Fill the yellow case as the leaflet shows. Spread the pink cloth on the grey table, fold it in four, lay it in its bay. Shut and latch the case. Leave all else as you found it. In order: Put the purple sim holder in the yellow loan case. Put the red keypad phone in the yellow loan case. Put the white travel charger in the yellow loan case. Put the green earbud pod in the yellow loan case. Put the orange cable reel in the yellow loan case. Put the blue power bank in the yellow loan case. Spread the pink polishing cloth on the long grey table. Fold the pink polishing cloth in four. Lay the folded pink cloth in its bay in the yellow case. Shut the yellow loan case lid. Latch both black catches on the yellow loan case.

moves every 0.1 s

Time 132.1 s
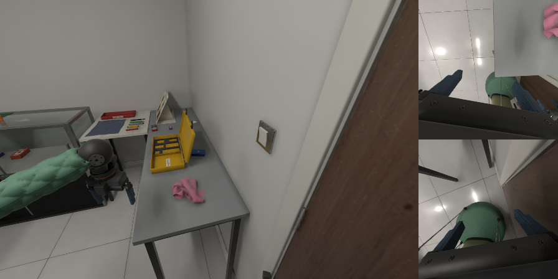C529 R541698288490599513598508517110e572679163 L415625347500600500600500499110e318600273

R501499499 L501498499
B500501499
B500504497
B499508495
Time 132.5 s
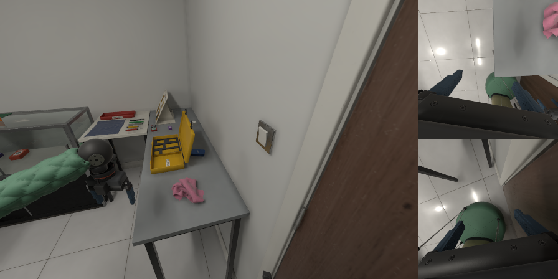C529 R541698288490599513598508517110e571679163 L414625347500600500600500499110e318600273

B498512492
B498516489
B498521486
B498524484
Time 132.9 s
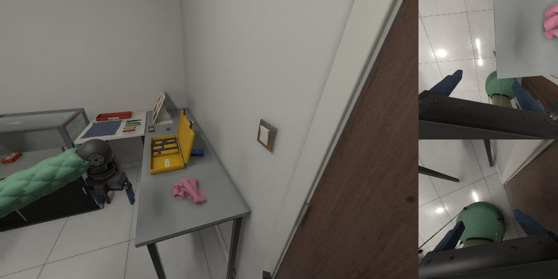C529 R541698288490599513598508517110e573679164 L414625347500600500600500499110e319600272

B497528481
B497531479
B497535476
B497538475
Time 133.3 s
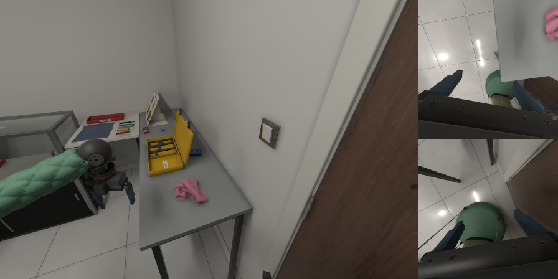C529 R541698288490599513598508517110e574679164 L414625347500600500600500499110e319600272

B496541473
B496545470
B496546469
B496549467
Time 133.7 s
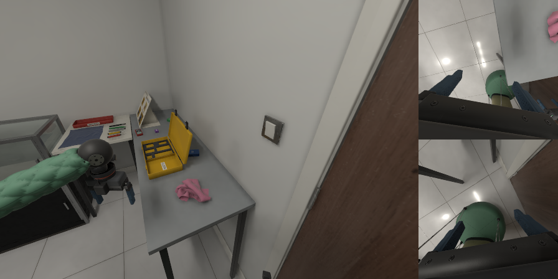C529 R541698288490599513598508517110e575679165 L415625347500600500600500499110e320600272

B495552465
B495554463
B496555463
B496557462
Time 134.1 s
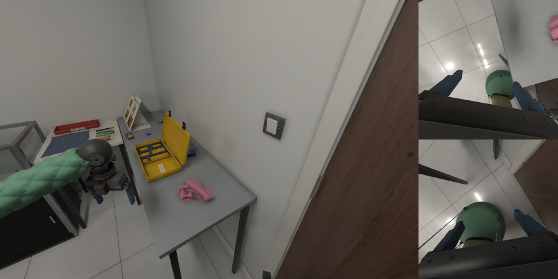C529 R541698288490599513598508517110e572679164 L414625347500600500600500499110e318600274

B495558461
B495557461
B495558460
B495559460
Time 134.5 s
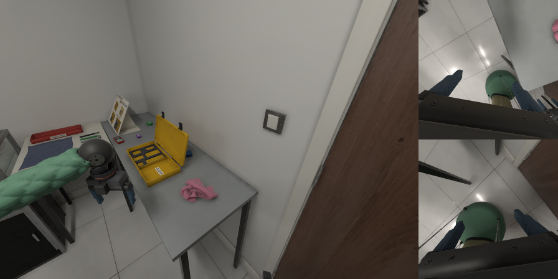C529 R541698288490599513598508517110e576679165 L415625347500600500600500499110e321600271

B496559461
B496559460
B495559460
L501499499 B495557462
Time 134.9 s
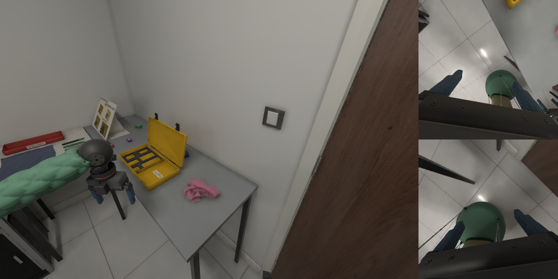C529 R541698288490599513598508517110e576679165 L415625347500600500600500499110e321600271

B496555463
B496554463
B495553465
B495551466
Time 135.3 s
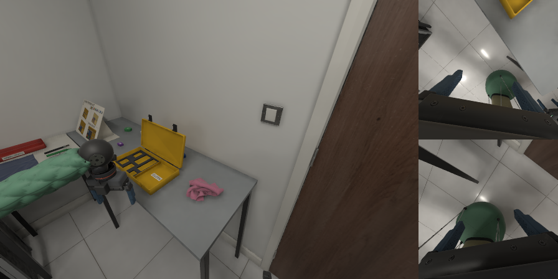C529 R541698288490599513598508517110e575679165 L415625347500600500600500499110e321600272

R500499499 B496549467
B496545469
B496543471
B497540473
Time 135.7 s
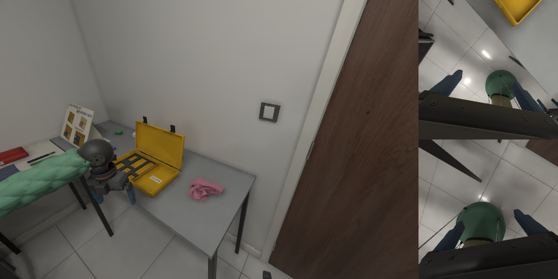C529 R541698288490599513598508517110e572679163 L415625347500600500600500499110e319600274

B497537475
B497534477
B497530480
B497526482
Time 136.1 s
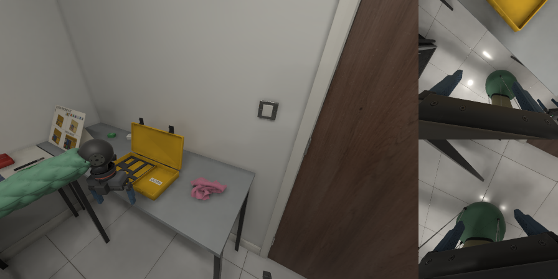C529 R542698288490599513598508517110e574679164 L415625347500600500600500499110e320600273

B498523484
B498519487
B498515490
B499511493
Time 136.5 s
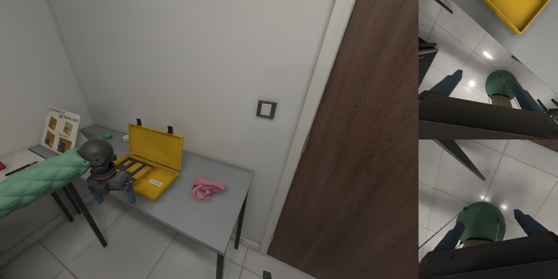C529 R542698288490599513598508517110e573679163 L415625347500600500600500499110e319600273

B499507496
hold
B501503498
B502508495
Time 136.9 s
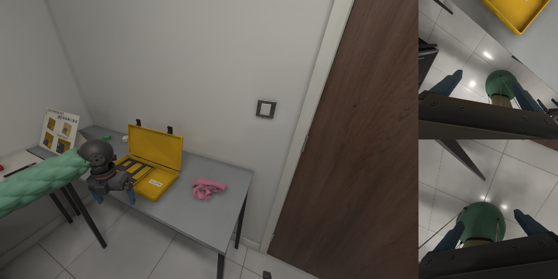C529 R541698288490599513598508517110e572679163 L415625347500600500600500499110e318600274

B502514492
B503519489
B504524486
B505530483
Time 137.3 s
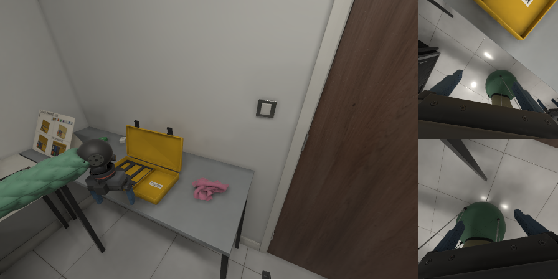C529 R541698288490599513598508517110e573679164 L414625347500600500600500499110e319600272

B505535479
B506539477
B507543475
B508547473
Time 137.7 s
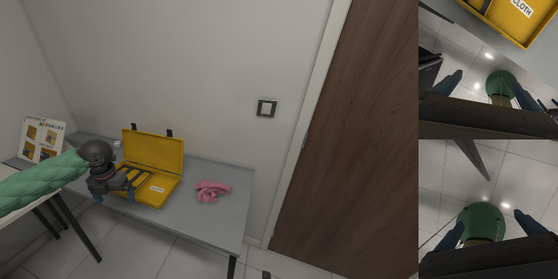C529 R541698288490599513598508517110e574679164 L414625347500600500600500499110e320600271

B509550471
B509553469
B509555468
B510556468
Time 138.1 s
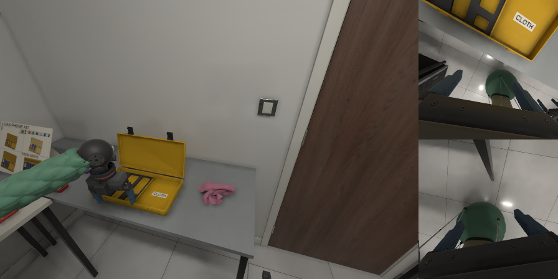C529 R541698288490599513598508517110e575679164 L415625347500600500600500499110e321600271

B510557467
B510558467
B509556468
B510556468
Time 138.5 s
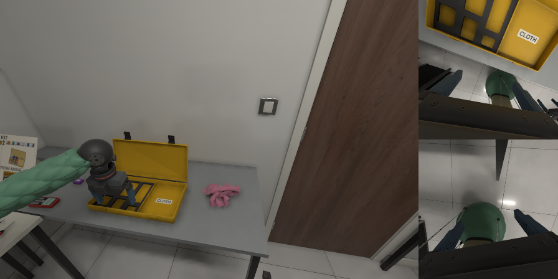C529 R541698288490599513598508517110e575679164 L415625347500600500600500499110e321600271

B509552470
B508551471
B508547472
B508546473
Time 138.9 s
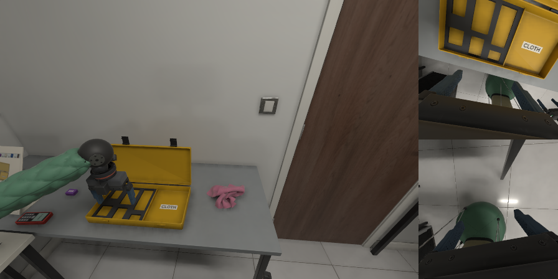C529 R542698288490599513598508517110e575679164 L415625347500600500600500499110e321600272

B507541477
B506537479
B505532481
B504527484
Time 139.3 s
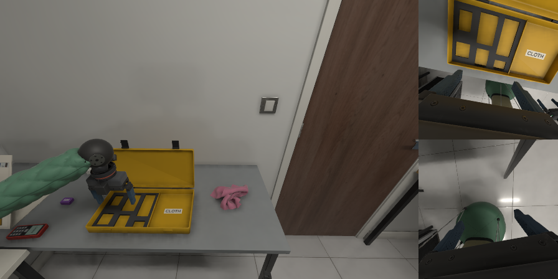C529 R542698288490599513598508517110e574679163 L415625347500600500600500499110e320600272

B504522488
B503516491
B501510494
hold
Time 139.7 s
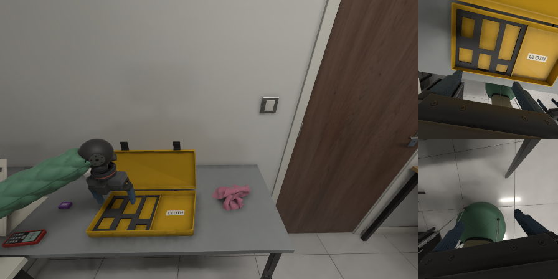C529 R542698288490599513598508517110e573679163 L415625347500600500600500499110e320600273

hold
hold
hold
hold
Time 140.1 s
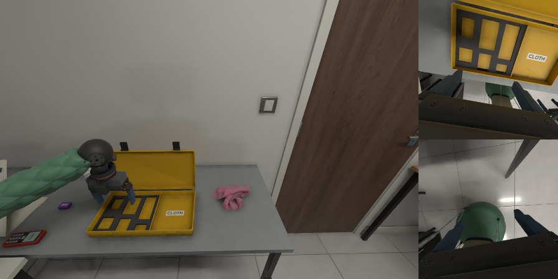C529 R541698288490599513598508517110e572679163 L415625347500600500600500499110e318600274

hold
hold
hold
hold
R501495499e499497503 L501494499e500496499
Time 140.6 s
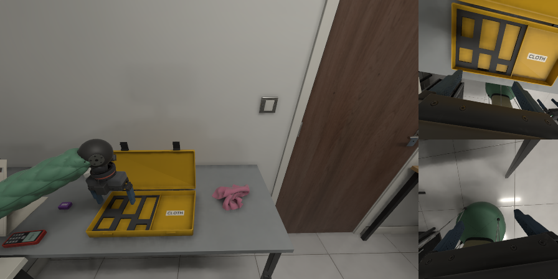C529 R541698288490599513598508517110e572679163 L415625347500600500600500499110e318600274

R501488499e499490503 L501487499e500488499
R500480500e499483503 L501479499e500481499
R500474500e498480504 L501474499e500478500
R501472499e498480504 L501472499e500477500
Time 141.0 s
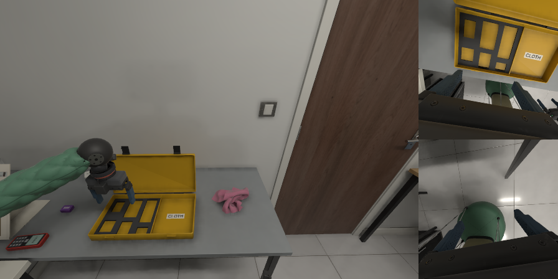C529 R541697288490599513598508517110e572679164 L415624347500600500600500499110e319600274

R501476499e499481503 L501475499e500479500
R501478499e499481503 L501477499e500478499
R501479499e499481503 L501478499e500479499
R501482499e499481501 L501481499e500481498
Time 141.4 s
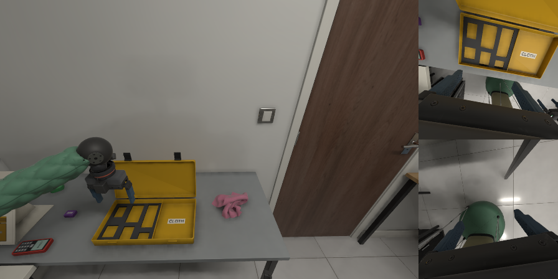C529 R541696288490599513598508517110e572679164 L415624347500600500600500499110e318600274

R500488499e499482500 L501487499e500484497
hold
hold
hold
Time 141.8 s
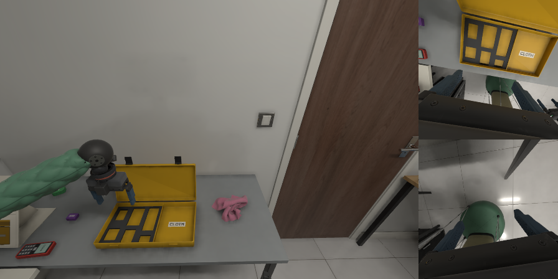C529 R541698288490599513598508517110e572679163 L415626347500600500600500499110e318600273

R501498500
hold
Re508502505
Re525502509
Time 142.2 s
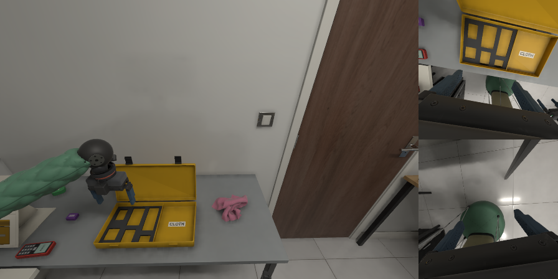C529 R541698288490599513598508517110e573679163 L415625347500600500600500499110e319600273

Re537502513
Re539501514
Re538501516
Re538500517
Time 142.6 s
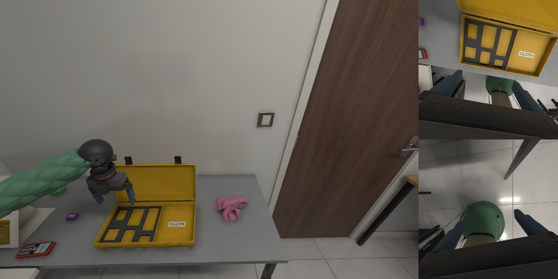C529 R541698288490599513598508517110e589679168 L415625347500600500600500499110e318600273

Re539499519
Re538497519
Re536497521
Re536496522
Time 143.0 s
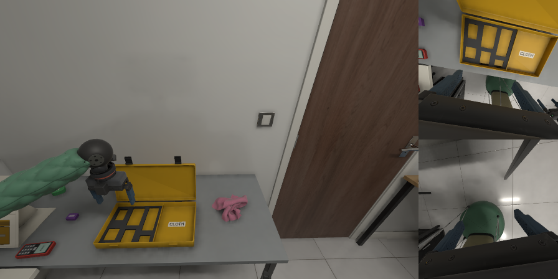C529 R541698288490599513598508517110e606677176 L414625347500600500600500499110e318600273

Re535495523
Re534494524
Re532494524
Re532493525
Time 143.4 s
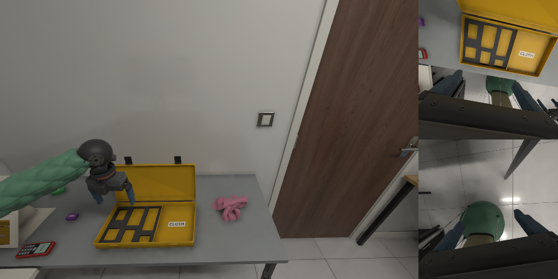C529 R541698288490599513598508517110e621674185 L414625347500600500600500499110e318600273

Re531492526
Re530491527
Re528491527
Re527490527
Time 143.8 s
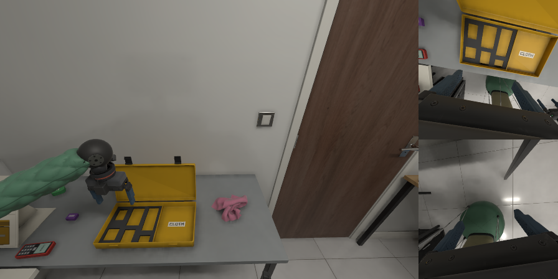C529 R541698288490599513598508517110e634670195 L414625347500600500600500499110e318600273

Re526490528
Re525489529
Re523489528
Re521489528
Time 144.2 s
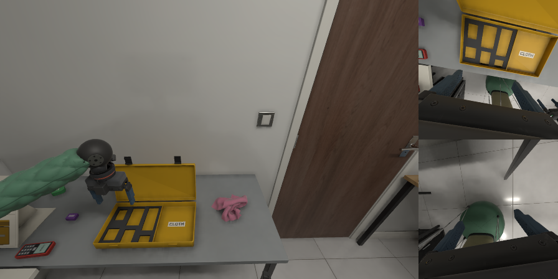C529 R541698288490599513598508517110e645665206 L414625347500600500600500499110e318600273

Re520488528
Re519488528
Re518487528
Re517487528
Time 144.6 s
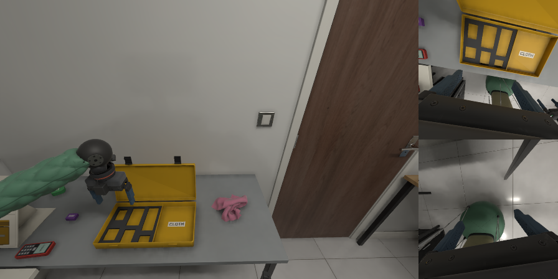C529 R541698288490599513598508517110e654659218 L414625347500600500600500499110e317600272

Re515487527
Re514488528
Re513487527
Re512487527
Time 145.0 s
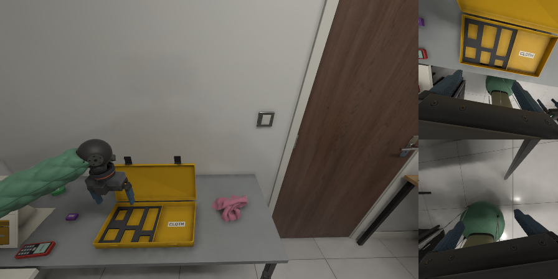C529 R540697288490599513598508517110e660653229 L414625347500600500600500499110e317600272

Re511487526
Re510487527
Re509487526
Re508487525
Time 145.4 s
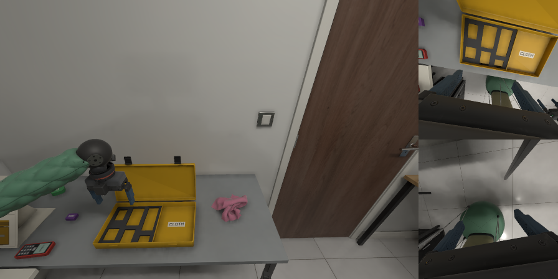C530 R540697288490599513598508517110e664648239 L414625347500600500600500499110e317599272

Re507487524
Re507487524
Re506487524
Re505487524
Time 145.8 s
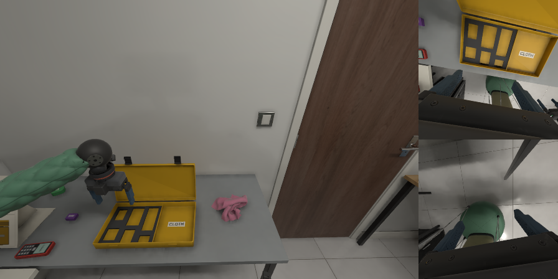C530 R540697288490599513598508517110e667642249 L414625347500600500600500499110e317599272

Re505487523
Re504487523
Re503487523
Re503487522
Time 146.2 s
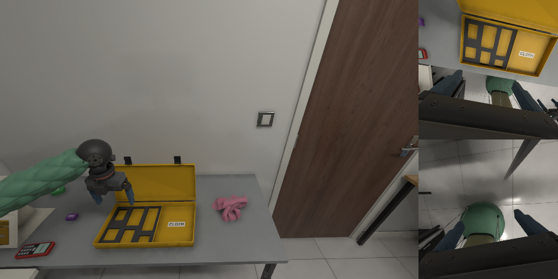C530 R540697287490599513598508517110e669637258 L414625347500600500600500499110e317599272

Re502487522
Re502486523
Re501487523
Re501487521
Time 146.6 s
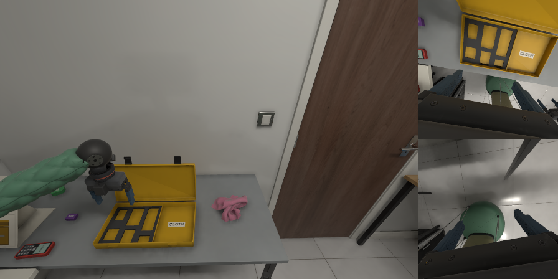C530 R540697287490599513598508517110e670631267 L414625346500600500600500499110e317599272

Re500487521
Re499486522
Re499487522
Re498486522
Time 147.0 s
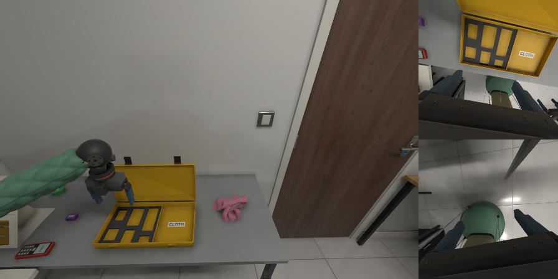C530 R540697287490599513598508517110e670626275 L414625346500600500600500499110e317599272

R500499499500500500490e498487522 L500499499500500500460
R498496502499500500500e496491519 L496501500500500500460
R496491507498501499500e494497516 L490504502500500500460
R491483515498502499500e489498522 L479509505500500500472
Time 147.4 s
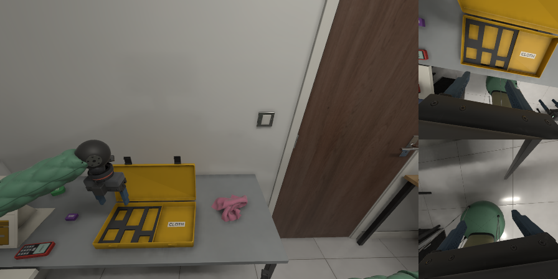C530 R539696289491599512598508516100e668622282 L412626347500600500600500499070e316598270

R486476521497503498500e484495535 L468514507500499500500
R485471525497503498500e481491539 L460517510
R484469526497503497500e480492538 L456519511
R484469527496504497500e481493536 L454521512
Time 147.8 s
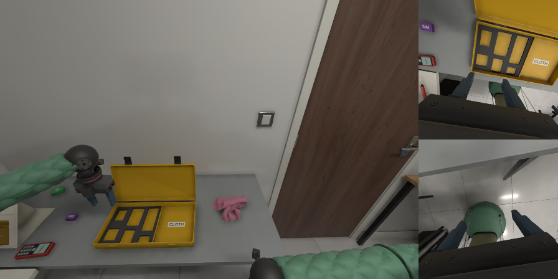C530 R533685299494600508599505511100e661620297 L395634351501600499600499500061e311589258

R485470528496504498500 L454520512501499501500
R488471532497503498500 L454520512
R490473535498503498500 L454520512501499500500
R494476540 L455520511
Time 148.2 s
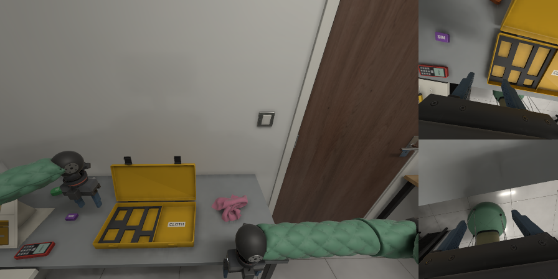C530 R528672313498600503600502506100e654616309 L375644357500600500600500501061e308581250

R498477546499501500500e492479520 L454520511
R501477550499501500500 L454521511500499501500
R502479550 L454520512
R503480551 L455520512
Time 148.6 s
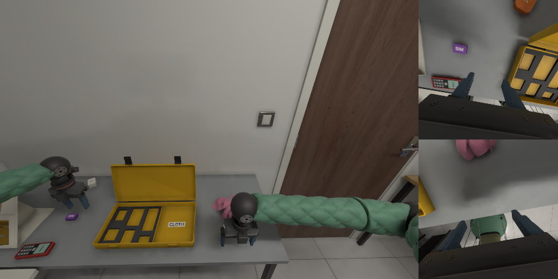C530 R527663334498600502600502504100e653608316 L355654362500600499600500502061e307577247

R503480551500500499500 L454520512501499500500
R502479550e490484518 L458519511
R502479550500501500500e489485517 L462517509
R503480550500501500500e489486516 L473511507
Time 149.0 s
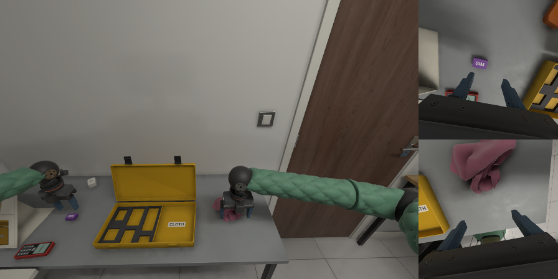C530 R528655356499600501600501504100e650601322 L337663367501600500600499503061e308579247

R503480550e487487517 L483505504
R503479550e484488518 L493501501
R503479550500501500500e483489518
R502479551e481489519
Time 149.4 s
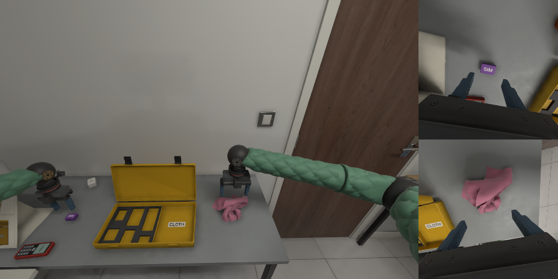C530 R529647378499600500600501503100e645595328 L332665368501600500600499503061e308580247

R502479551e479489520
R503481546500500499500e480491518
R502483540e480491517
R502486531
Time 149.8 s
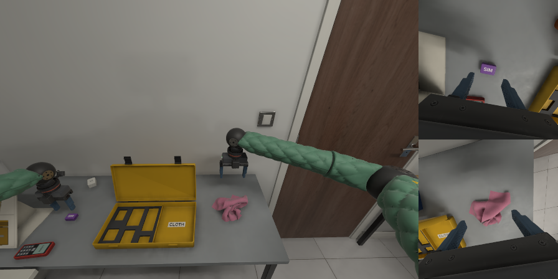C530 R529639398500600499600500503100e639590334 L332665368500600500600500503061e308579246

R501491518
R502496507
R502497502
R501498500
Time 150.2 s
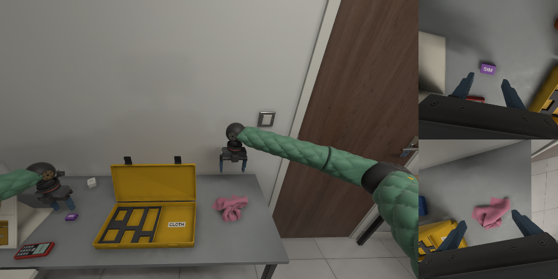C530 R529637403500600500600500503100e637589336 L332665368500600500600500503061e308579246

hold
hold
hold
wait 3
R502497498 L501496498
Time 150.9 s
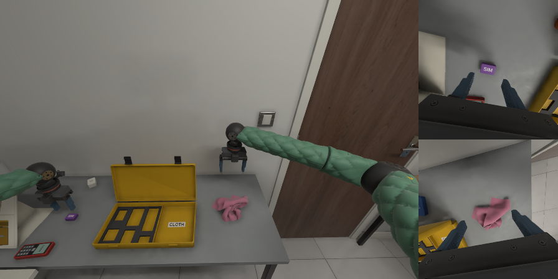C530 R529637404500600500600500503100e637589336 L332665368500600500600500503061e308579246

hold
hold
hold
L501503499500499501500
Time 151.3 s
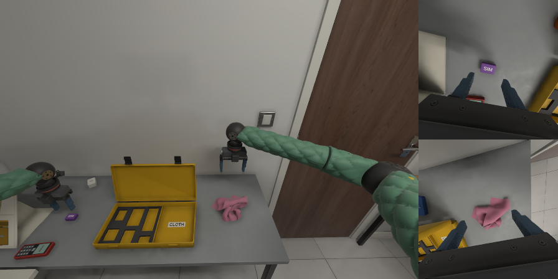C530 R529636403500600500600500503100e637588336 L332664368500600500600500503061e308579246

L501510499
L501519500500499500500
L500525501500499500500
L501526500
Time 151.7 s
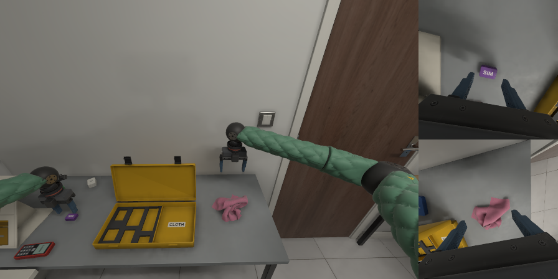C530 R529636403500600500600500503100e637588336 L332672368500600500600500504061e309584248

L501523499
L500516499
L501511499
L501504499
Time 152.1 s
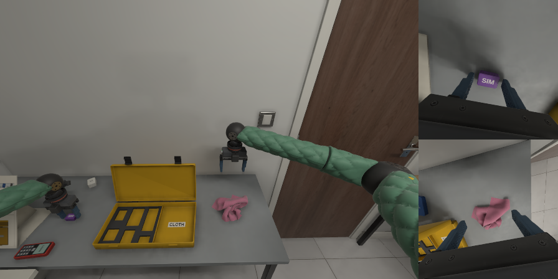C530 R529636403500600500600500503100e637588336 L332681368500600500600500504061e310588249

hold
hold
hold
L500498499500499500460
L500498499500499500460
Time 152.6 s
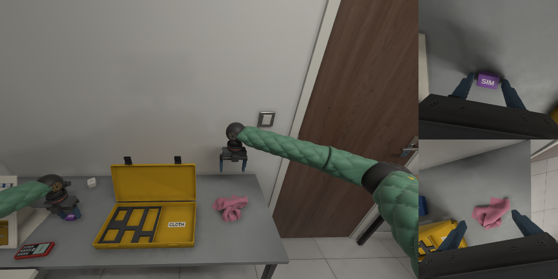C530 R529636403500600500600500503100e637588336 L332681368500600500600500505061e310589249

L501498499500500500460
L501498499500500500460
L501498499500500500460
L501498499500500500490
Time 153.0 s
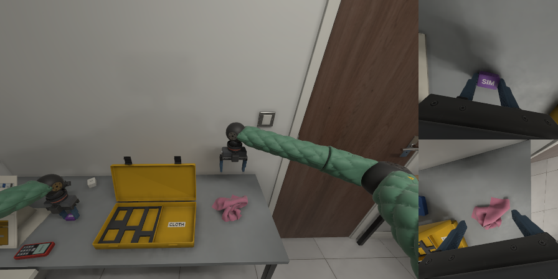C530 R529636403500600500600500503100e637588336 L332681368500600499600500505043e310589249

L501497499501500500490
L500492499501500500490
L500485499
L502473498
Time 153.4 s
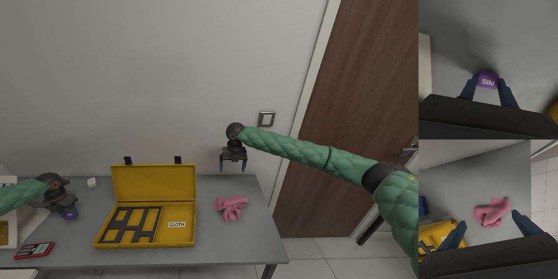C530 R529636403500600500600500503100e637588336 L332677368500600500600500505043e310587248

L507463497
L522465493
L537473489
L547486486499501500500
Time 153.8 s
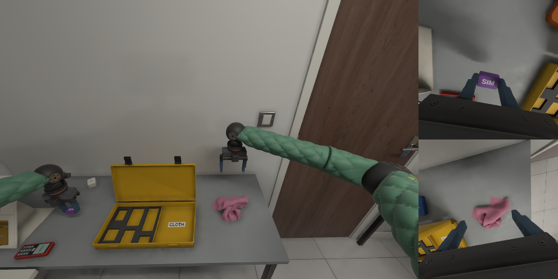C530 R529636403500600500600500503100e637588336 L343665366500600500600500505043e308581247

R501499499 L549495486
L551498486
L552498485500500500500
L552498485e506520513
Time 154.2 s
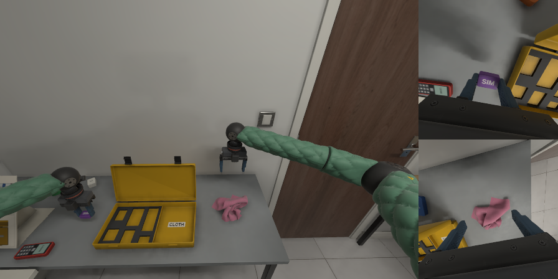C530 R529637403500600500600500503100e637588336 L365665360499600500600501504043e309584248

L551498484
L551498485
L553499485
L552498485500501500500
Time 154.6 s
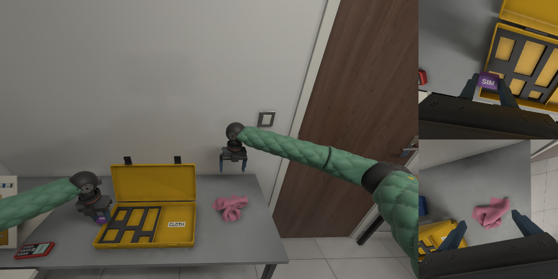C530 R529636403500600500600500503100e636588336 L384664355500600500600500504043e311592253

L551498485
L552498485
L552499485
L551499485
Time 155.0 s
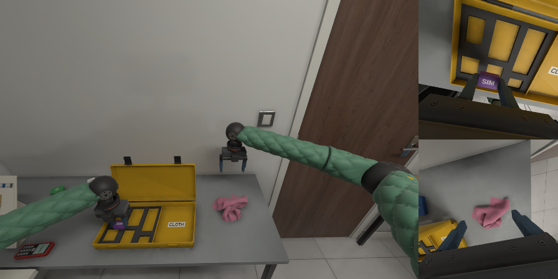C530 R529636403500600500600500503100e636588336 L408665348499600500600501504043e316605260

L551499485500501499500
L546503487
L541510488
L528518491
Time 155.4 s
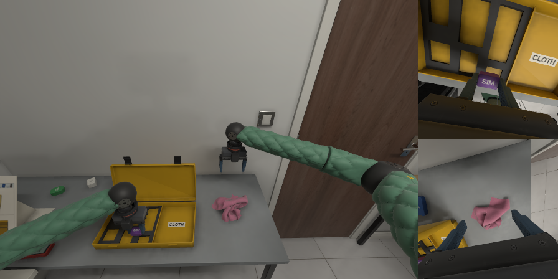C530 R529636403500600500600500503100e636588336 L427668343500600500600500503043e324619268

L516523495
L507521497
L502514498
L501506499
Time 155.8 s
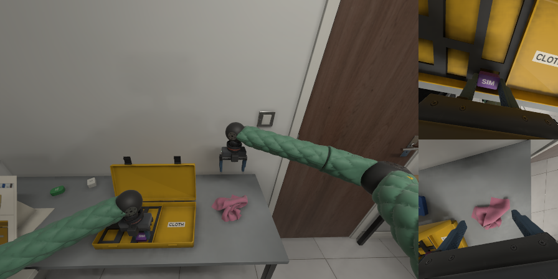C530 R529636403500600500600500503100e636588336 L429676342500600500600500503043e327624268

L501502499
hold
hold
hold
L501499499
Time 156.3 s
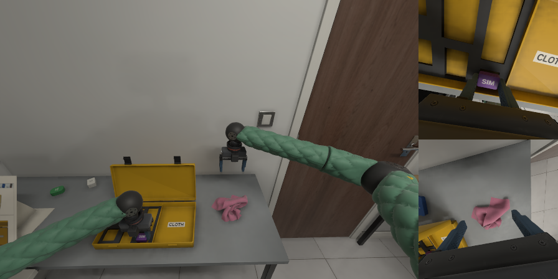C530 R529636403500600500600500503100e636588336 L429676342500600500600500503043e327625267

L502500498
L502501498
L501503498
L501504499
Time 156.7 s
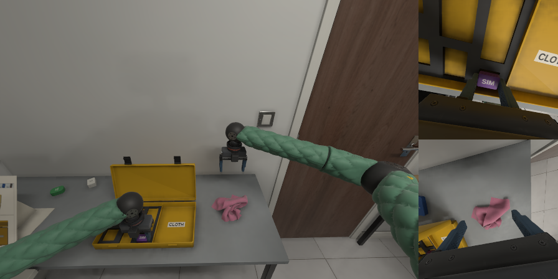C530 R529636403500600500600500503100e636588336 L429678342500600500600500503043e328625267

L501504499
L501503499
L501504499
L501505499
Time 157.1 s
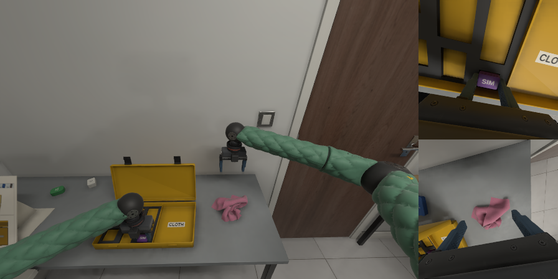C530 R529636403500600500600500503100e636588336 L429680342500600500600500503043e328626267

hold
L500501498
hold
hold
L501498499
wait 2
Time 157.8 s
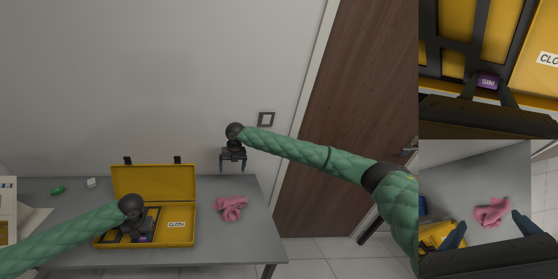C530 R529636403500600500600500503100e636588336 L430680342500600500600500503043e328626267

hold
L501499499500500500510
L501499499500500500508
hold
hold
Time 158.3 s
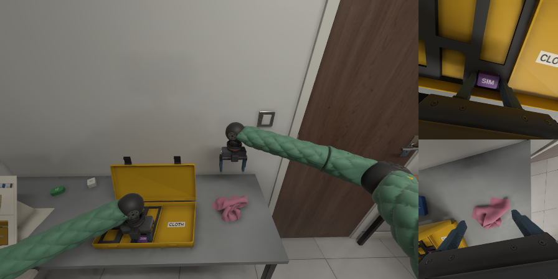C530 R529636403500600500600500503100e636588336 L430680342500600500600500503051e328626267

L500497499
L500492499
L499482498500501500500
L496468498500502500500
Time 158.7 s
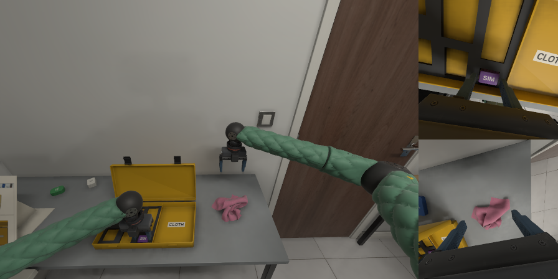C530 R529636403500600500600500503100e636588336 L429675342500600500600500502051e328625267

L488462498500505500500
L472471496500511501500
L459482495500516500516
L453492494500518500500
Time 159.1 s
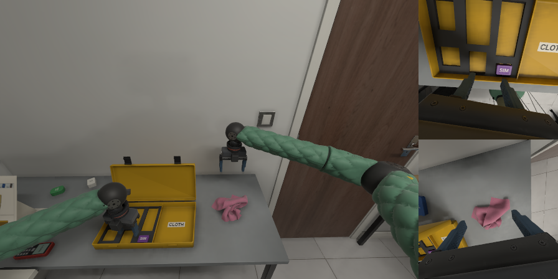C530 R529636403500600500600500503100e636588336 L415664340500600500599500484066e319611262

L451496494500519500500
L453499494500519500500
L454499495500519500500
L452499494500519500500
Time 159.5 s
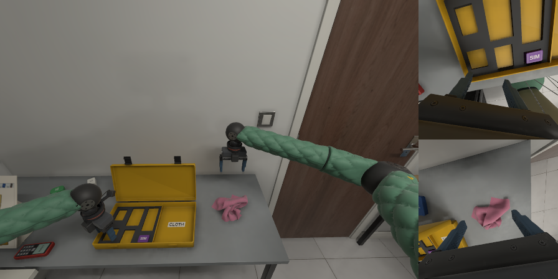C530 R529636403500600500600500503100e636588336 L395664338500600500590500456067e310589250

L452499494500519500500
L452499494500519501500
L453499495501518501500
L452498494501519500500
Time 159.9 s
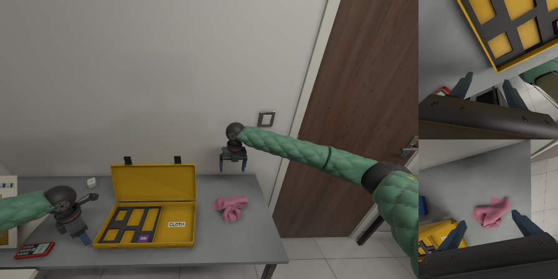C530 R529636404500600500600500503100e636588336 L374664336500600500574500433067e306568240

L452498494500519500500
L453498494500519500500
L452499494500519500500
L453499494500519500500
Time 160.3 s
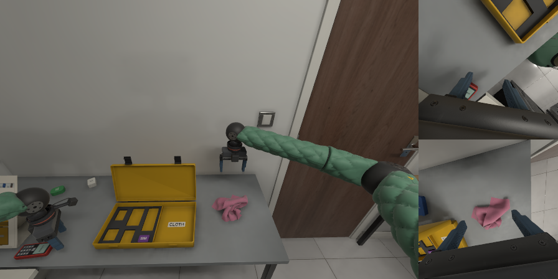C530 R529636404500600500600500503100e637588336 L353665334501600500552500414067e306549234

L453499494500519501500
L453499494501519501500
L454499494501518500500
L456498495500517500500
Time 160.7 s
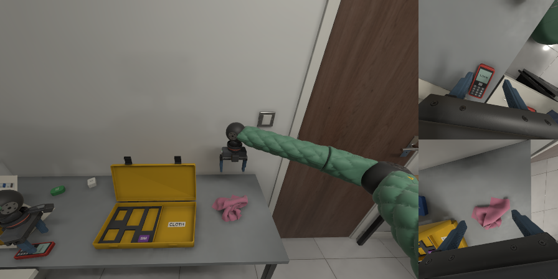C530 R529636404500600500600500503100e637588336 L333665332501600500527500404067e307538230

L464498495500514500500e500501497
L475498497500510501500
L486498498500506501500
L495498498
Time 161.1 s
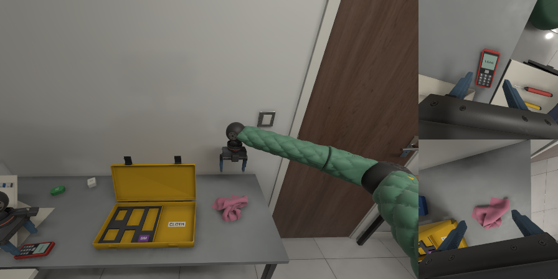C530 R529636404500600500600500503100e637588336 L323665331500600500514500401067e308536229

L499498498500501500500
hold
hold
hold
L501503500
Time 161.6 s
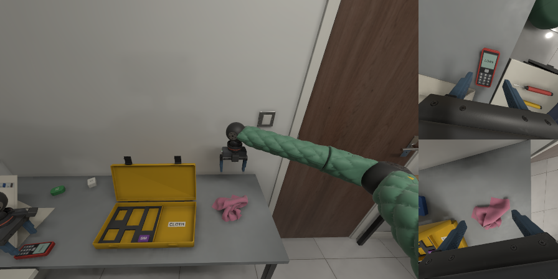C530 R529636404500600500600500503100e637588336 L323665331500600500513500401067e308535229

L501509500
L501519501
L501526501501499501500
L501526501
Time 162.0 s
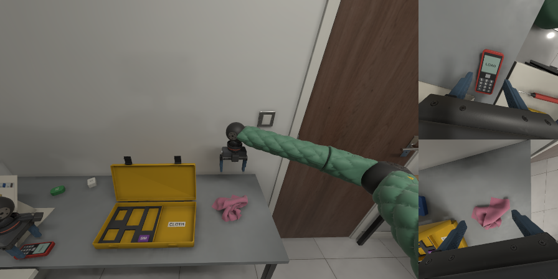C530 R529636404500600500600500503100e637588336 L323674332500600500514500401067e307541231

L502521500
L501515499
L501510499
L501505499
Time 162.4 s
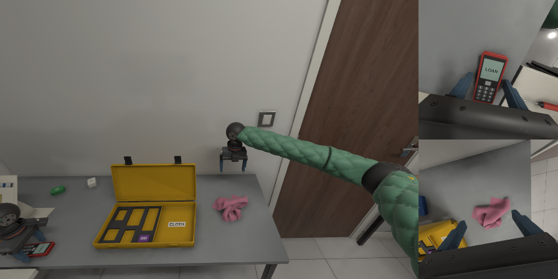C530 R529636404500600500600500503100e637588336 L323681332500600501514501401067e306547233

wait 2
L501498499500500500460
L501498499500500500460
L501498499500500500460
L501497499500500500460
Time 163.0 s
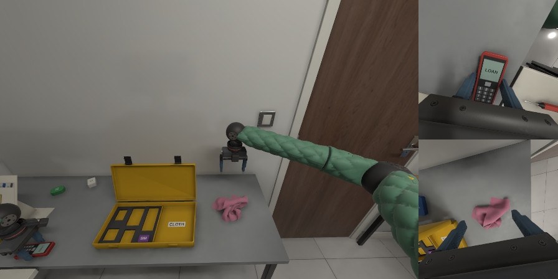C530 R529636404500600500600500503100e637588336 L323681332500600500514500401052e306548233

L500498499500500500490
L500498499500500500490
L501497499500500500490
L501491499
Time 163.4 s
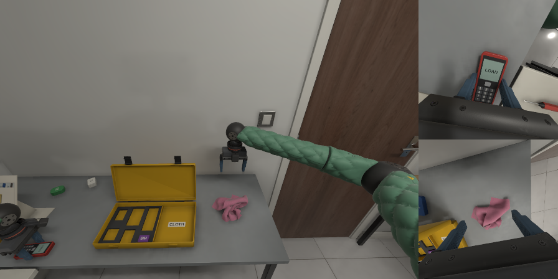C530 R529636404500600500600500503100e637588336 L323681332500600500514500401049e306548233

L501483499
L503470500500499501500
L509461502500497500500
L523464506500491500500
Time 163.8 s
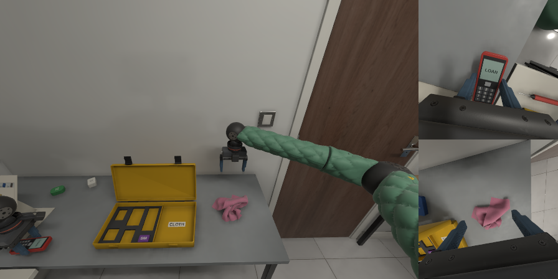C530 R530636404500600500600500503100e637588336 L325670333500600500516500401049e307541231

L538476511500486500500
L547488514500482500500
L549495515500481500500
L550498515500481500500
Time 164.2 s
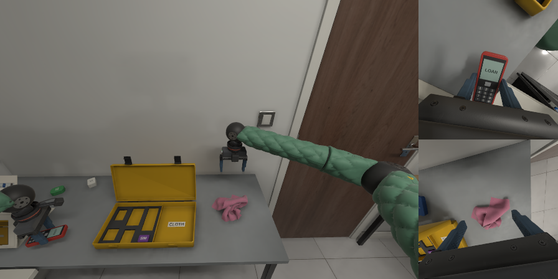C530 R529636404500600500600500503100e636588337 L342664338499600500539500408049e306548233

L550498515500481500500
L550498514500481499500
L549498514500481500500
L550498515500481500500
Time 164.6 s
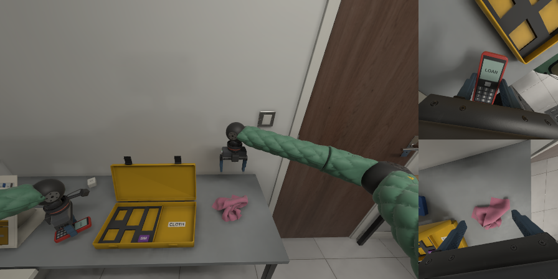C530 R529636404500600500600500503100e637588336 L363664345500600500564500423049e306567240

L550498515500481500500
L550499515500481500500
L549498515501481500500e516554533
L550498515501481500500e519553535
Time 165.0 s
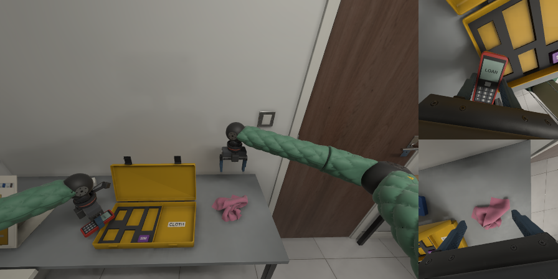C530 R529636403500600500600500503100e637588336 L384664352500600500583500444049e310589251

L549497514500482500500
L550499514500482500500
L549498514500481500500
L551498514500481500500
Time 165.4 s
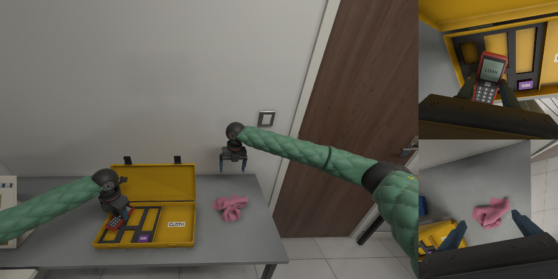C530 R529636403500600500600500503100e636588336 L405664359500600500595500470049e320609266

L549499514500481500500
L546502514501482500500
L542508512501484499500
L530516509500489500500
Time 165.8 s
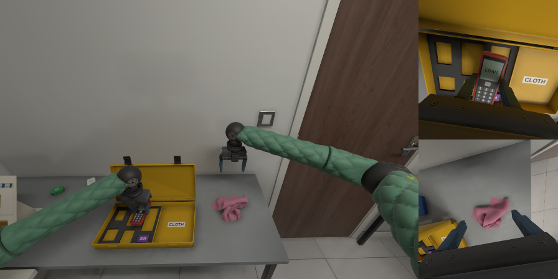C530 R529636403500600500600500503100e636588336 L424666365500600500600500495049e333626279

L518523505500493500500
L509521501
L503515499
L501507499
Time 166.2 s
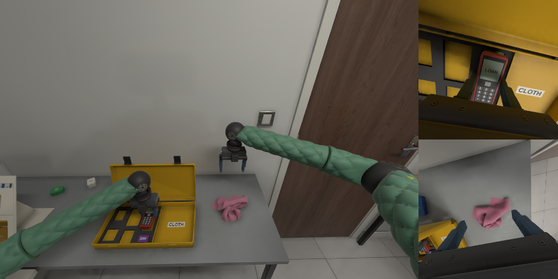C530 R529636403500600500600500503100e636588336 L429674366500600500600500502049e337632280

L500502499
hold
L501499499
hold
hold
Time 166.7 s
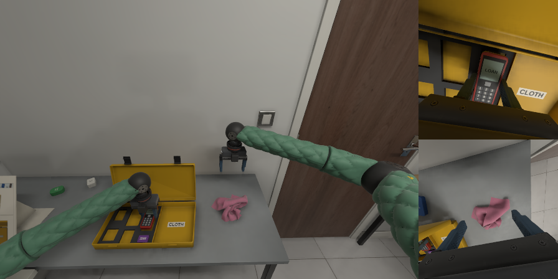C530 R529636403500600500600500503100e636588336 L429676366500600500600500502049e337632280

hold
L501500498
L501501498500499500500
L501503498
L501503499
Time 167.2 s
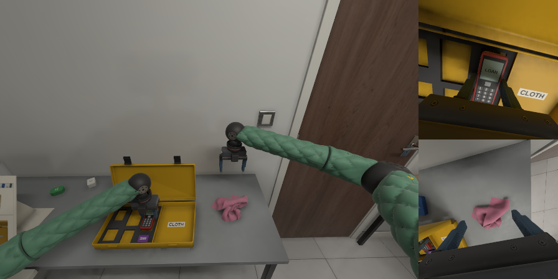C530 R529636403500600500600500503100e636588336 L429677366500600500600500502049e337632279

L501503499
L501503499
L501503499
L501504499
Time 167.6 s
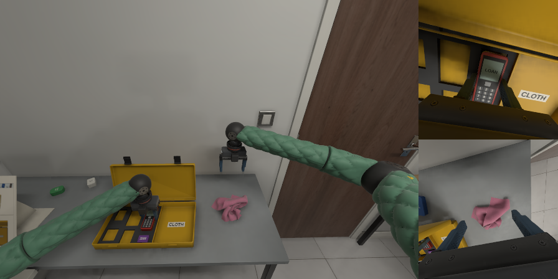C530 R529636403500600500600500503100e636588336 L429679366500600500600500503049e338633279

L501504499
L501502498
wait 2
L501498499500500500500
hold
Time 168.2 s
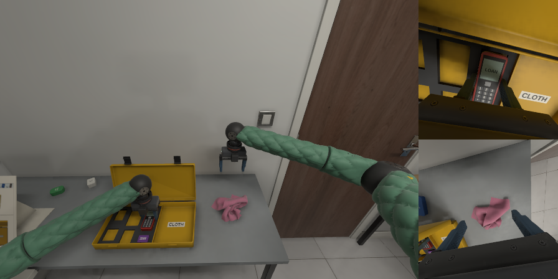C530 R529636403500600500600500503100e636588336 L429679366500600499600500503049e338633279

hold
hold
L501498499500500500510
L501499499500500500508
hold
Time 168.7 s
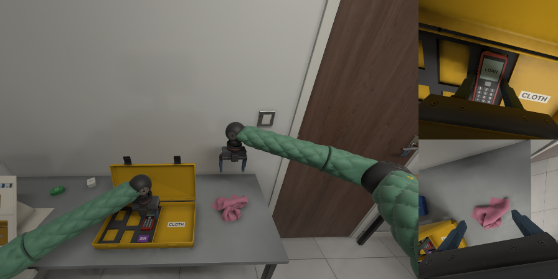C530 R529636403500600500600500503100e636588336 L429679366500600500600500502059e338633279

hold
L500497499
L501492499
L500483498
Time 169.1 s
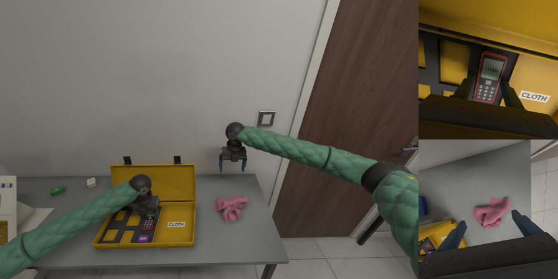C530 R529636403500600500600500503100e636588336 L429678366500600499600500502057e338633279

L497469498501500500500
L488463499501498500500
L471469499501496501500
L455481499502494501500
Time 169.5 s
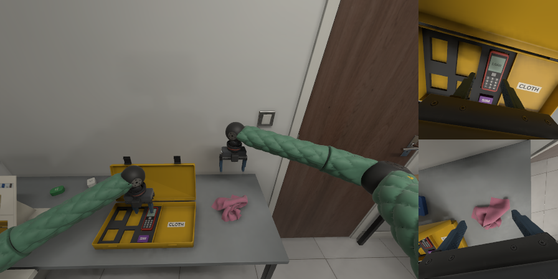C530 R529636403500600500600500503100e636588336 L422666366500600501600500505057e332626278

L448491498502493501500
L446497498502492501500
L445498499503492501500
L445498499503492501500
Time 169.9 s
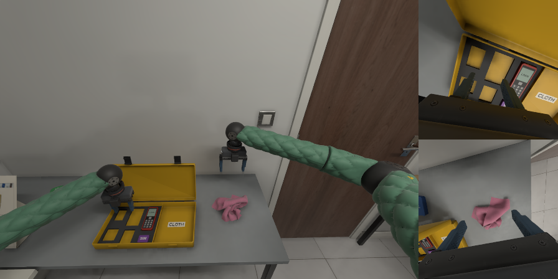C530 R529636403500600500600500503100e636588336 L399664366498600504599501517057e321613265

L445498499502492501500
L446498499502492501500
L446498500503492501500
L446499505503492501500
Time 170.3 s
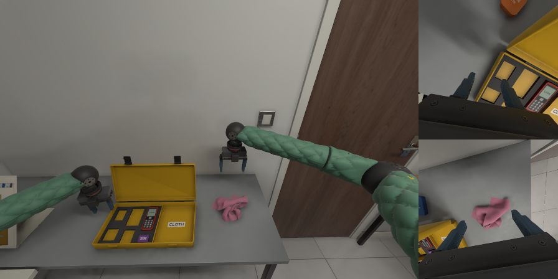C530 R529636403500600500600500503100e636588336 L376664366497600507596501528057e313598253

L450498516503492501500
L456498528502491502500
L461498538502491502500
L467498543503492501500e514526527
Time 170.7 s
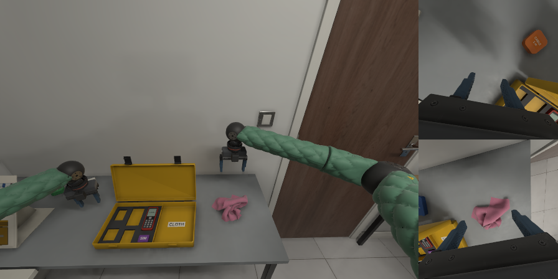C530 R529636404500600500600500503100e636588336 L356664378494599510591502540057e313598254

L470498544503493501500e516526531
L470497545503492502500
L471497544503492502500
L471497544503492502500
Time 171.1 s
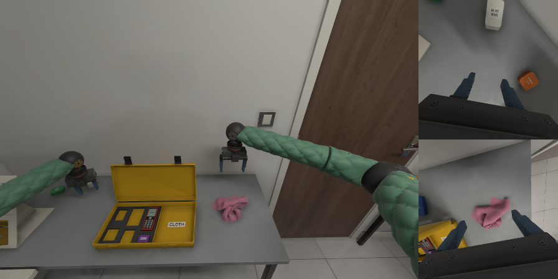C530 R529636403500600500600500503100e637588336 L342664396492599513586501551057e319606265

L470497545503493502500
L471498544503493502500
L473497541503493502500
L479497534502494501500
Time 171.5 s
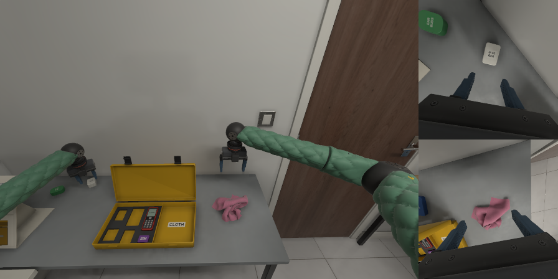C530 R529636403500600500600500503100e637588336 L328664415489598515580500560057e327612280

L486496523502496501500
L493497513502498501500
L497497505
hold
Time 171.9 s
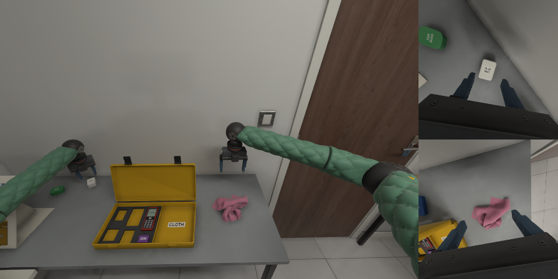C530 R529636403500600500600500503100e637588335 L323664422488598516578500563057e330613285

L502497500
hold
hold
hold
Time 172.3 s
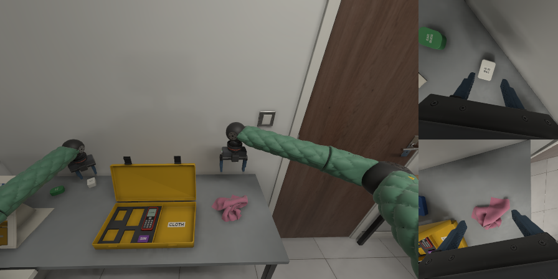C530 R529636403500600500600500503100e637588336 L324664422487598516578500563057e330613286

L500503499500501501500
L498510499500502501500
L498518500500503500500
L497522501500504500500
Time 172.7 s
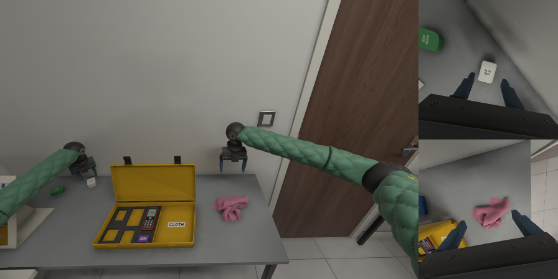C530 R529636403500600500600500503100e637588336 L323668423487598516579500561057e331615286

L497523501
L498519502e510507511
L499516501
L499510501
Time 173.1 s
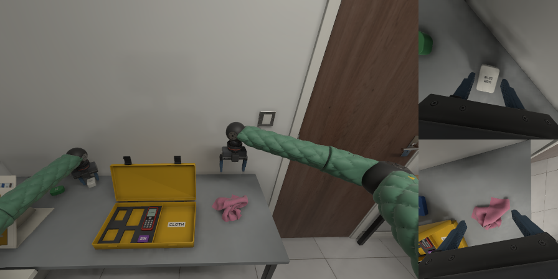C530 R529636403500600500600500503100e637588335 L322678424488598516581500559057e333617287

L500505500
hold
hold
L501498498501501500460
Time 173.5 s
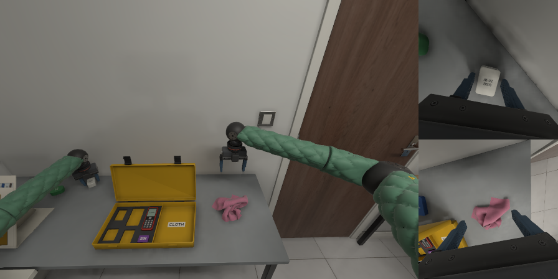C530 R529636403500600500600500503100e637588335 L321679424488598517581500559057e333617288

L501498498501501500460
L500498499500500500460
L500498499500500500461
L501497499
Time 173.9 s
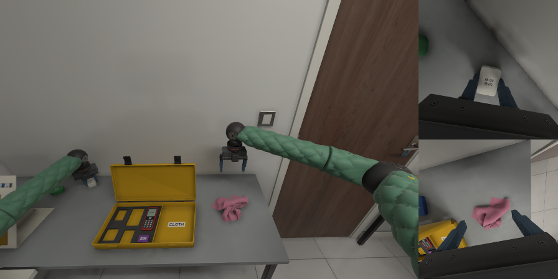C530 R529636403500600500600500503100e637588335 L321680424488598517581500558039e333617287

L502492498
L503484496
L505471492
L509462486500501500500
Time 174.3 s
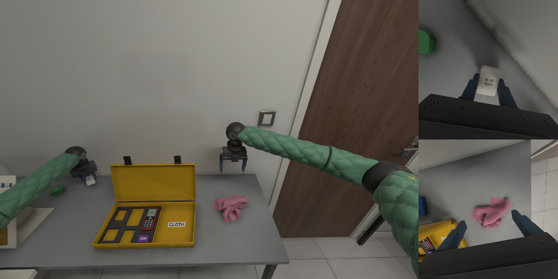C530 R529636403500600500600500503100e637588335 L323672422488598517581500558039e331615285

L516465475500504500500
L524475464500507500500
L529486457500509500500
L531494454499510499500
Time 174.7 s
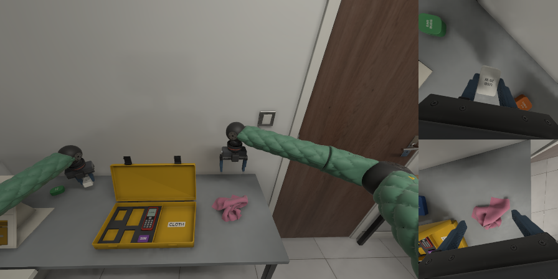C530 R529636403500600500600500503100e637588336 L333663407489598519587501549039e322609272

L531498454499510499500e485486471
L531498454500510499500e485482472
L532498453500510499500e486481473
L532499453500510499500e487479475
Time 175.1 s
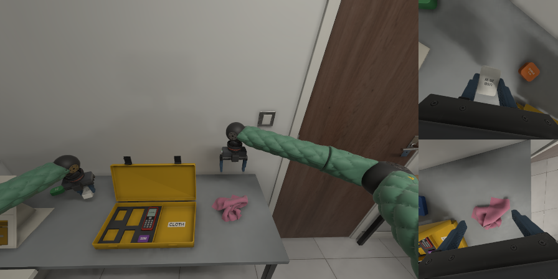C530 R529636403500600500600500503100e637588336 L345663390492598520593500537039e314600257

L532498454500511500500
L534498456499511500500
L541498465499511499500
L549499475500511499500
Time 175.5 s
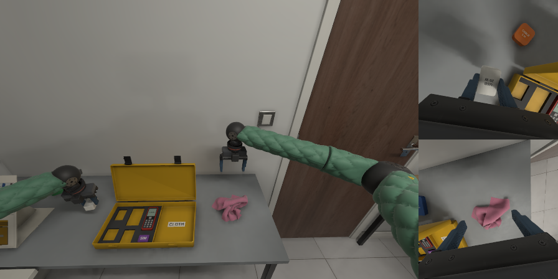C530 R529636403500600500600500503100e637588336 L363662372495598521598500520039e310588249

L554499488500511499500
L553499497500510500500
L550503500500509500500
L545508499500508500500
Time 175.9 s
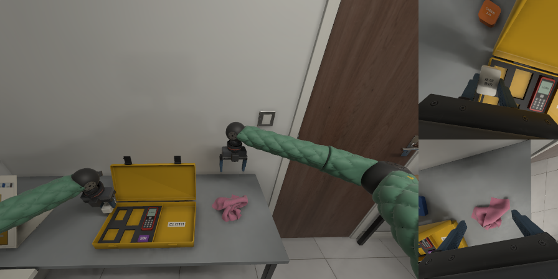C530 R529636403500600500600500503100e636588336 L384664371499598521600500506039e313599254

L532516499500505500500
L519523499500503500500
L509521499
L503515499
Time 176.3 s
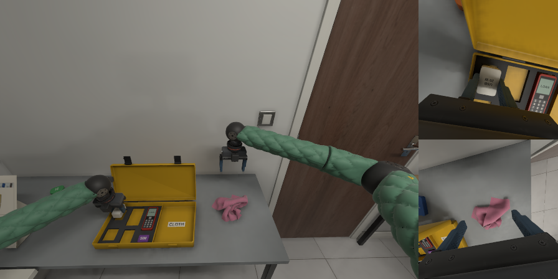C530 R529636403500600500600500503100e636588336 L391673371500598521600500502039e317609257

L501507499
hold
hold
L500498499
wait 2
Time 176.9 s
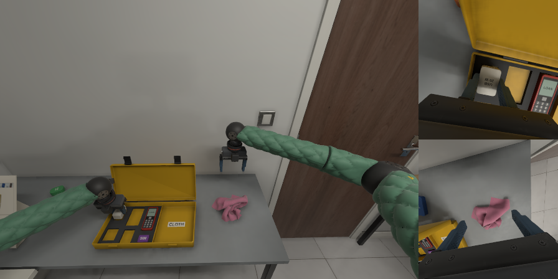C530 R529636403500600500600500503100e636588336 L391675371500598521600500502039e317610257

hold
L500499499500499500500
L500501498
L500502498500499500500
L500503499
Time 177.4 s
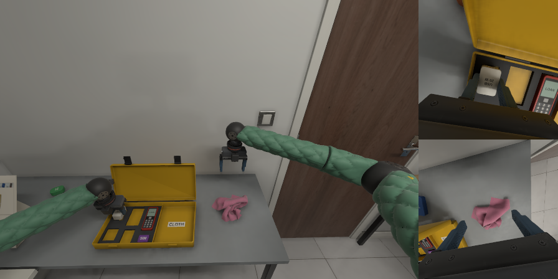C530 R529636403500600500600500503100e636588336 L391676371499598521600500503039e317610257

L501504499
L501504499
L501503499
L501503499
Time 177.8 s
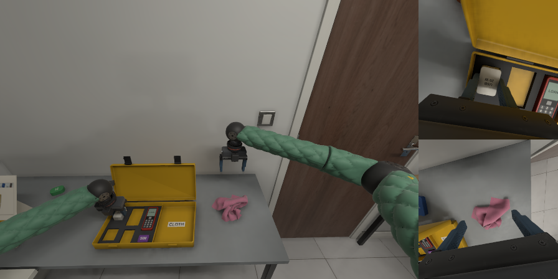C530 R529636403500600500600500503100e636588336 L391678371500598521600500503039e318611257

hold
hold
L501500498500500500510
L501500498500500500508
hold
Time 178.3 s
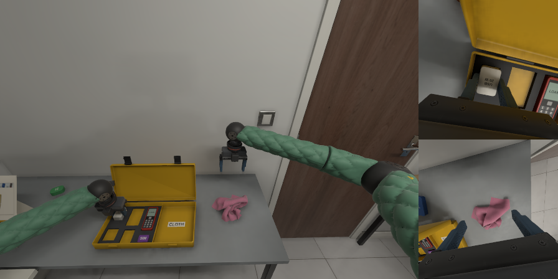C530 R529636403500600500600500503100e636588336 L391678371499598521600500503047e318611257

hold
L500497499
L500492499
L501485499
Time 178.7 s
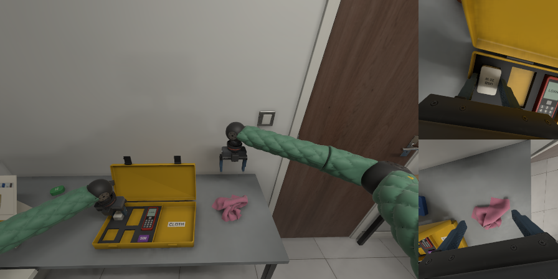C530 R529636403500600500600500503100e636588336 L391677371499598521600500503047e318611257

L500472499
L496463499500501501500
L480465498497505502500
L464476498494509503516
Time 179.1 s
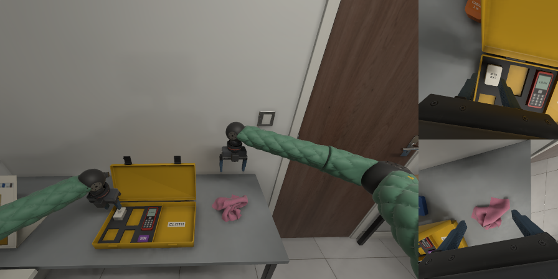C530 R529636403500600500600500503100e636588336 L387665370499598519600501500047e315604256

L453487502492511504500
L449495508491512505500
L448499514490513505500
L451500518491513505500
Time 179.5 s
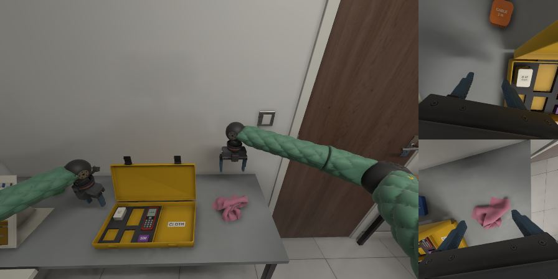C530 R529636403500600500600500503100e636588336 L363663375495600506598506479063e313597256

L452499519491513505500
L451499519491513506500
L451499520491513506500
L451499520491513506500
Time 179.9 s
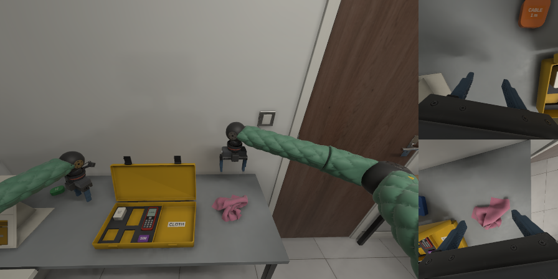C530 R529636403500600500600500503100e637588336 L342663383487599493591509459063e316599263

L451499520491513505500
L451498520491513505500
L452498520492513506500
L450498520492513507500e515504535
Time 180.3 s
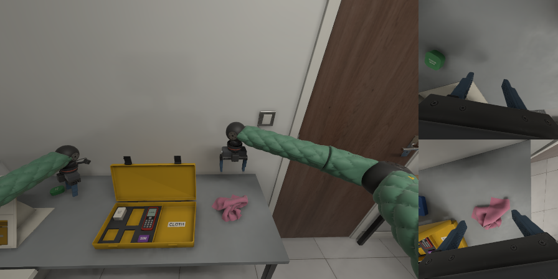C530 R529636403500600500600500503100e637588336 L320663392479596483581508442063e320602273

L451498520492513506500
L451497520491513506500
L451498521491513506500
L451498521492513506500
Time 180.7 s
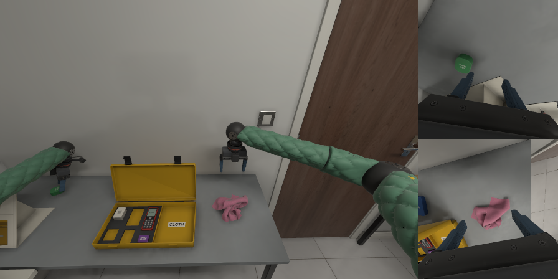C530 R529636403500600500600500503100e637588336 L299663401469592476568503427063e325601286

L454498520493512506500
L460497517493511506500
L473497511495508505500
L484497507498505503500
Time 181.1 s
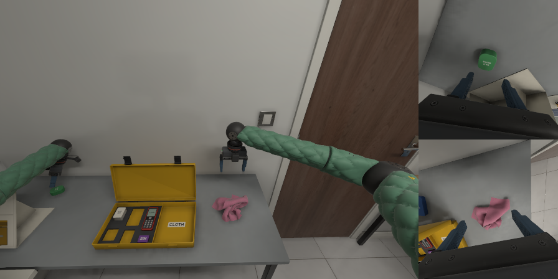C530 R529636403500600500600500503100e637588335 L283663407460587472557500418063e332600297

L493497503499503502500
L498497500
L500498499
hold
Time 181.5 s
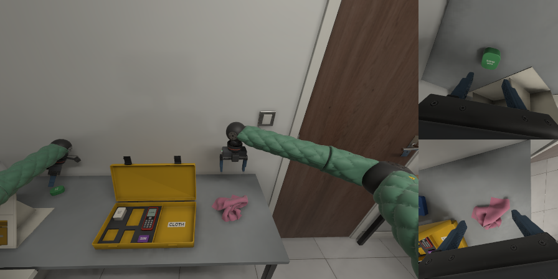C530 R529636403500600500600500503100e637588335 L282663408459587472556500417063e333599299

L501498499
hold
L501498499
L501503499
L501509499
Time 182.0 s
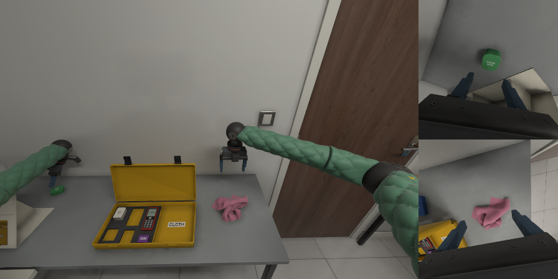C530 R529636403500600500600500503100e637588335 L282665408459587472556500417063e333600300

L501517499501501501500
L501523498
L502523498
L502519499
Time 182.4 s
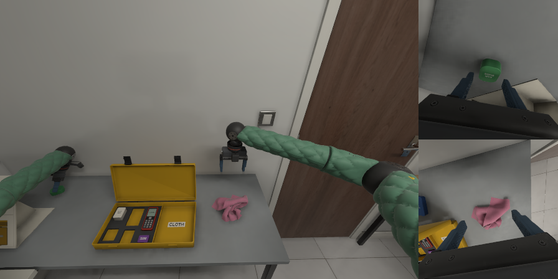C530 R529636403500600500600500503100e637588335 L282674408458587473555501417063e335604300

L501514499
L501510498
L501505498
L501500498
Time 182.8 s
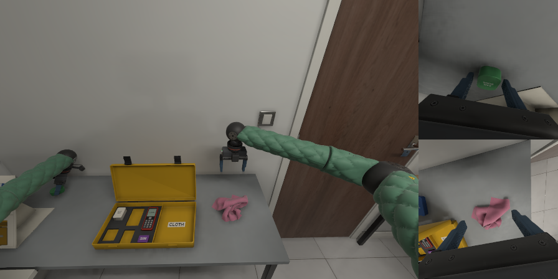C530 R529636403500600500600500503100e637588335 L282679408458587473555501417063e336606301

hold
hold
L501498499500500500460
L501498499500500500460
L501498499500500500460
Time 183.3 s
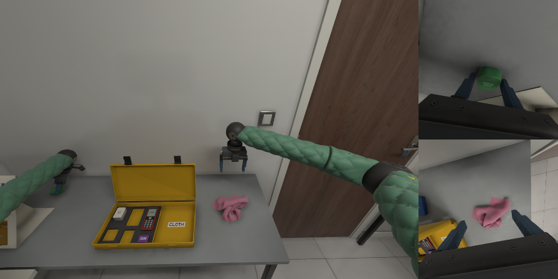C530 R529636403500600500600500503100e637588335 L282679408458587473555501417046e337606302

L501497498500500500460
L502497498500500500490
L501498498500500500490
L501497499500500500490
L501491499
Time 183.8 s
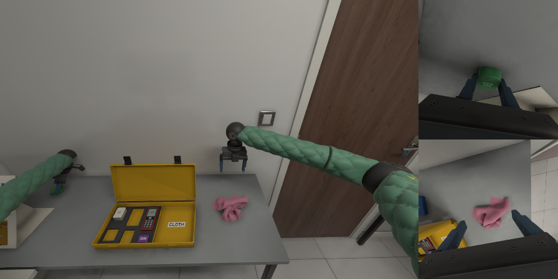C530 R529636403500600500600500503100e637588335 L282679408458587473555500416045e337606302

L502483498
L503470496e499489505
L508462493500498500500
L520465483500495500500
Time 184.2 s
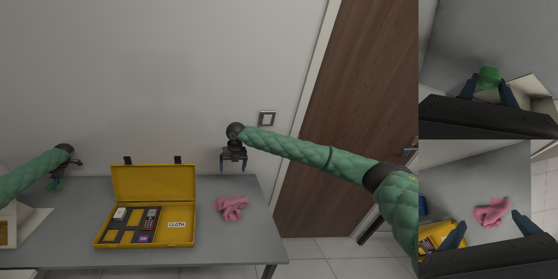C530 R529636403500600500600500503100e637588335 L284667406458587472556501417045e333601298

L534475474500492500500
L542487467500489500500
L546495465500488499500
L547499464499488499500
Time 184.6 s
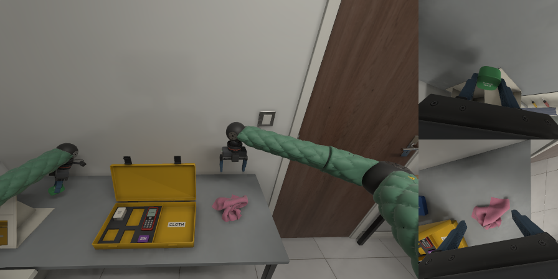C530 R529636403500600500600500503100e637588336 L302663393463587467568502427045e325601286

L546499465499488499500
L546498466499488499500
L546498466499488499500e496502489
L546498465499488499500e494493491
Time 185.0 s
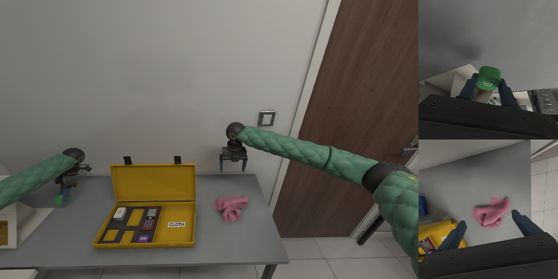C530 R529636403500600500600500503100e637588336 L322663379469587461579501439045e321601276

L547498465499488499500e493487492
L546498466500489499500e494489493
L547499466500488499500e497497495
L549499469499488499500e499499498
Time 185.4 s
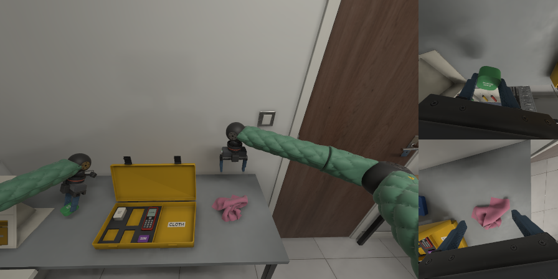C530 R529636403500600500600500503100e637588336 L341663365476587456588501453045e316594270

L551499473499488499500e501500503
L552498478500488500500e504505507
L554498482500488500500e506506512
L555498485500489499500e507505516
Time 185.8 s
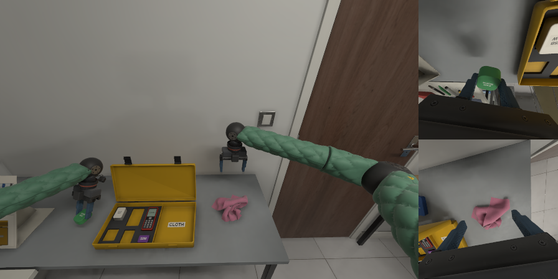C530 R529636403500600500600500503100e637588336 L363663357484587453595501469045e316594270

L556498485500489499500e508509516
L557499485499488499500
L556499485500488499500
L556498485500488500500e511512518
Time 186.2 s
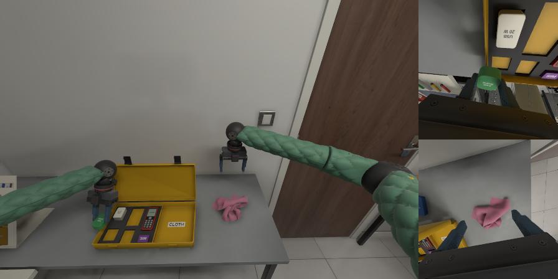C530 R529636403500600500600500503100e636588336 L387662350492587451599500485045e318597274

L555499485500489500500e511507521
L551502487500489499500e512511520
L546508489500490499500
L534517492500493499500
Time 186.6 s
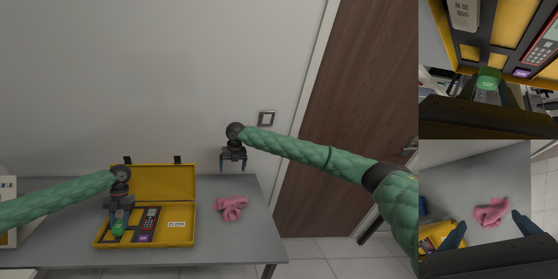C530 R529636403500600500600500503100e636588336 L407665346500587450600500500045e322601280

L518523495500496500500
L509523497
L503515498
L501507499
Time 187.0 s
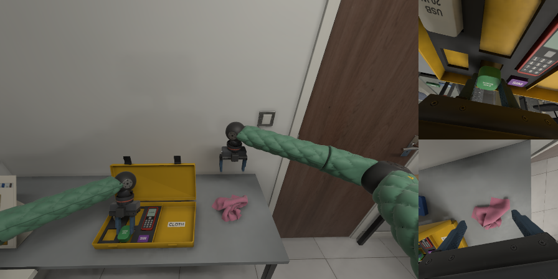C530 R529636403500600500600500503100e636588336 L410674345501586450600500502045e324605281

L501502499
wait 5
L501499499
hold
hold
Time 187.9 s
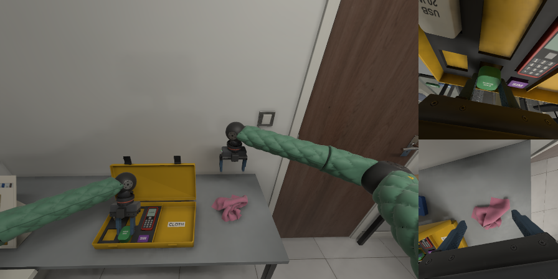C530 R529636403500600500600500503100e636588336 L410674345501587450600500502045e324606281

hold
L500499499
L500500499
L500501499
L501503499
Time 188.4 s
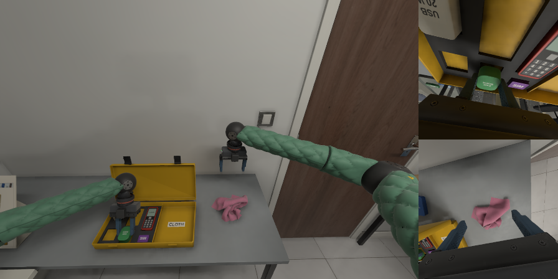C530 R529636403500600500600500503100e636588336 L410675345501587450600500502045e324606281

L501504499
L501503499
L501503499
L501503499
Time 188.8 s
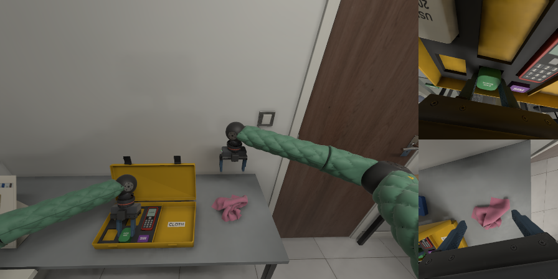C530 R529636403500600500600500503100e636588336 L410678345501587450600500502045e325607281

L500502499
hold
hold
L501498499
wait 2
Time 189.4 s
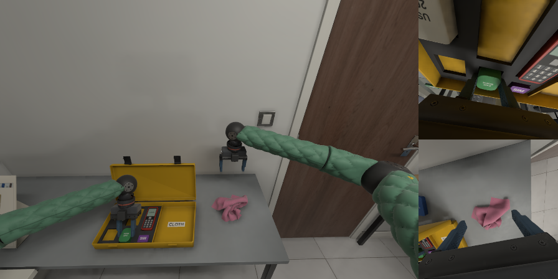C530 R529636403500600500600500503100e636588336 L410678345501587450600500502045e325607281

hold
R497494498500500500460 L501499499500500500510
R492490498501500500460 L501498499500500500508
R482482497502500500460 L500493499
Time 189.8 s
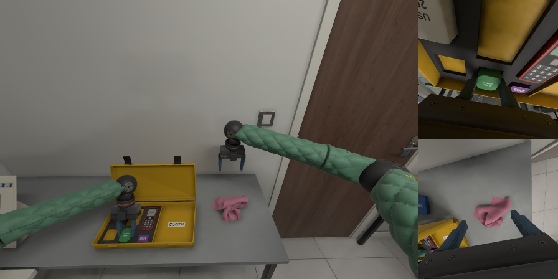C530 R526633403500600501600500503085e635587337 L410678345501586450600500502054e325607281

R474475496502501500460 L500486500
R467468496502500500477 L498472501500499500500
R463466495503500500500 L493463502501497500500
R462464495503500501500e468485520 L479466506502492501500
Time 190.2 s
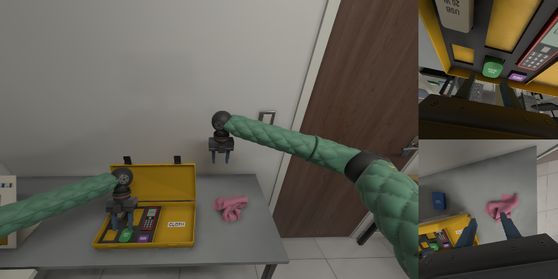C530 R511620401500600505600500502051e626583343 L408666346503587451600500506053e323603280

R463465495503500501500 L464478511502487502514
R462466495503500500500 L455489515503484503500
R459469496503500500500 L451496517503482503500
R456476497503500500500 L450500517503482503500
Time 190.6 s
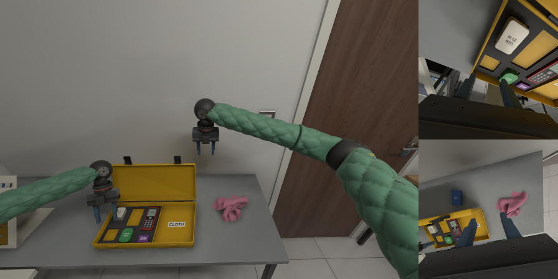C530 R494607400500600509600500502051e612576351 L388663353511589456595503530053e317594271

R454485497503500500500e455493517 L451500517504482503500
R451492498503500501500e455494515 L451500517504482504500
R451496498504500501500 L451499517504483504500
R455498498 L453499520504482503500
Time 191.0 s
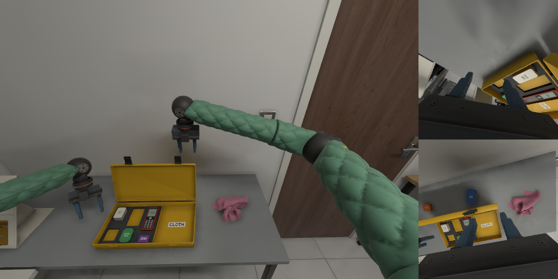C530 R473605400500599513600500502051e595573357 L367664361517592464584505554067e314588264

R461498498503500500500 L459499524504482503500
R473498499 L470499533504482504500
R484499499 L482499542504482504500
R494499499 L492498549504483503500e515518535
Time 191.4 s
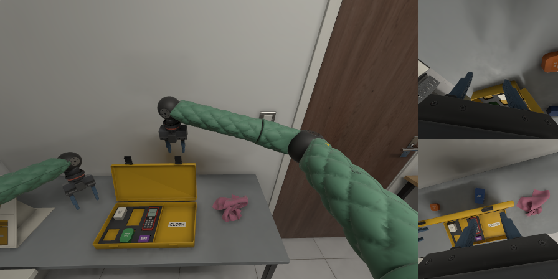C530 R463605400500599515600500502051e584573360 L355664376522594474566505575067e315589267

L499498553504483503500
L502498556504483504500
L503498555504482504500
L509498549504482503500
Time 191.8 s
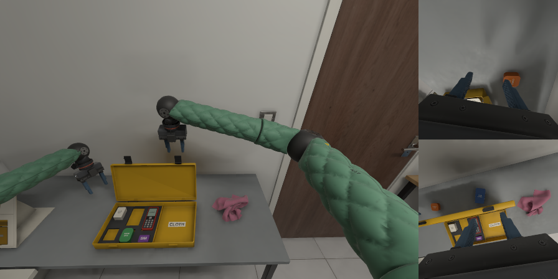C530 R462604399500599515600500502051e583573359 L354663400523596485544504590067e322595281

L517498540504482503500
L527498527504484504500
L533498515504486503500
L528498506503490502500e509506512
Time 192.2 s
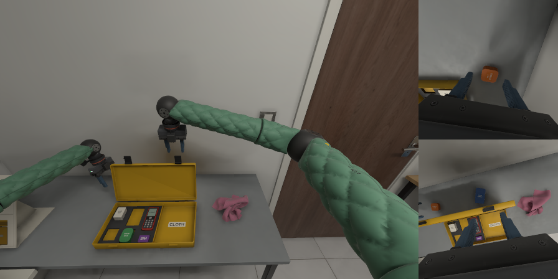C530 R462604399500599515600500502051e583573359 L365664410521598494522501598067e327600288

L519498501502494501500
L511498500501497501500
hold
hold
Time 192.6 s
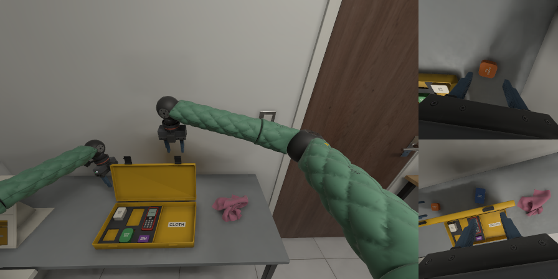C530 R462605399500599515600500502051e583573359 L369664411520598496518500598067e327600289

hold
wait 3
L501497499
hold
hold
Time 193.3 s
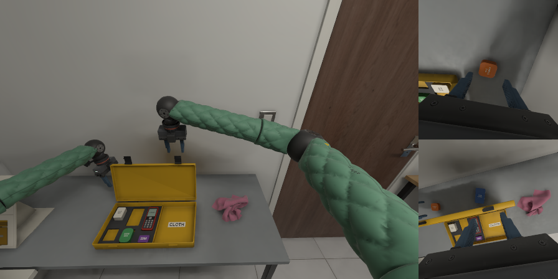C530 R462605399500599515600500502051e583573359 L369664411520598496518500598067e327600289

L501498498
hold
hold
L502503499
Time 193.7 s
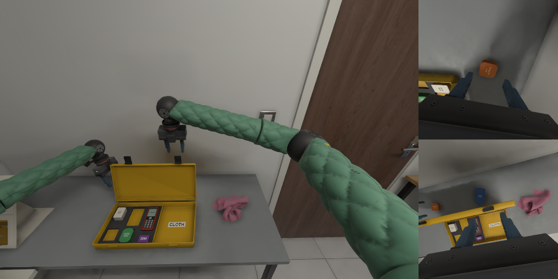C530 R462605399500599515600500502051e583573359 L369664410520598496518500598067e327600289

L504509498
L506518498500501500500
L506524498
L506525498
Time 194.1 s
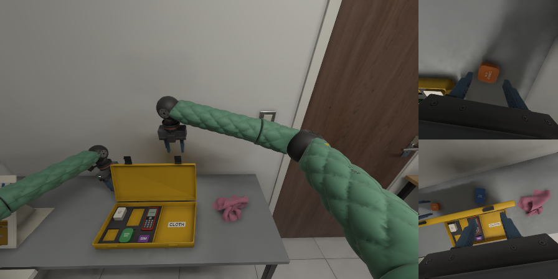C530 R462605399500599515600500502051e583573359 L371673410521598496519500598067e329603290

L505520497
L505514498
L504510498
L502505498500501500500
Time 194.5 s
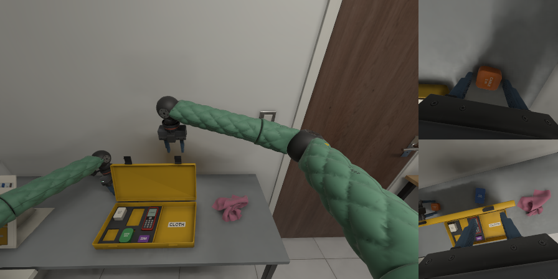C530 R462605399500599515600500502051e583573359 L372680410520598496519500598067e330606290

hold
L501498499
hold
L501498499500500500460
L501498499500500500460
L501498499501500500460
hold
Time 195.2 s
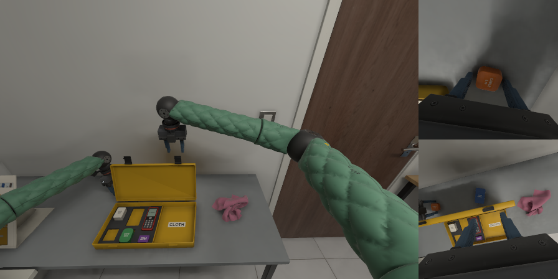C530 R462605399500599515600500502051e583573359 L372680410521598496520500598067e330606290

hold
hold
hold
L501498499500500500460
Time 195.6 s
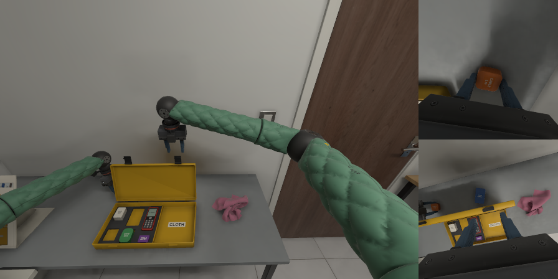C530 R462605399500599515600500502051e583573359 L372680410521598496520500598049e330606289

L501498499500500500490
L501498499500500500490
L500497499500500500490
L499492499
L498485500
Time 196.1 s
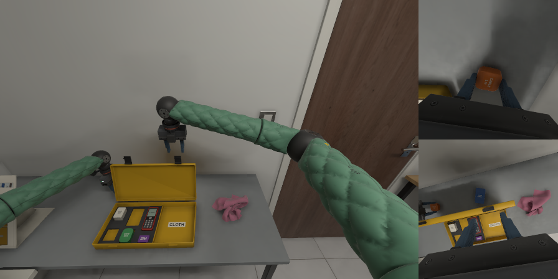C530 R462605399500599515600500502051e583573359 L372678410521598496520500598049e330606289

L495472500
L491462500e499488507
L480459501500499500500
L469461498500498501500
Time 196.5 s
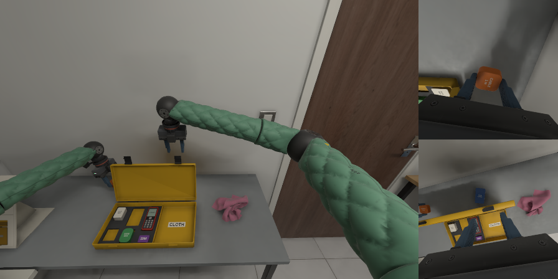C530 R462605399500599515600500502051e583573359 L365664410521598496519500598049e327600288

L465468488500497500500
L468478475500496500500
L481488461500496500500
L494494451500496500500
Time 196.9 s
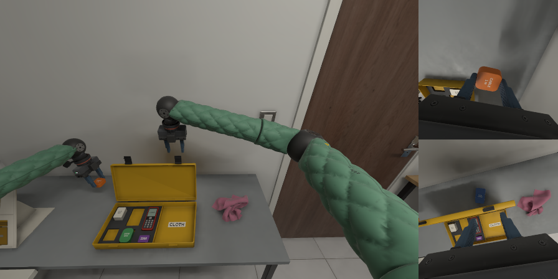C530 R462605399500599515600500502051e583573359 L354656398520598498514500599049e320593277

L501498445500497500500
L503498446500497500500
L504499446499496500500
L508500448499496499500
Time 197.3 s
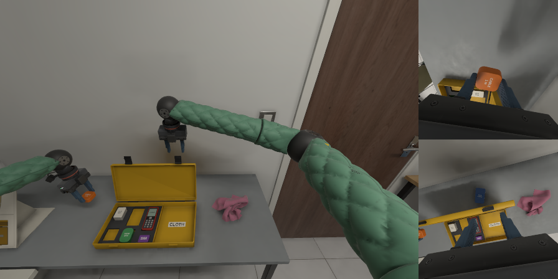C530 R462605400500599515600500502051e583573360 L356656376520598499508500600049e311582258

L519502453500497499500
L531504458500497500500
L540505467499497500500
L545507472499496500500
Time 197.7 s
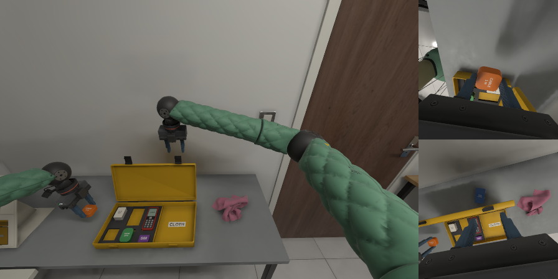C530 R462605400500599515600500502051e583573360 L369659360520598500503500600049e308574248

L546507475500496499500
L547508474500497499500
L541511477500498500500
L534516481500498500500e503514510
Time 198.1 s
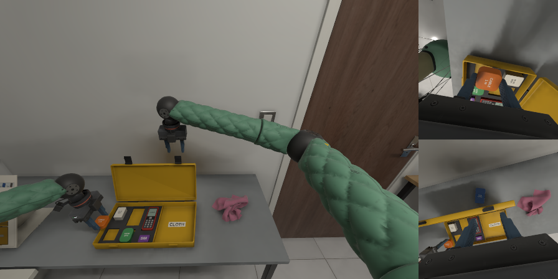C530 R462605400500599515600500502051e583573360 L387664350520598500499500600049e308576248

L524521487500498500500e504515512
L514524493
L507522496
L502514498
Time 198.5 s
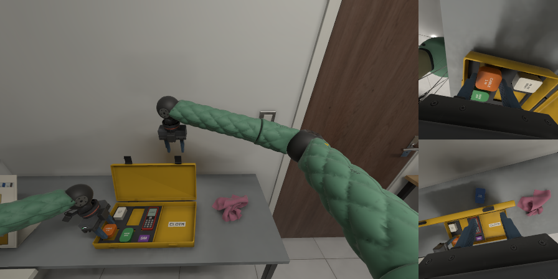C530 R462605400500599515600500502051e583573360 L393674347520598500498500600049e309580250

L500506499
L501501498
hold
L501499499
hold
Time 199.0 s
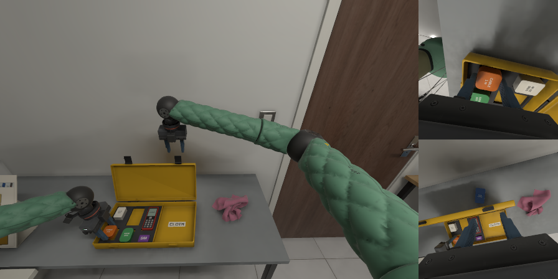C530 R462604400500599515600500502051e583573360 L392675347520598501498500600049e309581251

hold
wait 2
L501499499
L502500500
L502502501
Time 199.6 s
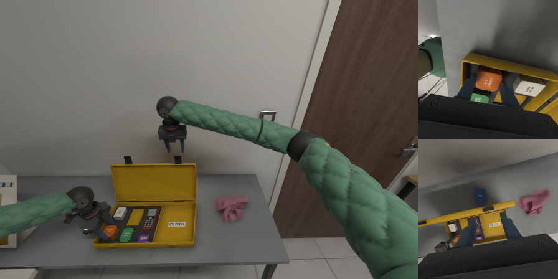C530 R462605400500599515600500502051e583573360 L393675347520598501498500600049e309581251

L501503500
L501503499
L501503499
L501503499
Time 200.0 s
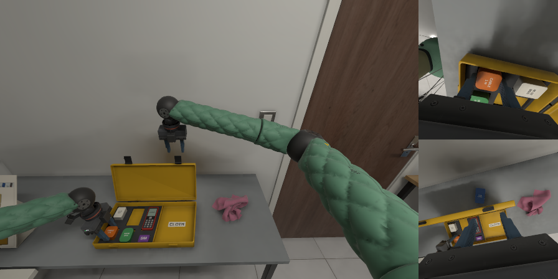C530 R462605400500599515600500502051e583573360 L393678348520598500498500600049e310582252

L501503499
L501502499
hold
L500500499500499500500
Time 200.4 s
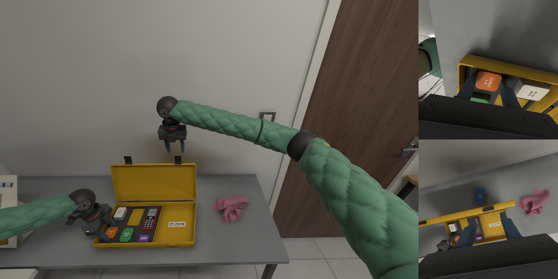C530 R462605400500599515600500502051e583573360 L393679348521598501498500600049e310583252

hold
hold
R501502501501500500496
R501507503e497503500
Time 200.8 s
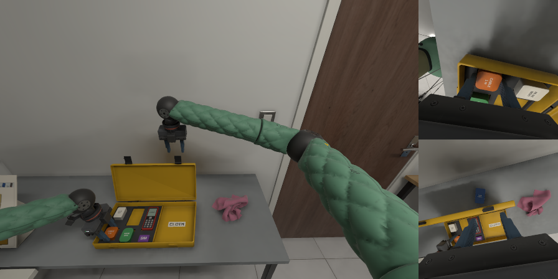C530 R462605400500599516600500502051e583573360 L393679348521598501497500600049e310583252

R501513505e496505500
R502518506500500501500
R502520504
R501519502
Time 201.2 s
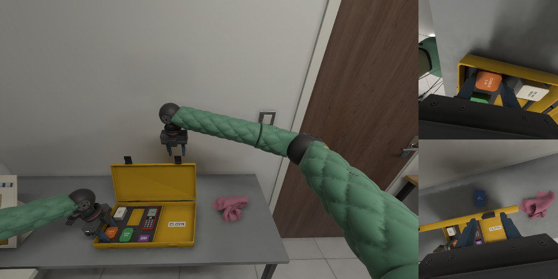C530 R462613403499599516600500502051e583576360 L393679348521598501497500600049e310583252

R500514500
R501509499
R501505498
hold
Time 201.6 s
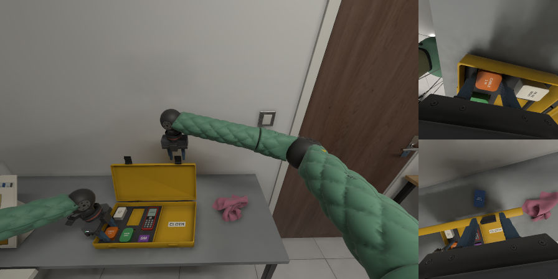C530 R462618403499599516600500502047e583579359 L393679348521598501497500600049e310583252

R501498499
R501498499500500500496
hold
hold
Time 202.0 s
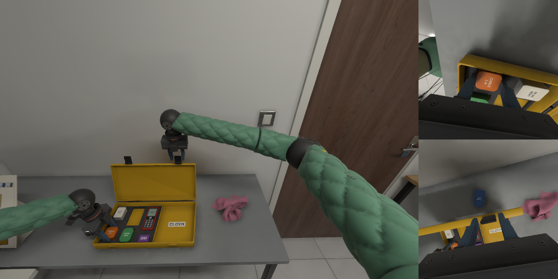C530 R462618403499599516600500502043e583579359 L393679348521598501497500600049e310583252

R501498499500500500496
hold
R501498499500500500496
hold
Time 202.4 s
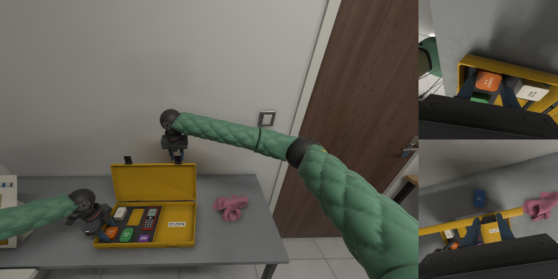C530 R462618403499599516600500502035e583579359 L393679348521598501497500600049e310583252

R502499499500500500496
hold
R501499499500500500496
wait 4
L501498499
hold
hold
hold
L501498499500500500510
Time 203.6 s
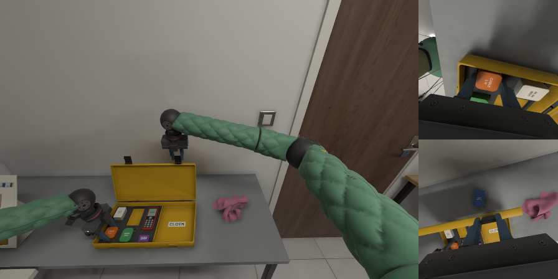C530 R462618403500599515600500502032e583579359 L393679348521598501497500600049e310583252

L501498499500500500508
hold
hold
L500497499
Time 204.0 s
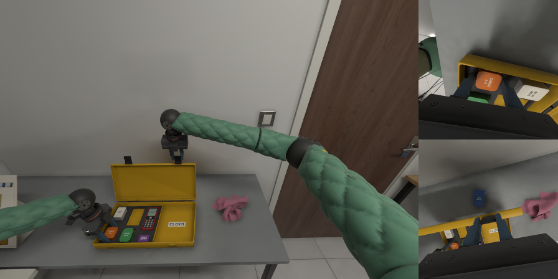C530 R462618403500599515600500502032e583579359 L393678348521598501497500600057e310583252

L500492499
R501498496501500500500 L500483500
R501497491 L499469500500501500500
R501496483502499500500 L493461502501504500500
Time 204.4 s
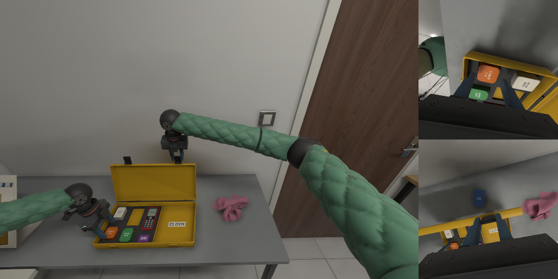C530 R463618402500599517600500502032e584579359 L392672348521598501497500600057e309580250

R501496477502499500500 L479461507501509501500
R501496470502500500500 L467467512501514501518
R501497462503500500500 L460476516502517501500
R501499455504499500500e503504499 L456482517502518502500
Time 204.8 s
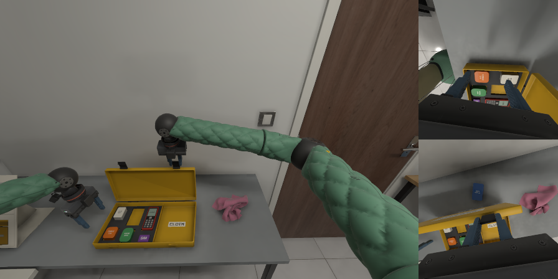C530 R463616388500597523600500502032e586580359 L377657354519598499520497598075e308572247

R501503450504499501500e501504499 L455483517502518502500
R501508449504500500500 L457484517502518502500
R501512449504500500500 L460485519502518502500
R501517450504499500500 L467487525502518502500
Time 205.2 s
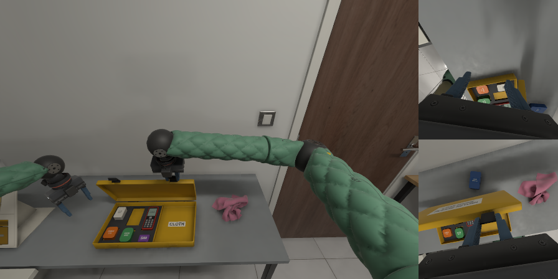C530 R463619367499595530600500502032e588581358 L358651363516599497545495589075e307571247

R502522452504499500500 L481492535502518502500
R502525456504500500500e493517498 L502498539502518502500
R502528460504500501500e493516498 L523502535502518502500
R501526467503500501500e492517498 L539504527502518502500e516531542
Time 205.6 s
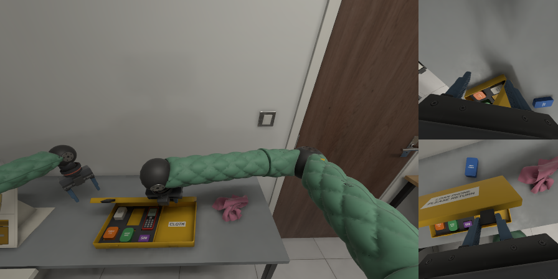C530 R464630349499593536600500502032e587588357 L361651378514599495568494574075e311581260

R501520476502499500500 L548505521502518502500e517528541
R501511486 L550504519502518502500
R501504493 L549505518502518502500
L550505519503518502500
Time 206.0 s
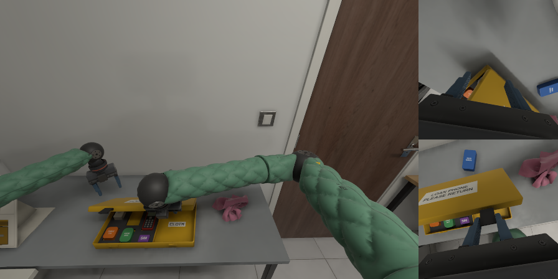C530 R464634344499593538600500503032e585592357 L379654385510599494583495555075e318592275

L550506518503518501500
L550505518502518501500
L549505518502518502500
R501499499 L549505519502518502500e529518540
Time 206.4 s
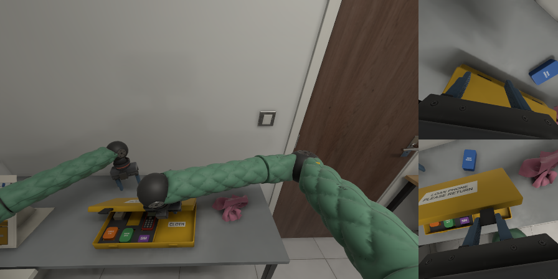C530 R464634344499593537600500503032e585592356 L403657395506600495596496527075e328601290

L551505519502518501500e532517541
L551505519502518501500e533516539
L549506519502518502500e534514538
L548505519502518502500
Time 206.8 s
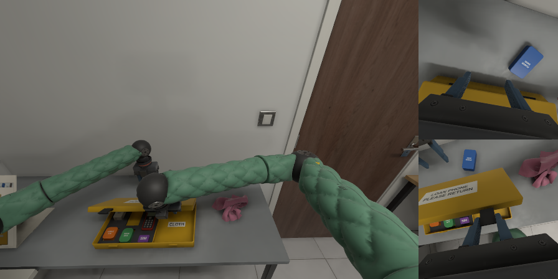C530 R463634343499593537600500503032e584592356 L424660403503600496600497500075e340607306

L549504519503517501500
L549505518503517501500
L546504517502516501500
L537503514501514501500
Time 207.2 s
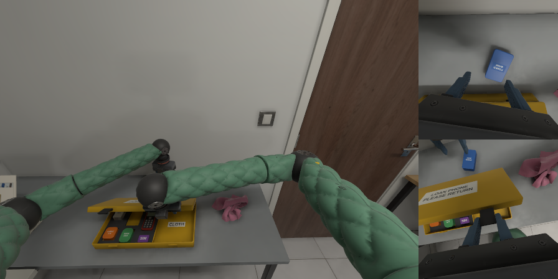C530 R463634343499593537600500503032e584592356 L443663411501600499597499476075e354611319

L526502508501510501500
L513500504501505500500
L506499501
L503499500501500500500
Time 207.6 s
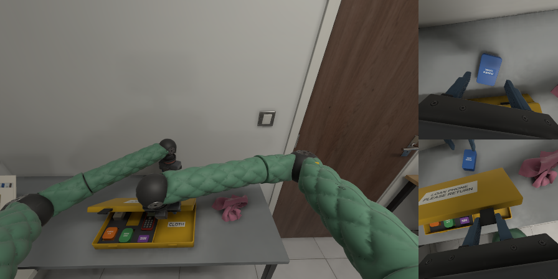C530 R463634343499593537600500503032e583592356 L448664413500600499595499469075e360612323

hold
L501498499
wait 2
R501504495501500501500 L501504499
R501510490502501501500 L501510498
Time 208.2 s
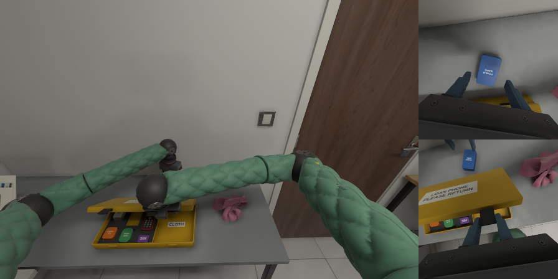C530 R463635343499593538600500503032e583592356 L448665414500600500595500469075e360612323

R501520484503501501500 L501519497500501500500e505507500
R501527480503500501500 L501525497e505508500
R501523484502500500500 L500525497
R501516489501500500500 L501521498
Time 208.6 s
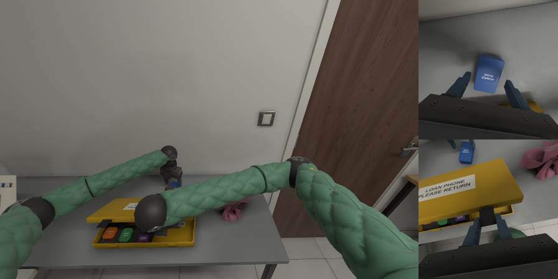C530 R463644336499591542600500502032e581598355 L448674413500600500595500468075e360615323

R501508494 L501516498
L501511499
L500505499
hold
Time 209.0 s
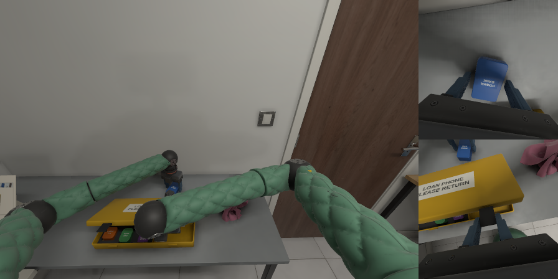C530 R463647334499591542600500502032e581600354 L448680413500600500595500468075e361617321

hold
hold
L501498499500500501460
L501498499500500501460
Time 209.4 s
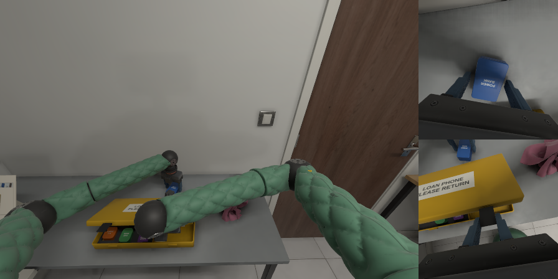C530 R463647335499591542600500502032e581600354 L448680412500600500595500468065e361617322

L501498499500500500460
L501498499500500500460
L501499499500500500490
L501499499501500500490
L501495499500500500490
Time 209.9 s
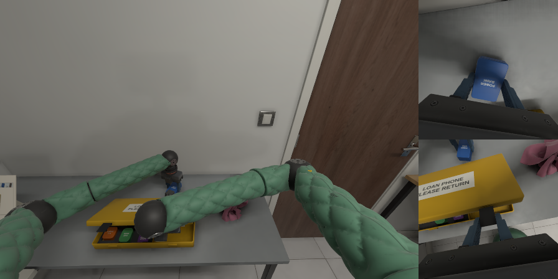C530 R463647335499591542600500502032e581600354 L448680413500600500595500468058e361617322

L501489499
L500478500
L498464499
L488458499
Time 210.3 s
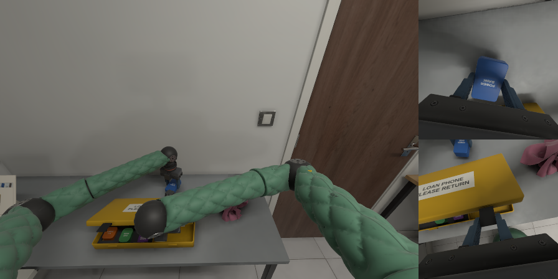C530 R463647334499591542600500502032e581600354 L448672412500600500595500468058e360615322

L473460498501499500500
L459469498500498500500e478482489
L452477498500497500500e476483485
L450481499500497500500
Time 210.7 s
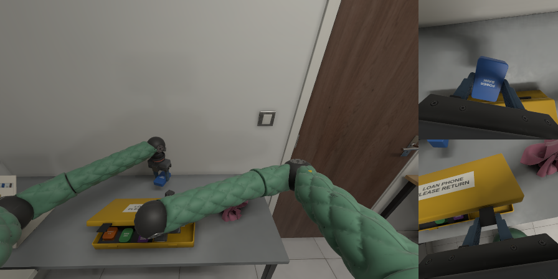C530 R463647335499591542600500502032e581600354 L432659412500600500596500471058e349607316

L448484498500497500500
L450484497500497500500
L448483496500497501500
L449485491500497501500
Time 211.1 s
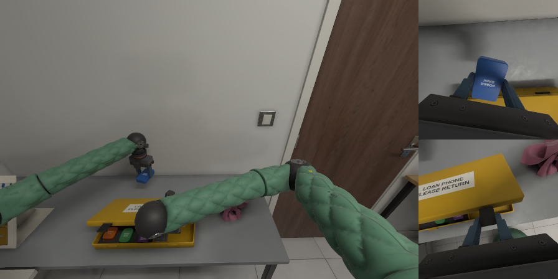C530 R464647335499591542600500502032e582600354 L410653411500600500597500475058e339601307

L451488482500497500500e476487474
L456492472500497500500e474486469
L461495465500497500500
L462497461500497500500
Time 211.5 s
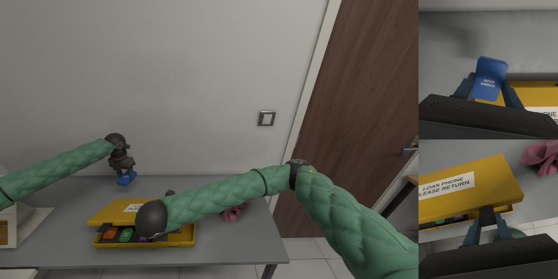C530 R464647335499591542600500502032e582600354 L390650401500600500598500479058e326594291

L463498460500497500500
R501496501 L463498460500497500500
R501491504 L463498460499497500500
R501482510499500500500 L462498459499497500500
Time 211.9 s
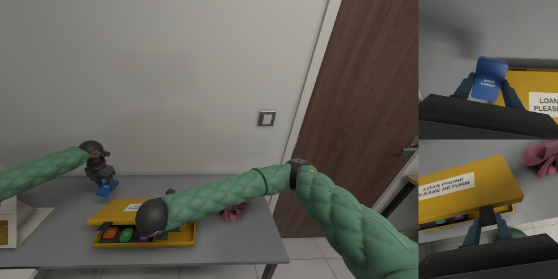C530 R464646336499591542600500502032e583599355 L374650384500600500599500484058e316586272

R500473517497500500500e505483504 L464498460500497500500
R500467524496500501500e507480504 L464498461500497501500
R500465530497500501500e507479504 L468497465500497500500
R500466533497500500500e506480504 L475498472500498500500
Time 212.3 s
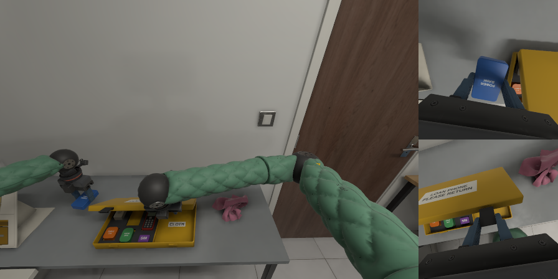C530 R464633346499593537600500502032e586591357 L359650368500600501599500488058e309574253

R500468536496500500500e504482503 L483498481500498500500
R500470540496500500500e504484503 L491498489
R500475540496500500500e502485503 L498497496
R500478542496500500500
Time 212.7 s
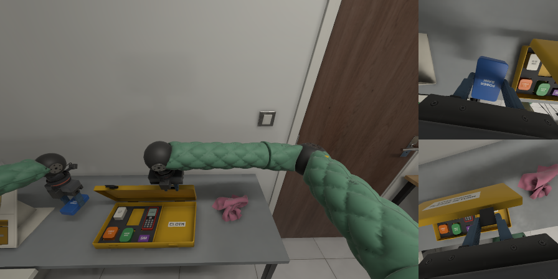C530 R463622363499595530600500502032e588583358 L354650363500600500599500490058e308569247

R500482543496500500500
R500486544496500501500 L504498499
R499489544497500501500 L509500499
R500491541497500500500e489493503 L521502501500499500500
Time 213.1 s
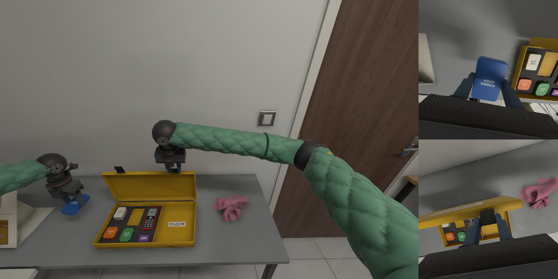C530 R463617382499597523600500502032e588581358 L355651363500600500599500490058e308570248

R500494534497499500500e489494503 L534505503500498500500
R501497527498500500500 L544508504500497500500
R501499524499500500500 L551509504500497501500
R501500520499500501500 L554509505500497500500e512528535
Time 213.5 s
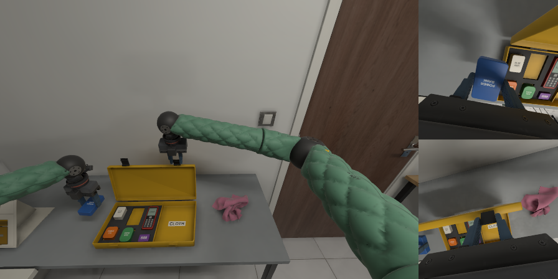C530 R463617395499598518600500503031e586579358 L373654365499600500600501494058e310578256

R501501515499500500500 L554510505500497500500e515528538
R501500509499500500500 L555510505500497500500
L555511505500497500500
L551512505500497500500
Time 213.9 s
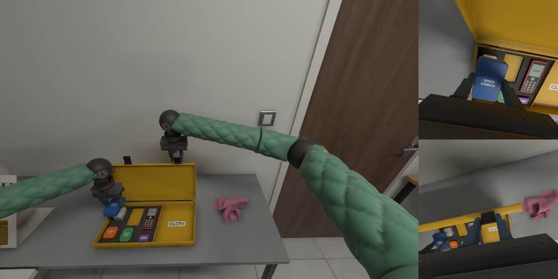C530 R462618400499599516600500503032e584579359 L395660367499600500600501499058e316590271

R502498498 L544515504500497500500
L534520502
L521525501501499499500
L512524500
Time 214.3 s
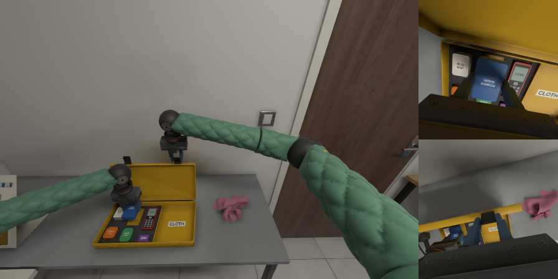C530 R462618400499599516600500503032e584579358 L410670369500600500600500502058e322600279

L504517499
L502510499
L501503499
L501499499
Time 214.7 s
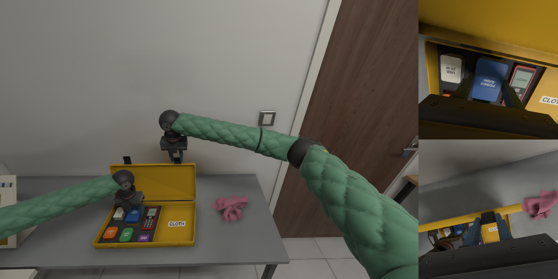C530 R462618400499599516600500503032e584579358 L411675369500600500600500502058e323603280

hold
hold
L500499499500499501500
L499500498500498501500
L499501498500498500500
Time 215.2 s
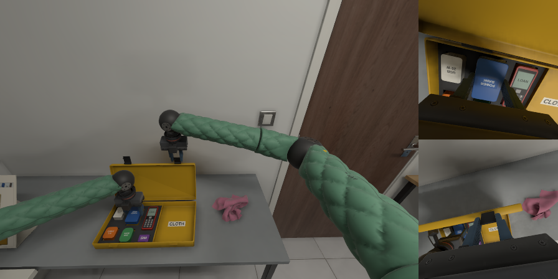C530 R462618400499599516600500503032e584579358 L410676369499600500600501503058e323603280

L500502498
L501503499
L501503499
L501503499
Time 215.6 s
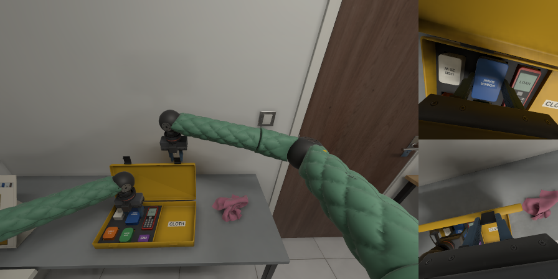C530 R462618400499599516600500503032e584579358 L410678369500600500600500504058e324603279

L501503499
hold
L501500499
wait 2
R501497499 L501498499
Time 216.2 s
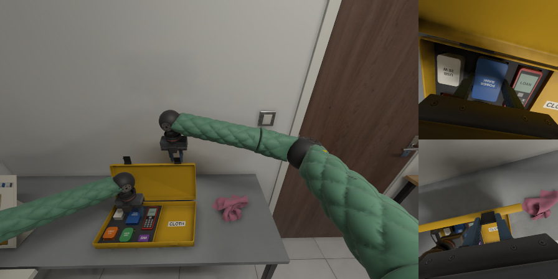C530 R462618400499599516600500503032e584579359 L410679369500600500600500504058e324604280

hold
hold
hold
R501496498
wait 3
R501498499500500500518 L501498499500500500510
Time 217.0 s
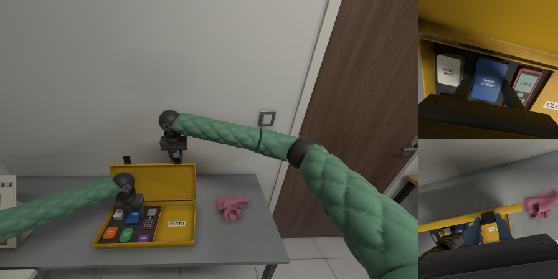C530 R462618400499599516600500503032e584579358 L410679369500600500600500504058e323604279

L501498499500500500508
hold
hold
hold
hold
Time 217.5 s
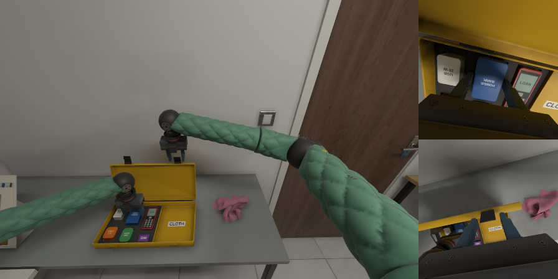C530 R462617400499599516600500503050e584579359 L410679369500600500600500504066e323604279

R501498499 L501497499
R501493499 L500493499
R503484498 L501486499
R507471498500502501500 L503473499
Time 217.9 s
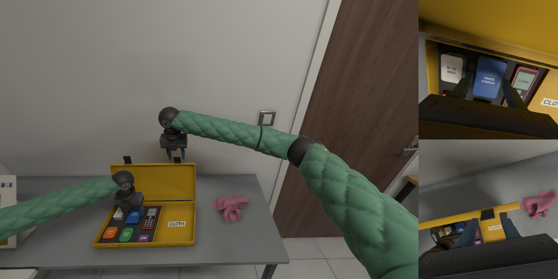C530 R462614400499599516600500502050e584578359 L410675369500600500600500504066e323603279

R514465498499505501500 L510464499500499500500
R531473498498510502500 L526466501
R547493499497515503488e535505492 L542477502500499501465
R553513501497517503500e539513489 L551489504500498501500
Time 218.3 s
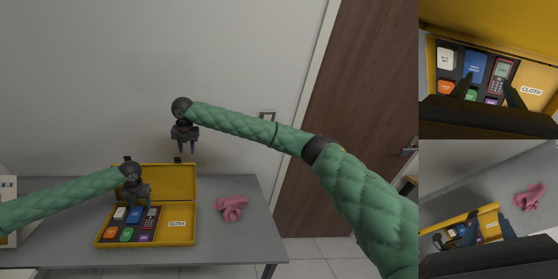C530 R477606400498599513599504485038e595576357 L423663370499600501600501506060e327604287

R549524501497517503500 L553497505499498500500
R544530501496517503500 L552501504e532522536
R543532500496518503500 L553500504500498500500e534520536
R543533499497517503500 L554500503
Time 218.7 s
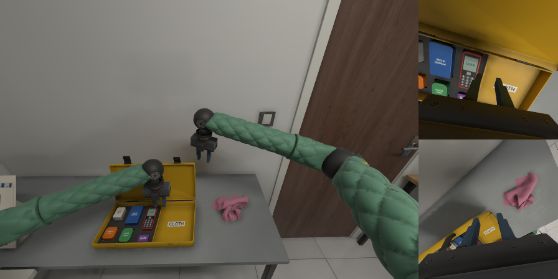C530 R496620400497600508591506460038e611585350 L445664372500600500600501509031e339612301

R544533500497517503500 L554500502500498500500
R545533501497517503500 L555500503
R545533501497517503500 L554500504501498500500
R544533500497517503500e529518478 L554500504
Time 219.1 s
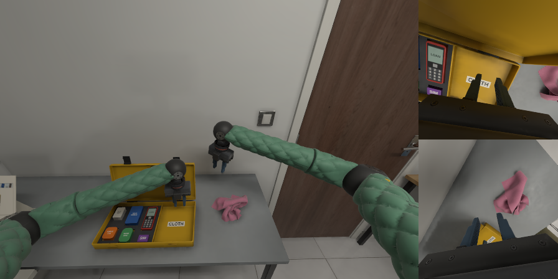C530 R514635401494600505578508437038e626595340 L468665374499600500599501511031e355621314

R544534500497518503500 L554500504500498500500e546513531
R543532501497517503500 L553500503
R544533501496517503500 L554500504500498500500
R543533501497517503500 L554500503
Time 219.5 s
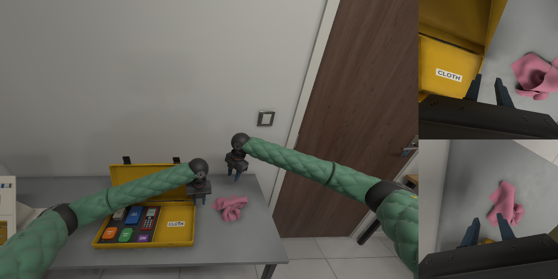C530 R533650402490600502559507419038e639601329 L491666376499600499599501514031e374626326

R542533501497517503500 L552501505500498500500
R539530500497515502500 L541504513
R535527500497514502500e515509482 L531506519501498499500e535501516
R522517500499510502500 L514505518
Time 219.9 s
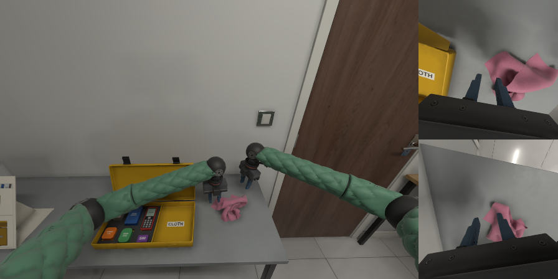C530 R548663403487599500539505408038e648607318 L506668382499600499599501517031e390629334

R512509500500506501500 L503503513
R505503499 L498501506
R501499499500501500500 L499499502500500500500
R500498499
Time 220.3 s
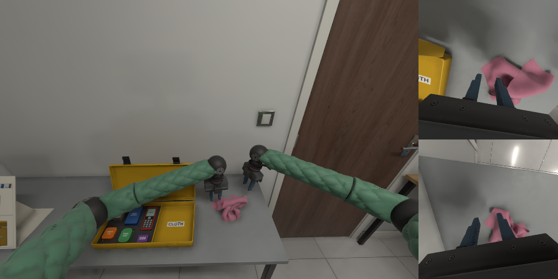C530 R551665403486599500536505407038e651607316 L507669385499600499599501517031e393629335

hold
L499499499
hold
hold
hold
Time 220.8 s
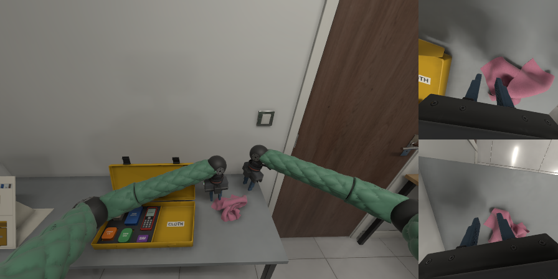C530 R551665403486599500536505407038e650607315 L507669385499600499599501517031e393629335

R498498500 L498499499
R497498500 L497499499
R497498499
hold
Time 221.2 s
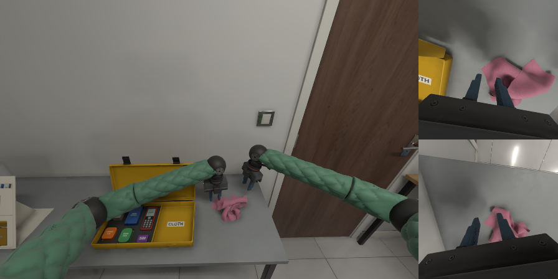C530 R550665403486599500536505407038e650607316 L506669385499600499599501517031e392629335

hold
L499500499
L499504499
L498509499
L498515499501500499500
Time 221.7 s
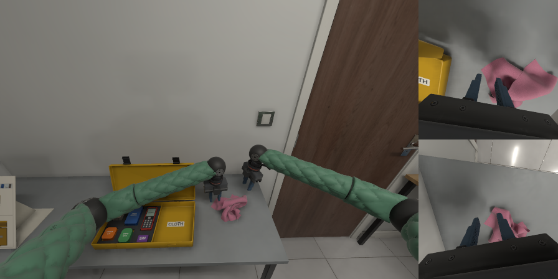C530 R550665403486599500536505407038e650607316 L506671385499600499599501517031e392630334

L498518499
L499519499
L499517499
L500514499
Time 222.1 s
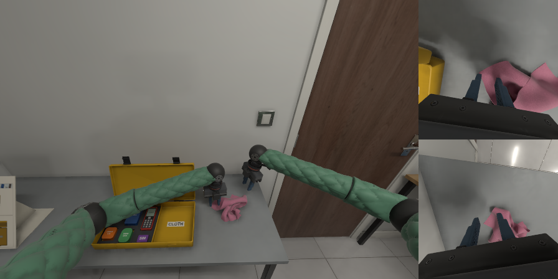C530 R550665403486599500536505407038e650607316 L506680385500600500599500516031e392633332

L500510499
L499505499
L499502499500500500497
L499502499500500500496
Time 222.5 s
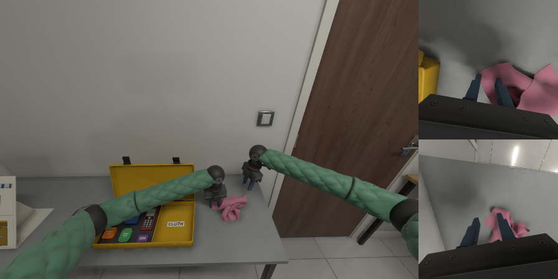C530 R550665403486599500536506407038e650608316 L506682386500600500599500517031e392634332

L499502499500500500509
hold
hold
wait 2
L498502499500500500490
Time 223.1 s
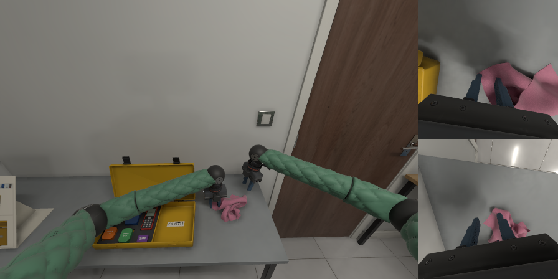C530 R550665403486599500536505407038e650608316 L506682386500600500599500516029e393634332

L498502499500500500490
L498502499500500500490
L499502499500500499490
L499502499500500499490
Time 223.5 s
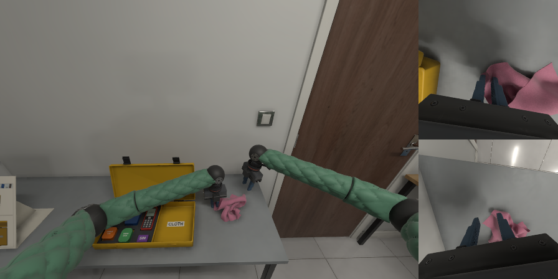C530 R550665403486599500536505407038e650608316 L506682386500600500599500516010e392634332

L499502498500500500493
L499502498500500500495
hold
hold
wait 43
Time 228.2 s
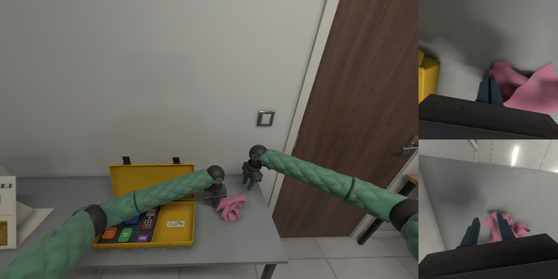C530 R550665403486599500536505407038e650608316 L506682386500600500599500516003e392634331

R496500498500500499500 L499501498502500500500
R492501497500500498500 L499501496505500500500
R486503496500500497500 L499499493509500500500
R482505495500500495500 L499497490513500500500e493500497
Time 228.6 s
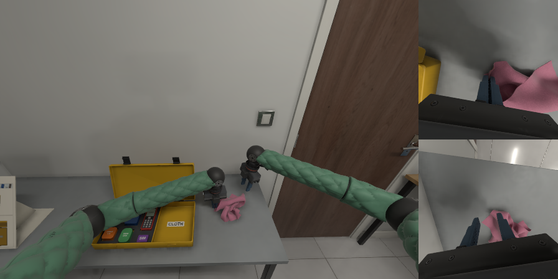C530 R547666402488599500536504407038e648608318 L506682385500600508599499517003e390635330

R479507493500500494500 L499496489516500500500e491499497
R478507493500499495500 L499494489517500500500
R478506493500500495500 L500493489517500500500
R481505494500500495500 L501493490515500500500
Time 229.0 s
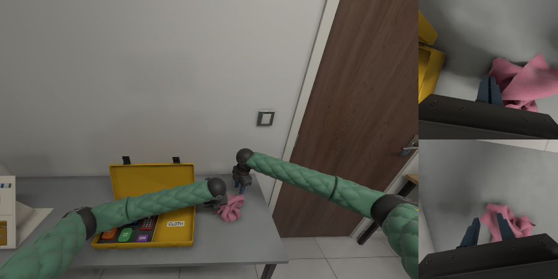C530 R539669400496600500536501407038e641610323 L506680380500595531599495516003e386634328

R485504495500500496500 L500495492511500500500
R491502497 L499497496507500500500
R495501498500500499500 L499498498
hold
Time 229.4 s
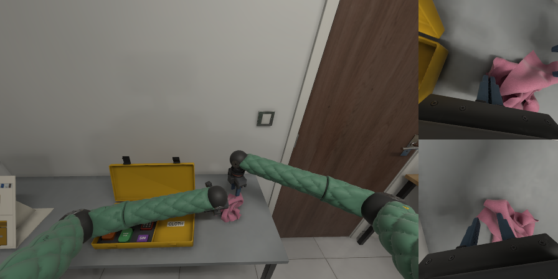C530 R535671399500600500536500407038e637611325 L506679378499591542599494515003e385635327

hold
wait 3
L500498499
R500499499
L500499499
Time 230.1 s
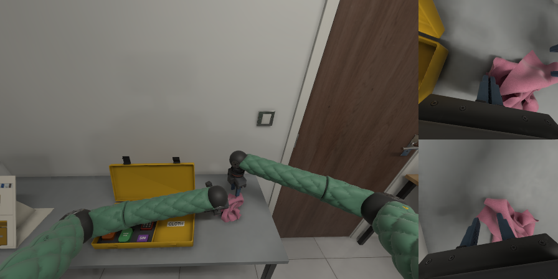C530 R535671399500600500536500407038e637611325 L507679378499591542599494515003e385635327

hold
hold
R497501500499501499500e492500506
R495504501498503499500e489502507
R492508502497506499500e484507508
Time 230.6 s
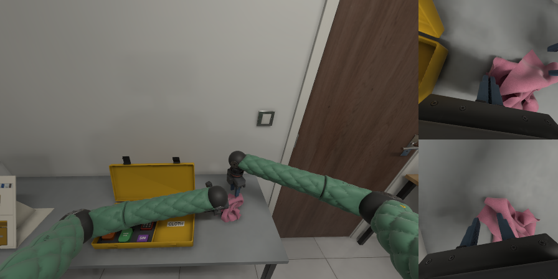C530 R534672399501600498535498406038e636611327 L507679378499591542599494515003e385635327

R490511502496508499500e481509509
R491514502497507499500
R494515501498505499500
R497514500 L500498499
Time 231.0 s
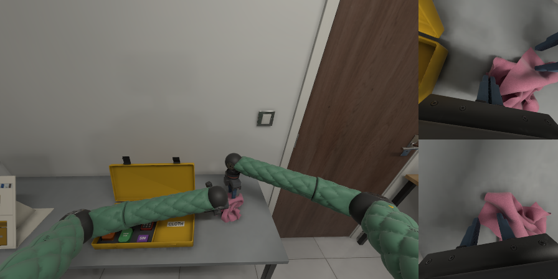C530 R531679400502600493525493403038e631615328 L507679378499591542599494515003e385635327

R498510500
R498505504500500500500
R497501509
R496501511
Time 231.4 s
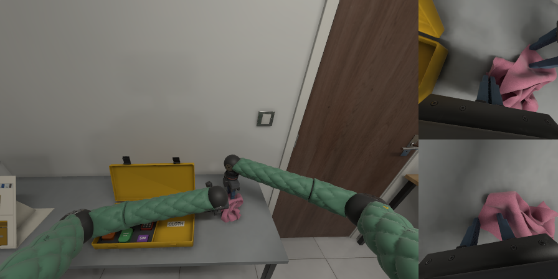C530 R530682403502600493525493403037e628616329 L507679379499591542599494515003e385635327

R497501511
R498501507502500500500
R499502502504500501500
R500502499504500501500
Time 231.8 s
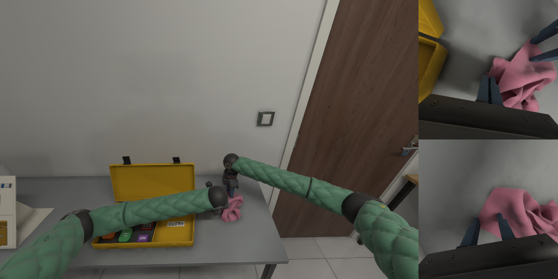C530 R529682406501600496525496403037e628616330 L507679379499591542599494515003e385635327

R500502498504500501500
R500502499
hold
hold
hold
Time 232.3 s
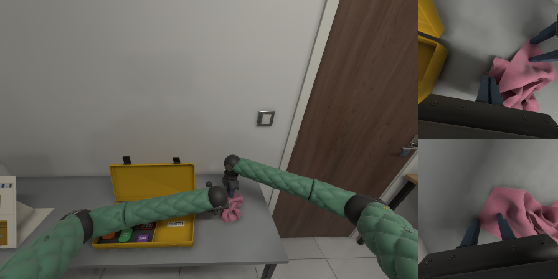C530 R529682406500600500525500403037e629617329 L507679379499591542599494515003e385635327

R500501499500500500490
R500501499500500500490
R500501499500500499490
R500501498500500499490
R500501498500500500490
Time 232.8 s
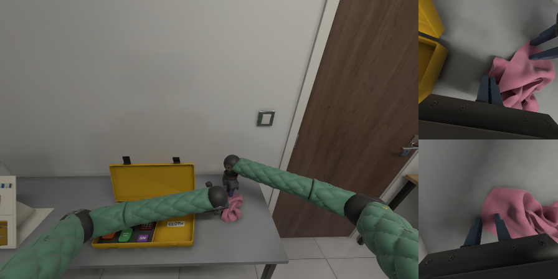C530 R529682406500600500525500403028e629617329 L507679379499591542599494515003e385635327

R500501498500500500490
R500501498499500500490
R500501498499500500491
R500501498500500500491
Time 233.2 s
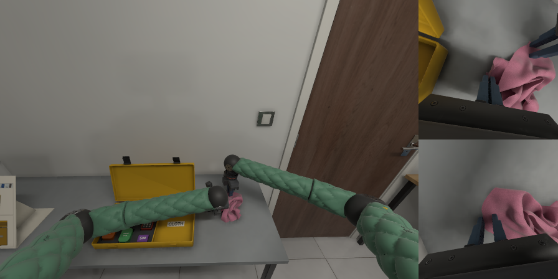C530 R529682406500600500525500403014e629617329 L507679379499591542599494515003e385635327

R500502498500500500493
hold
R500501498500500500495
hold
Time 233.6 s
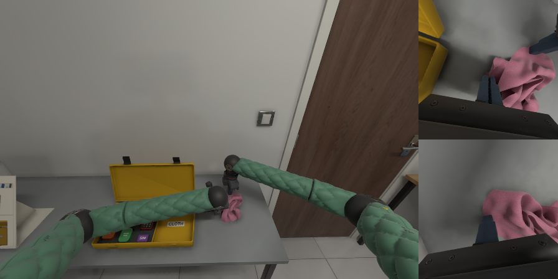C530 R529682406500600500525500403000e629617329 L507679379499591542599494515003e385635327

hold
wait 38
R500498499
hold
hold
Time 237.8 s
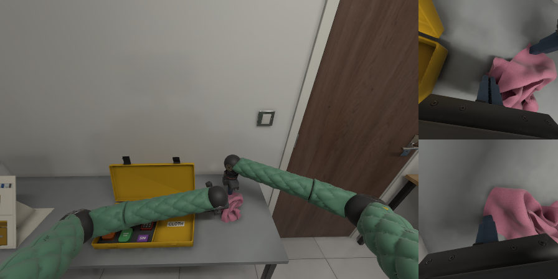C530 R529682406500600500525500403000e629617328 L507679378499591542599494515003e385635327

hold
hold
R499499499500500500519
hold
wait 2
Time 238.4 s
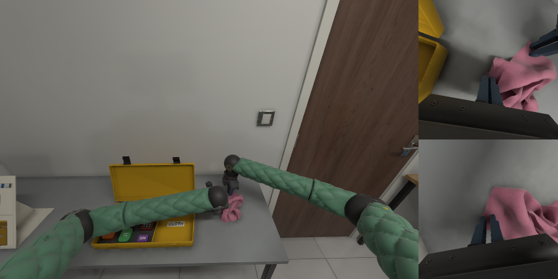C530 R529682406500600500525500403018e629617328 L507679378499591542599494515003e385635327

hold
hold
R500498499500500500519
R500497497
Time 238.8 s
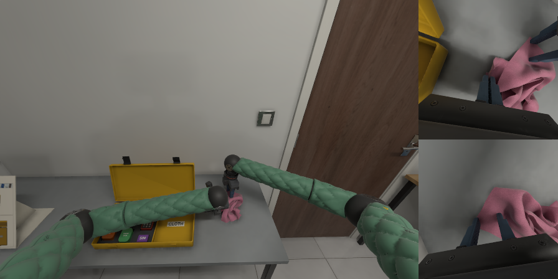C530 R529682406500600500525500403038e629617328 L507679378499591542599494515003e385635327

R501494496500500499500
R501488494
R501483494
R501485495
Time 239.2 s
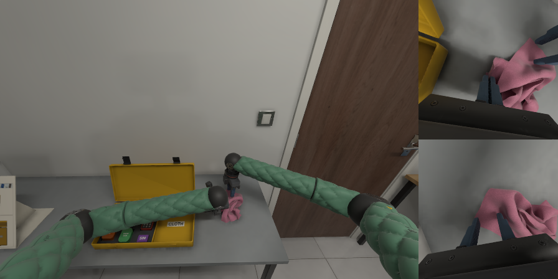C530 R530677404500600500525500403038e630616328 L507679378499591542599494515003e385635327

R500490496
R499495498
R499497499
hold
hold
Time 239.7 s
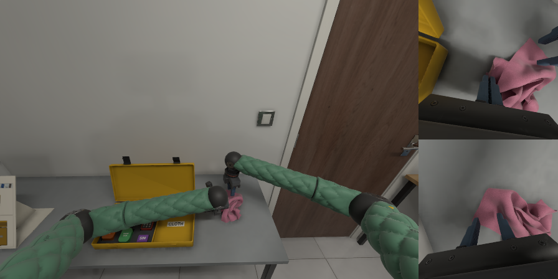C530 R530676403500600500525500403038e631615328 L507679378499591542599494515003e385635327

R497501502
R494505506
R491509509
R490512510
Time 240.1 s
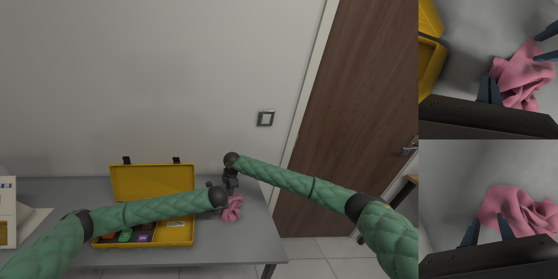C530 R528678406500600500525500403038e628616330 L507679378499591542599494515003e385635327

R493513507
R497510502
R500505499501500501500
hold
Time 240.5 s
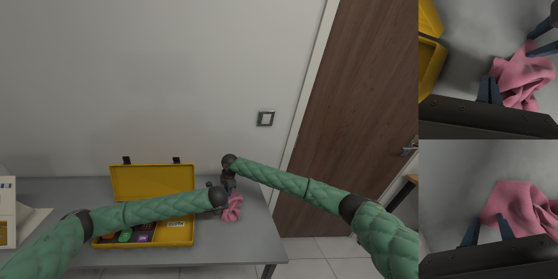C530 R526682408500600500525500403038e626618330 L507679378499591542599493515003e385635327

R500502498500500500500
hold
R500502499500500500490
R500502499500500500490
R500502498500500500490
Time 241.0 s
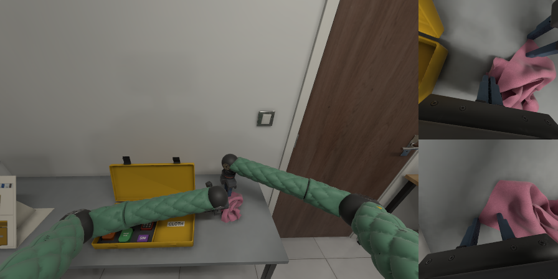C530 R526682408500600500525500403038e626618330 L507679379499591542599494515003e385635327

hold
hold
R500502499500500500490
R500502499500500500490e496499503
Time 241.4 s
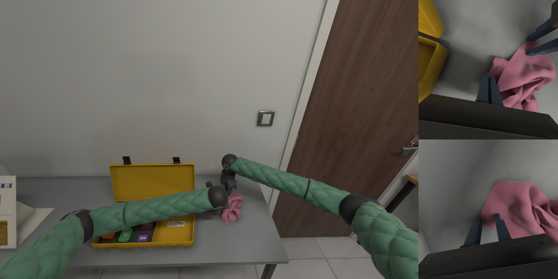C530 R526682408500600500525500403028e626618330 L507679379499591542599494515003e385635327

R500502498500500500490
R500502498500500500490
R500502498500500500491
R500502498500500500493
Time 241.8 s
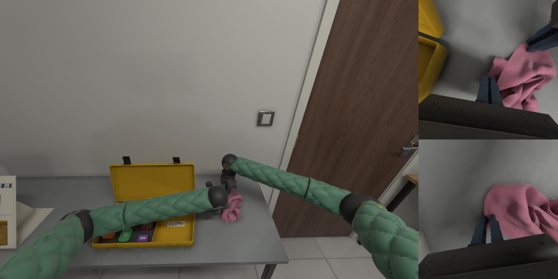C530 R526682408500600500525500403010e626617331 L507679379499591542599494515003e385635327

R500502498500500500495
hold
hold
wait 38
R502491500500499500500 L499489501500499500500
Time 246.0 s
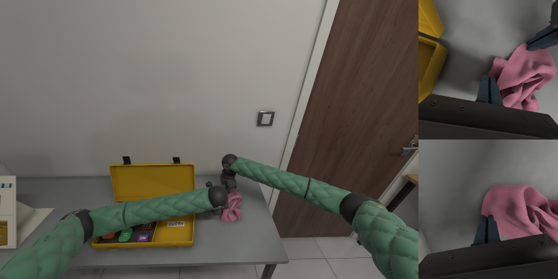C530 R526682408499600500525500403002e626617331 L507679379499591542599494515003e385635327

R505479501500498500500 L498478502498498500500
R509464504500496501500 L498464504497496500500
R511454504501495501500 L498457504496495499500e506486513
R512451504501495501500 L498455505495494498500e506484514
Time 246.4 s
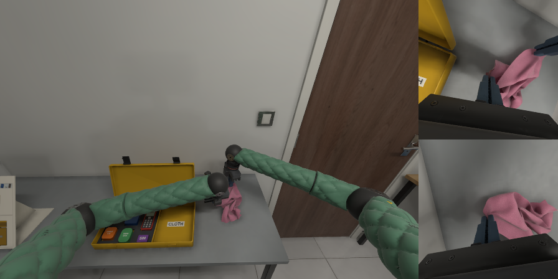C530 R530666410498600501531502405002e630612330 L506663381498593537597493522003e386631330

R513453505501495501500 L497455506495494498500e507485513
R512456505500495501500 L497458506495494499500e508487512
R512456505500495501500 L497460506495494499500e507484513
R512459504500494501500 L496462507495494498500e502472517
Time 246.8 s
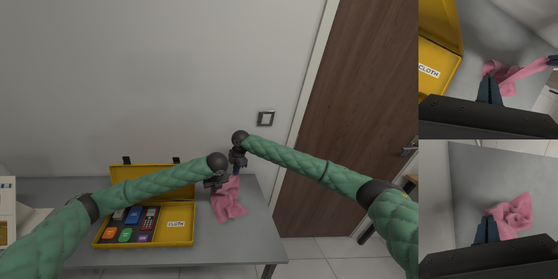C530 R536648412496600501538503408002e635603331 L505646384497595530595493531003e388624336

R512461503500494501500 L496462509496494498500e496458521
R512464502501495501500 L496465508496495498500e496457519
R512463502501495501500 L496465508495494498500e497460516
R512466502500495501500 L496469508495494498500e498465513
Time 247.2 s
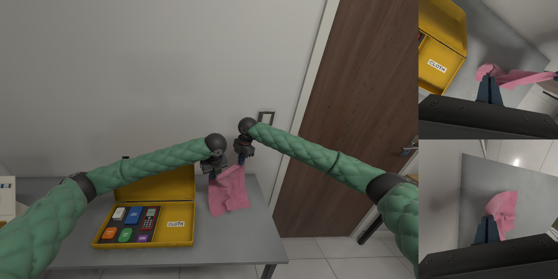C530 R541633413494600502545504411002e639595331 L504631388498597524591492540003e386606343

R512468502500495501500 L496470509495494498500e497466511
R512471501500495501500 L496472510495495497500e499466510
R510472501501494501500 L497473511496495497500e502475508
R509473500501494501500 L498475512496494497500
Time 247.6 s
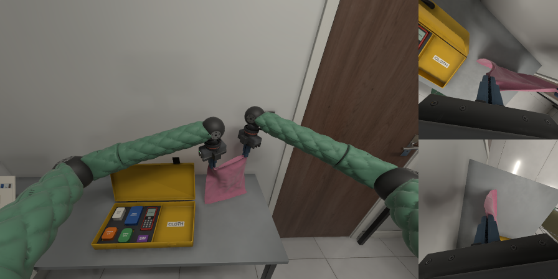C530 R546621414492600502553506415002e642590330 L503620393500599517587492548003e385592347

R508475499500495501500 L500477512496494497500
R508478499500495500500 L500480512496494498500e508485507
R508480498501495501500 L501481512496494497500e504476507
R507481498501495501500 L501481512496495497500e505481506
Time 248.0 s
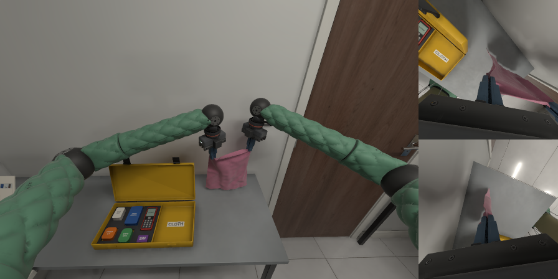C530 R549613414490600501558507419002e645586328 L504613398503599512583491555003e386585349

R507482498500495501500 L501483512496495497500
R506485498500494501500 L501486513496494497500
R506487498500494501500 L502488514496494497500
R505489498500495501500 L503489514497494496500
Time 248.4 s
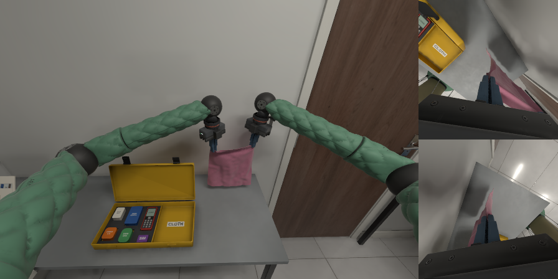C530 R553606413488599501565508425002e647584328 L505606405507600505577491563003e389582351

R505490498500495501500 L503491513497494496500
R505492497500495501500 L502493512497495496500
R505494497500495501500e500496501 L503494512497495497500
R503496497500496501500e499499501 L502496510497495497500
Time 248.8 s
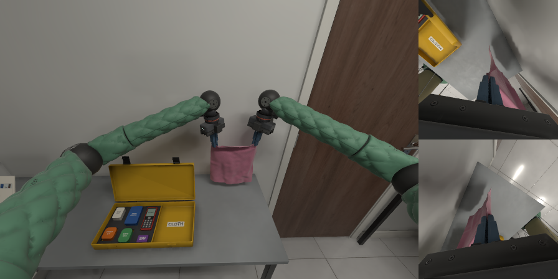C530 R555604413486599500570509429002e649582326 L507604410512599501571491570003e392582352

R502496498500497501500 L502497507498496498500
R500498498500498500500
hold
hold
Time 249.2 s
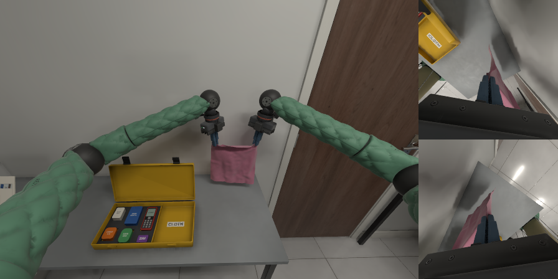C530 R556604413486599499572510431002e649582326 L507604412513599500569491572003e393583353

hold
R499498499
hold
hold
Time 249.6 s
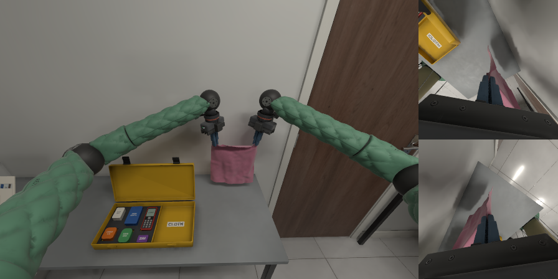C530 R556604413486599499572510431002e649582326 L507604412513599500569491572003e393583353

hold
hold
hold
hold
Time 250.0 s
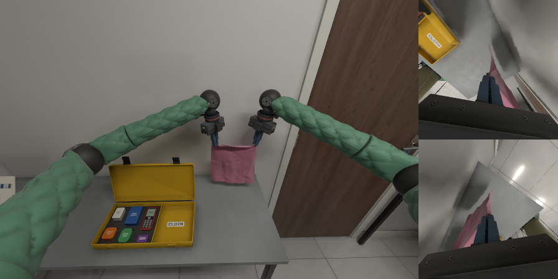C530 R556604413486599499572510431002e649582326 L507604412513599500569491572003e393583353

hold
hold
hold
hold
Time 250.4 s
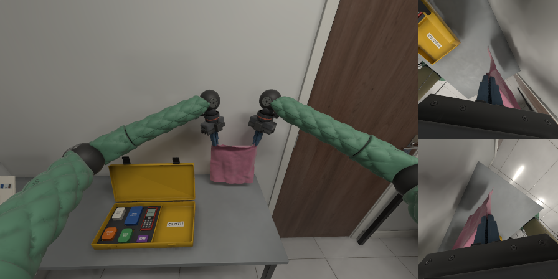C530 R556604413486599499572510431002e649582326 L507604412513599500569491572003e393583353

hold
hold
hold
hold
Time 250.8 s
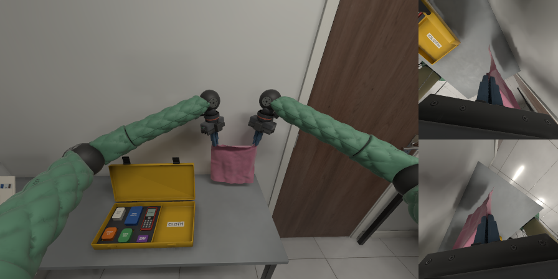C530 R556604413486599499572510431002e649582326 L507604412513599500569491572003e393583353

hold
hold
hold
hold
R499504499501500499500 L499504500501500500500
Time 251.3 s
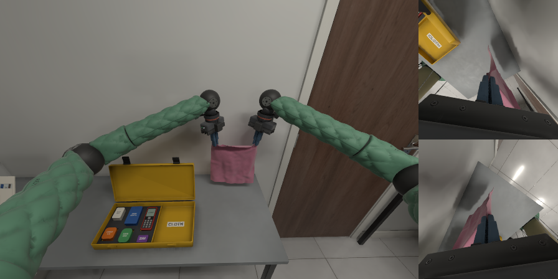C530 R556604413486599499572510431002e649582326 L507604412513599500569491572003e393583353

R498512499502500498500 L499512500502500501500
R498524497504500497500 L499525497503500503500
R498534493505501496500 L500535492504500504500e502514498
R498540482506501496500 L500540483505499503500e496517495
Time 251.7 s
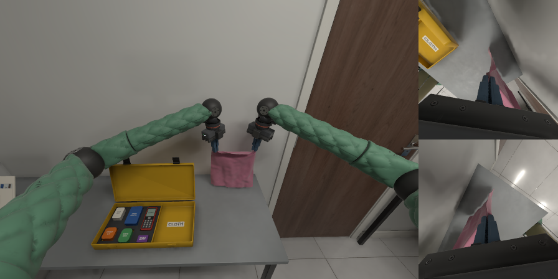C530 R555614412490599504572510431002e650586324 L507615411509599504570490571003e392587352

R499539473506500497500 L500539473506499502500
R499537465506500499500 L500538465507500501500
R499534462506500500500e517515477 L500534462506500500500
R499534460506500500500 L499534460505500500500
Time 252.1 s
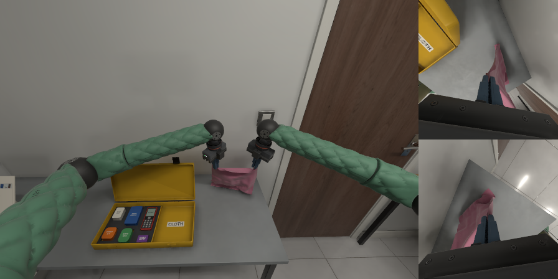C530 R555631398493599513572515432002e658592314 L507631398507599514569485571003e386595347

R500533461505500500500 L500533460505500500500
R500535460505500500500 L500535460506500500500
R500534460506500500500 L500535461506500500500e493521489
R500532461505500500500 L500532461505500500500
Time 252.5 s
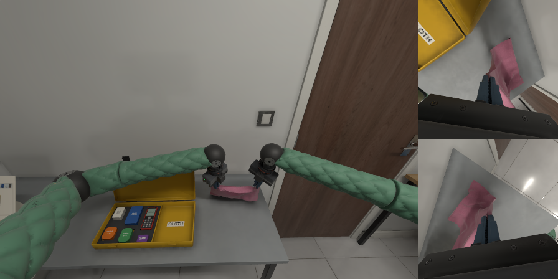C530 R556646382493597522572520433002e666598302 L508646382507597522569479569003e382605342

R500533461505500500500 L500533461505500500500
R500534460505500500500 L500535460505500500500
R499532461505500501500e510510476 L499532461505500500500e498522488
R500533461506500501500e510509476 L499532461505500500500e499521488
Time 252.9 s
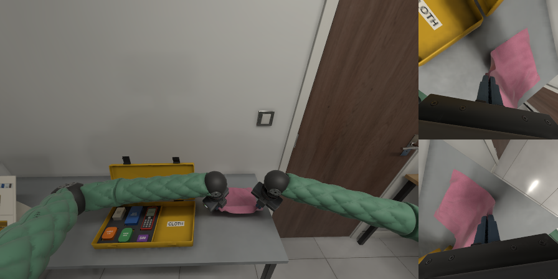C530 R556661366492595529572526435002e671603291 L508661365507595530569474567003e379614337

R500530463506499500500 L500531462506500500500e500521489
R500526466505499500500 L500527466506500500500
R499522470504500500500 L500522471505500500500
R499520472505500500500 L500520472504500500500
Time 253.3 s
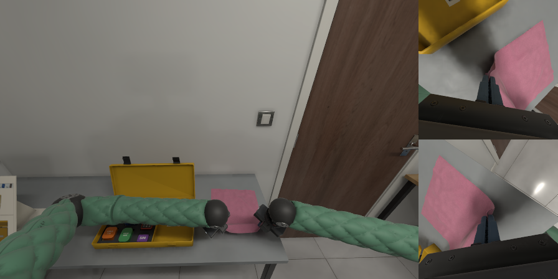C530 R556673352492593537572531438002e675607281 L508673351507593537569469565003e379623333

R499519473505500500500 L500519473504500500500e503515492
R500514479504500500500 L500515478504500500500
R500508486502500500513 L499508486503500500513
R500504493 L499504493
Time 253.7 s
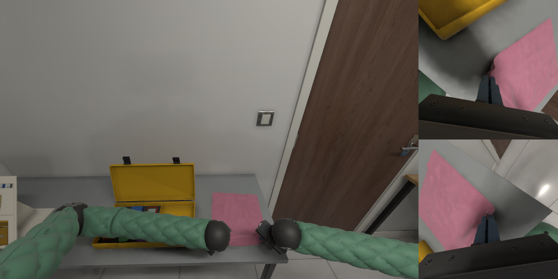C530 R557680343492590542572535440002e677610275 L509680342506590542569465563003e380629330

R499501497
hold
R499498499 L499498499
R502495496 L497495496499500500500
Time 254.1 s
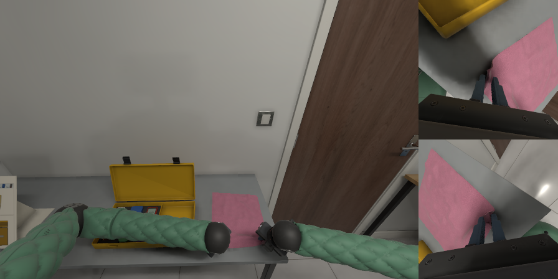C530 R557680343492591542572535440015e677610275 L509680342506590542569465563016e380630330

R504489493499500499500 L495491493498501500500
R507480496496497499500 L493484489497503501500
R508473504493494498500 L491478487495505502500e493486506
R505474521492491497500e499481519 L492476489494508503500e494481509
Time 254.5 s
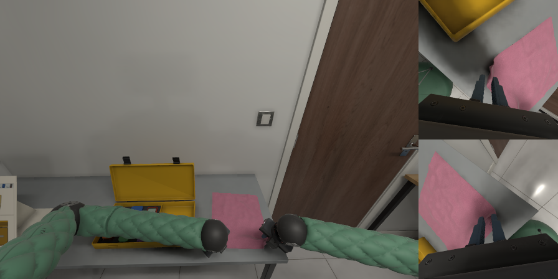C530 R560673342491593536575530441015e679605274 L506674338507592538572469562016e378626330

R499477537492488497500 L494475492494511504500e495480510
R496478544492486496500 L496477494494513504500e498479511
R496479544492485496500 L498478496494514504520e499478512
R496478544493486496500 L500478497495514504500e502479512
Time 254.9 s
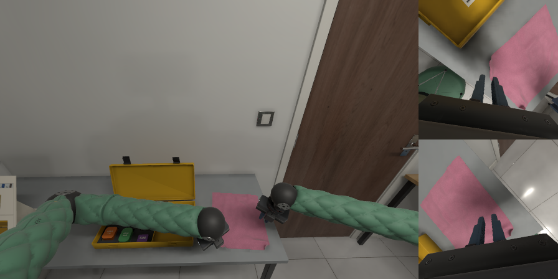C530 R559664359491597523587519454015e675600287 L505665335507596528584479550016e376617334

R494478544493486496520 L503478497495514504500e506480513
R489480542493486496500 L507481498495514504500e511482514
R483482542493485496500 L512482499494514505500
R476485540493486496500 L519485501494514505500
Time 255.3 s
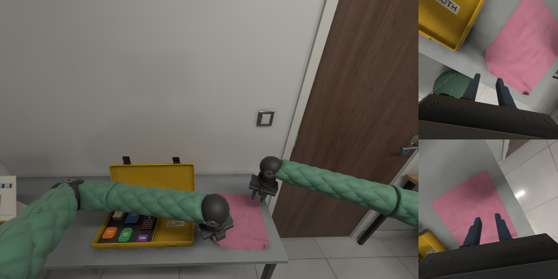C530 R555656378492599510596510473035e665597304 L508657335506598519594488532036e381609341

R471488537493487497500 L526488503495513504500
R466490535494487497500 L534490504495513504500
R464492532494487496500 L538492505496512504500e543492520
R464493528495489497500 L537493505496511503500e541492517
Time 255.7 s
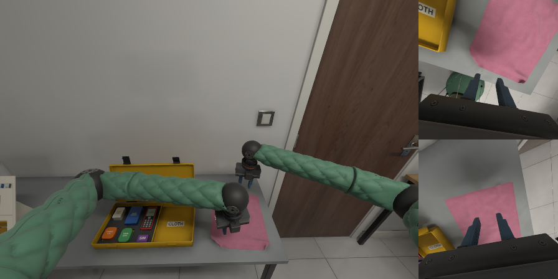C530 R542653393496600499600503491035e648598323 L522653336502599511599496514036e397605349

R469493524496491497500 L531494504497510503500
R478495516497493498500 L522495502498507502500
R486496509498495499500 L513496500499504501500
R493498503 L506497499499502500500
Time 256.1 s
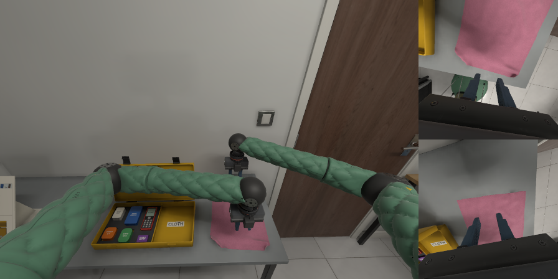C530 R532651401500600493600501502035e635597332 L532651338500600507600500503036e409603352

hold
hold
R499498499
hold
hold
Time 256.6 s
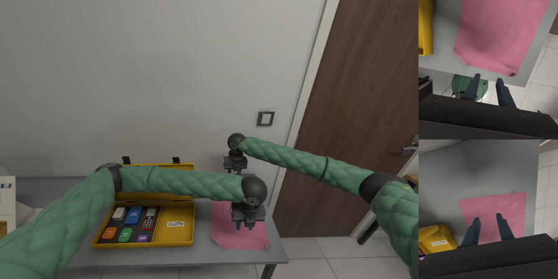C530 R531651401500600493600501502035e635597333 L533651338500600507600500502036e409603353

R500504500501501500500e496502502 L499504499
R501511500e497503501 L499511498499501500500
R503521500502502499500 L498521498498502500500
R505531501503503499500 L497531497498503500500
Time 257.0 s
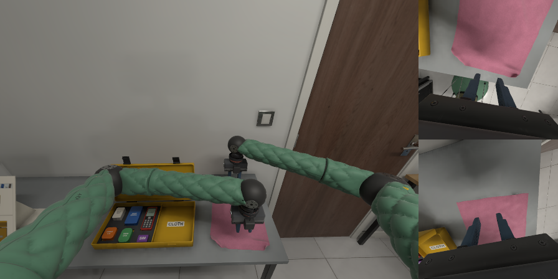C530 R532656402500600494600500501035e635598332 L533657338500600505600500501036e409606352

R506538502503504500500 L497538497497504500500
R507540502504504500500 L498540497497504500500e496518492
R506535501503503500500 L498534497498503500500e497514493
R503526501502502500500 L498525497499502500500e498512494
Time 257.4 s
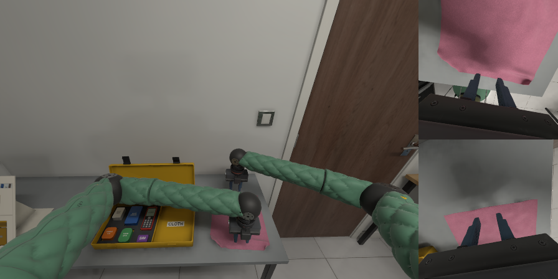C530 R535673403500600499600500495035e636605329 L532673337500600501600500496036e407614348

R501520500 L498520497e499510495
R500517499501501499500 L499517499
R500514499 L499514500
R499510499 L499510499
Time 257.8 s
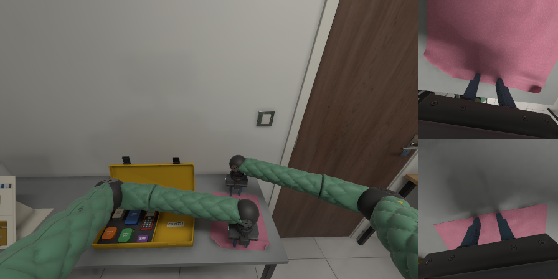C530 R536681403501600500600499494035e635609328 L532681337500600501600500495036e407617346

R499504499 L499505498
R499503499
L499503499499501500500
R499503499500500500490 L499503499499501500490
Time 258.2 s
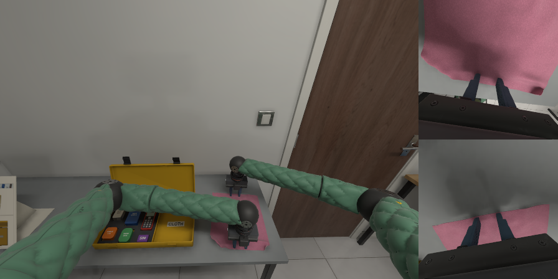C530 R536682404500600500600500494035e635610328 L532682337500600501600500494036e407618347

R499503499500500500490 L499502499500500500490
R499503499500500500490 L499502499500500500490
R499503499500500500490 L499503499500500500490
R500503499500500500490 L499503499500500500490
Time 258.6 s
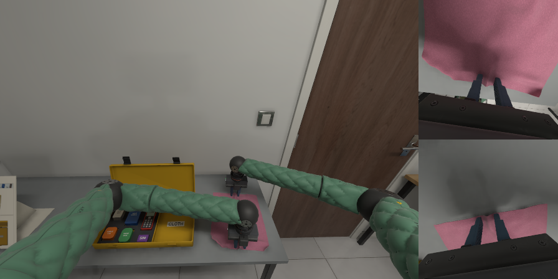C530 R536682404500600500600500494026e635610328 L532682337500600500600500494026e407618347

R500503499500500500490 L499502499500500500490
R499503498500500500492 L499502499500500500492
R499503498500500500492 L499503499500500500492
L499503499500500500492
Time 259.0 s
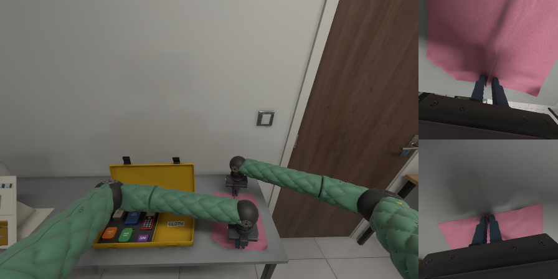C530 R536682404500600501600500494007e635610328 L532682337500600500600500494009e407618347

R500503498500500500495 L499502499500500500495
hold
hold
hold
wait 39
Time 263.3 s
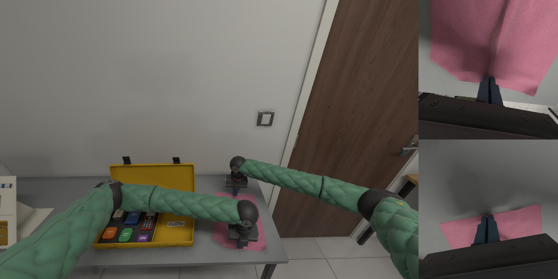C530 R536682404500600501600500494002e636610328 L532682337500600500600500494003e407618347

R499496498 L499496499
R499487498 L499488499
R499471499e499487507 L499473499
R497456499 L497459499
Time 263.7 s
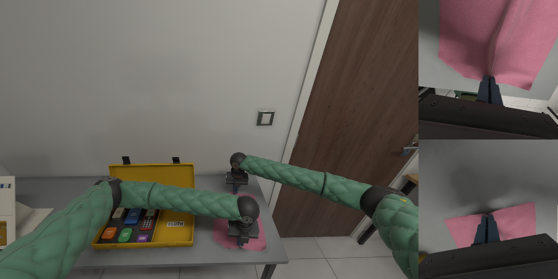C530 R536677403500600501600500494002e636607328 L531677337500600500600500494003e407616347

R486450500500499499500 L490453500500499500500e491476508
R475451502499497499500 L480451502500497500500e483475505
R462458505499496500500 L469456505500496500500e471476500
R455465507500496500500 L463463506500496500500e466479496
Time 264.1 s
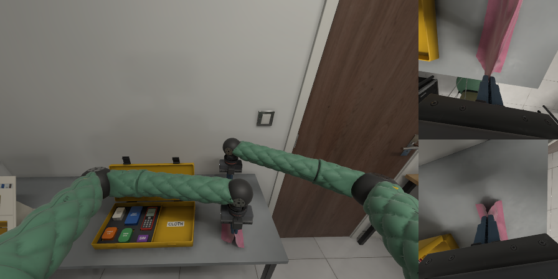C530 R524656405500600500600500498002e631599335 L522656339500600500600500498003e399606349

R456473507500496501500 L469476506500496502500
R466482506500496502500 L483488505500496504500
R497504504500497504500 L508509503499497506500
R526525502501499507500 L530526501500499507500
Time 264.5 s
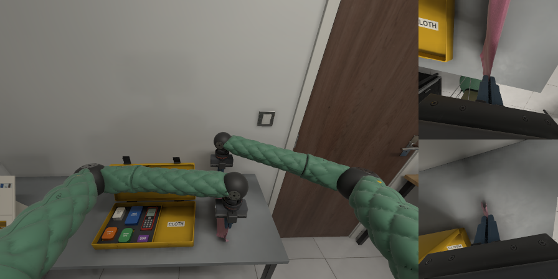C530 R517653408497600500600503503002e624598340 L520655341495600500600505503003e397601349

R543536501500500509500 L541535499500500508500
R544537499500500508500e530519473 L542535499500500508500
R541535499500500507500e526516475 L539534500500500507500
R539534500500500507500e525516474 L536532500501500506500
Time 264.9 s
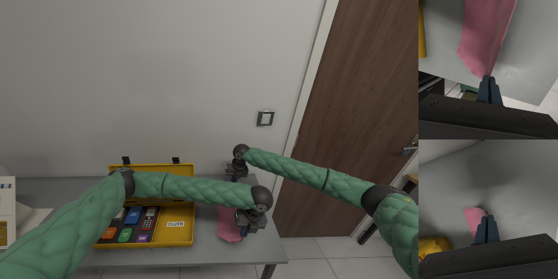C530 R534669408484599499599516502002e636605328 L536670341483599499598517503003e418609352

R533530500500500507500e519515478 L531528499501500506500
R528526499500500506500 L527524499500500505500
R521520499501500504500 L520518500500500503500
R514512500501500502518 L512512500501500502517e518503499
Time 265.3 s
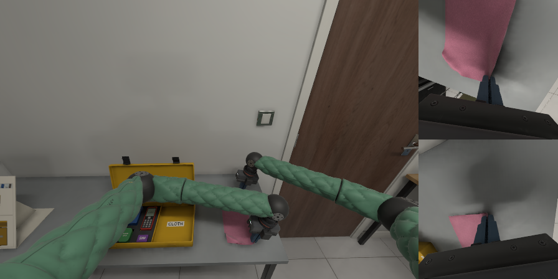C530 R544680408476597500597524503002e644610319 L546680341476597499597524503003e434613352

R505505499500500501500
R501500499 L500500499
L499499499
L500498499
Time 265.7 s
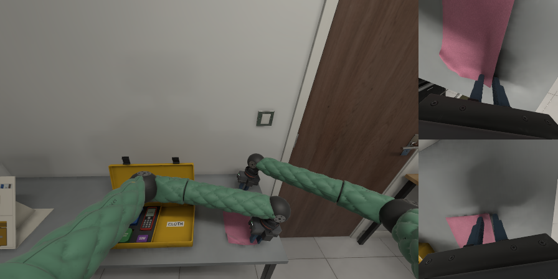C530 R546681409476597500597524502020e646611318 L547681341476597500597524503020e436613352

R501493499 L501493499
R503485499500500500523 L502486499500501500523
R505476497501496500500 L499475501500504499500
R506472493502491499500 L494467504499508498500
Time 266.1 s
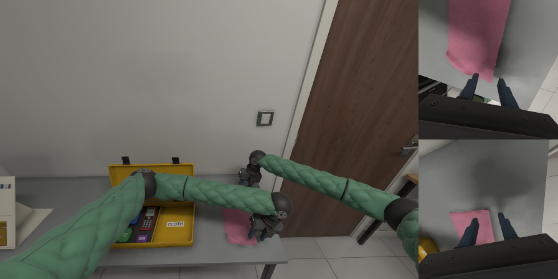C530 R548674408476597500597524507043e647608317 L547673342477597501597523499043e436611353

R506474491503487499500 L484472507499512497500
R505479490503484499500 L476482508499516497500
R504483489503483499500 L472487510499518497500e468482504
R504486488503483499500 L471489510499518496500e467483502
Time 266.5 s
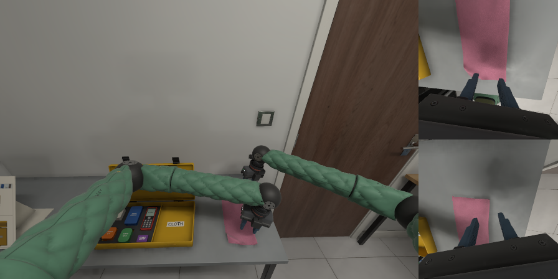C530 R550666404477597499594522527043e651604316 L539667345481598504596519478043e425603356

R505489488503483499500 L471490510500518496500e464485500
R504490488504483500500 L472491509500518497500e466488498
R503490488504482500500 L472489509499518497500e465487497
R503490488504482499500 L472489509499518496500e464487495
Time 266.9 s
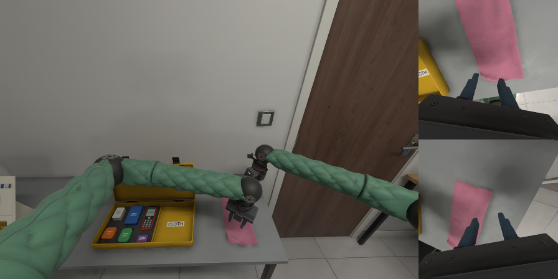C530 R552662399478598499581519555043e655601313 L526662350489599508586513450043e409596355

R502490488503482499500 L472490510499518496500
R501491487503482499500 L474491510499518497500
R501493487503483499500e502495500 L479492511499517497500
R501493486504483499500e503494499 L483493511499518496500
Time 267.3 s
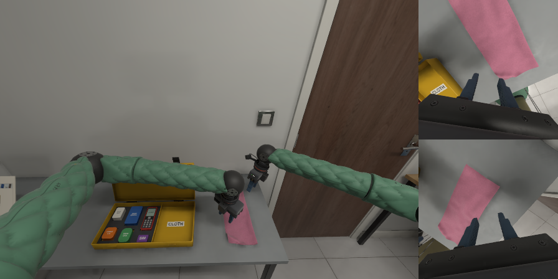C530 R554659394480598498564514575043e659598311 L516659355497600508570508429043e395591352

R501494486504483499500 L486494512499518496500
R499494485503482499500 L489496513500518497500
R498495485503482499500 L492497515500518497500
R498496484504482499500 L494497515499518496500
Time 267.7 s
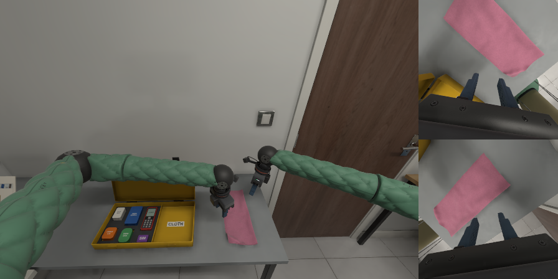C530 R554657388482598498542509590043e661596309 L512658362504600507548504412043e386588350

R497497483504483499500 L497497515499518496500
R496498482503483499500 L498498515499518496500e496495499
R496499482503483499500 L500499516500518496500e498496500
R495499483503483500500 L502499515500517496500
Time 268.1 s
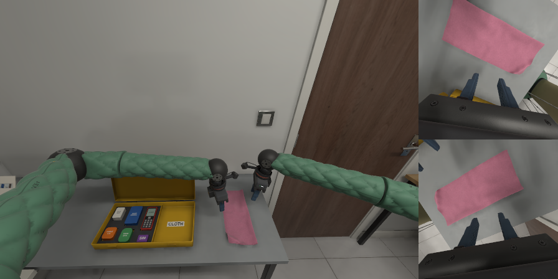C530 R553657381483599499518504598043e663595307 L512657369511599504523501403043e383585349

R495499484503484500500 L503499514499516496500
R495499485503486499500 L502499513499514497500
R496499489502490499500 L501500509500510498500
R497499493501494500500 L500499504500506499500
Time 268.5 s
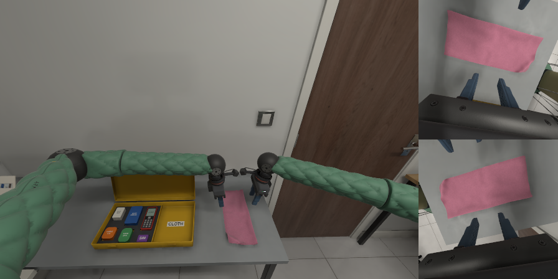C530 R551657376484599500499500600043e664595306 L513658374515599500504500400043e382585348

R499499496 L500499502500503499500
R499499498500499500500
hold
hold
hold
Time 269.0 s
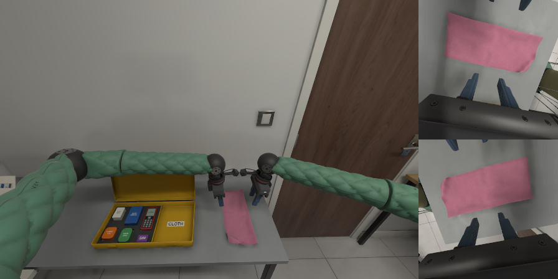C530 R551657375484599500498500600043e664595305 L513658374516599500503500400043e382585348

R497504498e496501505 L502504499
R494511498 L505511499
R490523499500499499500 L510523499
R486532500501498499500 L514532499501499500500
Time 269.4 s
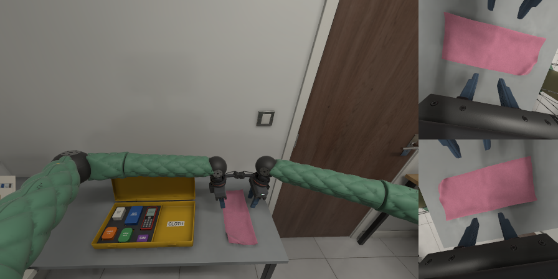C530 R549663375484599499497500600043e663597307 L516663375516599500503500400043e385589349

R485534499 L514534499e521521503
R488530499500499500500 L512529499501499500500e519516503
R493524499 L507523499
R496519498 L503519498
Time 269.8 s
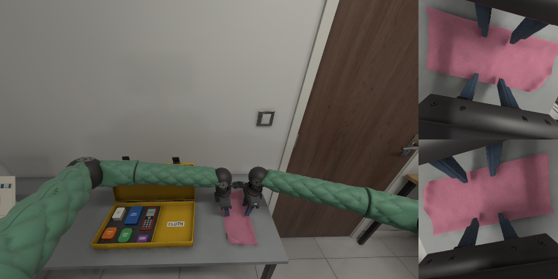C530 R544677375485599499495500600043e658604309 L521677374515599501504500400043e392596350

R498515499 L500515498
R499512499 L499512499
R499507499 L499506499
L499503499
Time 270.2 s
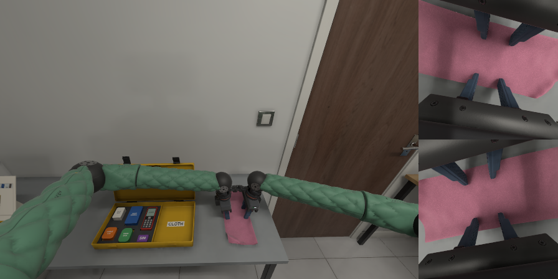C530 R544682375484599499495500600043e657606309 L522682375516599501504500400043e393599350

hold
R499502499500500500490 L499503499500500500490
R499502499500500500490 L499503499500500500490
R499502499500500500490 L499503499500500500490
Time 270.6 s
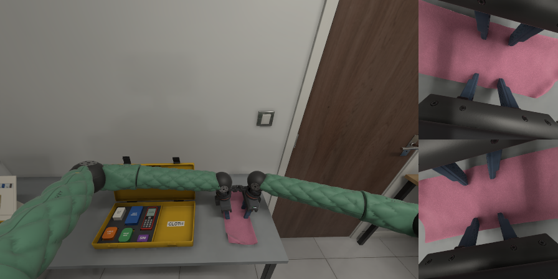C530 R544682376484599499495500600034e657606309 L522682375516599501504500400034e393599350

R499502499500500500490 L499503500500500500490
R499502498500500500490 L499503500501500500490
R499502498500500500490 L499503499501500500490
R499502499500500500490 L499503499500500500490
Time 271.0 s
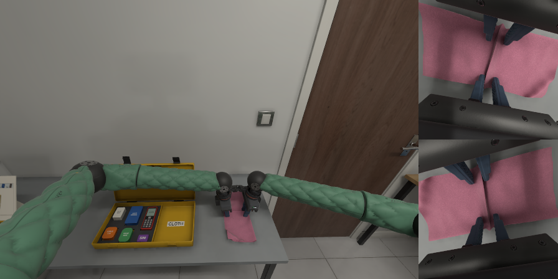C530 R544682376484599499495500600023e657606309 L522682375515599501504500400018e393599350

R499502499500500500490 L498503500500500500491
R500502499500500500492 L498503500500500500493
R500502498500500500493 L498503500500500500495
hold
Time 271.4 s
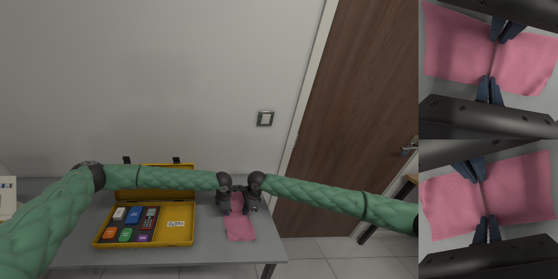C530 R544682376484599499495500600006e657606309 L522682375515599500504500400004e393599350

hold
hold
hold
L498503499501499500490
hold
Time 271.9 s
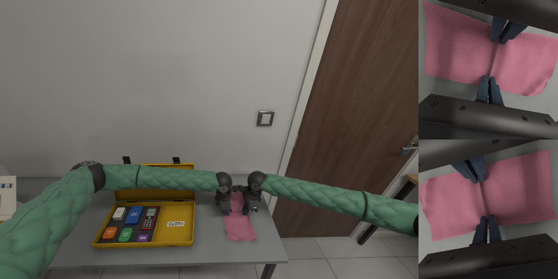C530 R544682376484599500495500600006e657606309 L522681375516599501505501400004e393599350

L499503499500500500500
hold
hold
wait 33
R499496499 L498497499
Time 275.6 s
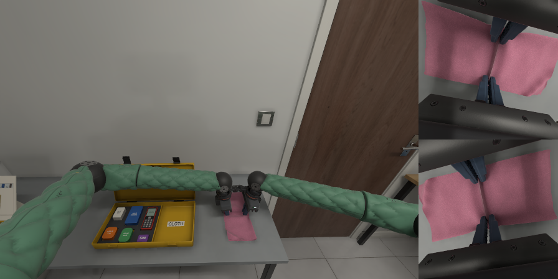C530 R544681375484599500495500600006e658606309 L522681375516599501504500400004e393599350

R499488499 L499488499
R499473499500500499495 L499473499
R499459498e502483506 L499459499e500479506
R497449500e501480509 L496449501
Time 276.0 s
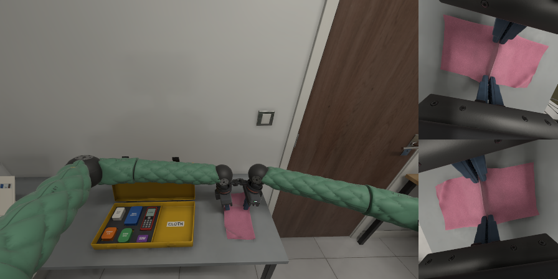C530 R544669375485599500495500600002e658602309 L522669374516599501505501400004e391593350

R494447504e497482512 L494448503
R489447510500501500500e491484517 L489448510500501500500
R486453512e488486519 L486453513500502500500
R487473499502501500500e493494510 L486474500502502500500
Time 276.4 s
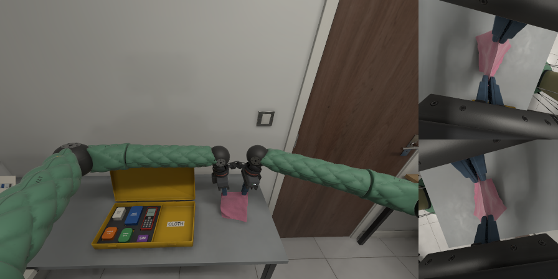C530 R539649379485599500496499600002e657594315 L517649379516599502503501400004e387581351

R490497481504501500500e501503498 L490498482504501500500
R496517468506501500500 L495517468506500501500
R500528461506501500500 L499527461506500501500
R501533459506500500500 L501533459506500500500
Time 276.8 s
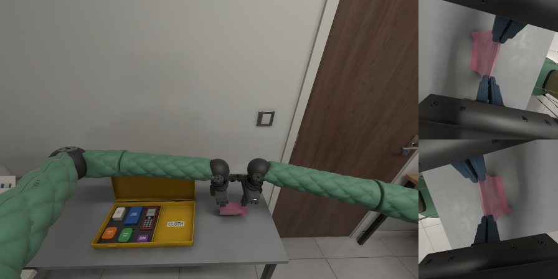C530 R538657365484598509498491600002e660597310 L516657365515598510502509400004e384584349

R500534458506500500500 L500535458505500500500
R499534459505500500500 L499534459505500500500
R499533460505500500500 L499532460505500500500e505524496
R500529465504500500500 L499529464505500500500
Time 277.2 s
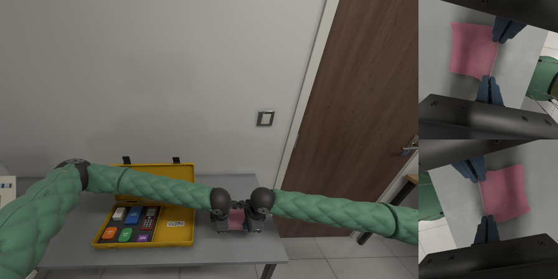C530 R538672349484597516498483599002e665604301 L516672349515597517502517401004e384594347

R500524471504500500500 L500524471504500500500
R500518479503500500500 L499518479503500500500
R500511487502500500500 L499511487502500500500
R499505493501500500500 L499505493
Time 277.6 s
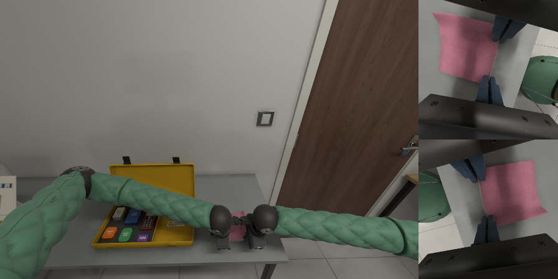C530 R538679341484597520498480598002e666609296 L516679341515597521502521402004e386602346

R499501497 L499502497
Re499497503
hold
hold
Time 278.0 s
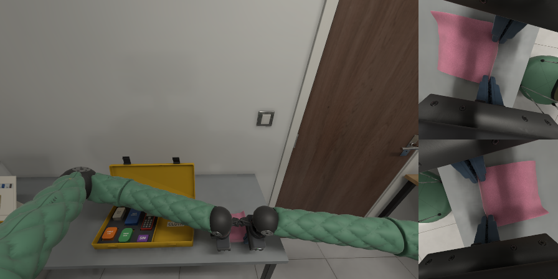C530 R538679341484597520498479598002e666609296 L516679341515597521502521402004e386602346

R500499499
R500498500 L499498500
R499493502499500500500 L499493503
R499486506498500500500 L499486506498500500500
R499474513496500499500 L498474512496500500500
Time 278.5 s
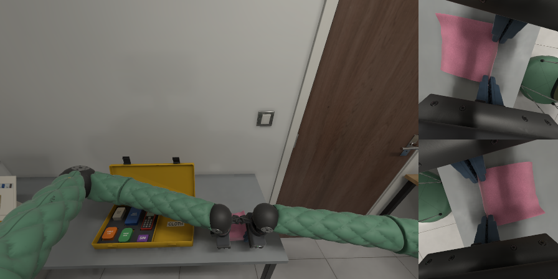C530 R538677342484597519498481598002e666607296 L516677342515597520502520402004e385601346

R499462518494500499500 L498462519494500500500e496474506
R497455522493500500500 L497456522493500500500e495468507
R495452525493500500500 L495451525493500500500
R489451527494500499500 L489451526494500500500
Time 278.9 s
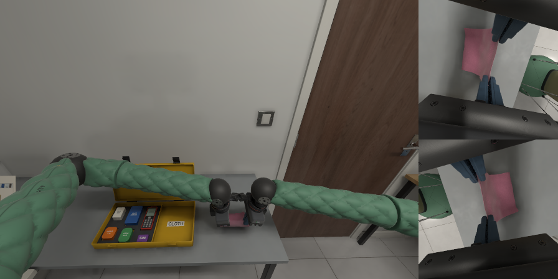C530 R538661350484598511498489599002e664599304 L516662350515598512502512401004e382588348

R482453527495500499500 L482453526494500500500
R476455526495500500500e475483536 L476455526495500500500
R472456526496500500500e471484537 L472457527496500500500
R468463524497500500500 L467463525497500500500
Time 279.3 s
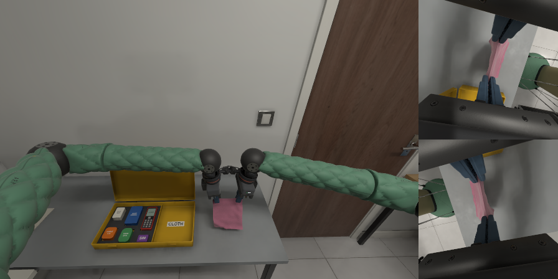C530 R528640363484599502498498600002e654592318 L506640363516599503502503400004e373576345

R462469523498500500500 L462469523498500500500
R454479519 L454480518
R448490514 L447490514e462494474
R444497511 L443496512e461494471
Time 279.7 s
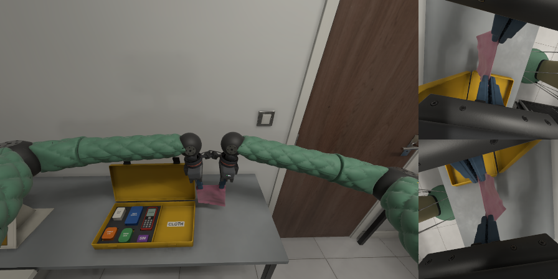C530 R510631372484599500498500600002e637591334 L487632372516599501502501400004e358571335

R444498510 L444498511
R446499510e448502529 L446499510499500501500
R450499509500500500500 L450499509
R459499507 L459499507
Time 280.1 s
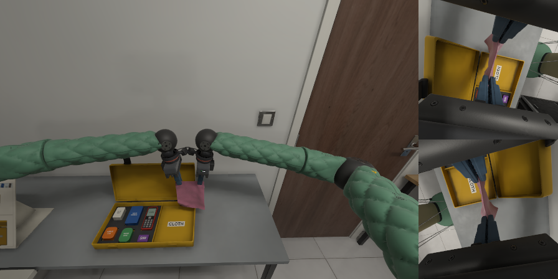C530 R487631376485599499498500600002e617591346 L465631376516599500502500400004e343569322

R468500505 L467500504
R472501503 L472500502
R474503502 L473502502e487499485
R482509501 L481509502
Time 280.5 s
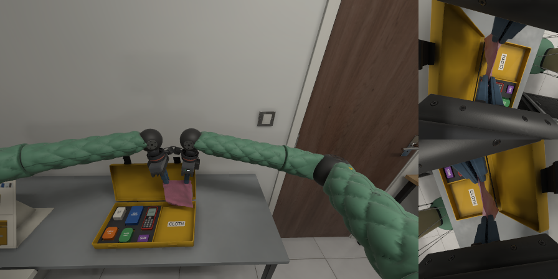C530 R473632378485599499498500600002e604592351 L451632378515599500502500400004e335568313

R490516501 L490516502
R498522502 L498522501
R502524501 L502523501
R503524496501500500500 L503523496501500500500
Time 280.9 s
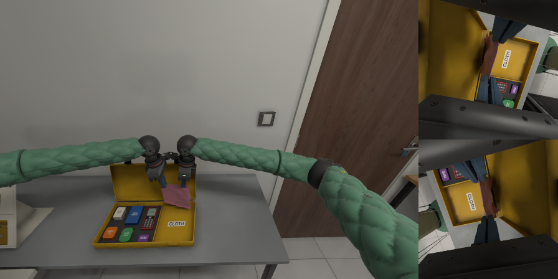C530 R471641379485599499498500600002e602597350 L449641379515599500502500400004e335572312

R503524489502500500500 L502524489502500500500
R502523475504500500500e504513494 L501523475504500500500e495510492
R502524462505500500500e506515493 L501524462505499500500e491510486
R502528455506500500500e506519491 L502527455506499500500e490513483
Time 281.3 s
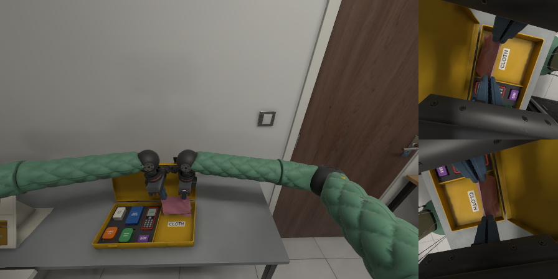C530 R471652370485599505498495600002e604602347 L449652370515599505503505400004e332576307

R502532455506500500500 L502532455507500501500e491517484
R502535457506500500500 L502535458507500501500e492518485
R502536461506500500500 L502536461506500500500
R502533467505500500500 L501534467504500500500
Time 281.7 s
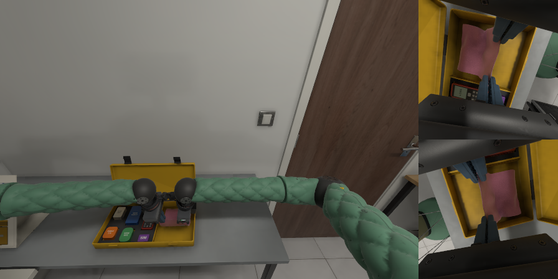C530 R472667353484598514498486599002e606612344 L450667353515598515503515401004e328583300

R502530473503500500500 L501529473503500500500
R501522483 L501522482
R501515489501500500500 L501515489
R501507495 L501507495
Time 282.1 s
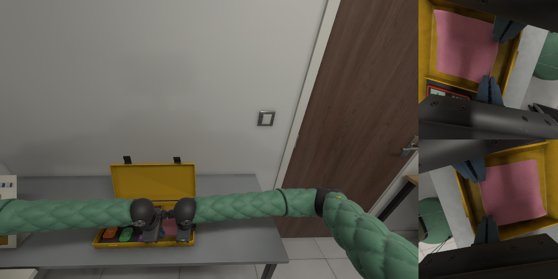C530 R472677345484597517498482598002e606619340 L450677345515597517503517402004e327589297

hold
hold
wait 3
R502499499
R503499499
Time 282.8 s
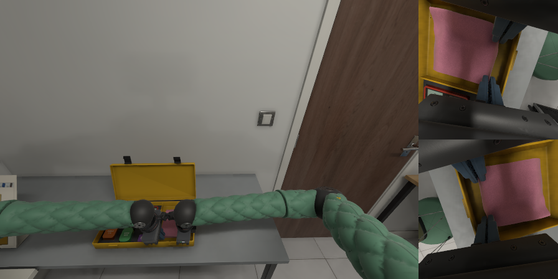C530 R472678344484597517498482598002e606620340 L450678344515597518503517402004e327589297

hold
hold
hold
R501499501 L500499501
R501498503500500500513 L500499502501500500511
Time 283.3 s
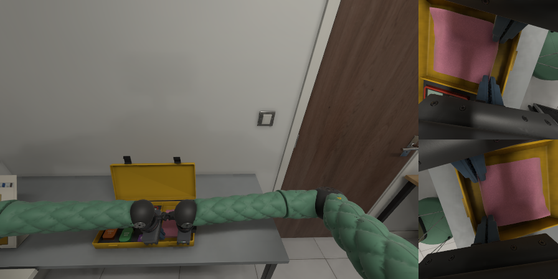C530 R472678345484597517498482598002e606620340 L450678345515597517503517402004e327589297

R502498503 L500499503
R502499502 L500499503
R501499501
R501497500 L501497500
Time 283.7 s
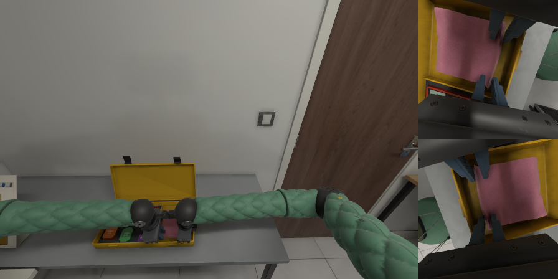C530 R473678346484597517498482598015e607619340 L450678346515597518503518402015e327589297

R502492500 L501492499
R503484500 L499484500
R505470501 L497472502e496485499
R507458503500501500537 L494462502500498500500e494479497
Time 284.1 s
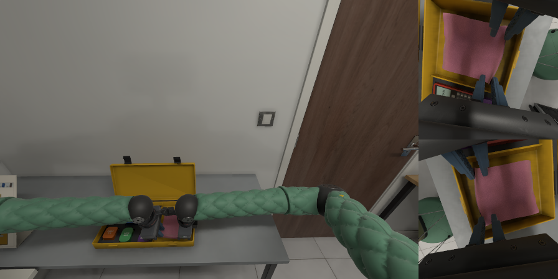C530 R474671346484597517498482598015e608616341 L449672346515597518503518402015e326586296

R509450505500505500500e505475509 L488460500499492499500e490481489
R508448506499510501500e503477509 L483465498499486499500
R506454506498515502500 L480475496499483498500
R504463505498518502500 L481484496499482498500
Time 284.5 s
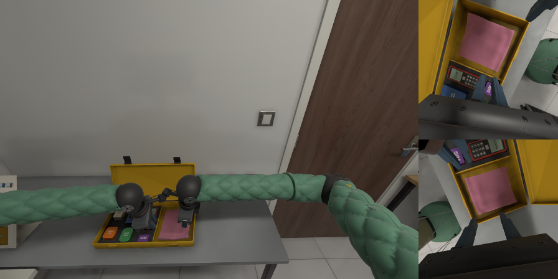C530 R476651349485597518511484598052e610607344 L442658346514597520520517404015e321579289

R504467506498520501500 L482489495498481498500
R503468506498520501500 L482490495499481498500
R503468505499519502500 L482491494499481498500
R503470504499519502500 L482491494499482498500
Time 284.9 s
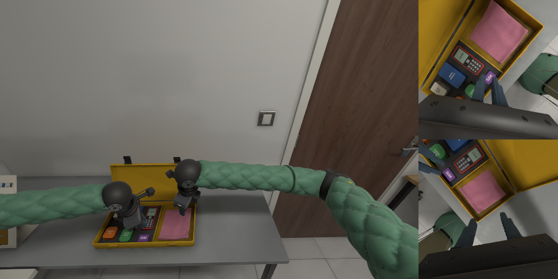C530 R478637352488597519540487591052e608604346 L434654344511597521547514413015e316576280

R503470506498519501500 L481492493499482498500
R502470508498519501500 L480494491499481498485
R501471511499519502500e493483508 L478495490499481498500
R499474512499519502500e495469511 L477496490499482498500
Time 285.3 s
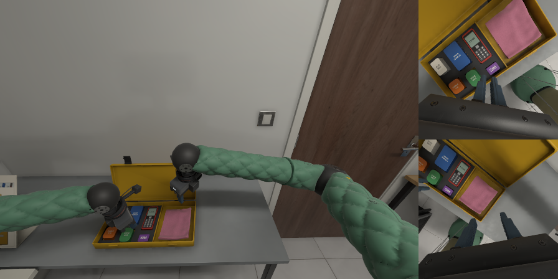C530 R478625356491598520565490576052e605599349 L425651341508597523570510429000e312573269

R498474516498519502500e494464512 L476497489499482499500
R496475519498519502500e492461512 L474499486499481498500
R493478524498519501500e488470511 L470502482498481498500
R490478529499519502500 L466505480498481498500
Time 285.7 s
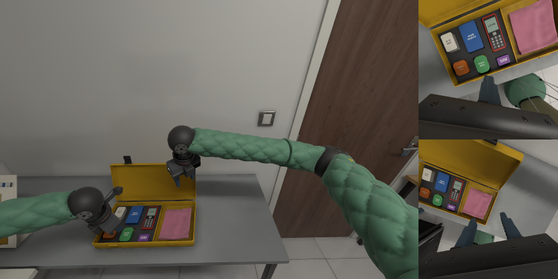C530 R476615365495598519584494554052e602583354 L413651335505597523587507452000e308569255

R488483535499519502500 L466507479499482498500
R485485541498519502500 L465508478499482498500
R483487544498519502500 L465508477499481498500
R483487544499519502500 L465507478499482498500
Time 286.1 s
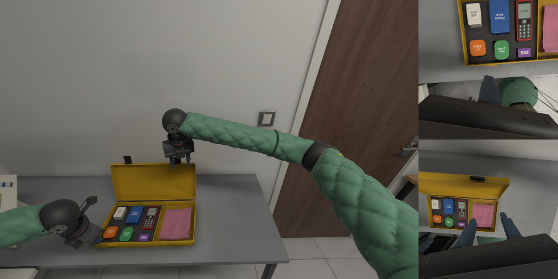C530 R469608382497599517596498529052e593581357 L398655327502598522597503477000e306563236

R484488542500518501500 L467507479499483499500
R485489538500516501500e469490507 L471506481499484499500
R489492526500511501500 L481503487499489499500
R495494516500507501500 L488502491500494499500
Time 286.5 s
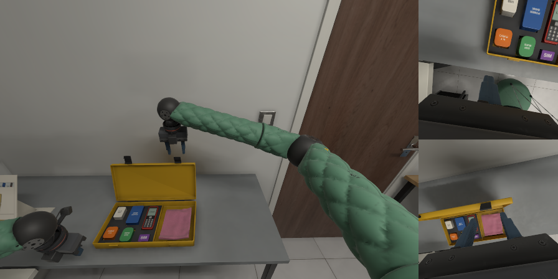C530 R463605398500599515600499506052e583577360 L385659319499598521600501499000e306557223

R499497507 L495501495500497500500
R500498502501501501500
L501498499
R501498499
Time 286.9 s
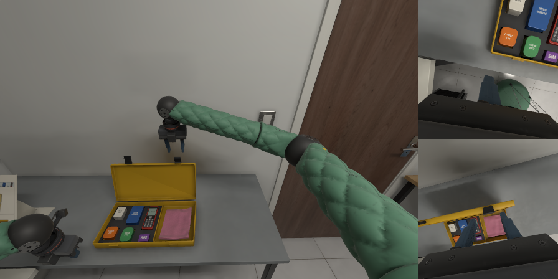C530 R462604400500599516600500503052e582577360 L384659318499598521600501502000e306556221

R501498499500500500500
hold
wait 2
L502498499
R502498498 L503498499
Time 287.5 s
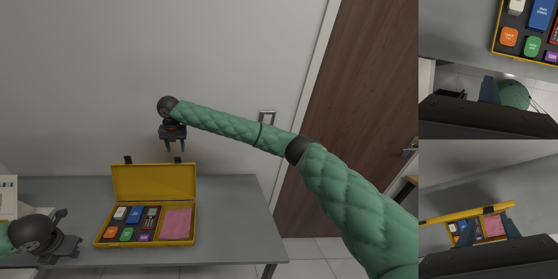C530 R462604401500599516600500503052e582577360 L384659318499598521600501502000e306556221

hold
hold
hold
R501503498500500500496
R500508498
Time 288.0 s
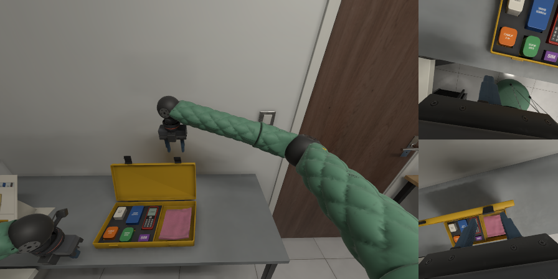C530 R462605400500599516600500503052e582578360 L384659318499598521600501502000e306557221

R500515499
R500520499
R501521498
R501519498
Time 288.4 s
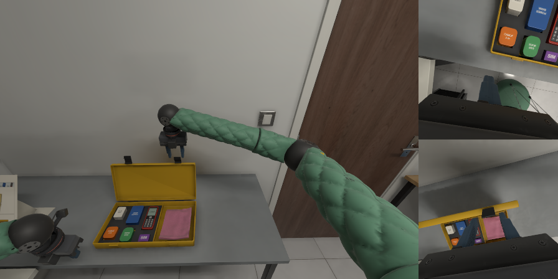C530 R462613400500599515600500503048e582582359 L384659318499598521600501502000e306557221

R501514499
R501510499
R501504499
hold
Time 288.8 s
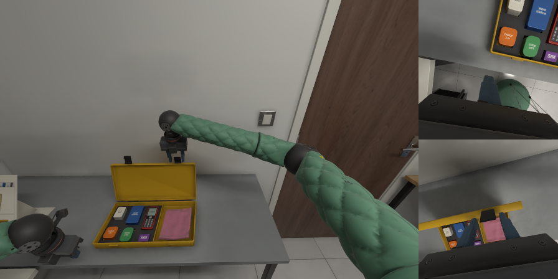C530 R462618400500599516600500503048e582585359 L384659318499598521600501502000e306557221

hold
R501498499500500500496
hold
hold
R501498498500500500496
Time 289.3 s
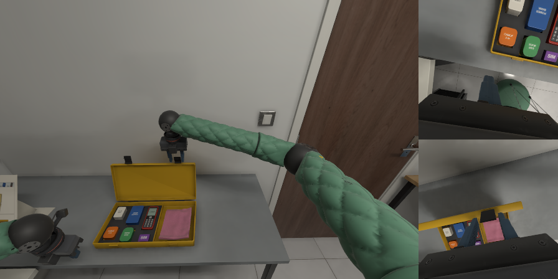C530 R462618400500599515600500503044e582585359 L384659318499598521600501502000e306557221

hold
R501498499500500500496
hold
R501499499500500501496
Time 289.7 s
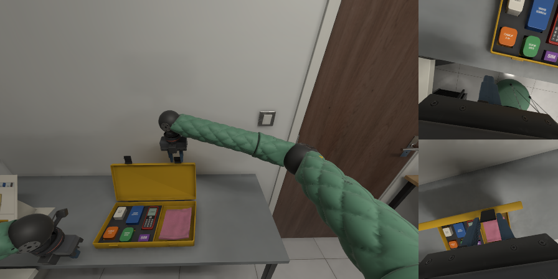C530 R462618400500599515600499503036e582585359 L384659318499598521600501502000e306557221

hold
R501499498500500500496
hold
R500498499500500500496
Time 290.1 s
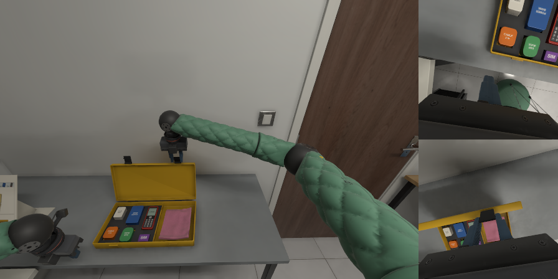C530 R462618400500599515600500502032e582585359 L384659318499598521600501502000e306557221

hold
hold
R500496493502500500500
R500493485503500500500e499496501
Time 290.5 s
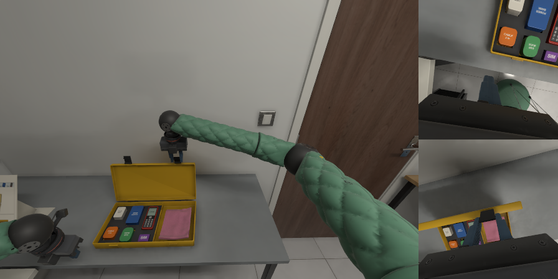C530 R462618399500599516600500502032e583585358 L384659318499598521600501502000e306557221

R500491474504500500500
R501491465504500500500
R501494461504500500500
R501497459504500500500
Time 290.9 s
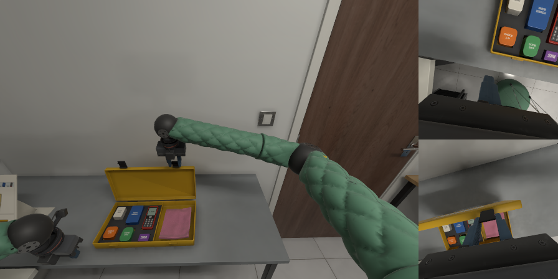C530 R462616387500598522600500502032e586585358 L384659318499598521600501502000e306556221

R501500458504499500500e502497500
R501503459504499500500e503483502 Le501505503
R501507460503500500500e501487502
R501510459503500500500e499499501
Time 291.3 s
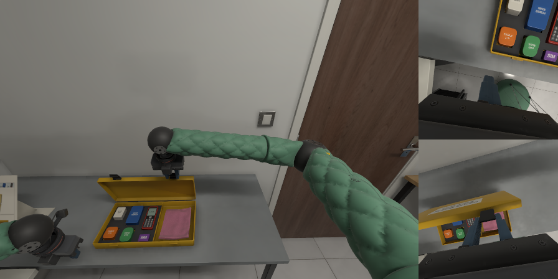C530 R462618370499596528600500502032e588581358 L384659318499598521600501502000e306558220

R501513460504500500500
R500515463504500500500
R500518465503499500500
R501522465503499500500
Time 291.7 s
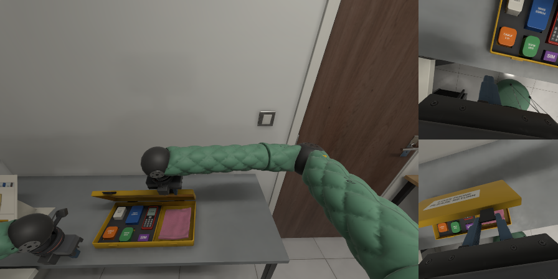C530 R463625355499594534600500502032e586585358 L384659319499598521600501502000e306558221

R501524467504500500500
R500527469504500500500e490517498
R500529471503500500500e489518497
R500530474503500500500e490519497
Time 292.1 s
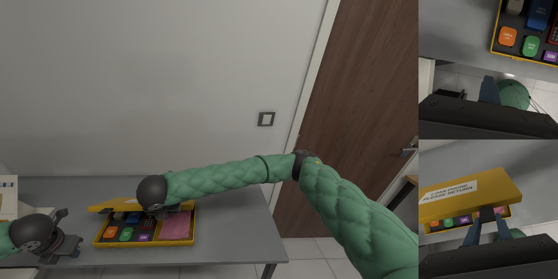C530 R463637342499592539600500503032e584592357 L384659319499598521600501502000e306558221

R500532476504500500500e491521496
R500532479504500500500e490522495
R500531483503500500500e492520495
R500528487502500500500e494516496
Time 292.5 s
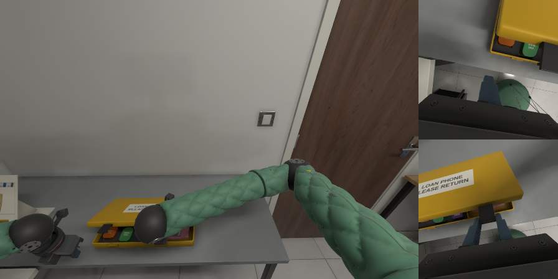C530 R463650334499590544600500502032e581601356 L384659319499598521600501502000e306558221

R500523490502500500500
R500519493502500500500
R500515494502500500500
R500512496
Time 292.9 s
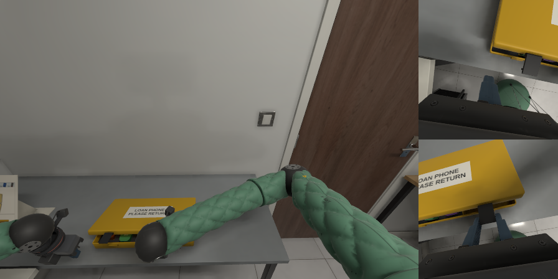C530 R463659330499588547600500503032e579606354 L384659319499598521600501502000e306558221

R500511497501500500500
R500509497
R500508498501500500500e497502500
R500507498
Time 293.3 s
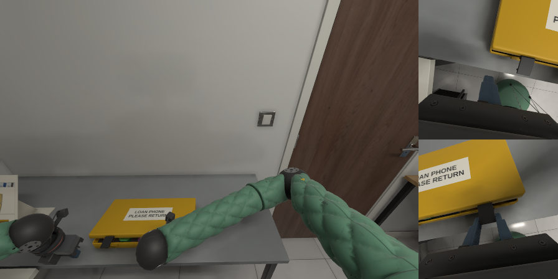C530 R463664329499587548600500503032e579608353 L384659319499598521600501502000e306558221

R500505499
R500505499501500500500
R500505499
R500505499
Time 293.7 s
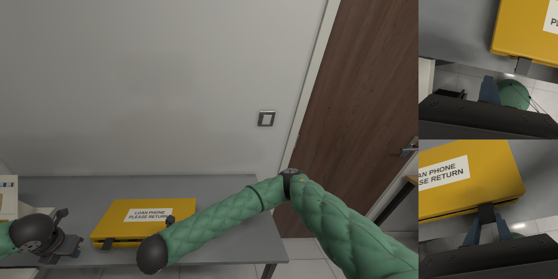C530 R464667329499587549600500502032e578609353 L384659319499598521600501502000e306558221

R500505499
R500505499
R500504499501500500500
R500504500
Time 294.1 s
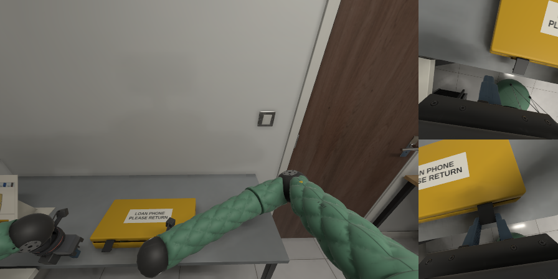C530 R464669329499587550600500502032e578611352 L384659319499598521600501502000e306558221

R500504500
R500503500
R500503500
R500502500
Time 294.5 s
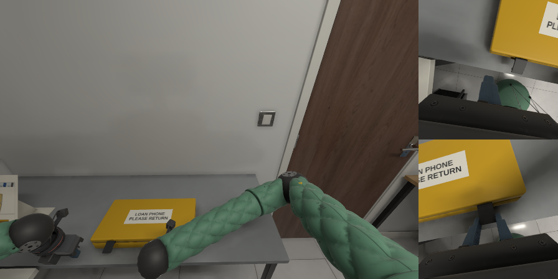C530 R464671329499586550600500502032e578612352 L384659319499598521600501502000e306558221

R500501500501500500500
hold
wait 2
R501499499
hold
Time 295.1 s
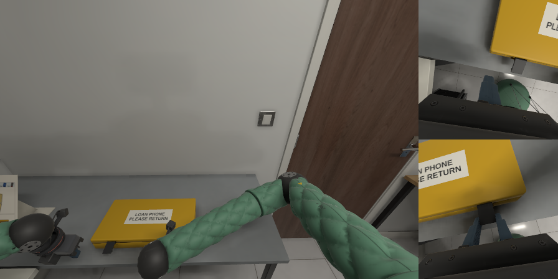C530 R464672329499586551600500502032e578612352 L384659319499598521600501502000e306558221

hold
R501498499
hold
hold
R501499499
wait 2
R501498499500500500510
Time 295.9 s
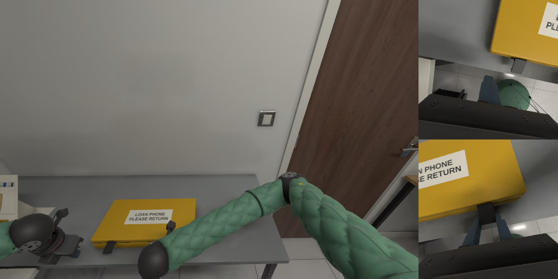C530 R464672328499586551600500502032e578612352 L384659319499598521600501502000e306558221

hold
hold
R501499499
R501498499499500500500 L503499500
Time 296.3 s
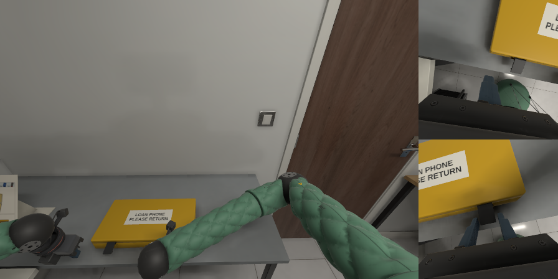C530 R464672328499586551600500502042e578612352 L384659319499598521600501502000e306558221

R500496498497500500500 L508501501499500500500
R500492496493500500500 L517503502497500500500
R501488493488500500500 L527506505496499500500
R501486491485500500500e508500499 L533508507495499500500
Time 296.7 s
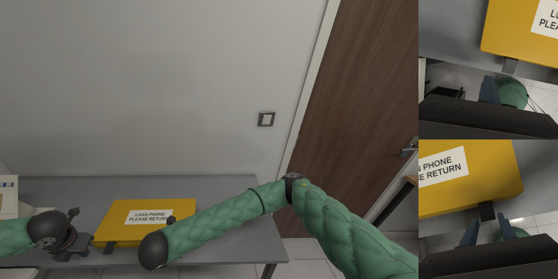C530 R464669327499592539600500502042e581613351 L393662321499599516600500503000e306561231

R501485490484500500500e506500499 L535508507495500499500
R500486491486500500500e504501499 L530506505496500499500
R501490493490500500500 L521504502497500500500
R501494496495500500500 L511501500
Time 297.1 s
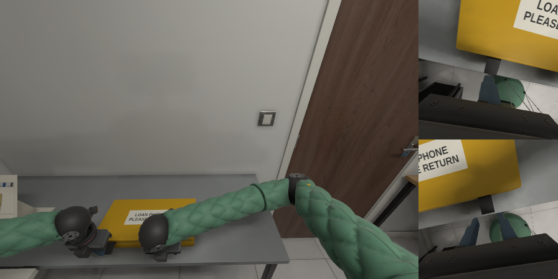C530 R464664323499598522600500502042e583613350 L403665322500599510600500503000e307568246

L505499499
hold
R501499499500500500460
R501499499500500500460
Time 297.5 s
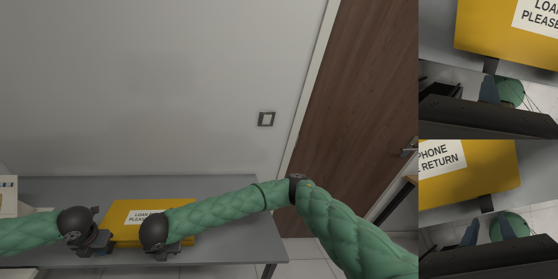C530 R464664323499598521600500502029e583613350 L403665323500599511600500503000e307569248

R501499499500500500460
hold
hold
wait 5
R500499500
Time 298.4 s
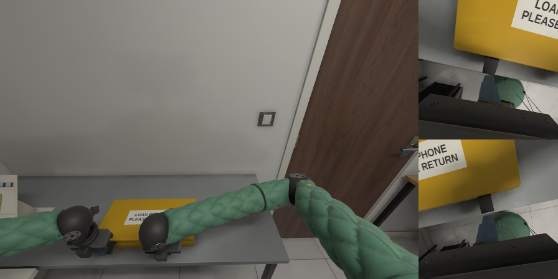C530 R464664323499598521600500502000e583613350 L403665323500599511600500503000e307569248

hold
hold
hold
R501504501 L501501500502500500500
R502509503 L502505501504500500500
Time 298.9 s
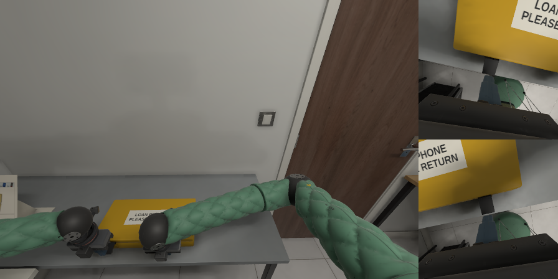C530 R463666324500598521600500502000e583613350 L404665323500599512600500503000e307569248

R502515504 L502510502506500500500
R501517503 L501514503507500500500
R501518502 L501518503506500501500
R501517503e501505498 L501520502
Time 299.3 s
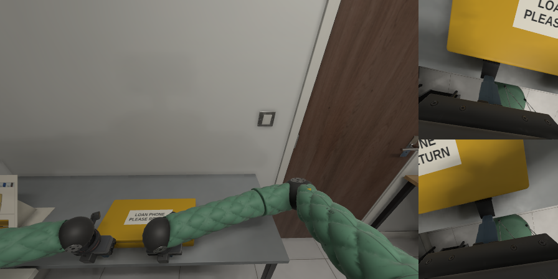C530 R464673326500598521600500502000e585617349 L404673325499598521600500503000e307570249

R501514505 L500517504501500500500
R501510507 L500513506
R501506508 L501507508
R501502508 L501502509
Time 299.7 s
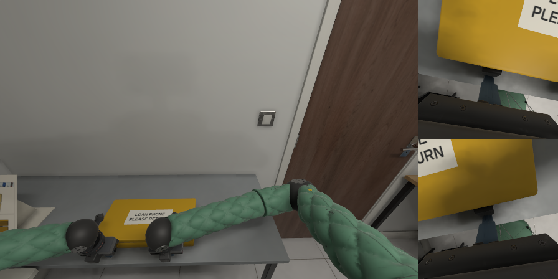C530 R464677329500598521600500502000e586617348 L404678328500598521600500503000e308573252

R501500507 L501499508
R501499505 L501498506
R500499503 L501498503
R500499502 L501498502
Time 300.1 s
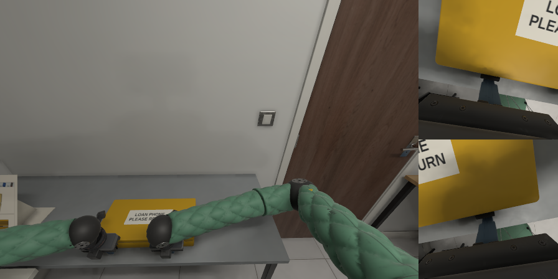C530 R463677331499598521600500502000e586617348 L404678330500598521600500503000e309574254

R501498501
L500499501
hold
hold
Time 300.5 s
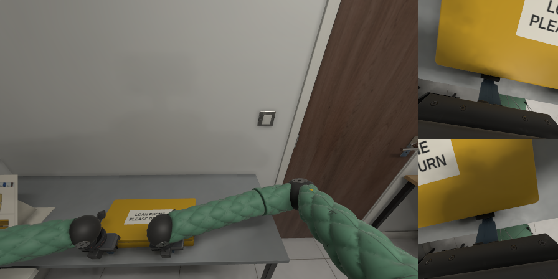C530 R463677332499598521600500502000e586617348 L403678330500598520600500503000e309574254

R501499501
R501499502
hold
hold
hold
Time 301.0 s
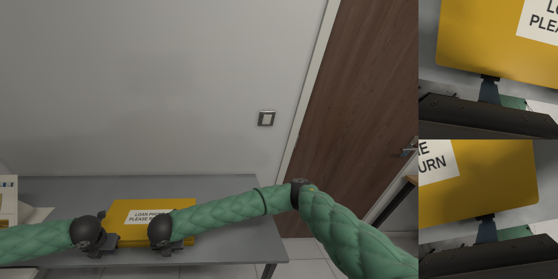C530 R464677332500598521600500503000e586617348 L403678330500598520600500503000e309574254

R501498495 L501497495
R501495488501500500540 L500494488500500500540
R502488481500500500540e494499501 L496487479500500500540
R503480477499500500540e495496503 L490478474499500500540
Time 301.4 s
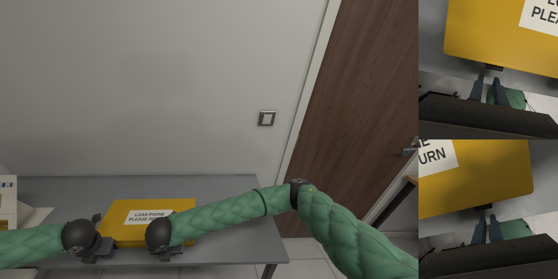C530 R464674326500598521600500502021e586617347 L402674324500598520600500503032e308572249

R504471477497500500540e497493504 L480468481497500500539
R506464481496500500528e499491504 L472462492496500500500
R507459486496500500500e501488505 L468458499495500500500
R508459490495500500500e501487505 L468459500495500500500
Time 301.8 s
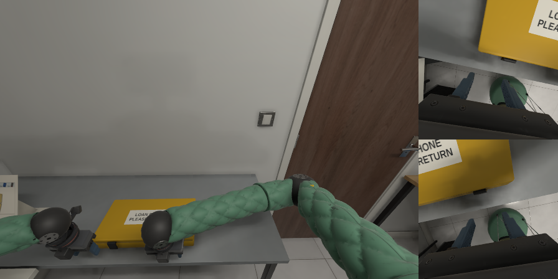C530 R466659320499599515600500503060e586613350 L390658321500599514600500503060e306562233

R508461492495500500500e501485506 L470462499496500500500
R507465493496500500500e501474510 L473466499496500500500
R505474493497500500500e497471510 L481475499497500500500
R503483496498500499500e497478508 L489485499
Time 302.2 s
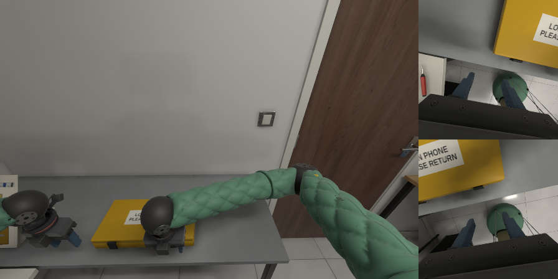C530 R468646317499599510600500502060e587603354 L380646321500600509600499502060e306557220

R502491498e498488505 L496493499499500501500
Re499495502 L500497499
R502499499
hold
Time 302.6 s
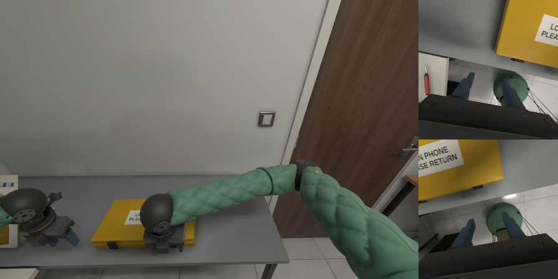C530 R469645317500600509600500502060e586600355 L379646321500600509600500502060e306556219

hold
hold
hold
hold
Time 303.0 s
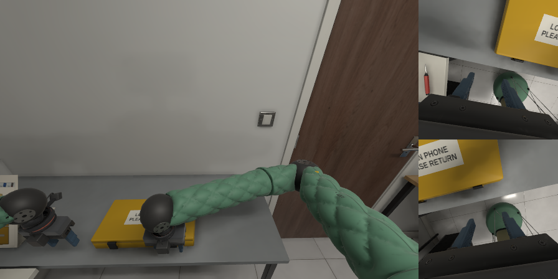C530 R469645317500600509600500502060e586600355 L379646321500600509600500502060e306556219

hold
L501498499
hold
hold
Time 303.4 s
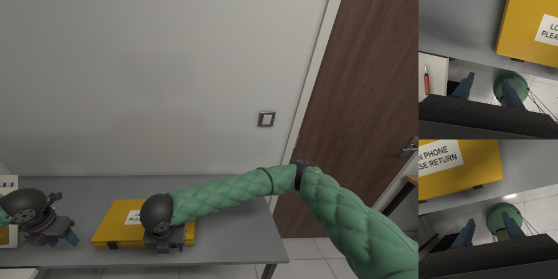C530 R469645317500600509600500502060e586600355 L379646321500600509600500502060e306556219

done
